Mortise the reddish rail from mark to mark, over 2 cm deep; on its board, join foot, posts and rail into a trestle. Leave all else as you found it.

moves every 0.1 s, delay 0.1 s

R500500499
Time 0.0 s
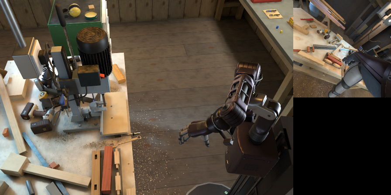C548 R543703377500600500401500515080t513490603i518589604m503590605r489590602l476588586e597668434

B503499504
B512496514
B525493528
B539490541
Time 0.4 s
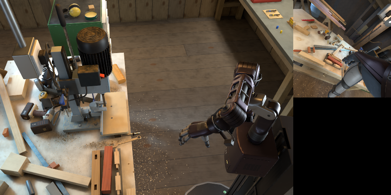C548 R541703375499600500401499511080t513490603i518589604m503590605r489590602l476588586e591668435

B549487553
B557486561
B561485567
B564485570
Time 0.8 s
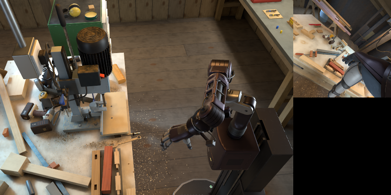C548 R521703370500600499400500494080t513490603i518589604m503590605r489590602l476588586e562668437

B562485569
B559486564
B552487557
B544489549
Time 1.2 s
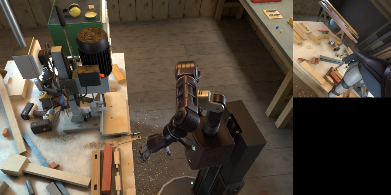C548 R503703360500600500403500476080t513490603i518589604m503590605r489590602l476588586e532668433

B533491537
B521494522
B509497509
hold
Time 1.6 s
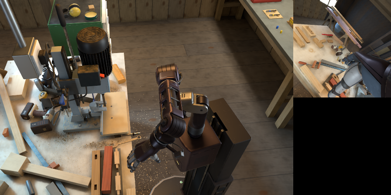C548 R497703355500600500405500468080t513490603i518589604m503590605r489590602l476588586e520668431

hold
hold
hold
hold
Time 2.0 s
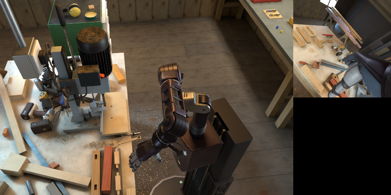C548 R498703355500600500405500468080t513490603i518589604m503590605r489590602l476588586e520668431

hold
hold
hold
R500498499
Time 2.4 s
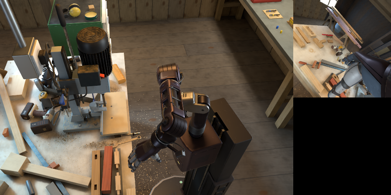C548 R498703355500600500405500468080t513490603i518589604m503590605r489590602l476588586e520668431

R500495499e500494500
R500489499e500488500
R500483499e500482501
R500478500e500479500
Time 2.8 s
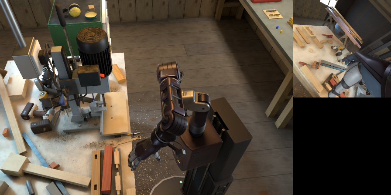C548 R498699355500600500405500468080t513490603i518589604m503590605r489590602l476588586e520664430

R500474500e500477500
R501472499e500477499
R501473499e501477499
R500477499e501477499
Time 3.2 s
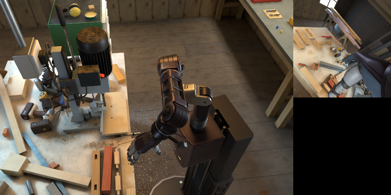C548 R498688355500600500405500468080t513490603i518589604m503590605r489590602l476588586e520655430

R500478499e500477500
R500478499e500477500
R500477499e500477500
R500479499e499478500
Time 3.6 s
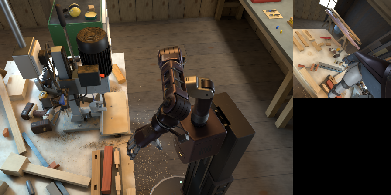C548 R498679355500600500405500468080t513490603i518589604m503590605r489590602l476588586e520645430

R501478499e499478500
R500478500e500478500
R500478500e501478500
R500478499e500478500
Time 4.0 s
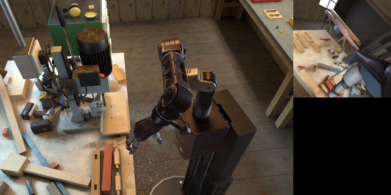C548 R498671355500600500405500468080t513490603i518589604m503590605r489590602l476588586e520638430

R501479499e499478500
R500479499e499478500
R500478499e500478500
R500478499e500478500
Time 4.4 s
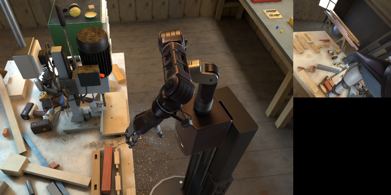C548 R498661355500600500405500468080t513490603i518589604m503590605r489590602l476588586e520627430

R500479499e500478500
R500482499e500478501
R500486499e500480501
R500492499e500487501
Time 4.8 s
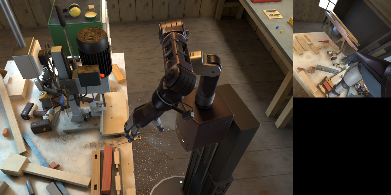C548 R498654355500600500405500468080t513490603i518589604m503590605r489590602l476588586e520621430

R500497499
hold
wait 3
R500500499
R498501499
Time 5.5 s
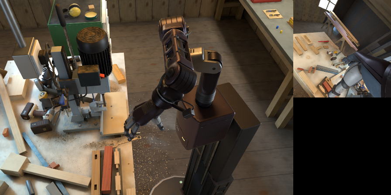C548 R498653355500600500405500468080t513490603i518589604m503590605r489590602l476588586e520617431

R494503498500500499500
R489506497e485503499
R485509496499499499500e478505499
R482512495499499498500e475507499
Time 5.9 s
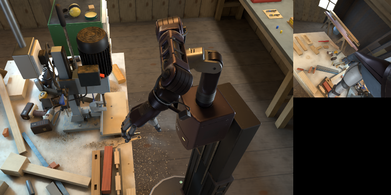C548 R494655354501600499405501468080t513490603i518589604m503590605r489590602l476588586e514618430

R479514494498499497500e473509499
R477517494498499497500e469511499
R474520493498498497500e464514499
R472524492497498497500e461518498
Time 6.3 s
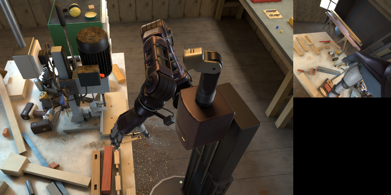C548 R485662352505600497406504466080t513490603i518589604m503590605r489590602l476588586e502623429

R470527491496499497500e459522499
R470531491496499496500e457527499
R469535491495499495500e456532500
R469540491494499495500e455538501
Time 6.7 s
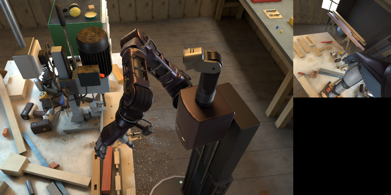C548 R474672348510599492407507464080t513490603i518589604m503590605r489590602l476588586e489630429

R470543492493500495500e457543502
R472547492492501495500e458549503
R473550493491502495500e461554505
R475554493490502494500e464560507
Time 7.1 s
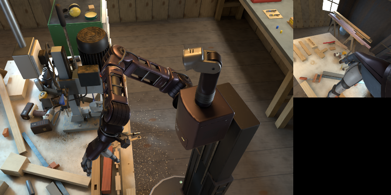C548 R460693344519596481407511464080t513490603i518589604m503590605r489590602l476588586e468653430

R478557495490503494500e469564508
R481559498490504494500e475566510
R485561501489505494500e481570513
R488562503489506494500e488571515
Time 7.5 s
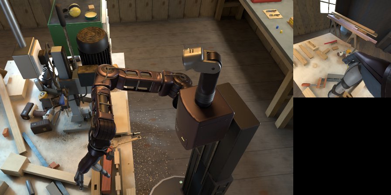C548 R452716343526591466407514467080t513490603i518589604m503590605r489590602l476588586e457679434

R491562506490507494500
R494560508490507495500e502572518
R497554509490506497500e509574519
R498551511491506500500e516572520
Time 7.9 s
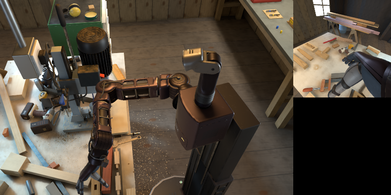C548 R448737345529583453405517472080t513490603i518589604m503590605r489590602l476588586e456700439

R497547513492505503500e521564520
R494542516494504505500e526559520
R493540520495504507500e531555521
R492539524498505509500e534550521
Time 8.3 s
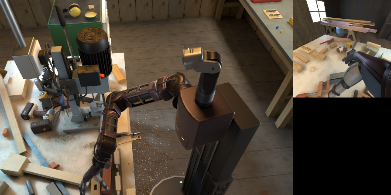C548 R445758352520579442403509478080t513490603i518589604m503590605r489590602l476588586e467733450

R493538529500506510500e536544521
R493538534503507510500e538539521
R495538538505507510500e540534522
R497537540507507509500e539528521
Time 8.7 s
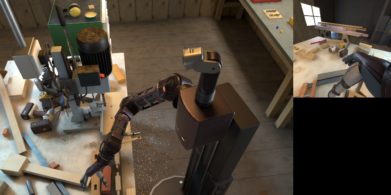C548 R441771364506581442401497485080t513490603i518589604m503590605r489590602l476588586e478745456

R499536542508507509500e539523520
R501533542509506508500e537519519
R503531542511505507500e536515518
R504527541511505507500e533511517
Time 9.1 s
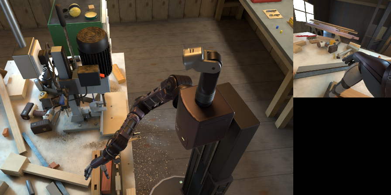C548 R440787384491588454401486493080t513490603i518589604m503590605r489590602l476588586e497757467

R505524539511504506500e531508515
R507521536511503505500e527506514
R507518531510503504500e524504512
R506514527509502504500e520502510
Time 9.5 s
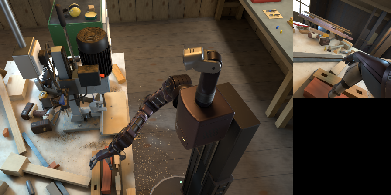C548 R442796399482593468402479495080t513490603i518589604m503590605r489590602l476588586e508759473

R505511522508502503500e517501508
R505509518507501502500e513501507
R504506512505501502500
R502503507
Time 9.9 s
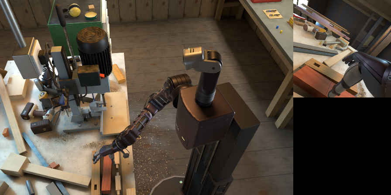C548 R444800408478595477403476495080t513490603i518589604m503590605r489590602l476588586e514760476

hold
hold
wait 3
R501500498
hold
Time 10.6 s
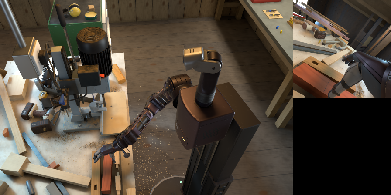C548 R444800408477595477403475495080t513490603i518589604m503590605r489590602l476588586e514760476

R501500498
hold
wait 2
R501506500501500500500t500511501i500489501m500488500r500488500l500491504
R501512500i500488501
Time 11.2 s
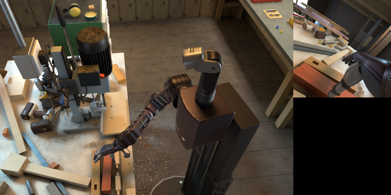C548 R444800408477595477403475495080t513490603i518589604m503589605r489590602l476588586e515760475

R501516500501500500500t500513501i500487500m500488500r500489500l500493504
R501516500501500500500t500505501i500499500m500499500r500495500l500496502
R502516500t501518500i500492501m500495500r500495500l501496502
R502515500501500500500t500505500i500496500m500498500r500497500
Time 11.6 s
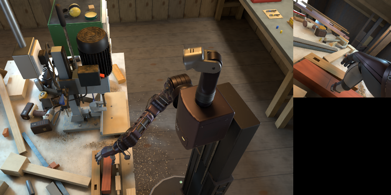C548 R444806408477595479403476495061t513503605i518575605m503577605r490577602l476579590e516761474

R501515501t501518498i500488500m500494500
R500516500501501500500t499494499i500502499m500498500
R500516500m500499500
R501515499
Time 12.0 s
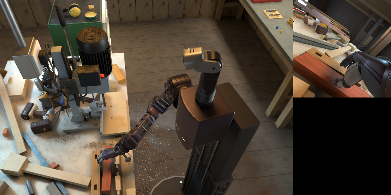C548 R444812409477595480403476495041t513516605i518568606m503573605r490574602l477576591e517762472

R501515499t500495500i500502500
R501515499
R500513500
R500511499
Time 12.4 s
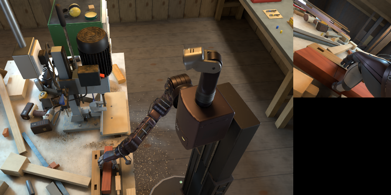C548 R445819409477595480403476495055t512506604i518573605m503573605r490574602l477576592e519764469

R500507499
hold
hold
hold
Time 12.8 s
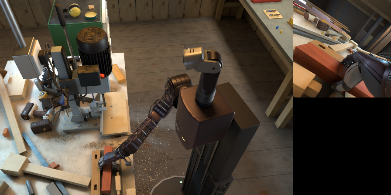C548 R445822409477595480403476495055t512505605i518573605m503573605r490574602l477576592e519764468

hold
hold
hold
R500500500
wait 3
Rt500505500i500495500m500495500r500495500l500495500
hold
Rt500505500i500495500m500495500r500495500l499496500
Rt500504500i500495500m500495500r500495500l499496500
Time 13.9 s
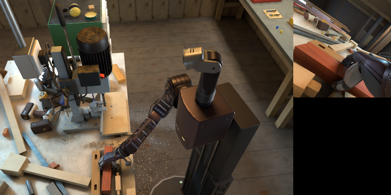C548 R444822409477595480403476495048t512509605i518570605m503569605r490570602l478571592e519764468

Rt500504500i500495500m500495500r500495500l500495500
Rt500499500i500499500m500495500r500495500
Rt501514498i500494499m500497499r500495500l501500500
Rt502530493i500486498m500494498r500497499l500499500
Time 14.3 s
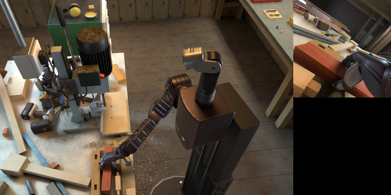C548 R444822409477595480403476495044t513509605i518566605m503565606r490565602l477567592e519764468

Rt504542486i499480496m500491497r500495499l500498500
Rt503539486i499480495l500498500
R500494499t503540485i499477494m500487496l500498500
R500485500i500477494l500497500e496495509
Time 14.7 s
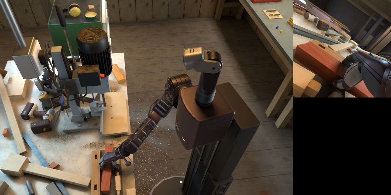C548 R445822409477595480403476495040t513513604i517566605m503565605r489565602l477566592e519764468

R503474505500499500500m501487497e496490520
R509465514500497500500r501494499e498484533
R514463526500495499500
R517464535500494499500
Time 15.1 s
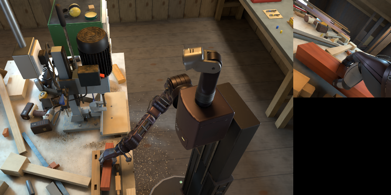C548 R446813412478595480403476493039t514513605i517565605m503564605r489564602l477565592e518761475

R514472542500495499500
R509482548500497499500
R504492552500498500500t501540485l501498500
R501498555
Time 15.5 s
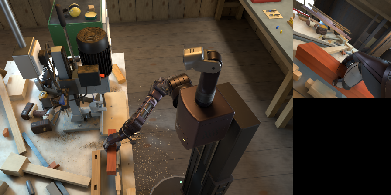C548 R451802429481596479403477487039t514513605i517565605m503564605r490564602l477565592e520747495

R499501556e506463528
R498501556
R498501556
R499502555t500540484
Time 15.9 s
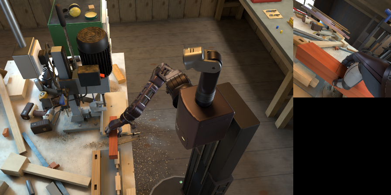C548 R451802454480596478404477486039t514512605i517565605m503564605r490564602l477565592e524730508

R499501555
R499501555
R499501555
R499502555
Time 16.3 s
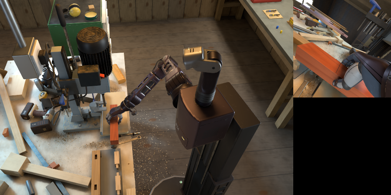C548 R450802474481596478404477486039t513512604i517565605m503564605r490564602l477565592e527724511

R498504555
R497507555
R497510550
R497513543
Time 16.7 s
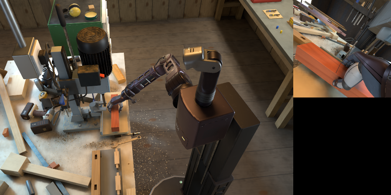C548 R449804497480596478404477486039t513512604i517565605m503564605r490564602l477565592e529724512

R497513530
R498513515t500540485
R500510504
hold
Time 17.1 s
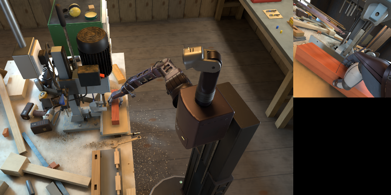C548 R448811511481596478404477486039t513512604i517565605m503564605r490564602l477565592e524731508

R500500499
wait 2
Rt499531491i500483496m500491497r500496499
Rt499511498i500494499m500497499r500499500l500499500
Rt500499500i500501500m500501500r500501500l500501500
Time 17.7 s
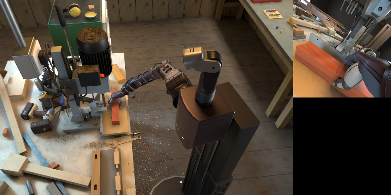C548 R448811511480596478404477486040t513512604i518565605m503564605r490564602l477565592e524731508

Rt500497500i500504500m500503500r500503500l500503500
Rt500496500i500505500m500505500r500505500l500505500
Rt500487499i500515500m500515500r500514500l500512499
Rt500491500i500510500m500510500r500510500l500509499
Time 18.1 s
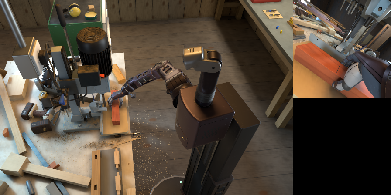C548 R448811511480596478404477486047t513508604i518568605m503567605r490567602l477568592e524731508

Rt500496500i500505500
Ri500499500l500502500
Rt500502500
R500497499i500499500
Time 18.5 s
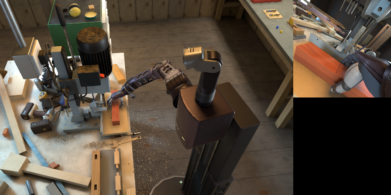C548 R448811511480596478404477486064t513501604i518577606m503577605r489577602l477578591e524731508

R501490499t500501500
R502481501500501500500
R504474505498504500500e512481510
R506473509496509500500
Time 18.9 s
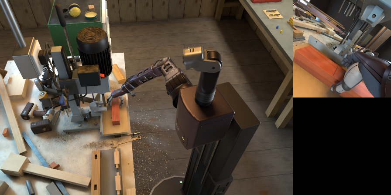C548 R448806512480596478403477487063t513501604i518577605m503577605r489577602l478577591e525727510

R506481513495513500500
R504491515494516500500
R503497516493518500500
R503497516493519500500
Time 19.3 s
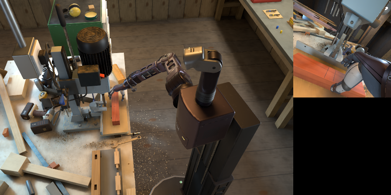C548 R450800518476594475403477507063t513501604i518577605m503577605r489577602l478577591e531722512

R504497516493519500500
R504497515493519501500
R504497515494519501500
R504497515494518500500
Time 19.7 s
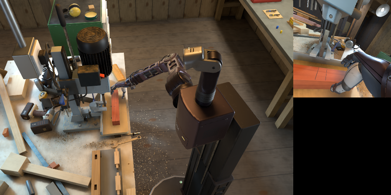C548 R452799525468591473410479538063t513501604i518577605m503577605r489577602l478577591e536723512

R504497516493518500500
R503498516493519500500
R503498515494519500500
R503498514494518500500
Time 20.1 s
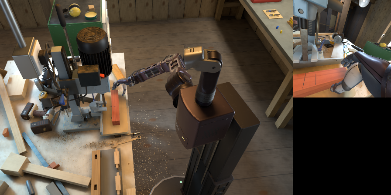C548 R453798532462588473421484559063t513501604i518577605m503577605r489577602l478577591e537723512

R504500514493518500500
R504504513493519501500
R503512509493519501500
R502519506493518501500
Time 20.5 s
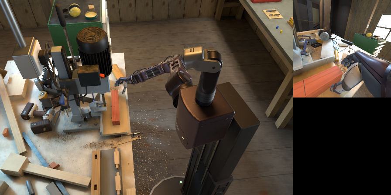C548 R454800538453585476442491581063t513501604i518577605m503577605r489577602l478577591e539726511

R501524503493518501500
R500526502493518501500
R493523500495514501500
R485518499497509501500
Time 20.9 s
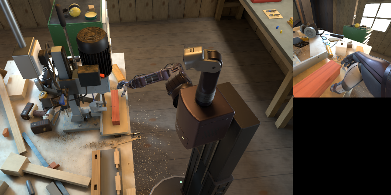C548 R454809540448583479461498592063t513501604i518577605m503577605r489577602l478577591e538734506

R479510497499505500500
R477505496
R477500497
R478499497
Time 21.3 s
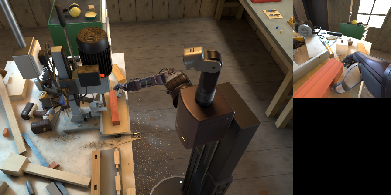C548 R446813539446582481467500594063t512501604i518577605m503577605r489577602l478577591e530740502

R479499496t501501500
R479499496
R481499496
R485499497
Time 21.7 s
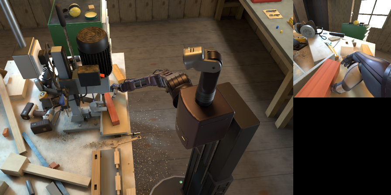C548 R437813538446582481467500594063t510501604i518577605m503577605r489577602l478577591e521740501

R490499497t504502501
R494499498500500500500
Rt505504501
R499499499500499500500t506505501
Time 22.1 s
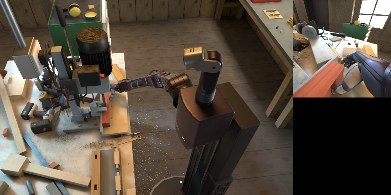C548 R434813537446582481466500594065t510499604i518577605m503577605r489577602l478577591e516740500

R500499499500496500500
R502499499500493500500t506506501
R503499499500492501500t506506501
R504499498500493500500
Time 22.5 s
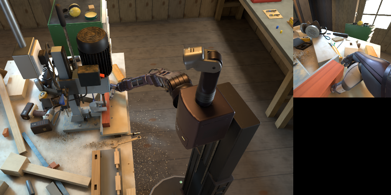C548 R434813537448582477460500592062t513502605i518577605m503577605r489577602l478577591e515738501

R504500494500496500500
R503499491
R502499489t500500499
R502499490t497498499
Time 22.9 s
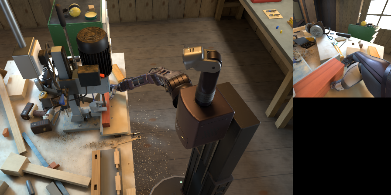C548 R435813536449582474455500589059t516505605i518577605m503577605r489577602l477577591e516737502

R502500492t497497499
R501499494t497497500
hold
hold
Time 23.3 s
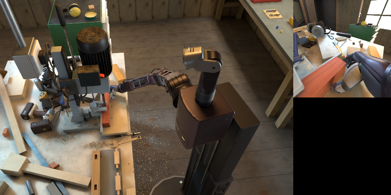C548 R436813533449582474455500589062t513502604i518577605m503577605r489577602l477577591e519738502

hold
hold
Ri500499500
hold
R500499497
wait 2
R501499498
hold
Ri501499500
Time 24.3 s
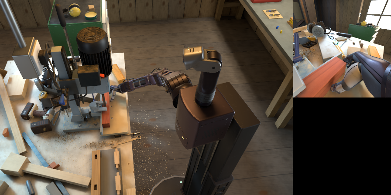C548 R436813533449582474455500589062t513502605i517577605m503577605r489577602l477577591e520739502

R503495502t500488499i501508500m500512500r500513500l499509496
R507489508499500501500i501514498
R515478511498500503500i500512498
R524466509497500506500i499505499l500504498
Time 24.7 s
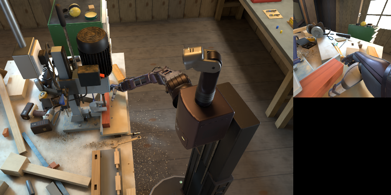C548 R438808536447581473455500589080t513491604i518589604m503588605r489589602l477585587e523735505

R530457505497500507500t500499500i499500500m500501500
R532452501496499508500l500502499
R529451494495498509500
R525451486495496509500
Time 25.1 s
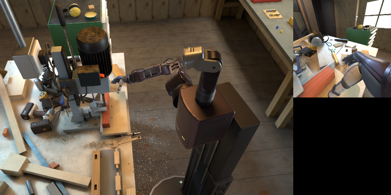C548 R450790537440573468454501589080t513490603i518589604m503589605r489590602l477588586e542724511

R519457480495495508500
R513467477495495507500
R508475477495495506500e521495496
R506478477496495505500e521503492
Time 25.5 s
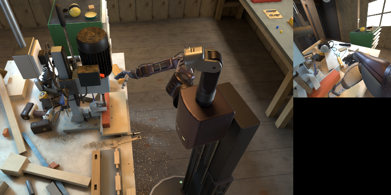C548 R456776530436566461449501586080t513490603i518589604m503589605r489590602l477588586e553717512

R506473470495493506500e523506489
R507467462494492507500e524505488
R507464457493491508500e524505487
R507464456493490508500e522505487
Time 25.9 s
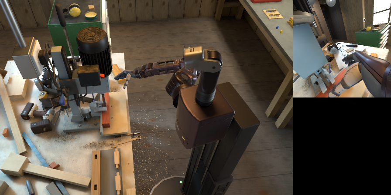C548 R460763515434556449440503580080t513490603i518589604m503589605r489590602l477588586e566721505

R506463455493490508500e520512483
R506463455493490508500e518521478
R506463455493490508500e512529474
R506464456494490508500e507533473
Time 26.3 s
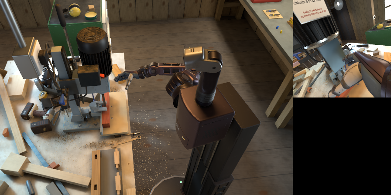C548 R463747498437543435430503571080t513490603i518589604m503589605r489590602l477588586e573729497

R506464456494490508500e501535472
R505465457493491508500e494537473
R499465460493491507500e486531482
R490467466495493506500e480518499
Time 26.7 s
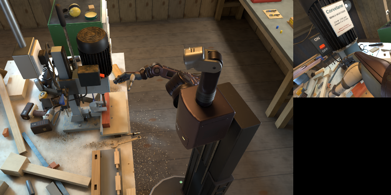C548 R466733481442530425421501561080t513490603i518589604m503589605r489590602l477588586e572742486

R478471477497495504500e472505515
R471477487
R475479493
R486479496
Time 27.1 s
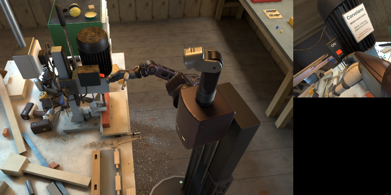C548 R456722474444526421418500558080t513490603i518589604m503589605r489590602l477588586e560743493

R495478497
R499480498
R499486498i503502500
Ri503502500
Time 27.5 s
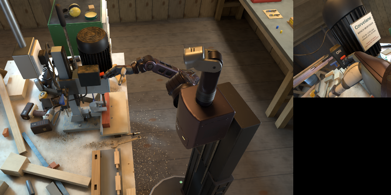C548 R456715474444526421419500558080t513490603i516588604m503589605r489590602l477588586e557741497

Ri503501500
hold
R499499497i504502499
hold
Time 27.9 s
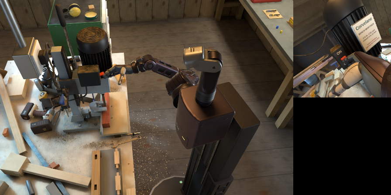C548 R455715474444526421419501558080t513490603i515588604m503589605r489590602l477588586e556741497

Ri505503499
Rt500503501i504498501m500497500r500497500l500498501
R508497500t500511501i503489501m500488500r500488500l500491505
R520495505t500511501
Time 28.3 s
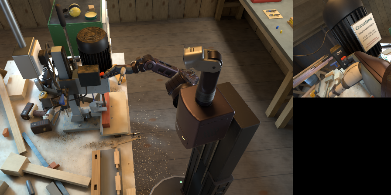C548 R456715475444526421419501558078t513494604i516584606m503585605r489585602l477585587e557740497

R528487514t500512500i501490500m500488500r500489500l500493503
R529478525500501500500t500510500i500492499m500489500r500489500l500491502
R521468533500502500500t500506500i500499500m500498500r500494500l500494502
R512462536500503500500i500500499m500498500r500498500l500495501e491489514
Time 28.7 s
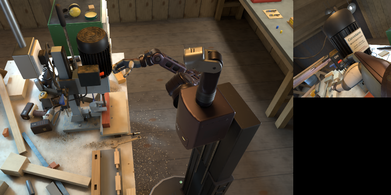C548 R467706484443526422420500559052t513507605i518572606m503572605r490571602l477574591e565736497

R506459537500503500500t500507500i500496500m500498500r500498500l500497500e482489518
R505458536500503500500t501522497i500487499m500492499
R504457536500503500500t500502500i500498500m500499500
R503456536500504500500t500495500i500501500m500499500
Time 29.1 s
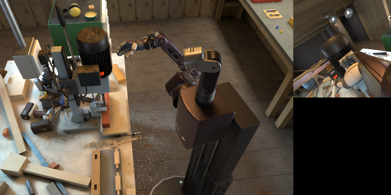C548 R470690500440526425422500563033t513520604i518565605m503568605r490570602l477571591e559729504

R495456535499504500500
R485459533499504500500
R472462530498505500500
R462467525498505499500e457472517
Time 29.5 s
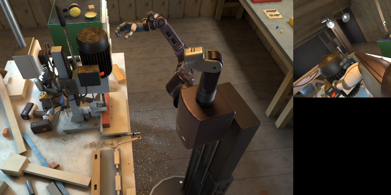C548 R467675513436526427425501566045t513510604i518568605m503569605r490569602l477571591e552719511

R454471520498505499500e452473514
R449476515498506499500e450477509
R446480512497506499500e451477505
R446480510497506499500e451476501
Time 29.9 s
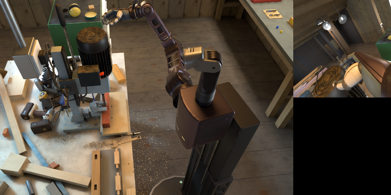C548 R445662522432524431430506571046t513510604i518568605m503569605r490569602l477571591e529705517

R446482509497506498500e453472498
R445481509498506498500e455471493
R445482510498506499500
R445482510498506499500
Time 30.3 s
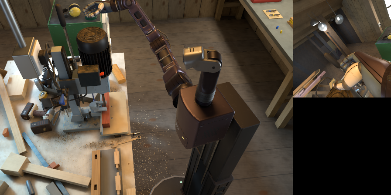C548 R426656526429523434434510574046t513510604i518568605m503569605r490569602l477571591e515697516

R445484506498505499500
R446487501498505499500
R450495490499504499500
R456503479
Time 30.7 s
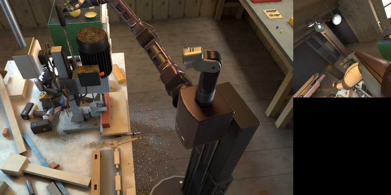C548 R402650527426522437438514577046t513510604i518568605m503569605r490569602l477571591e496678507

R467507476
R478506481
R489503489
R497501495
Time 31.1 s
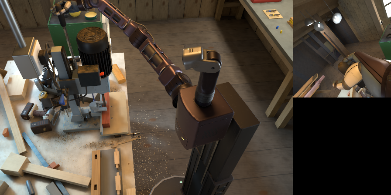C548 R391652520425522438439514578046t513510604i518568605m503569605r490569602l477571591e490676503

hold
hold
hold
hold
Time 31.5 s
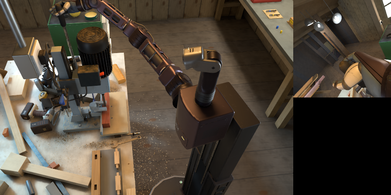C548 R391652520425522438439514578046t513510604i518568605m503569605r490569602l477571591e490676503

hold
R502500499
hold
hold
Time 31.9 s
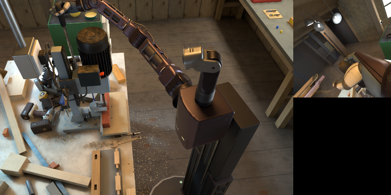C548 R391652520425522438439514578046t513510604i518568605m503569605r490569602l477571591e491676503

hold
hold
hold
hold
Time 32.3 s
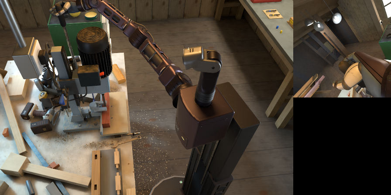C548 R391652520425522438439514578046t513510604i518568605m503569605r490569602l477571591e491676503

hold
hold
hold
hold
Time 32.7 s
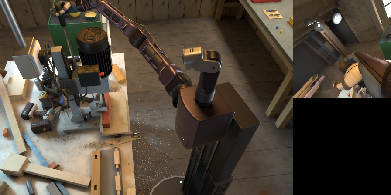C548 R391652520425522438439514578046t513510604i518568605m503569605r490569602l477571591e491676503

hold
hold
Rt500505500i500495500m500495500r500495500l500494500
hold
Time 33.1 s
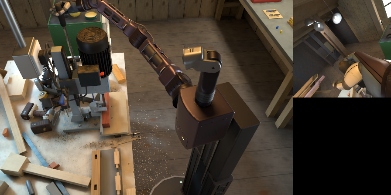C548 R391652520425522438439514578044t513511605i518568605m503567605r490568602l477569591e491676503

Rt500505500i500495500m500495500r500495500l500494500
Rt500504500i500495500m500495500r500495500l500494500
Rt500504500i500495500m500495500r500495500l500494500
Rt500504500i500495500m500495500r500495500l500499500
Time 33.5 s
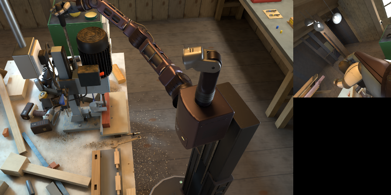C548 R391652520425522438439514578031t513517605i518561605m503561605r490561602l477562591e491676503

Rt500504500i500495500m500495500r500494500l500501500
Rt500504500i500495500m500495500r500494500
Rt500504500i500495500m500495500r500494500
Rt500505500i500495500m500495500r500494500
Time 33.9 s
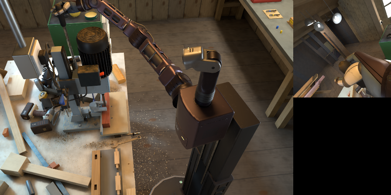C548 R391652520425522438439514578021t513521605i518555605m503554605r490554602l477564591e491676503

Rt500505500i500495500m500495500r500494500
Rt500505500i500495500m500495500r500494500
Rt499505500i500495500m500495500r500494500
Rt499505500i500494500m500495500r500499499
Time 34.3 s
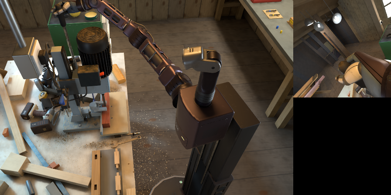C548 R391652520425522438439514578010t513526605i518549606m503549605r489549603l477564591e491676503

Rt500505500i500494500m500494500r500500499
Rt500505500i500495500m500495500
Rt500505500i500498500
Rt501507498i499492497m500498499r500499500l500499500
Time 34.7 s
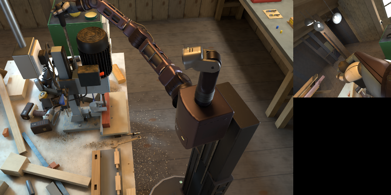C548 R391652520425522438439514578003t512530605i518548607m503542606r489549602l477564591e491676503

Rt503522490i498482493m501495497r500497499l500498500
Rt505534480i497474487m501492494r501496498l500497500
Rt505535478i497474486m501492495r501495498l500497500
Rt505531481i498478487r500497499
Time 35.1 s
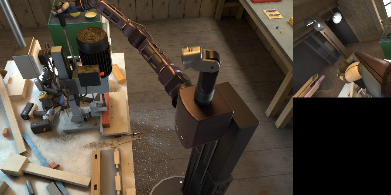C548 R391652520425522438439514578000t513536602i518542605m504538603r490546601l477561591e490676503

Rt505528483i498480489m500495497r500497499l500497500
Rt505526484r500496499
R505499499
R510499500499501502500t505526485l501497500
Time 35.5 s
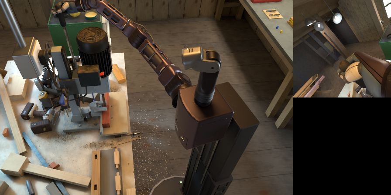C548 R391652520425522438439513578000t513538601i517542605m503538602r490545601l477560592e491677503

R518499501499501504500i498479488r501496498
R532502503499500507500
R544504504498500511500l500497500
R554508505497500515500
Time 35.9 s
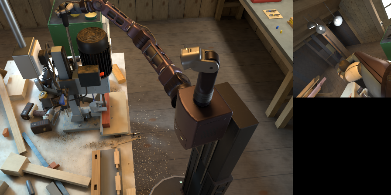C548 R397653520423517438439509578000t513538601i518542605m503538602r490545600l477560592e496681508

R558511505497500517500e549550518
R556513505497502517500
R552515505497504518500
R549517505497507517500
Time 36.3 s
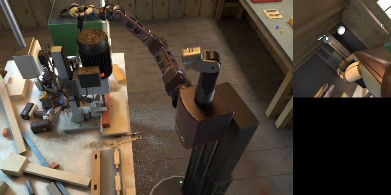C548 R419657523420495440441496580000t513539601i518542605m503538602r490545600l477560592e519704516

R547518505496508517500t505525486
R542518504496508515500
R537518504496507514500
R534517503497506513500
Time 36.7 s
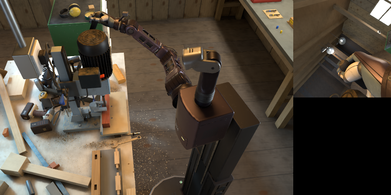C548 R433663525417477449450489586000t513539601i518542605m503537602r490544600l477559592e530718514

R532517503497506512500t505523487l500497500
R531518503496506512500r500499500
R532520503495507512500t505527483i498479490r500500501
R537524504494507511500i497478489
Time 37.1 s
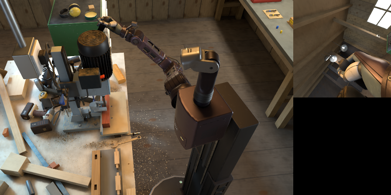C548 R443669526420460456459484590000t514541601i518546606m504537601r490544601l477558592e536735506

R540528505493507511500
R539529505493507512500t504524484i497475488r500497499
R538530505493508513500
R537531505492508512500
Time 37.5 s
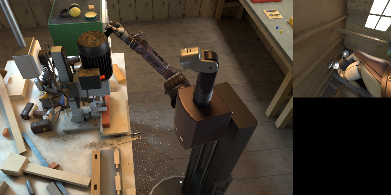C548 R452675528423448463466484593000t514542600i519547606m504536601r490545601l477558592e540743499

R537533505491508512500
R536534505491508512500
R535535505491508512500
R535538505490508512500
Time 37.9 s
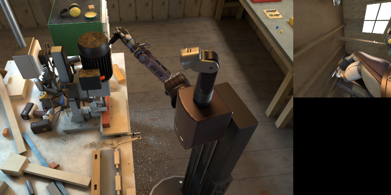C548 R463685529432432473475486596000t514543600i519548606m504536601r490544601l477558592e547753488

R535540505490507511500
R534543505490507511500
R533544505489508510500
R531546504488508510500
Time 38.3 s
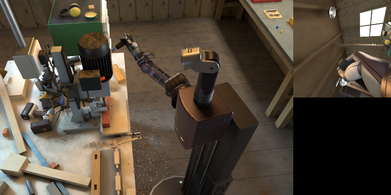C548 R472696531441421483483492598000t514542600i519548606m504537601r490544601l477558592e553757480

R530547504489507510500
R528548504489506510500
R527549503488506509500
R525550503488506509500
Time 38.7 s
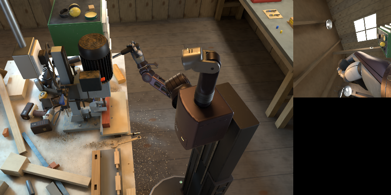C548 R480709533452412495489500599000t514542600i519548606m504537602r490544601l477558592e554760473

R523551503488505509500
R520547502489504508500
R516540502490504505500
R512530501492503503500
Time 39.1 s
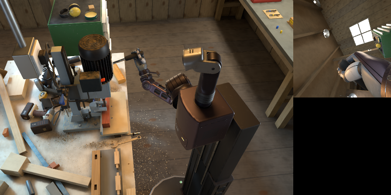C548 R485720534462408503491507599000t514542600i519548606m503537602r490544601l477558592e554762469

hold
R507516500
hold
hold
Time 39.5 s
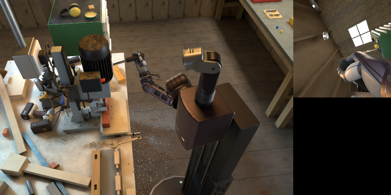C548 R486722534464407505492509599000t514541600i519548606m504537602r490544601l477557592e554763467

hold
hold
hold
hold
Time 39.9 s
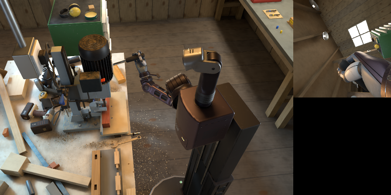C548 R486722534464407506492509599000t514541600i519548606m504537602r490544601l477557592e554763467

R503503499498501496500
R498490498501500492500
R491475497504498489500
R485461496507497487500
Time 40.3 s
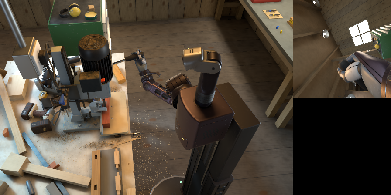C548 R484717534456410501491506599000t514541600i518546606m504536601r490543601l477557592e555762469

R479451495509496486500
R475450494510495485500
R472450494510494484500
R470452494510494484500
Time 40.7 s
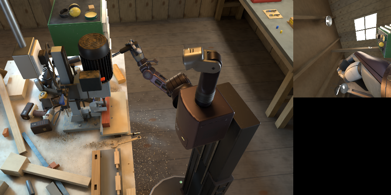C548 R475700532442420488485496599000t514541600i518545606m504536601r490543601l477557592e554759476

R468454494510493484500
R466457493510493484500i497478490m500499500l500498500
R466460494509493484500e478474536
R464462494509492484500e482466540
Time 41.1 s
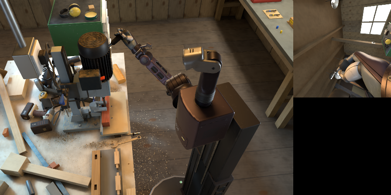C548 R461683530428436472474488596000t514541600i519545606m504535601r490542600l477556592e544754487

R463464493508492483500e485458542
R461466493507491483500e486451542
R460468494507491483500e486444539
R459470494506491483500t505526483i497479489m501499499r500499500l500498500e484440534
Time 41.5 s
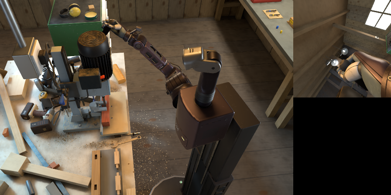C548 R445670527420458457459485590000t513541600i519544606m504535601r490542600l477556592e537739503

R456472494506491483500
R455475495505490483500
R455477495504490483500r500499500
R455479495503491483500t504527482
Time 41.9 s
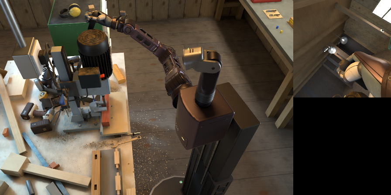C548 R423659523420483442443491582000t514541601i519544606m505534600r490541600l477556592e524710516

R453481495502494483500
R456484496502498483500r500499500
R465488497501500486500
R478492499500500491500i497480490
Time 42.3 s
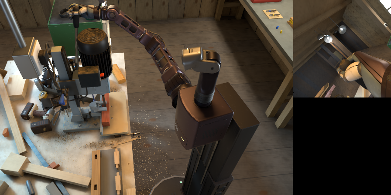C548 R404654521422503438438501578000t514541601i519544606m505534600r490541601l477556592e507692513

R492495500
Rr500498499
hold
hold
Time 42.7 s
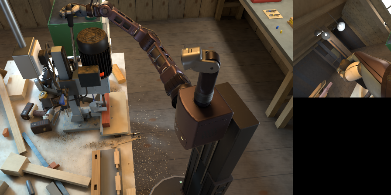C548 R400653520422506437438503578000t514541601i519544606m505534600r490540600l477556592e504689512

hold
Rr500499500
hold
hold
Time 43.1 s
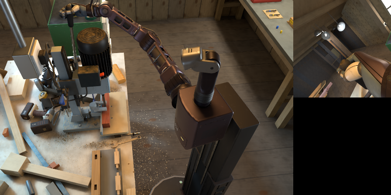C548 R400653520422506438438503578000t514541600i519544606m505534600r490541601l477556592e504689512

Rr501498499
hold
R504498499500500500500
Rr500499500
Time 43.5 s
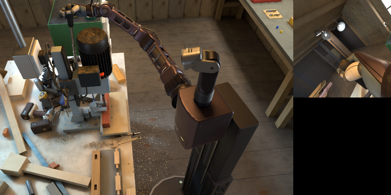C548 R400653520422506438438502578000t514542600i519544606m505534600r491540600l477556592e504689512

hold
R506498500i497479489
Rt504523485i497481491
R507498501t501511494i498491496l500499500
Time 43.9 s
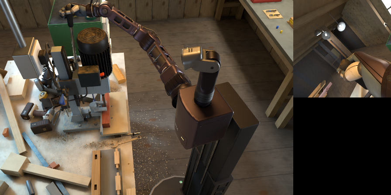C548 R400653520422507438438502578000t514542600i519544606m505534600r490541601l477556592e503688512

R508498503498500500500t500499500i500501500r500501500l500501500
Rt500497499i501503500m500503500r500503500l500503500
R508498503t499495500i501505501m501505501r500504500l500504500
R507498502499501500500t498483502i501513500m503519505r500516500l499510500
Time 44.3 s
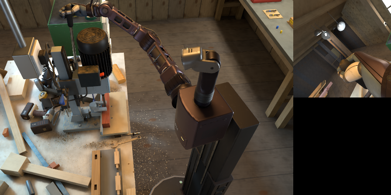C548 R401653520422506437437503578000t515539600i519549606m505535599r490545602l477560592e504689512

Rt497466503i500523498m502528505r499527500l499520498
Rt497468503i499522497m500526504r500525499
Rt499484501i499518496m497520500r500517498l501511497
Rt500497500i498504499m496516498r501508498l501499500
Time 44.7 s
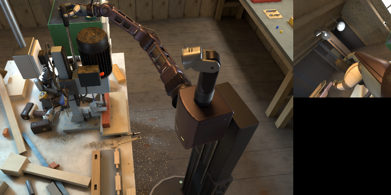C548 R401653520422506437437503578051t512507604i519573604m506568606r490575601l477580590e504689512

Rt501503501i499497501m496510498r500503499l500493502
Ri499494502m496503498r500498500l500491502
Ri499492501m497498499r500495500l500493501
R506497497i499489501m498495500r500493501
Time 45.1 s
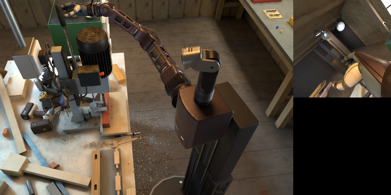C548 R401653522422506438438504578055t513510605i518576605m501579603r490578600l477572592e504689512

R506497496i499488501m499493501r500494501
R510497500i499486500m500491501r500493501
R517497505500500500500i499485500m500490501
R528497512501500499500i499485499m501490500r500493500
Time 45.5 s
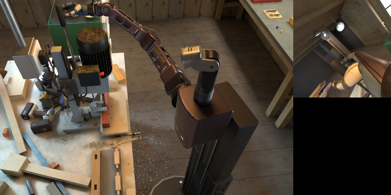C548 R403653524422506438438504578048t513510605i518569606m501572605r490571601l477570592e505690513

R536500520503500497500m501494500r500497501
R540508528505501494500i500502500m501499501r500499501
R541516532507502491500i500507501m501501501
R542520532509502489500i500508500m502502500
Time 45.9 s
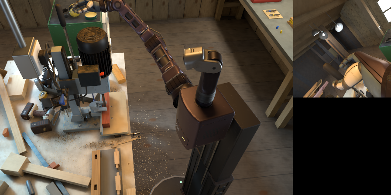C548 R419656534422516440439503580043t513510605i517564605m502568605r490569602l477570592e510695514

R542520529510502489500
R541524525510503489500e512511503
R538531522510503489500e518514503
R532540516509503489500e525517504
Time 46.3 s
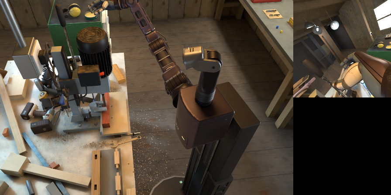C548 R435667546423535446443501582046t513510605i517569605m504569605r490569602l477570592e515701516

R525546511507503490500e531520503
R518551505506504491500e533523501
R512553499505504493500e529526498
R508555494503503494500e527527495
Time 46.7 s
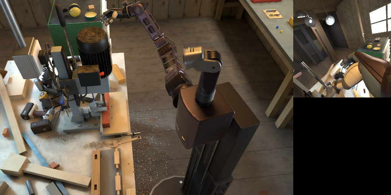C548 R443685550426548453447501585046t513510605i517569605m504569605r490569602l477570592e525707516

R506556493503503494500e522529492
R505556493503504494500e518528491
R505556493503504494500
R505556493502503494500
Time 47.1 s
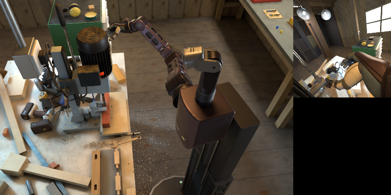C548 R446711548428556460452501588046t513510605i517569605m504569605r490569602l477570592e537722512

R505556493502503494500
R505555493503504494500
R505556493503504494500
R505555493503503494500
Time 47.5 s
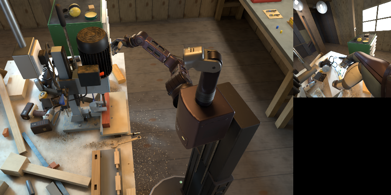C548 R448731546430563465456501590046t513510605i517569605m504569605r490569602l477570592e542729508

R505556493503503494500e510517487
R505556493503504494500
R505556494503504494500
R504556494503504494500
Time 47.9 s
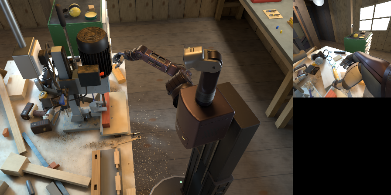C548 R451757544435570472462501592046t513510605i517569605m504569605r490569602l477570592e547739501

R503555493503503495500
R499556493503502495500
R494555493503501495500
R488554493502499494500
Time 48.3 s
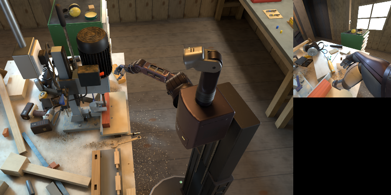C548 R451777542438575476464500593046t513510605i517569605m504569605r490569602l477570592e546746496

R483553493502497495500
R477551494502496495500
R474550494502495496500
R476543493502495496500
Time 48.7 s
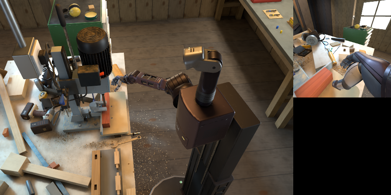C548 R442802539445580475459500591046t513510605i517569605m504569605r490569602l477570592e531750493

R480535492502496497500
R488522490501498498500
R495510488
R500502487
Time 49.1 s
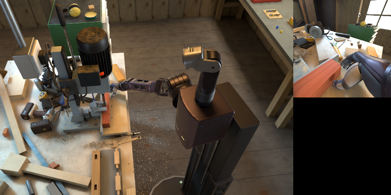C548 R437813536449582474455500590046t513510605i517569605m504569605r490569602l477570592e521750491

R501499489
R501499492
hold
R500499496i501498501
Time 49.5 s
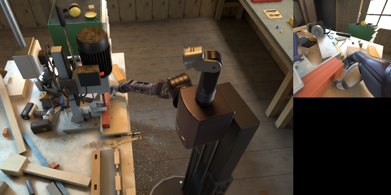C548 R437813533449582474456500590046t513510605i517570605m504569605r490569602l477570592e522752489

hold
R501499498
hold
hold
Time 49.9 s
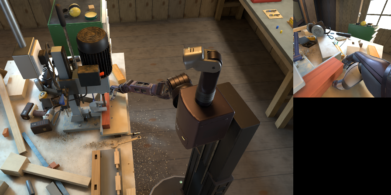C548 R437813533449582474456500590046t513510605i518569606m504569605r490569602l477570592e523753489

hold
Ri500499499
R499499498
hold
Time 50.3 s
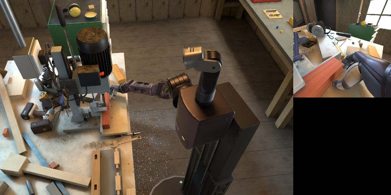C548 R437813533449582474456500590046t513510605i518568605m504569605r490569602l477570592e523753489

hold
hold
Ri499499500
hold
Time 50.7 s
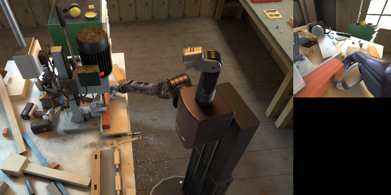C548 R437813533449582474456500590046t513510605i518568605m504569605r490569602l477570592e523753489

hold
hold
hold
hold
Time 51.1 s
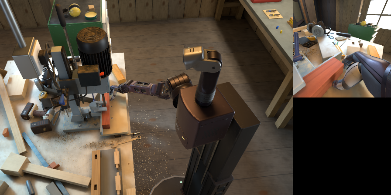C548 R437813533449582474456500590046t513510605i517568605m504569605r490569602l477570592e523753489

R504491505
R509482512500501501500i501500501
R516468513499503503500
R523457510499505503500i500501500
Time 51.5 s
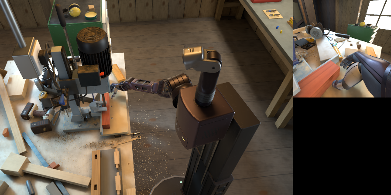C548 R440806537447581475457500590046t513510605i518568606m504569605r490569602l477570592e528751492

R526449508499506504500e540494507
R525447507498505504500e535490509
R519446507498503505500e529487510
R514444507497502505500
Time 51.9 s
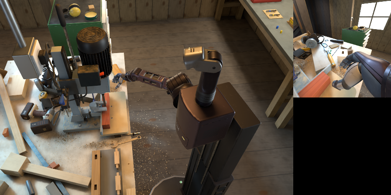C548 R450785541441577477464500593046t513510605i517569605m504569605r490569602l477570592e543748494

R507444506497500505500
R501442505497498506500
R497442504498497506500
R495442504498497506500
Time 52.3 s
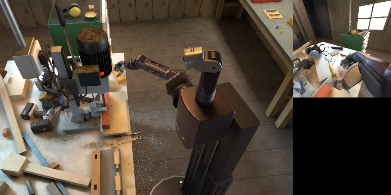C548 R451765543436572474463501593046t513510605i517569605m504569605r490569602l477570592e547743499

R493442504497496506500
R493443504497496506500
R493442504497496506500
R494442504497496505500e490476516
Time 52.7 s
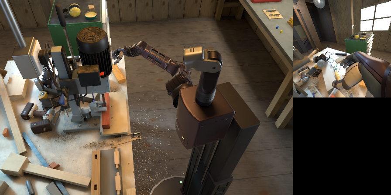C548 R449738545432565467458501591046t513510605i517569605m504569605r490569602l477570592e544733506

R494442503497496505500e488476515
R494442503498496506500e485477513
R494443504498497506500e482477512
R493443504497497506500
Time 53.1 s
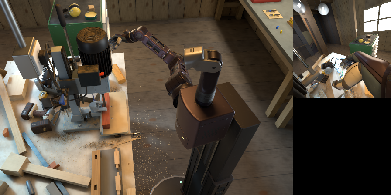C548 R447718547429559461453501588046t513510605i517569605m504569605r490569602l477570592e540725511

R493443503497496506500
R493442503497496506500
R493442503498496506500
R491444502497497506500
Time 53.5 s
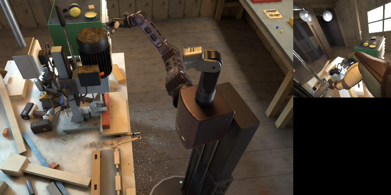C548 R444691549427550454448501585046t513510605i517569605m504569605r490569602l477570592e529712515

R486445498496497506500
R480446494495497506500
R472451489494497505500
R466456484494498505500
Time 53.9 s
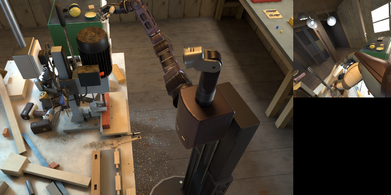C548 R436670548426541447443503582046t513510605i517569605m504569605r490569602l477570592e516699516

R460463479493499505500
R457468476492499505500
R455473475491499504500
R454476474492499503500
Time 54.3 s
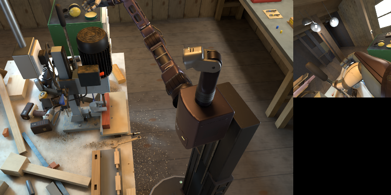C548 R419656539425530441441509580046t513510605i517569605m504569605r490569602l477570592e505686513

R453481472493499503500
R454486470494499503500
R456495468495500502500
R461503469
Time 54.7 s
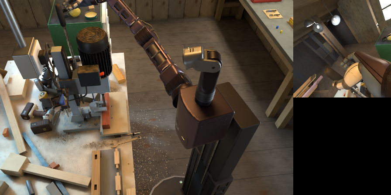C548 R400650528425522438439514578046t513510605i517569605m504569605r490569602l477570592e495677506

R471507474
R481506482
R492503490
hold
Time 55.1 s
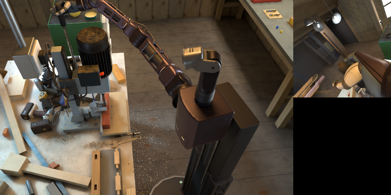C548 R391652520425522438440514579046t513510605i517569605m504569605r490569602l477570592e491676503

hold
hold
hold
hold
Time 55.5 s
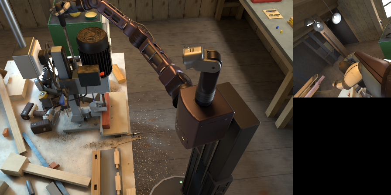C548 R391652520425522438440514579046t513510605i517569605m504569605r490569602l477570592e491676503

hold
hold
hold
R502500498
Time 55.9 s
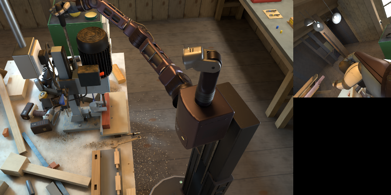C548 R391652520425522438440514579046t513510605i517569605m504569605r490569602l477570592e491676503

hold
hold
hold
hold
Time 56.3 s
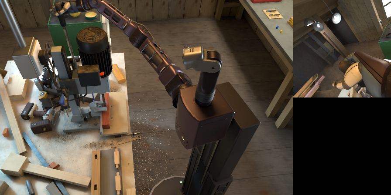C548 R391652520425522438440514579046t513510605i517569605m504569605r490569602l477570592e491676504

Rt499504500i500495500m500496500r500495500l500495500
Rt499505500m500495500
Ri500495500r500495500l500495500
Rt500504500i500495500m500495500r500495500l500495500
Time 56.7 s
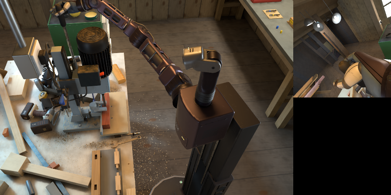C548 R391652520425522438440514579037t512514605i517564605m504565605r490564602l477566592e491676504

Rt500505500i500495500m500496500r500495500l500495500
Ri500495500m500496500r500495500l499500500
Rt500505500i500495500m500496500r500495500
Rt500505499i500495500m500496500r500494500l500501500
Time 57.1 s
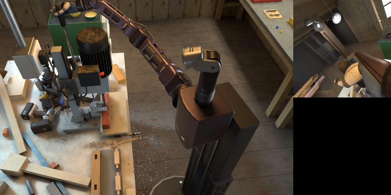C548 R391652520425522438440514579028t512519605i517559605m504560605r490559602l477564592e491676504

Rt500506499i500495500m500496500r500494500
Rt500505500i500495500m500496500r500494500
Ri500495500m500496500r500494500
Rt500503500i500495500m500496500r500494500
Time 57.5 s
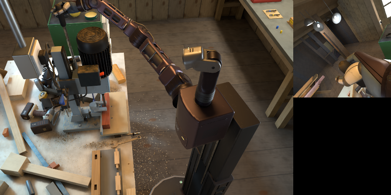C548 R391652520425522438440514579015t513525605i517552605m504555605r490551603l477564592e491676504

Rt500504500i500495500m500496500r500496500
Rt500505500i500495500m500496500r500500499
Ri500494500m499496500
Rt500505500i500494500m499496500
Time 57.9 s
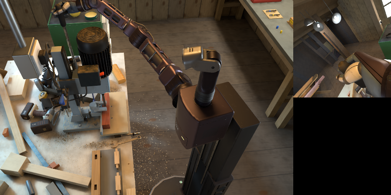C548 R391652520425522438440514578005t513530605i517546606m504550605r490549602l477564592e491676504

Rt500505500i500497500m500495500
Rt500503500i500498499m500495500
Rt500500499m500495500
Rt501509497i500491497m500499499
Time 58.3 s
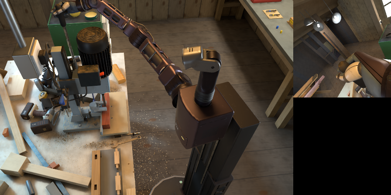C548 R391652520425522438440514578002t512531605i518546606m503544605r490550602l477564592e491676504

Rt503522491i499485495m501497498r500498499l500499500
Rt504533482i498479490m501494495r500496499l500498500
Rt505534479i497476488m501493496
Rt505532481i497475487r500497499l500498500
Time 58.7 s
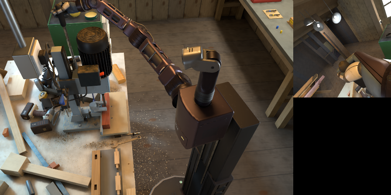C548 R391652520425522438440514578000t513538602i518543605m504541602r489548601l477563592e491676503

Rt505530482i497477488r501496499l500497500
Rt505529482i497477488
hold
hold
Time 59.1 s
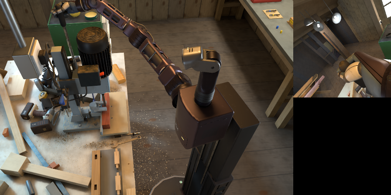C548 R391653520425522438440514579000t513538602i518543606m505540602r490546601l477561592e491676504

hold
Rt505529483i497476487r500497499l500498500
hold
R509499500500500502500
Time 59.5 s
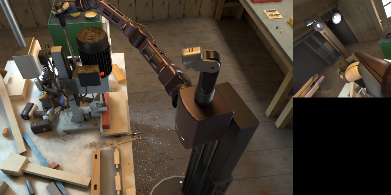C548 R391653520425522438440514579000t513538602i518543605m505540602r490546601l477561592e491676504

R516499500500500504500
R529501502499500507500i497478489l501498500
R543504503498500510500
R554507505498500514500
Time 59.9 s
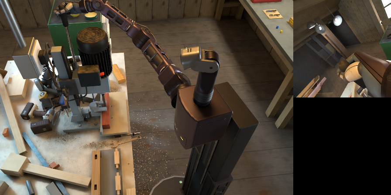C548 R398653521423515438439509579000t514538602i519544606m505540602r490546601l478561592e500685510

R557510505498500517500
R556513505498502518500t504528484i497476488r500497499
R552515504498504518500
R549517505497506517500
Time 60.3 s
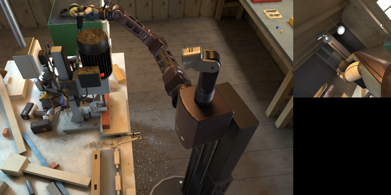C548 R416657523420498440440498580000t514538602i518544606m505540602r490545601l478560592e514699516

R547518504496507517500e542542496
R543518504496508516500
R538518503497507514500t503527485i498475487l499499500
R533517502497506513500
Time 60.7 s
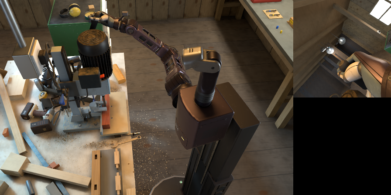C548 R433663525417477449449490586000t513538602i518545606m505540602r490544600l478559592e531716515

R532517502497506512500
R531518502496507512500i498475486l500498500
R531519502496507512500t505530481i498477488
R535523503495507512500
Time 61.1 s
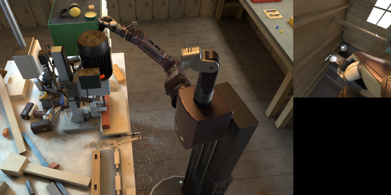C548 R442668526419462456458486590000t514540602i518546606m505540602r490544600l477558592e537730509

R538526504494507512500
R537528505494507512500
R536529505493508512500
R535529505493508512500
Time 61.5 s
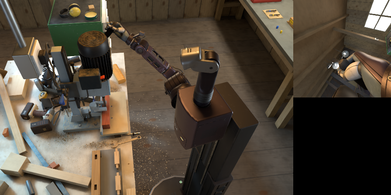C548 R454677528424446464467485593000t515542601i518547606m505539602r490544601l477558592e542745497

R534530505492507512500
R534532505492507512500
R533533504491507512500
R533535504491508512500
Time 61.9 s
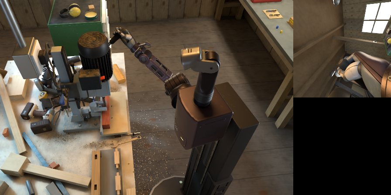C548 R463685530431433473475487596000t515542601i518548606m505539602r490544601l477558592e547753488

R532538504491508512500t503526483l500498500
R532540504490508511500
R531541504490507510500
R529543504490507511500
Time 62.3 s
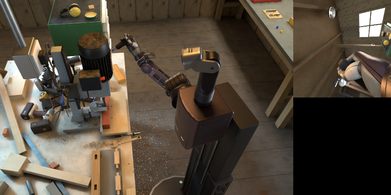C548 R472697531440421484483493598000t515542601i518548606m505539602r490544601l477558592e552758479

R528544504490507510500
R527545503489506510500
R525546503489506510500
R524548503489505510500
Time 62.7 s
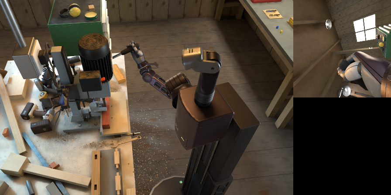C548 R480709533451413495489501599000t515542601i518548606m505539602r490544601l477558592e554761472

R522548502489505510500
R519543502490504508500
R515537501491504506500
R512529501492503503500
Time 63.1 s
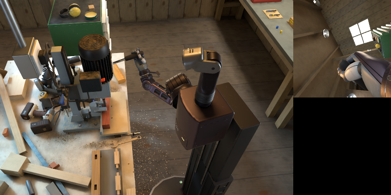C548 R486721534462408504492508599000t514541601i518549607m505538601r490545601l477558592e553763467

hold
hold
hold
hold
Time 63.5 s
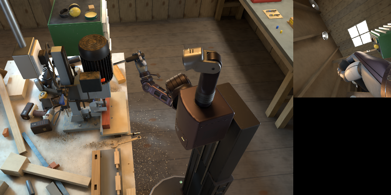C548 R486722534463407506492509599000t514541601i518549607m505538601r490545601l477558592e553764466

hold
hold
hold
hold
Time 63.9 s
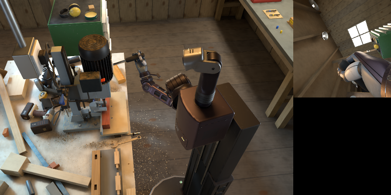C548 R486722534463407506492509599000t514541601i518549607m505538601r490545601l477558592e553764466

R502503499498501497500
R498490498501500493500
R491475497504498489500
R485461496507497487500l500497500e500494512
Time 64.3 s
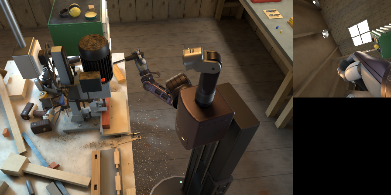C548 R484717534456410502491506599000t514541601i518547606m505538601r490544601l477557592e555762468

R479451495509496486500
R475449495510495485500
R472451494510494485500
R470452494511494485500
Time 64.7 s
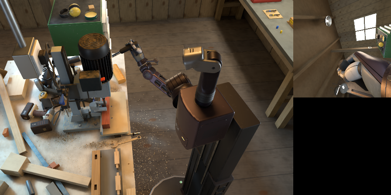C548 R473698532440421487484495599000t514540601i518546606m505538601r490544600l476556592e551759477

R467454494510493484500
R466457493510493484500
R465459493509492483500t504528482i498477489l501498500
R463462494509492483500
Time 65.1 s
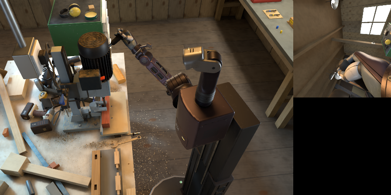C548 R459681529427439470472487595000t514540601i518545606m505538601r490543600l477556592e542751491

R462464494508491483500
R461466494507491483500
R460468495506491483500e490440541
R458470495506491483500
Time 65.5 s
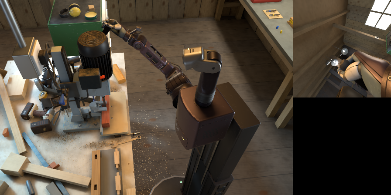C548 R442668526419461456458486589000t514541601i518545606m505538601r490543600l477556592e536732507

R457473495506490483500t505528481l499498500
R456475495505490483500
R454478495503490483500
R453480495503491483500l499497499
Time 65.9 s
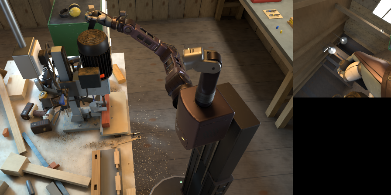C548 R424659523420483443443491582000t514541601i518545606m505538601r490543600l477556592e525709516

R453482495502494482500
R455485496501497483500
R464489498500499487500
R476492499500500491500l499498500
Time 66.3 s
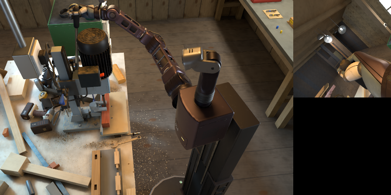C548 R406654521422501438438500578000t514541601i518545606m505538601r490543600l477556591e511695515

R491496501
R502498502499500498500
hold
hold
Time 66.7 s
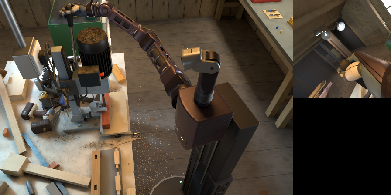C548 R400653520422506438438503578000t514541601i518545606m505538601r490543600l477556591e503688512

Rt506527481
hold
hold
hold
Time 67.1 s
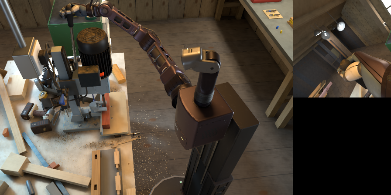C548 R400653520422506438438503578000t514541601i518545606m505538601r490543600l477556591e503688512

hold
hold
hold
hold
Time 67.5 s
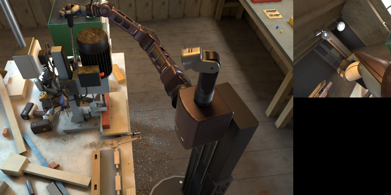C548 R400653520422506438438503578000t514541601i518545606m505538601r490543600l477556591e503688512

R504498500500500500500l498497500
hold
hold
R506499500l499497500
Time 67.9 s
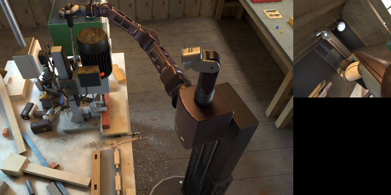C548 R400653520422507438438502578000t514542601i518545606m505538601r490543600l476556592e503688512

Rt505525484i498480491m500499499l500497500
R507499501t502512494i499491497m500499500l500499500
R508499503498500500500t500499499i500501500m500501500l500501500
Rt499496499i500503500m500503500r500503500l499503500
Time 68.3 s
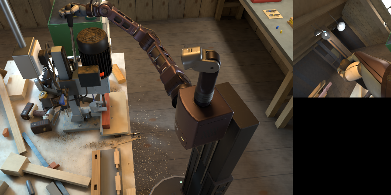C548 R400653520422507437437503578000t514540601i518547607m505538601r490543600l477557592e503688512

Rt499495499i500505500m500505501r500505500l499503500
R506499502t498483502i500514500m500514503r499514501l500508500
Rt497467503i500521498m500524504r499526501l499521498
Rt498470503i499522497m500521503r500525500l499519497
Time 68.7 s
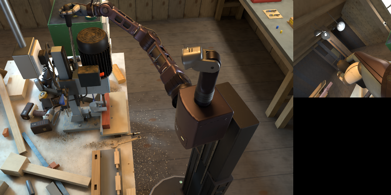C548 R401653521422506437437503578019t513524603i518560606m505552604r489560602l476570592e503688512

Rt500485501i500510498m499516501r501517499l500511497
Ri500502500m498513499r501509498l501498501
Rt500502501i500497501m498509499r501504499l501491502
R506499503m498504499r500501500l501491502
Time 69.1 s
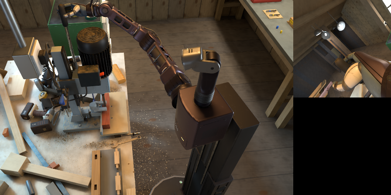C548 R401653521422506437437504578053t512509604i518573605m503576605r490579600l476577591e503688512

Ri499494500m499499499l500493501
Ri499492500m499496499r499492502
R506497496i499490500m500493500r499491501l500499500
R510497499i499488500m500492500
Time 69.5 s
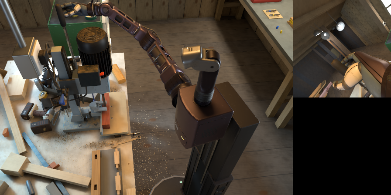C548 R401653522422506438438504578054t512510605i518575605m502578604r490577602l477571592e504688512

R517497504i499487500m500490500r500491500
R529497512501501499500m501490500r500492500
R537500520502501497500i500490499m501493500
R540507528505501494500i500501500m501499500r500500501
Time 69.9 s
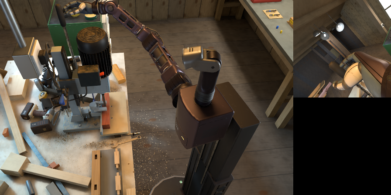C548 R408653526422507438438504579043t512510605i517563605m503567605r489568602l477571592e506690513

R540515531508501491500i500505500m500502500r500502500
R541519531509502489500i500506500
R541520528510502489500
R540524525510503489500e513511503
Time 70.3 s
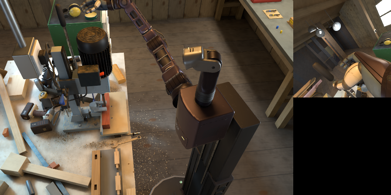C548 R427660541422526442441502581045t512510605i517568605m503568605r489569602l477571591e512697515

R537530522509503489500i500501500e518513503
R532538517508503489500
R526545511507503490500e527522502
R519551505506503491500e532525500
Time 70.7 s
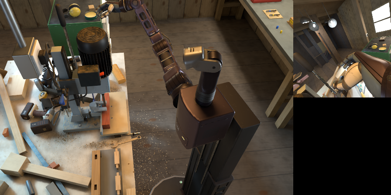C548 R440676549425543450445501583045t512510605i517568605m503568605r489569602l477571591e521704516

R513553499505504493500
R508554495504504494500
R506555493503503494500
R505555493502503494500
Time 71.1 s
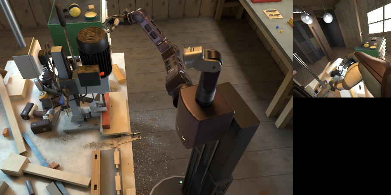C548 R445698549427552457450501586046t512510605i517568605m503568605r489569602l477571591e533716515

R505556493502503494500
R505555493503503494500
R505555493503503494500
R505554493503504494500
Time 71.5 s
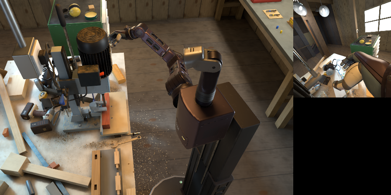C548 R447721547429560462454502589046t512510605i517568605m503568605r489569602l477571591e540726510

R505555493503504494500
R505556493503504494500
R505555494503503494500
R505556494503504494500
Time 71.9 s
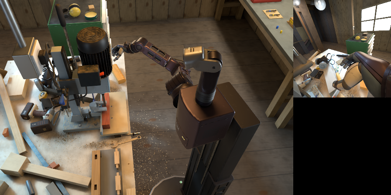C548 R449744545433567468459501591046t512510605i517568605m503568605r489569602l477571591e545735505

R505555494503504495500e506517487
R505555493503503495500
R504555493503503494500
R500555493502502494500
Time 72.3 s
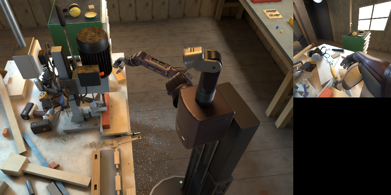C548 R451764543436572474462500593046t512510605i517568605m503568605r489569602l477571591e547740500

R495555492502501495500
R490554492503500495500
R485553491503498495500
R480551491502496495500
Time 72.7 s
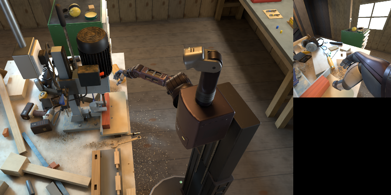C548 R449787541441577477463500593046t512510605i517568605m503568605r489569602l477571591e543748494

R476549491502495496500
R475544491502495496500
R478539490501496497500
R485526490501498498500
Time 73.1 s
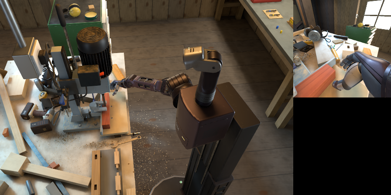C548 R439809537447581474456500590046t512510605i517568605m503568605r489569602l477571591e525750492

R493514487501499498500
R498504487
R500500489500500500500
R501499492
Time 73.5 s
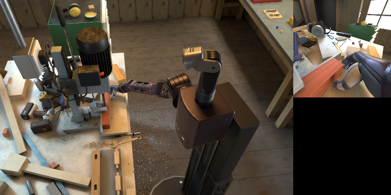C548 R437812533449582475455500589046t512510605i517568605m503568605r489569602l477571591e523752490

R501500494
hold
hold
hold
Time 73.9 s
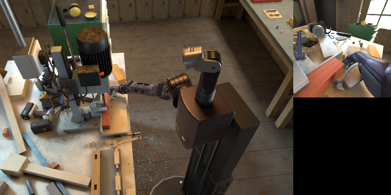C548 R437813531449582474456500590046t512510605i517569605m503568605r489569602l477571591e524753488

Ri501499501
hold
R499499498
Ri500498500
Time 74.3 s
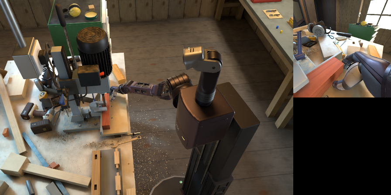C548 R437813531449582474456500590046t512510605i518569606m503568605r489569602l477571591e524753488

hold
R500499499
Ri500498499
hold
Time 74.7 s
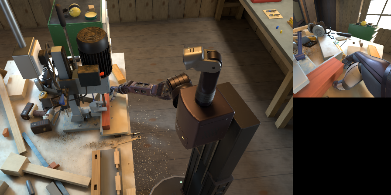C548 R437813531449582474456500590045t512510605i518568606m503568605r489569602l477571591e524753488

hold
Ri499500500
hold
hold
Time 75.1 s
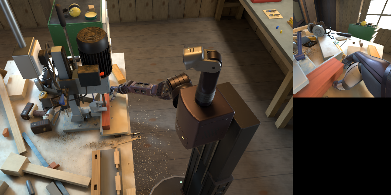C548 R437813531449582474456500590045t512510605i517568605m503568605r489569602l477571591e524753488

Ri500501500
hold
R501498500
R504491505
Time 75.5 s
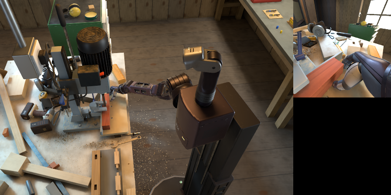C548 R437813531449582474456500590046t512510605i517569605m503568605r489569602l477571591e524753489

R509482512500501501500
R516469514499503502500
R523457512498505503500
R526450510498506504500
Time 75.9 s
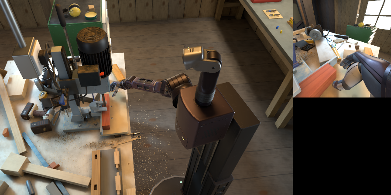C548 R441804536447581475458500591046t512510605i517569605m503568605r489569602l477571591e529751491

R525447510498505505500
R519446510498504505500
R513445508498502505500e521483514
R506443507498500505500
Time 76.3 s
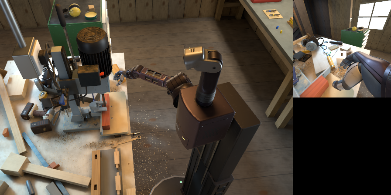C548 R450782541440577477464501593046t512510605i517569605m503568605r489569602l477571591e542749494

R501443506497498505500
R497443505497497506500
R495442504497497506500
R494442503497496506500
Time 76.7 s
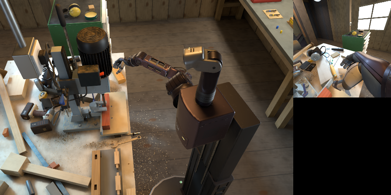C548 R450756544434570472462501592046t512510605i517569605m503568605r489569602l477571591e547739502

R494442503498496506500
R493442504498496506500
R493442504497496506500
R494443504497496506500e487476515
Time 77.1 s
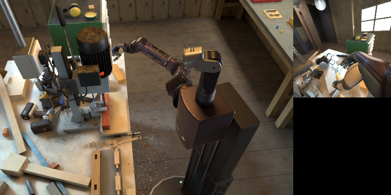C548 R448735546431564466457501590046t512510605i517569605m503568605r489569602l477571591e544733506

R494442504497496506500
R494443504497497505500
R493442503498497506500
R493443503498497506500
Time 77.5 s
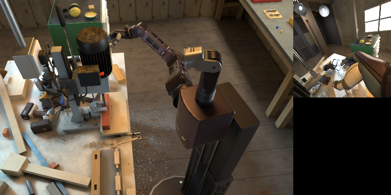C548 R446712548429557460452502588046t512510605i517569605m503568605r489569602l477571591e538723512

R493443503497496506500
R493443503497496506500
R491442502497496506500e474466507
R486444499497497506500
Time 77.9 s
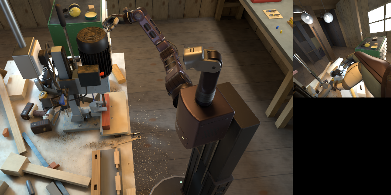C548 R443688550426549453447501585046t512510605i517569605m503568605r489569602l477571591e529713515

R480447494495497505500
R473451489494498505500
R466457484493498505500
R460463479493498505500
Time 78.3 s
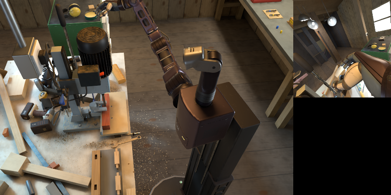C548 R433665546425539446443504582046t512510605i517569605m503568605r489569602l477571591e513695515

R457468476492498505500
R455473475492499504500
R454477474492499504500
R454481472493500503500
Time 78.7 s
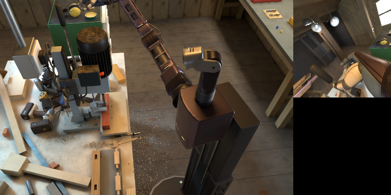C548 R417655538425529441441510580046t512510605i517569605m503568605r489569602l477571591e505686512

R454486470493500503500
R457495468
R461503469498500501500
R470507475
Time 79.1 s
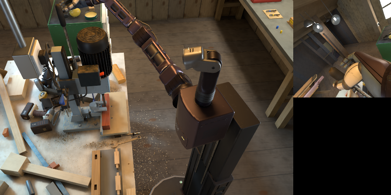C548 R397650525425522438440514578046t512510605i517569605m503568605r489569602l477571591e493677505

R481506482
R492503490
hold
hold
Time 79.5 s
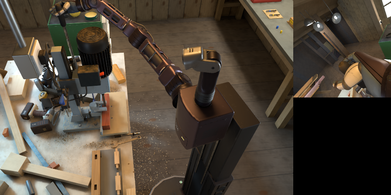C548 R391652520425522438440514578046t512510605i517569605m503568605r489569602l477571591e490676503

hold
hold
hold
R502499498
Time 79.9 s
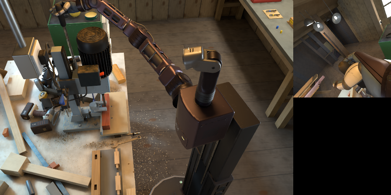C548 R391652520425522438440514579046t512510605i517569605m503568605r489569602l477571591e490676503

hold
hold
hold
hold
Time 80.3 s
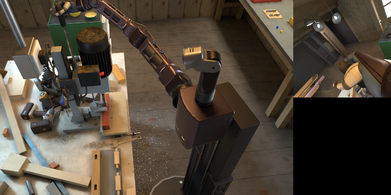C548 R391652520425522438440514579046t512510605i517569605m503568605r489569602l477571591e491676503

hold
hold
hold
hold
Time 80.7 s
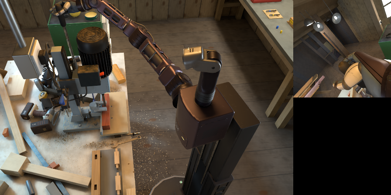C548 R391652520425522438440514579046t512510605i517569605m503568605r489569602l477571591e491676503

hold
hold
Rt500505500i500495500m500496500r500495500l500494500
hold
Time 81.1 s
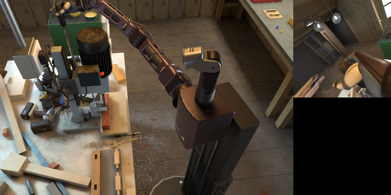C548 R391652520425522438440514579044t512511605i517568605m503568605r489568602l477569592e491676503

Ri500495500m500496500r500495500l500494500
Rt500504500i500495500m500496500r500495500l500494500
Rt500504500i500496500m500496500r500495500l500494500
Rt500504500i500496500m500496500r500495500l500499500
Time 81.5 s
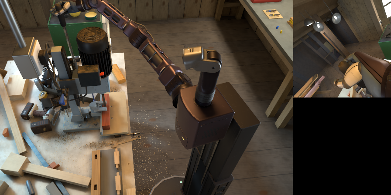C548 R391652520425522438440514579034t512516605i517562605m503563605r489562602l477563592e491676503

Rt500505500i500496500m500496500r500495500l500501500
Rt500505500i500496500m500496500r500495500
Rt500505500i500496500m500496500r500495500
Rt500505500i500496500m500496500r500495500
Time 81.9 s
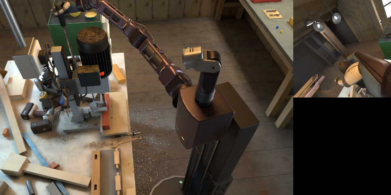C548 R391652520425522438440514578022t512522605i517556605m503557605r489555602l477563592e491676503

Rt500505499i500496500m500496500r500495500
Rt500505500i500496500m500496500r500495500
Rt500504500i500496500m500496500r500495500
Rt500503500i500495500m500496500r500495500
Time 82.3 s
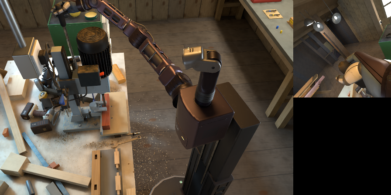C548 R391652520425522438440514578013t512527604i517552605m503553605r489550602l477563592e491676503

Rt500504500i500495500m500496500r501500500
Rt500504500i500495500m500496500r500501500
Rt500504500i500495500m500496500
Rt500499500i500495500m500496500
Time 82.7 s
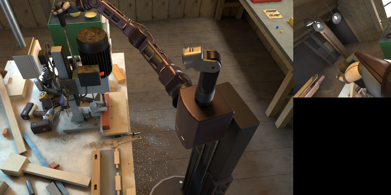C548 R391652520425522438440514578003t512531605i517546606m503548605r489550602l477563592e491676503

Rm500496500
Ri500499499m500496500
Rt501513496i500492497m500499499r500498499l500499500
R503499497t503528488i499486494m501496497r501496499l500498500
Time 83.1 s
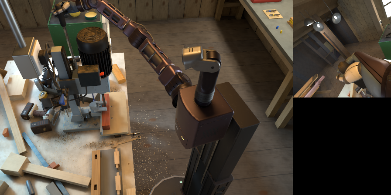C548 R391652520425522438440514578000t513531604i517543605m503543605r489549602l477563592e491676503

Rt505536478i498481490m501493495r501495498l500497500
Rt505531481i498479489r501495498l500496500
Rt505528483r500495498
Rl501496500
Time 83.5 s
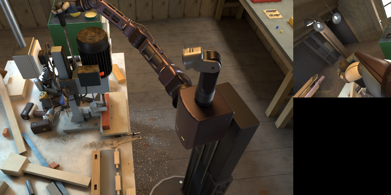C548 R391652520424522438440514579000t512538602i518542605m504541603r490547601l477562592e491676503

Rl501496500
hold
hold
hold
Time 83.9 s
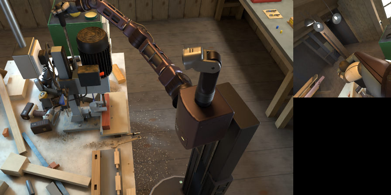C548 R391652520424522438440513579000t512538602i518542605m504541602r490546601l477561592e491676503

hold
hold
R505500500
R510500501499500502500
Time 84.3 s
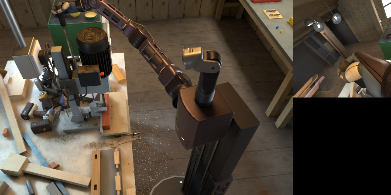C548 R391652520424522438440513579000t512538602i518542605m504541602r490547601l477561592e491677503

R519501502499500504500
R534503503499500508500
R547506505498499512500t505527485i498480489
R554509506497499515500
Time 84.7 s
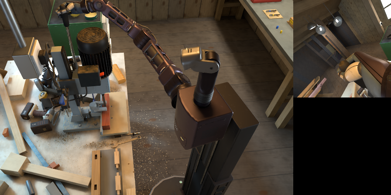C548 R398653521423516439439509579000t513538602i518542605m504541602r490546601l477561592e497682508

R556512506497501516500
R555515506497503517500
R551517506497504517500
R549518506497506517500
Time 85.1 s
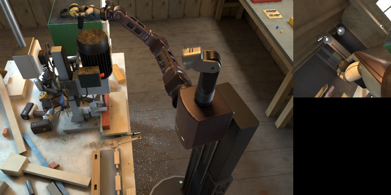C548 R418657523420496440440497580000t513538602i518542605m504540602r490546601l477561592e516700516

R545519505496508517500
R541519505496508515500
R537518504496507513500
R533518503496506512500t505526485i498478488l500497500
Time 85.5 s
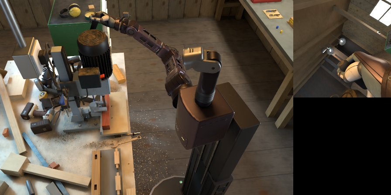C548 R435664525417474450452489587000t513538602i518543605m504540602r490545601l477560592e534720513

R531518503496506512500
R530519503496506512500
R532521504496506512500t505528481i498479489
R535524504495506511500
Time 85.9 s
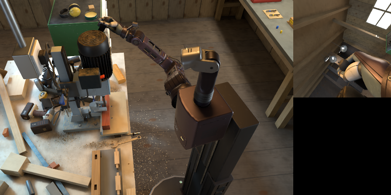C548 R444669527419459457460485590000t514540601i518545606m504540602r490545600l477559592e538734506

R536526505494507512500
R535527505493507512500
R534528505493507512500t504525484
R533529505493507512500
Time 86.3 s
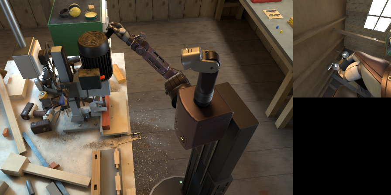C548 R455677528424445465468485594000t514542600i518547606m504539601r490545600l477559592e542746496

R532530505493507512500
R531531505492507512500
R531533505492507511500
R531536505491507511500
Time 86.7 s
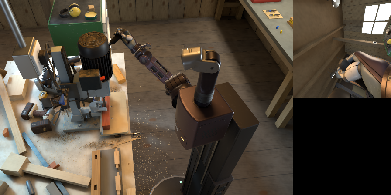C548 R464686530432431475477488596000t514542600i518547606m504539601r490545600l477558592e547754487

R531538505491507511500
R530540504491507511500
R529541504490506511500
R528543504490506510500
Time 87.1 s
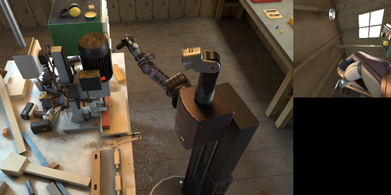C548 R472696531440422484483492598000t514542600i518547606m504539601r490545600l477558592e551757480

R527544504490506510500
R525545504490506510500
R523545503489505510500
R522546503489505510500
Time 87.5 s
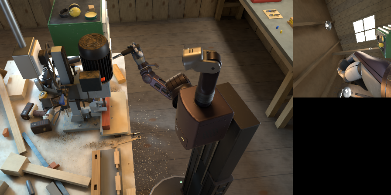C548 R481711533453412497490502599000t514542600i518547606m504539601r490545600l477558592e554761471

R520545503490504509500
R517541502490504507500
R513534502492503505500
R510527501493503503500
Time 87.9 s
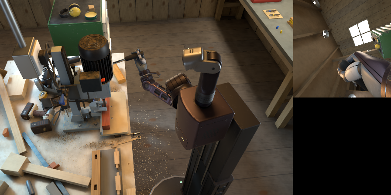C548 R486721534462407505492508599000t514541601i518548606m504539601r490545600l477558592e553763466

hold
hold
hold
hold
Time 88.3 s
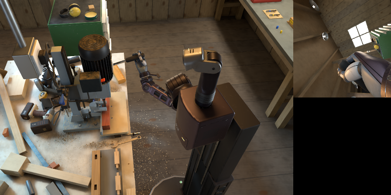C548 R487723534464407506493510599000t514541601i518548606m504539601r490545600l477558592e553764466

hold
hold
hold
hold
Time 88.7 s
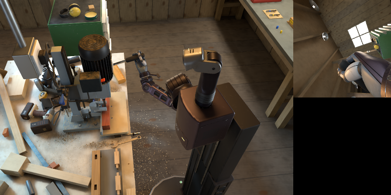C548 R487723534464407507493510599000t514541601i518548606m504539601r490545600l477558592e553764466

R502503499499500496500
R497490499501499493500
R491474498504498489500
R484460497507497487500
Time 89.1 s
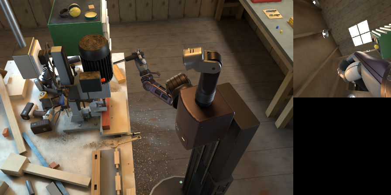C548 R484717534456410502491507599000t514541601i518546606m504538601r490544600l477558592e554763468

R478451496510496486500
R475450495510495485500
R472451495510494485500
R469452495510493484500
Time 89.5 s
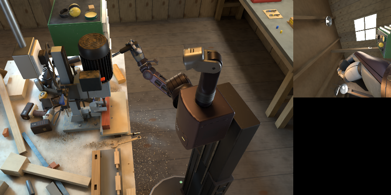C548 R475700532441420489486497599000t514541601i518545605m504538601r490544600l477557592e553760475

R467454494510493484500
R466457494510493484500
R464460494510492484500
R464463495509492483500t505526482i498479489r500500501l500498500e487462544
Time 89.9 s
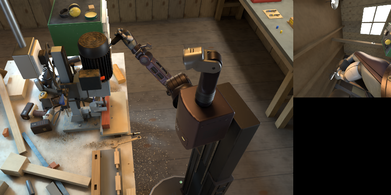C548 R459681529427439470472487595000t513541601i518545605m504538601r490543600l477557592e542751491

R462465495508491483500
R461466495507491483500
R459468496506491483500t505525483i498479490r500498499l500498500
R458471496506491483500m500498499
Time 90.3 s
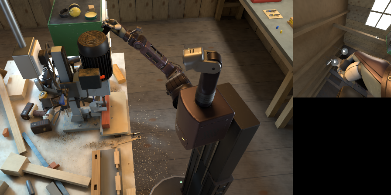C548 R445669527420458457459485590000t513542600i518544605m504538601r490544601l477557592e538738504

R457473496505490483500i498480490
R456476496504490483500l501497500
R454478496504490483500
R453480496503491482500
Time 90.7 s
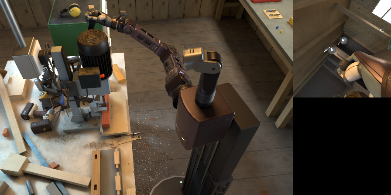C548 R426660524419480444445490583000t513541600i518544605m504538601r490542600l477557592e529714515

R452482496502494482500l500497500
R455485497501497483500
R465489498501499487500
R477493500500500491500
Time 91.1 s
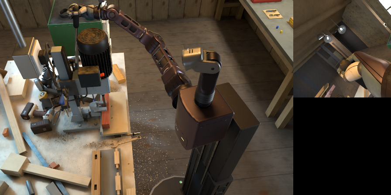C548 R404653521422503438438501578000t513541600i518544605m504538601r490542600l477557592e507692514

R491496501l499496499
Rt506525483
hold
Rl499497500
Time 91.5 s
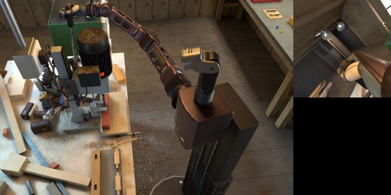C548 R400653520422506438438503578000t513542600i518544605m504538601r490542600l477556591e503688512

hold
hold
hold
hold
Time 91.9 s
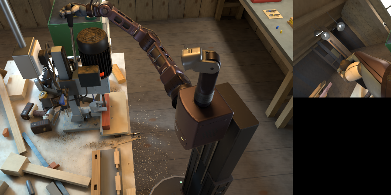C548 R400653520422506438438503578000t513542600i518544605m504538601r490542600l477557592e503689512

R504499500500500500500
hold
Rt507525483
hold
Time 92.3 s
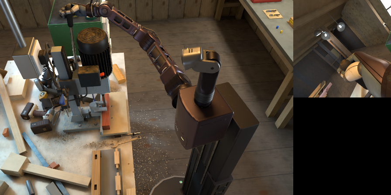C548 R400653520422506438438502579000t513542600i518544605m504538601r490542600l477557592e503688512

Rt506523485i498481491
R506499502t503511495i499491497m500499500l500499500
R508499504t499499499i500501500m500501500l500501500
R508499504498500499500t499496499i500503500m500503500r500503500l500503500
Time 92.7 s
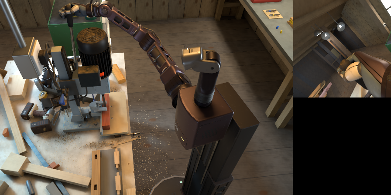C548 R400653520422507438438502578000t514541601i518546606m504538601r490542600l477557592e503688512

Rt499495499i500505500m500505500r500504500l500504500
R507499502499500500500t498483502i501515500m500513502r499513501l499511500
Rt498464503i499523499m499529504r499524501l499521498
Rt499461502i500526499m500532504r500531500l500523494
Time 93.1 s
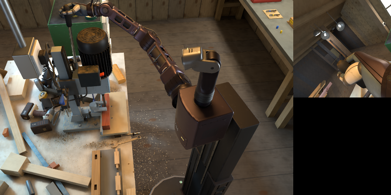C548 R401653521422506438438504578009t512530601i519556606m504547602r489554602l476567592e503688512

Rt500477501m500527501r501525498l501514495
Rt500493500i500508500m500518499r502519496l501501499
Rt500501501r502510497l500496502
Rt501502501i499497500m499501500r500499500
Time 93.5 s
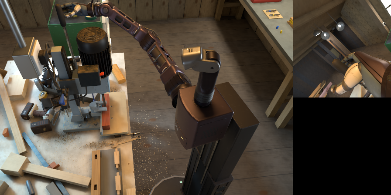C548 R402653522422506438438504578067t512501604i518579605m504583604r490588599l477580590e504689512

Rm500495501r499491503l499498501
Ri499496500m500494501r499489503
R500499498m500495500
R505499501i499495500m500496500
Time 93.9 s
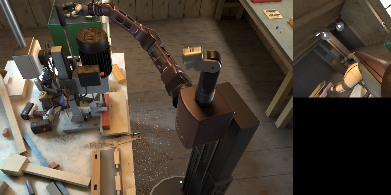C548 R402653522422506438438504579064t513502604i518578605m503580605r490579602l477578591e504689512

R513498505m500496500
R525498512501499500500i500497500m500496500
R536499518503498500500i501500500m500499500
R545503518506496499500i501502500
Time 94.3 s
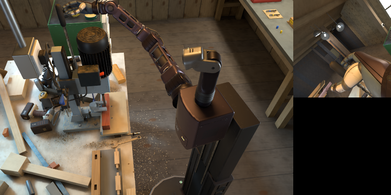C548 R411652527422507437437503578060t513502605i517574605m503575605r490577602l477578591e508692514

R551506513511494499500m500501500
R554507508513493499500
R555507506514493499500e519517504
R554508504514492499500
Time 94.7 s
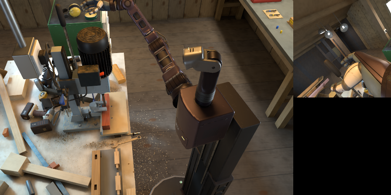C548 R432656532428518433431492572061t513502605i518576605m503576605r490577602l477578591e515701516

R554509503515492499500e519513502
R552511498516491499500e525509503
R548512490517491500500e533508503
R543512480518491501500e538510501
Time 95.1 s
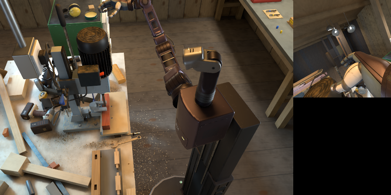C548 R453661532436533431424478561061t513502605i518576605m503576605r490577602l477578591e526706517

R537512472518491503500e535512499
R530513466518491503500e534514496
R526514464517491503500e529514495
R522517462517491504500e524518493
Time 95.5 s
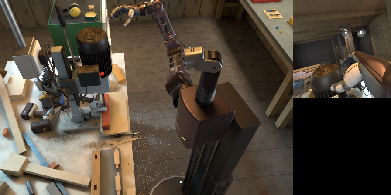C548 R466666522441546434420463546061t513502605i518576605m503576605r490577602l477578591e537710516

R519520460517491505500e526519491
R512525458517492506500e526522488
R505529456516493507500e520527486
R497533455515494509500
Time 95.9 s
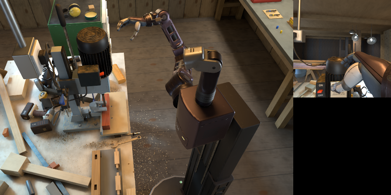C548 R473677505443557441420446525061t513502605i518576605m503576605r490577602l477578591e550721511

R490536456514495510500
R486538458513496510500
R484538458513496510500
R484538459512496510500
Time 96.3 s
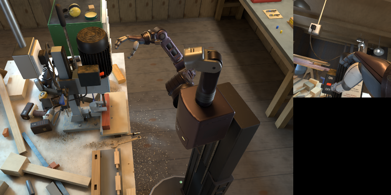C548 R469692489438559449428432509061t513502605i518576605m503576605r490577602l477578591e552735503

R483537460511496509500
R478534468509497507500
R472530478506498505500
R471527488
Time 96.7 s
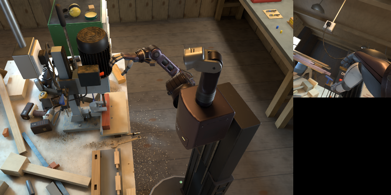C548 R462704477434558453435424497061t513502605i518576605m503576605r490577602l477578591e551744496

R474525494
R483524497
R493521497
R499520498
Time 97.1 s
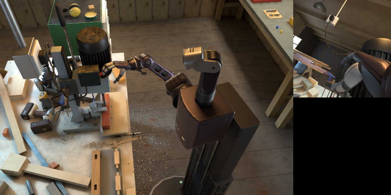C548 R453715475433558453436423497061t513502605i518576605m503576605r490577602l477578591e548750492

R501518498
R500514499
Rr499496501
R497502499
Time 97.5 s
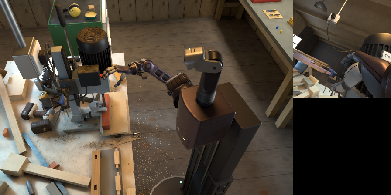C548 R454720475433558453436423497061t513502605i518576605m503576605r490579602l477578591e550752488

hold
Rr499496501
hold
hold
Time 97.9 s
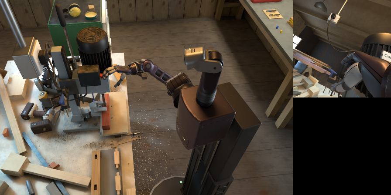C548 R454720475433558454436423496061t513502605i518576605m503576605r490579602l477578591e549752488

Rr498495500
hold
Rr498495500
Rr498494501
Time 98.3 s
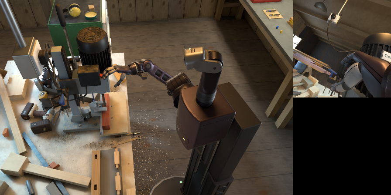C548 R453720475433558454437423496061t513502605i518576605m503576605r490579602l477578591e549752488

hold
hold
hold
Rr499493501
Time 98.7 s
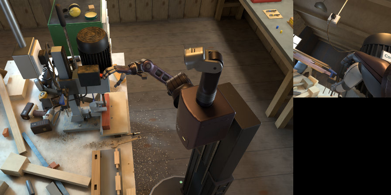C548 R453720475433557454437423496061t513502605i518576605m503576605r490579602l477578591e549752488

hold
hold
hold
Rr498492500
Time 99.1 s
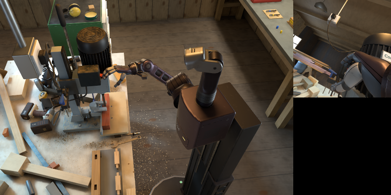C548 R453720475432557454437423496061t513502605i518576605m503576605r490578602l477578591e549752488

hold
hold
hold
hold
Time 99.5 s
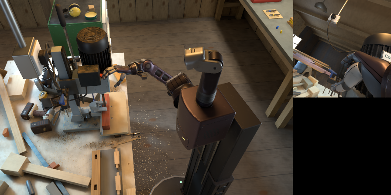C548 R453720475432557454437423496061t513502605i518576605m503576605r489578602l477578591e549752488

Rr499492501
hold
Rr499491501
hold
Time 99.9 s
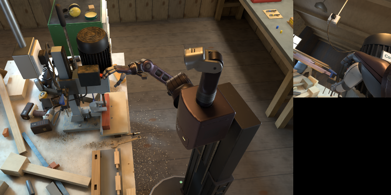C548 R453720475432557454437423496061t513502605i518576605m503576605r490578602l477578591e549752488

hold
hold
hold
Rr498491500
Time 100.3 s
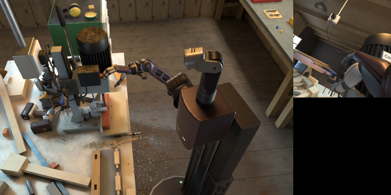C548 R453720475432557454437423496061t513502605i518576605m503576605r490578602l477578591e549752488

hold
R504502498t500511500i500494500m500489500r500486500l500489501
R515501498500500498500r500487500
R521503496500499494500t500504500i500494500m500495500r500489500l500494500
R519507493501497488500t500503500i500494500m500497500r500495500l500499500
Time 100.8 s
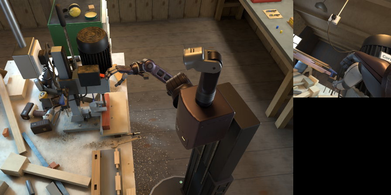C548 R458721475434559454435424496045t513511605i518571605m503567605r489567602l477568592e554752487

R511511491501495484500t500502500i500498500m500499500r500499500
R504515490502495482500t501516498i500493500m500495500l500499500
R499517491502495481500t500505499i500497500m500499500
R498517491502495481500t501517496i500489499m500495499
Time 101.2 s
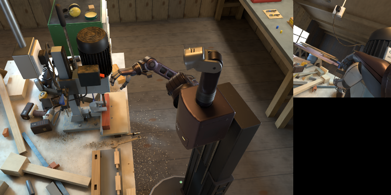C548 R462726472450572452421439490033t513519604i518565605m503564605r489566602l477568592e556746492

R496520488502496482500t499493501i500501500m500501500
R492525481504496482500
R486531474506498485500
R479534469507500492500
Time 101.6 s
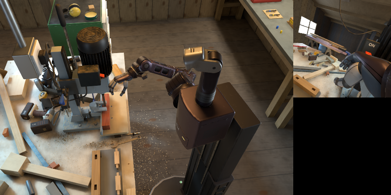C548 R460737465475585454408464483037t512515605i518565605m503565605r489566602l477567592e550738502

R475536466508502497500m500501500
R473536464509503500500
R474535464509504501500
R476536462509504502500
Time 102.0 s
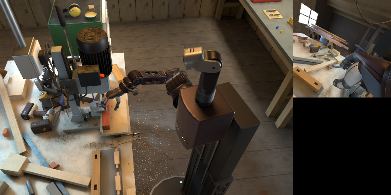C548 R450752452476590465407468482039t512514605i518565605m503566605r489566602l477567592e538743500

R480536461509504502500
R485536459510504502500
R492536457511503501500
R499537455512503501500
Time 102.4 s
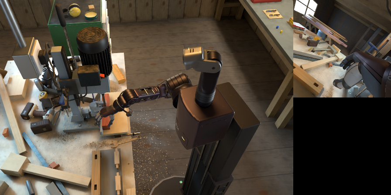C548 R443767436473594479407469483039t512514605i518565605m503566605r489566602l477567592e529756486

R506536455512503501500
R512535455512504501500
R516533456511504500500
R518533456512503500500
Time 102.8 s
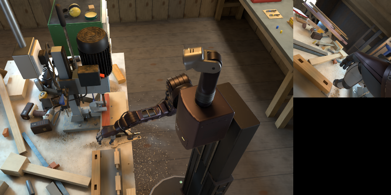C548 R447782419471596496406471483039t512514605i518565605m503566605r489566602l477567592e533767465

R519532457512503500500e510510461
R520533457512503500500e508507464
R519533457512504500500e509505461
R519533457512503500500
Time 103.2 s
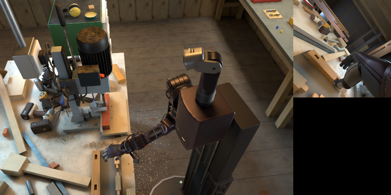C548 R454793404472595511405474482039t512514605i518565605m503566605r489566602l477567592e536770453

R517533457510503500500
R514534460508502499500e494500470
R510530467e485500483
R504523479502500500500e482500493
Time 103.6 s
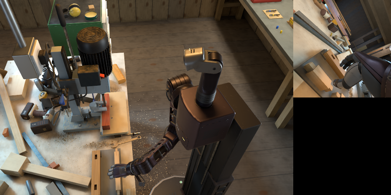C548 R461808387473593525404477482039t512514605i518565605m503566605r489566602l477567592e536770435

R501515488e487500497
R500507495
hold
hold
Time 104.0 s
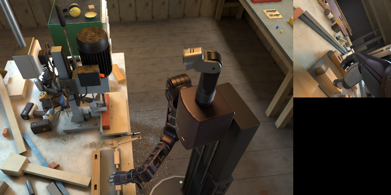C548 R462812384472593525404476482039t512514605i518565605m503566605r489566602l477567592e533770435

hold
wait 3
R499501501
hold
hold
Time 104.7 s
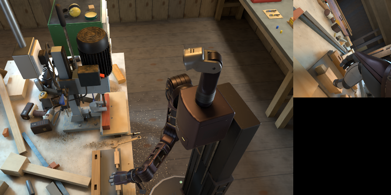C548 R461812384473593525404477482039t512514605i518565605m503566605r489566602l477567592e533770435

hold
R500509499
R500519499
R499525499
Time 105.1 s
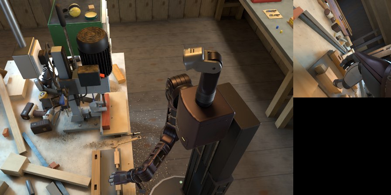C548 R461813384473593525404477482039t512514605i518565605m503566605r489566602l477567592e533770435

R500525499
R500520500
R501515500
hold
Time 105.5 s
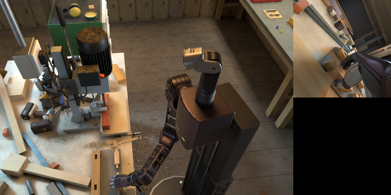C548 R461824384473593525404477482039t512514605i518565605m503566605r489566602l477567592e531770433

R500502499
hold
R500500499
hold
Rt500506500i500495500m500495500r500495500l500495500
hold
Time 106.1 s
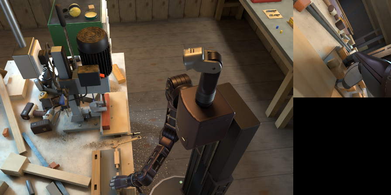C548 R461825384473593525404477482039t512514605i518565605m503565605r489566602l477567592e531770433

Rt500506500m500495500r500495500l500495500
Rt500505499i500496500m500495500r500495500l500495500
Rt500505499i500496500m500495500r500495500l500495500
Rt500505500i500496500m500495500r500495500l500495500
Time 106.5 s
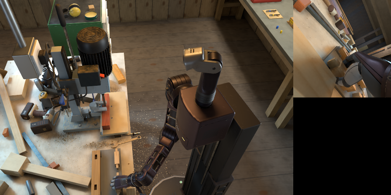C548 R461825384473593525404477482025t513521604i518559605m503558605r489559602l477559592e531770433

Rt500499500i500501500m500500499r500495500l500496500
Rt501507498i500498499m500499499r500498499
Rt501514496i500494499m500498499r500498499
Rt502518495i500492498m500496499r501496499
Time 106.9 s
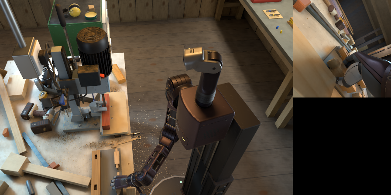C548 R461825384473593525404477482023t513522604i518558605m503558605r489557602l477556592e531770433

R500495500499500500500i499492498r501497499
R499485500497500500500i499491498m500494499l500498500
R497475501493500501500t500516496r500497499
R496470502487499501500t499516495e497501525
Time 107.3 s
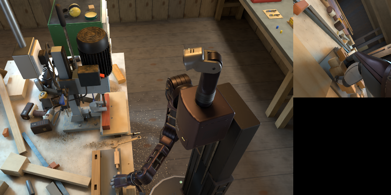C548 R460820384472594520405476483021t514523604i517557605m503556605r490556602l477554592e532770435

R494470502482498501500r500498500e491501532
R492471502480498501500e485499535
R490475501480498500500e485497531
R487480501481498499500e489496524
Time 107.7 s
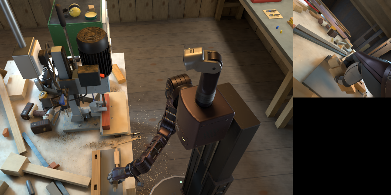C548 R457808385472596494405471488021t514523604i517557605m503556605r489556602l477554592e527770449

R484486501481498499500e494497517
R482489501480498498500
R481491501480498498500
R481492501480498498500
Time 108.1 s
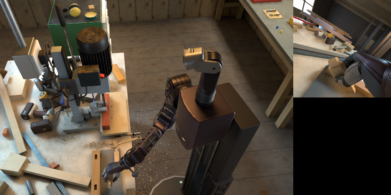C548 R450803384475591467404471493021t514523604i517557605m503556605r489556602l477554592e524769455

R481493501481498498500
R481493500481497497500
R481493500481497497500t498516495i500491497m501495498r500497499
R483494501480498497500
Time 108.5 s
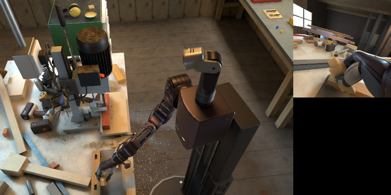C548 R443800384480580443404474497021t513523604i517557605m503556605r489556602l477554592e518766461

R485495501480498497500
R487497501481498496500
R488499501481499495500
R490501500481499494500
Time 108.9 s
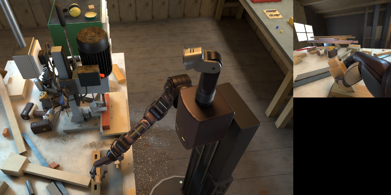C548 R437798384486562423402480501021t513522604i517557605m504556605r489556602l477554592e512764464

R491501500481498495500
R492501500481498495500
R492501500482499495500
R492501500483499495500
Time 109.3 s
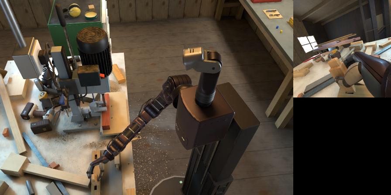C548 R434798383492540409401488503021t512522604i517557605m504556605r489556602l477554592e506761465

R493503500487499496500
R496507500492499497500
R499508499496500498500
hold
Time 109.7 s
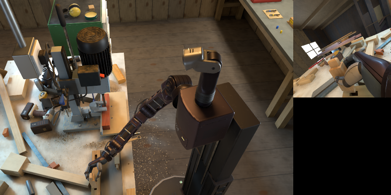C548 R432800384495528404400493504021t512522604i517557605m504556605r489556602l477554592e501760463

R501501499500500500500
hold
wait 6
R502499499
hold
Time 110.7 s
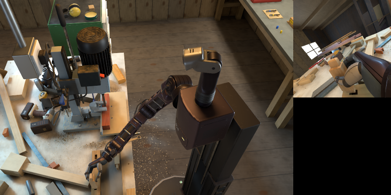C548 R432800383495528404400493504021t512522604i517557605m504556605r489556602l477554592e501760463

hold
hold
R501501499500500501500
R501503498501500502500
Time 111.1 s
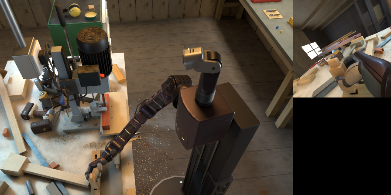C548 R432800383494528404400493504021t512522604i517557605m504556605r489556602l477554592e501760463

R501504498502499503500
R501504497502499504500t500517495i501493499m500495498r500498500
R501505498
R501505499
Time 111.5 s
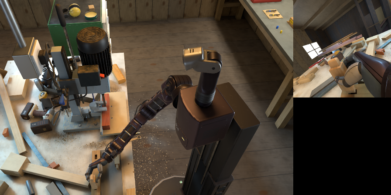C548 R432802383494529405401488503022t513522604i518557605m504556605r489556603l477554592e501761461

R501505499
R500505499r501496499
R500506499
R501506499
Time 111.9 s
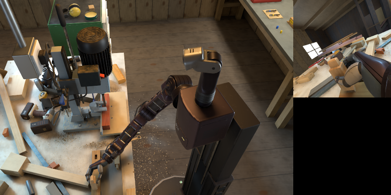C548 R432804383494529405401488503022t513522604i519557605m504556605r489556603l477554592e501761460

R501506499
R501506499
R501506499
R501506499
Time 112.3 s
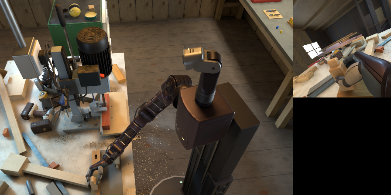C548 R432807383494529405401488503022t513522604i519557605m504556605r490556603l477554592e500761458

R501506499
R501504499
hold
hold
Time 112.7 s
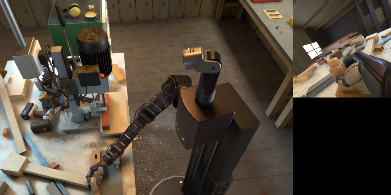C548 R432808383494529404401488503021t513522604i519557605m504556605r490556603l477554592e500761456

R500500499
hold
hold
R501500499
hold
R500500499
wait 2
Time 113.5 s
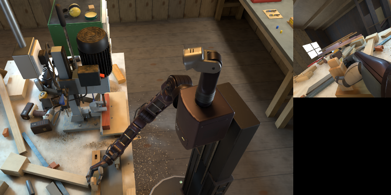C548 R432808383494529405401488503021t513522604i519557605m504556605r490556603l477554592e500761457

hold
Rt500512496i499494498m500496498r500498499
R501501499t500504499i500498499m500499499r500499500
Rt500499500i500501500m500501500r500501500l500501500
Rt500497500i500504500m500503500r500504500l500504500
R501501499t499495500i500505500m500505500r500505500l500506500
Rt499492500i500508500m500508500r500510500l500511500
Rt499494500i500505500r500507500l500510500
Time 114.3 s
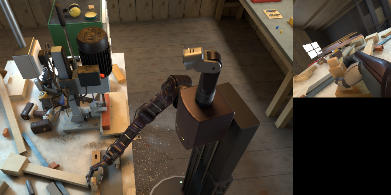C548 R432809383494529405401489503028t513519604i518560605m504559605r490559603l477557592e500761456

Ri499503500
Rt500499500
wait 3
R501499501
R502495510
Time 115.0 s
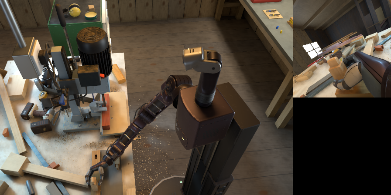C548 R432809383494529405401488503040t512513604i518565605m504566605r490566603l477567592e500761456

R503490519501500501500
R505490527506500501500
R508492529511501502500
R511496527515501502500
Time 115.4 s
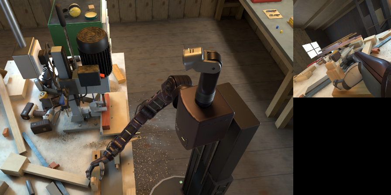C548 R433806391494534406401487502040t513513604i518565605m504566605r490566603l477567592e503759468

R512498523518502502500
R512500519519501502500
R512500516519501503500
R511501513519501503500
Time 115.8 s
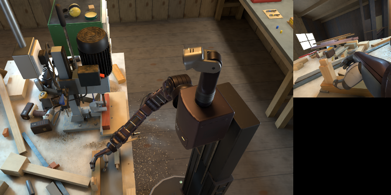C548 R437806401490556418401484501040t513513604i518565605m504566605r490566603l477567592e511758477

R511501510519501502500
R511500507519501501500
R511499505519501501500
R512500504519500502500
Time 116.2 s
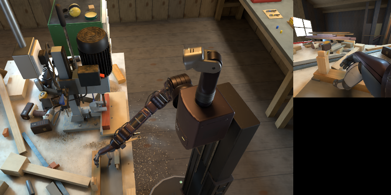C548 R441807406488573433402481498040t513513604i518565605m504566605r490566603l477567592e516759478

R512501503519500502500
R511501503519501502500
R511500504519501501500
R511500503519501501500e503502497
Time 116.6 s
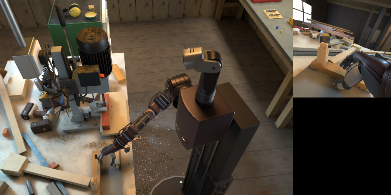C548 R446807409485588455402480493040t513513604i518565605m504566605r490566603l477567592e521760477

R511501503519500502500
R510501504519500502500
R511502505519501502500
R511502504519501503500
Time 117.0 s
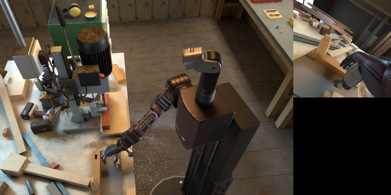C548 R450808412482596480403480489040t513513604i518565605m504566605r490566603l477567592e523761476

R510503505519501503500
R510503506519501503500
R510503507519501504500
R509503507518501504500
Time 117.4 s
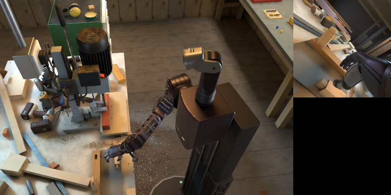C548 R454809415478597506403479485040t513513604i518565605m504566605r490566603l477567592e525764471

R508503506516501503500
R506507504512500502500e509505490
R504510502507500501500e510504490
R502508500e507503494
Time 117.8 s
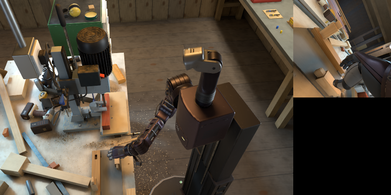C548 R457810418473592527404478481040t513513604i518565605m504566605r490566603l477567592e528766468

R501503499
hold
hold
hold
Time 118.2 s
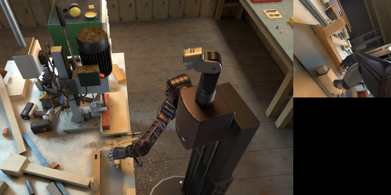C548 R457812419473592530404478481040t513513604i518565605m504566605r490566603l477567592e530766466

hold
hold
R499500499
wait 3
R500509498
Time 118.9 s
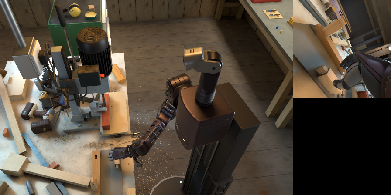C548 R457813419473592530404478481040t513513604i518565605m504566605r490566603l477567592e530766466

R500519498501500501500
R500525498
R500525498
R500520499
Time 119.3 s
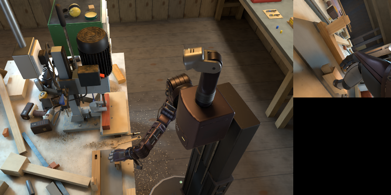C548 R457819419472591530405477480040t513513604i518565605m504566605r490566603l477567592e530767464

R500514499
R500507499
hold
hold
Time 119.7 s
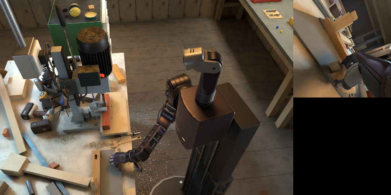C548 R457825419472591530405477480040t513513604i518565605m504566605r490566603l477567592e530768462

R501500499t500505500i500495500m500496500r500494499l500495500
hold
Rt500505500m500496500r500495500l500495500
Rt500504500i500496500m500496500r500495500l500495500
Rt500504500i500496500m500496500r500495500l500495500
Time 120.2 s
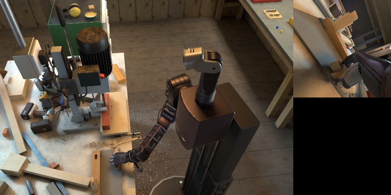C548 R457825418472591530405477480031t513517604i518561605m504562605r490561602l477562592e530768462

Rt500504500i500496500m500496500r500495500l500495500
Rt500504500i500496500m500496500r500501500l500495500
Rt500499500i500498500m500496500l500495500
Ri500501500m500498501l500495500
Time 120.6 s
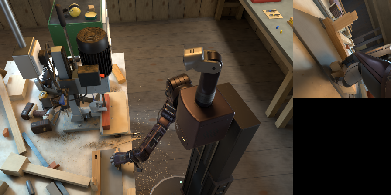C548 R457825418472591530405477480024t513520605i518557605m504557605r490558602l477556592e530768462

Rt500508498i500497499m499500500r500499500l500499500
Rt501516496i500494498m500499499
Rt502520495i500491498m500496498r500498499
R500498500t502517496i500490498m500494498r500497499
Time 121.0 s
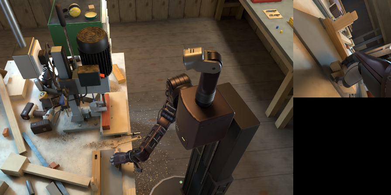C548 R457825418472591530405477480022t513522604i518557605m503557605r490558602l477553592e530768462

R499490500498500500500t501516495i499489497
R498481500496500501500r500498500
R497475501491499502500
R496472502486499503500m501495498e501491524
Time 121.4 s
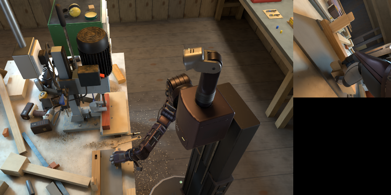C548 R457821419472592528405477481021t513522604i517557605m503556605r489557602l477554592e530767464

R494472504483498504500
R493472504482498504500
R491476503482498503500
R488480503481498502500
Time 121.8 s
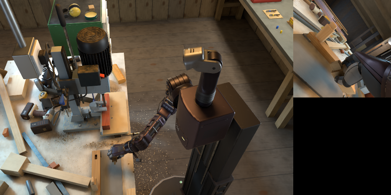C548 R454809420467594503406468486021t513522604i517556605m504556605r489557602l477554592e531762476

R486485504481497500500
R483488504482497499500
R482490504482496499500t499517495r500498499
R481491505482496499500
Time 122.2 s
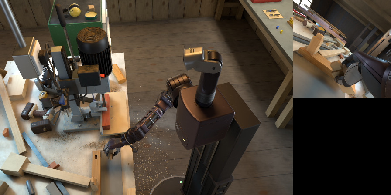C548 R449804420467593481407465490021t513522604i517556605m504556605r489557602l477554592e529759482

R482491505482497499500
R482491504481497499500
R483492504481497498500
R483492505482497498500
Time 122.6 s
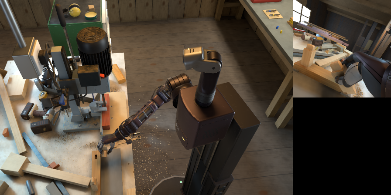C548 R441799422471583453407465495021t512522604i517556605m504556605r489557602l477554592e522754488

R484493505482497497500
R485495504482497496500
R487497505483497495500
R488498505483498494500
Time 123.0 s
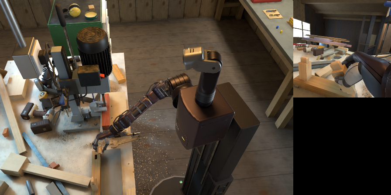C548 R435797423477571434405468499021t512522604i517556605m504556605r489557602l477554592e517751490

R489499505483498493500
R490499505483498492500
R491500505483498492500
R491500505484498492500
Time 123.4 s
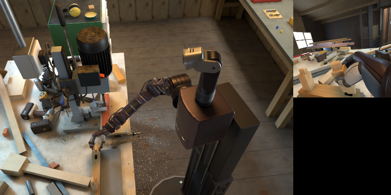C548 R431796425485555418403478503021t512522604i517556605m504556605r489557602l477554592e509747491

R491500504485499493500
R492501504487499493500
R496505502491499495500
R498508500495499498500
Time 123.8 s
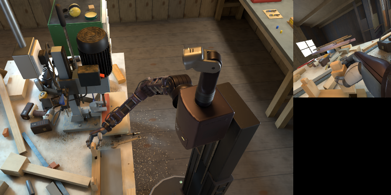C548 R427796427493536407401490504021t512522604i517556605m504556605r489557602l477554592e501745488

R500507499
hold
Rm500496499r500499500
hold
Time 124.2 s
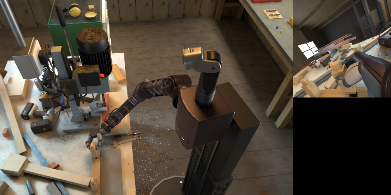C548 R426798427494533406400491504021t512522604i517556605m504556605r489557602l477554592e500746486

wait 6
R501499499
hold
hold
R501500499
R501502498500500499500
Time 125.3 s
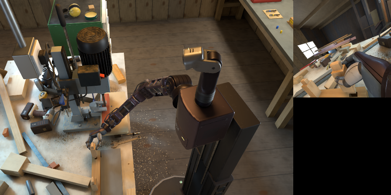C548 R426798427494533406400491504021t512522604i517556605m503557605r489557602l477554592e500746487

R502504498
R502505498501501499500t501517495r501498500l499499500
R502505498
R501505498
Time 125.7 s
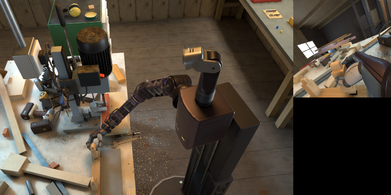C548 R427800426493534406400493504021t512522604i517556605m503557605r490557602l476553592e501747486

R500505499
R500506499
R501506499
R501506499
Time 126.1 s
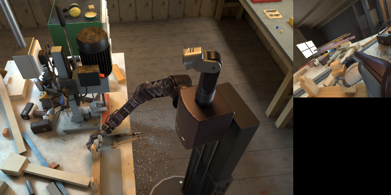C548 R427802426493534406400493505021t512522604i517556605m503557605r490557602l476553592e500748484

R501506499t502517495i501490498r500497499l501500500
R501506499
R501505499
R501505499
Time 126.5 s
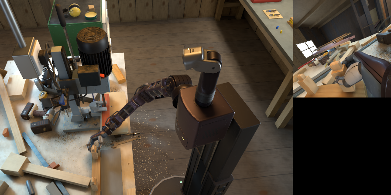C548 R427805426493534406400493505021t512522604i518556605m504557605r490557602l477553592e500750482

R500505499
R500503499
hold
hold
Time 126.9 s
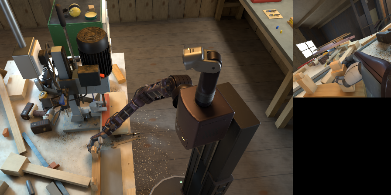C548 R427806426493534406400492505021t513522604i519556605m504557605r490557602l477553592e499750481

R501501499
hold
Rt500509498i499495499m500498500r500499500
Rt499500500i500499500m500499500r500499500
Rt500498500i500502500m500502500r500502500l500502500
Rt500496500i500504500m500504500r500504500l500505500
R501500499t500490500i500511500m500511500r500509500l499515500
Rt500483500i500518500m500516500r500513500l498521500
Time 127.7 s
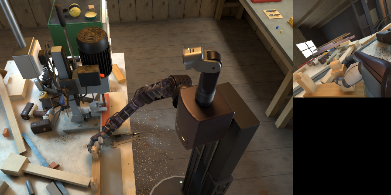C548 R427807426493534406400493505026t513520604i519558606m504559605r490559602l477555592e499750480

Rt500487500i499514500r500512500l500515500
Rr500509500l502507499
Rl502503499
Ri500500499
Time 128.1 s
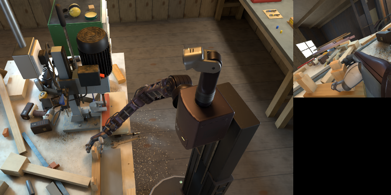C548 R427806426493534406400493505057t513505605i518575606m504574605r490574602l477575592e499750481

hold
hold
R502495503
R504486510
R507478518501500500500
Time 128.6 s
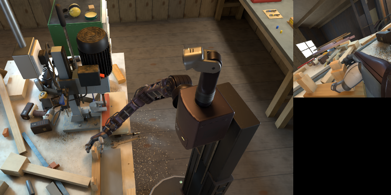C548 R427805427493534406400493505058t513504605i518575605m504575605r490575602l477577591e500749483

R510472524503500501500
R515472527507499504500e519476535
R519474530513499507500e524474535
R522479531516499508500
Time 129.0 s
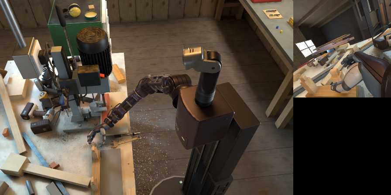C548 R431795438492541409401489504058t513504605i518575605m504575605r490575602l477577591e508739497

R523481533518499508500
R523486535518498507500
R523491538519498507500
R524498541519499506500
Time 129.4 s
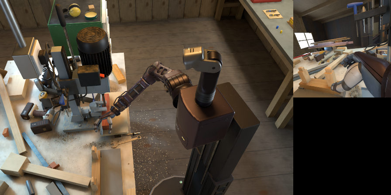C548 R439789450488559420402479499058t513504605i518575605m504575605r490575602l477577591e515730506

R525505544519500505500
R525509547518500504500
R524511549518501504500
R521511550518502504500
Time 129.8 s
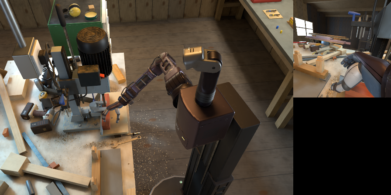C548 R450791472483578440404472491058t513504605i518575605m504575605r490575602l477577591e527719513

R518510551518502504500
R514507552517503504500
R511504553516505504500
R506502554516506504500
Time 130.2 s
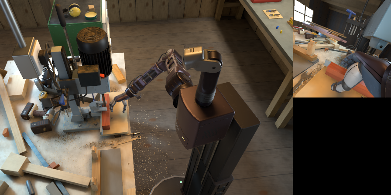C548 R456795491477588459406469487058t513504605i518575605m504575605r490575602l477577591e533717514

R503501554515507504500
R492504549512506503500
R477510537508504502500
R467512524505502501500
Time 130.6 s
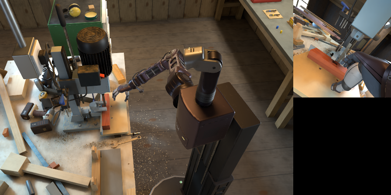C548 R456796514469593479406467489058t513504605i518575605m504575605r490575602l477577591e536718514

R469510513
R480505505
R492501501501501500500
hold
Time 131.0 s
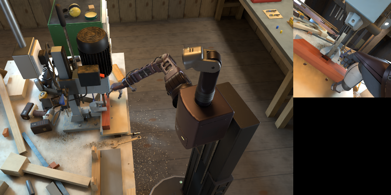C548 R444801521468593483406466489058t513504605i518575605m504575605r490575602l477577591e524723511

hold
hold
hold
hold
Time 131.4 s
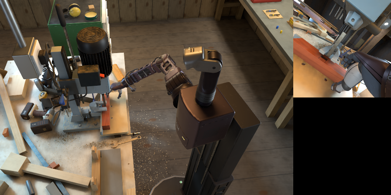C548 R445801522468593484406466490058t513504605i518575605m504575605r490575602l477577591e524723511

R500500498
R495502497
R484505496
R475508495
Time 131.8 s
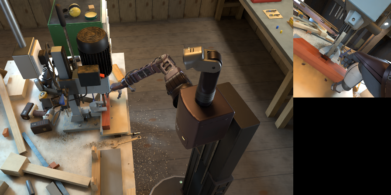C548 R443801521468593484406466490058t513504605i518575605m504575605r490575602l477577591e521725510

R470510494
R475513494
R486515496
R497514497500501500500
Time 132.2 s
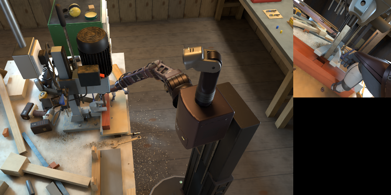C548 R433806519468593484406466490058t513504605i518575605m504575605r490575602l477577591e511732504

R505509498500503500500
R509504498500505501500
R511501498500506501500
R514502497500507500500
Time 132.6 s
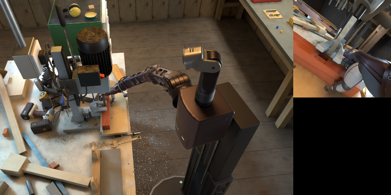C548 R434810519467593485406466494060t513504605i518575605m504578606r490576602l477577591e514734503

R516504496501508499500m500496499
R518506495500509499500m500495500
R518504495500510500500i500499501m500498500
R518501494500510500500
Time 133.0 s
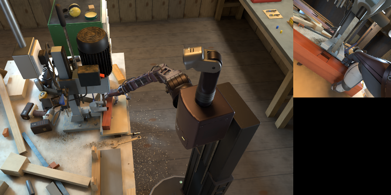C548 R439811518466593489406466503058t513504605i518575605m504575605r490576602l477577591e521735505

R519500494500511500500
R518500493500511500500i500499500
R518500492500511500500
R518499491500511500500
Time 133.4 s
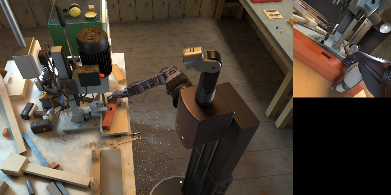C548 R446812517465593494407466517058t513504605i518575606m504574605r490575602l477577591e534738504

R518499491500511500500
R512493491500508501500
R503482492500503501500
R494477485498498503500
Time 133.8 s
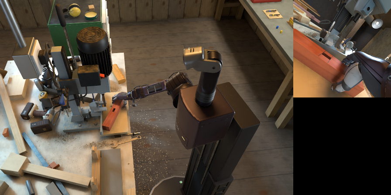C548 R453810513464593499411466531058t513504605i518575605m504574605r490575602l477577591e547743498

R487480471495496506500
R485486464494496507500
R487490467495497506500
R492494478497498504500
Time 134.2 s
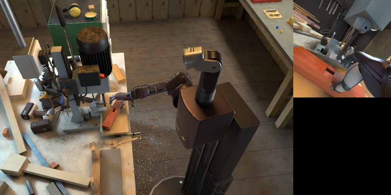C548 R449803503457590492413461529058t513504605i518574606m504574605r490575602l477577591e548745496

hold
hold
hold
R500500499
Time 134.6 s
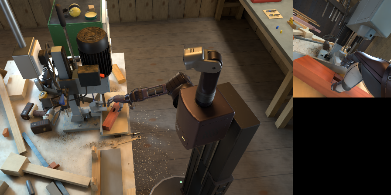C548 R447802499455589489413460529058t513504605i518574606m504574605r490575602l477577591e548746495

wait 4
R499500499
hold
hold
hold
R500508500
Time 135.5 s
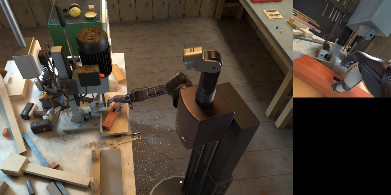C548 R447802499455589489413460529058t513504605i518574606m504574605r490575602l477577591e548746495

R500516501
R500521501
R500520500
R500516499
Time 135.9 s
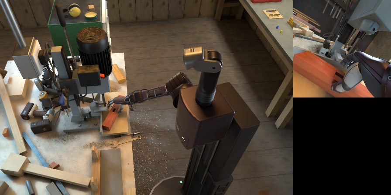C548 R447808500455589489413460529058t513504605i518574606m504574605r490575602l477577591e546749492

R500511498
R500506498
hold
hold
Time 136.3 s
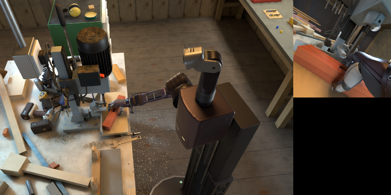C548 R447812500455589489413460529058t513504605i518574606m504574605r490575602l477577591e545751491

hold
Rt500505500i500496500m500495500r500496500l500495501
hold
Rt500505500i500496500m500495500r500496500l500495500
Rt500504500i500496500m500495500r500495500l500496500
Rt500504500i500495500m500495500r500495500l500501500
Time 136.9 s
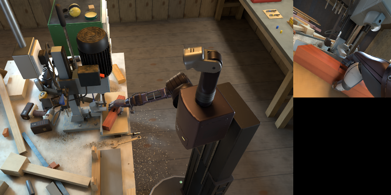C548 R447812500455589489413460529049t513508605i518570606m504569605r490571602l477571592e545751491

R500500499t500499500m500495500r500495500
Rt500508500m500499500r500495500l499500500
Rt501524496i500490499m500495499l500499500
Rt503539489i499483496m500492497r500495499l500499500
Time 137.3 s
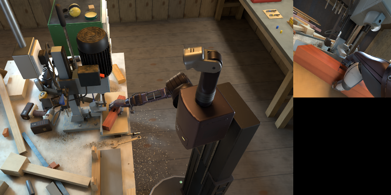C548 R447812500455589489413460529046t513508605i518568606m504566606r490566603l477572592e545751491

Rt503540487i499480496m500489497r500494499l500498500
R501494498t503540486i499478495m500487497r500493498
R504484495500498500500m500486497
R507474487501494499500m500487497l500498500
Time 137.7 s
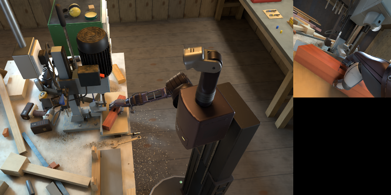C548 R448810499456589489413460528042t513511605i517567605m503565605r489565602l477570592e546749492

R512468476503488497500t503540485
R511469464503485496500
R505474453501486496500l500498500e498477519
R497479446500489496500e490489512
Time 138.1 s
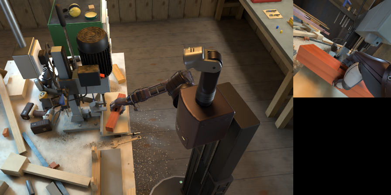C548 R452799489461591486408463513041t514512605i517567605m503565605r489565602l477568592e550741499

R493482444499490497500e485497507
R492482442498491497500e482501504
R493483443498491497500e478503501
R493483444498491497500e475505499
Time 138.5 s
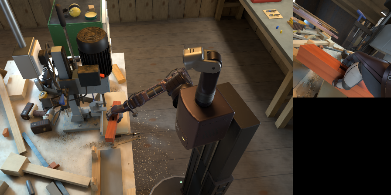C548 R450792466468593480405468501041t514512605i517567605m503565605r489564602l477567592e545739502

R492484444498491498500e471508497
R490485443498492498500t500540485r501495500l500498500
R487487443499493498500
R484489444499494498500
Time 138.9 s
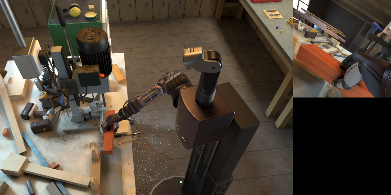C548 R447786444474593474405471491041t514512605i517567605m503565605r490565602l477567592e534743500

R481491445499496499500
R477494446499498499500
R474496447
R474498449500499500500
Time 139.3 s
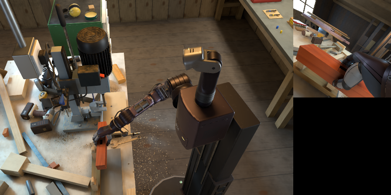C548 R437784419477593472405473487041t514512605i517567605m503565605r490565602l477567592e517756483

R475499452
R481502463
R489506478
R496508491
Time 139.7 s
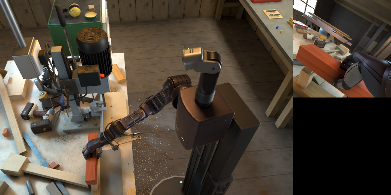C548 R429785404477593472405473486041t514512605i517567605m503565605r490565602l477567592e508761468

hold
Rt499540485i501478495m501488497r500494499l500498500
R501499499
hold
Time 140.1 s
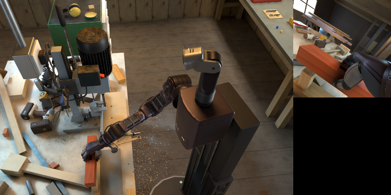C548 R429786403477593472405472486041t513511605i517566605m503565605r490565602l477567592e508761467

hold
hold
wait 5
R502499500
hold
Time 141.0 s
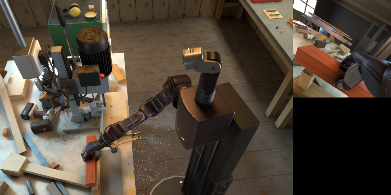C548 R429786403477593472405472486041t512511605i518566605m503565605r490565602l477567591e508761467

Rt502541485i500480495l499497500
hold
hold
R501500499499500501500
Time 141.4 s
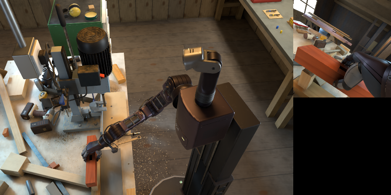C548 R429786403477593472405472486041t512511605i518566605m503565605r490565602l476567591e508761467

R502503499499500502500
R502505500498500503500
R502505500
R502505500499501502500
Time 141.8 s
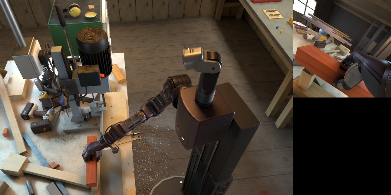C548 R429788403474592470406469487041t512511605i518566605m503565605r490564602l476567591e510762468

R501505499
R501505499
R501505499
R501506499t503541485i499480496l499496501
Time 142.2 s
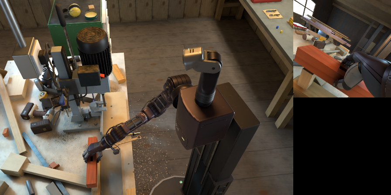C548 R429790403473591470406468488041t512511605i518566605m503565605r490564602l476567591e512763467

R501505499
R501505499
R501505499l500498500
R501506499
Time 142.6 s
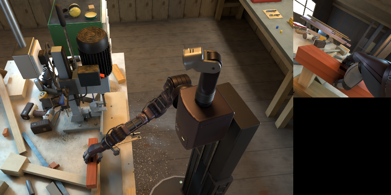C548 R429792403473591470406468487041t513511605i517566605m503565605r489564602l476566592e512763466

R501506499
R501505499
R501503499
hold
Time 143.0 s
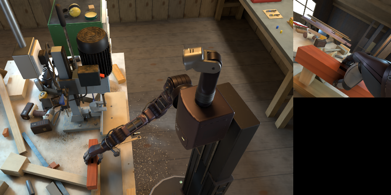C548 R429795403473591470406468487041t512511605i517566605m503565605r489564602l476567592e513764466

hold
R500499499
hold
hold
hold
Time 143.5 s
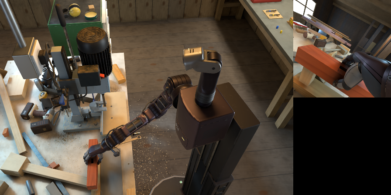C548 R429795403473591470406468487041t512511605i517566605m503565605r489564602l476567592e513764466

R501500499t501530492i500486497m500492498r500496499l500498500
R501501499t500509499i500496500m500498500r500499500l500499500
Rt500499500i500501500m500501500r500501500l500501500
R501501500t500497500i500503500m500503500r500504500l500504500
Rt500495499i500505500m500505500r500506500l500506500
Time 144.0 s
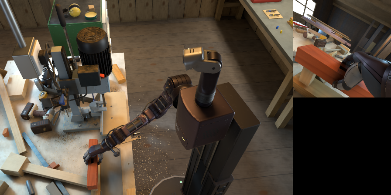C548 R430795403473591470406468487045t512509605i518567605m503566605r489565602l476567592e513764466

Rt500487499i500514500m500514500r500513500l501510499
R500500499t500491500i500512500m500511500r500509500l501507499
Rt500496500i500504500m500505500l501502500
Rt500502501l500501500
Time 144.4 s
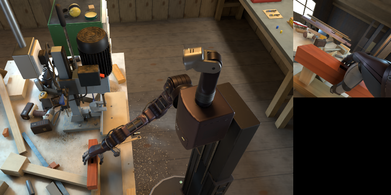C548 R430795403473591470406468488068t512499604i518580606m503578605r489577602l477578591e513764466

Rt500503500i500497500
hold
R501499499
R501497499
R502489499
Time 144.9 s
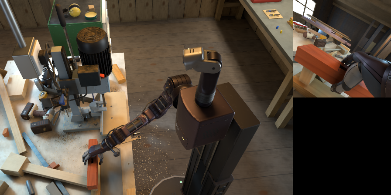C548 R430795403473591470406468488062t512502604i518577606m503577606r489577602l477578591e513764466

R504480501
R508473509
R512473519
R517476531
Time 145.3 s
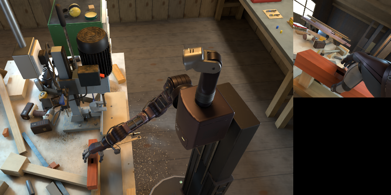C548 R431788405473591470406468488062t512502604i518577606m503577606r489577602l477578591e513763468

R521480540
R523482545
R524482545
R523483544
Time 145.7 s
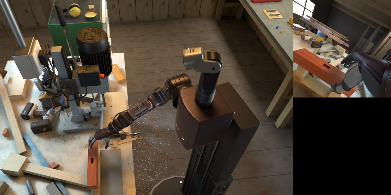C548 R440778423473591470406468488062t512502604i518577606m503577606r489577602l477578591e522752489

R523483543
R522484541e525456540
R520485536e524458533
R515488528e520467522
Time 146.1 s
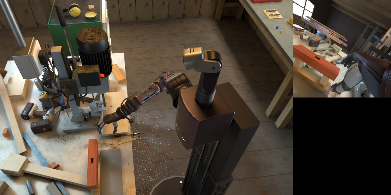C548 R449772440473591470406468487062t512502604i518577606m503577606r489577602l477578591e532736505

R509492518
R504497509
hold
hold
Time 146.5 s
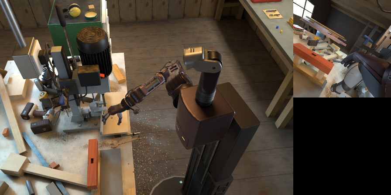C548 R453769447473591470406468487062t512502604i518577606m503577606r489577602l477578591e536730508

hold
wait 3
R499500498
hold
hold
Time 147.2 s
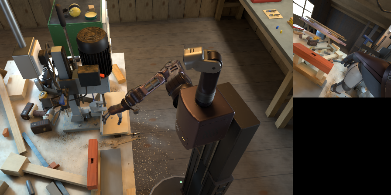C548 R452769447473591470406468488062t512502604i518577606m503577606r489577602l477578591e536731508

hold
hold
hold
hold
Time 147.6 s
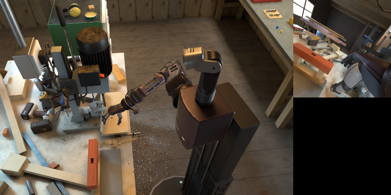C548 R452769447473591470406468488062t512502604i518577606m503577606r489577602l477578591e536731508

hold
hold
hold
hold
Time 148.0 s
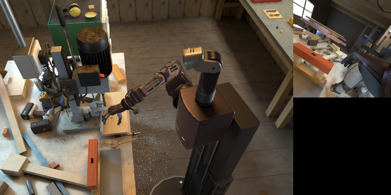C548 R452769447473591470406468488062t512502604i518577606m503577606r489577602l477578591e536731508

done
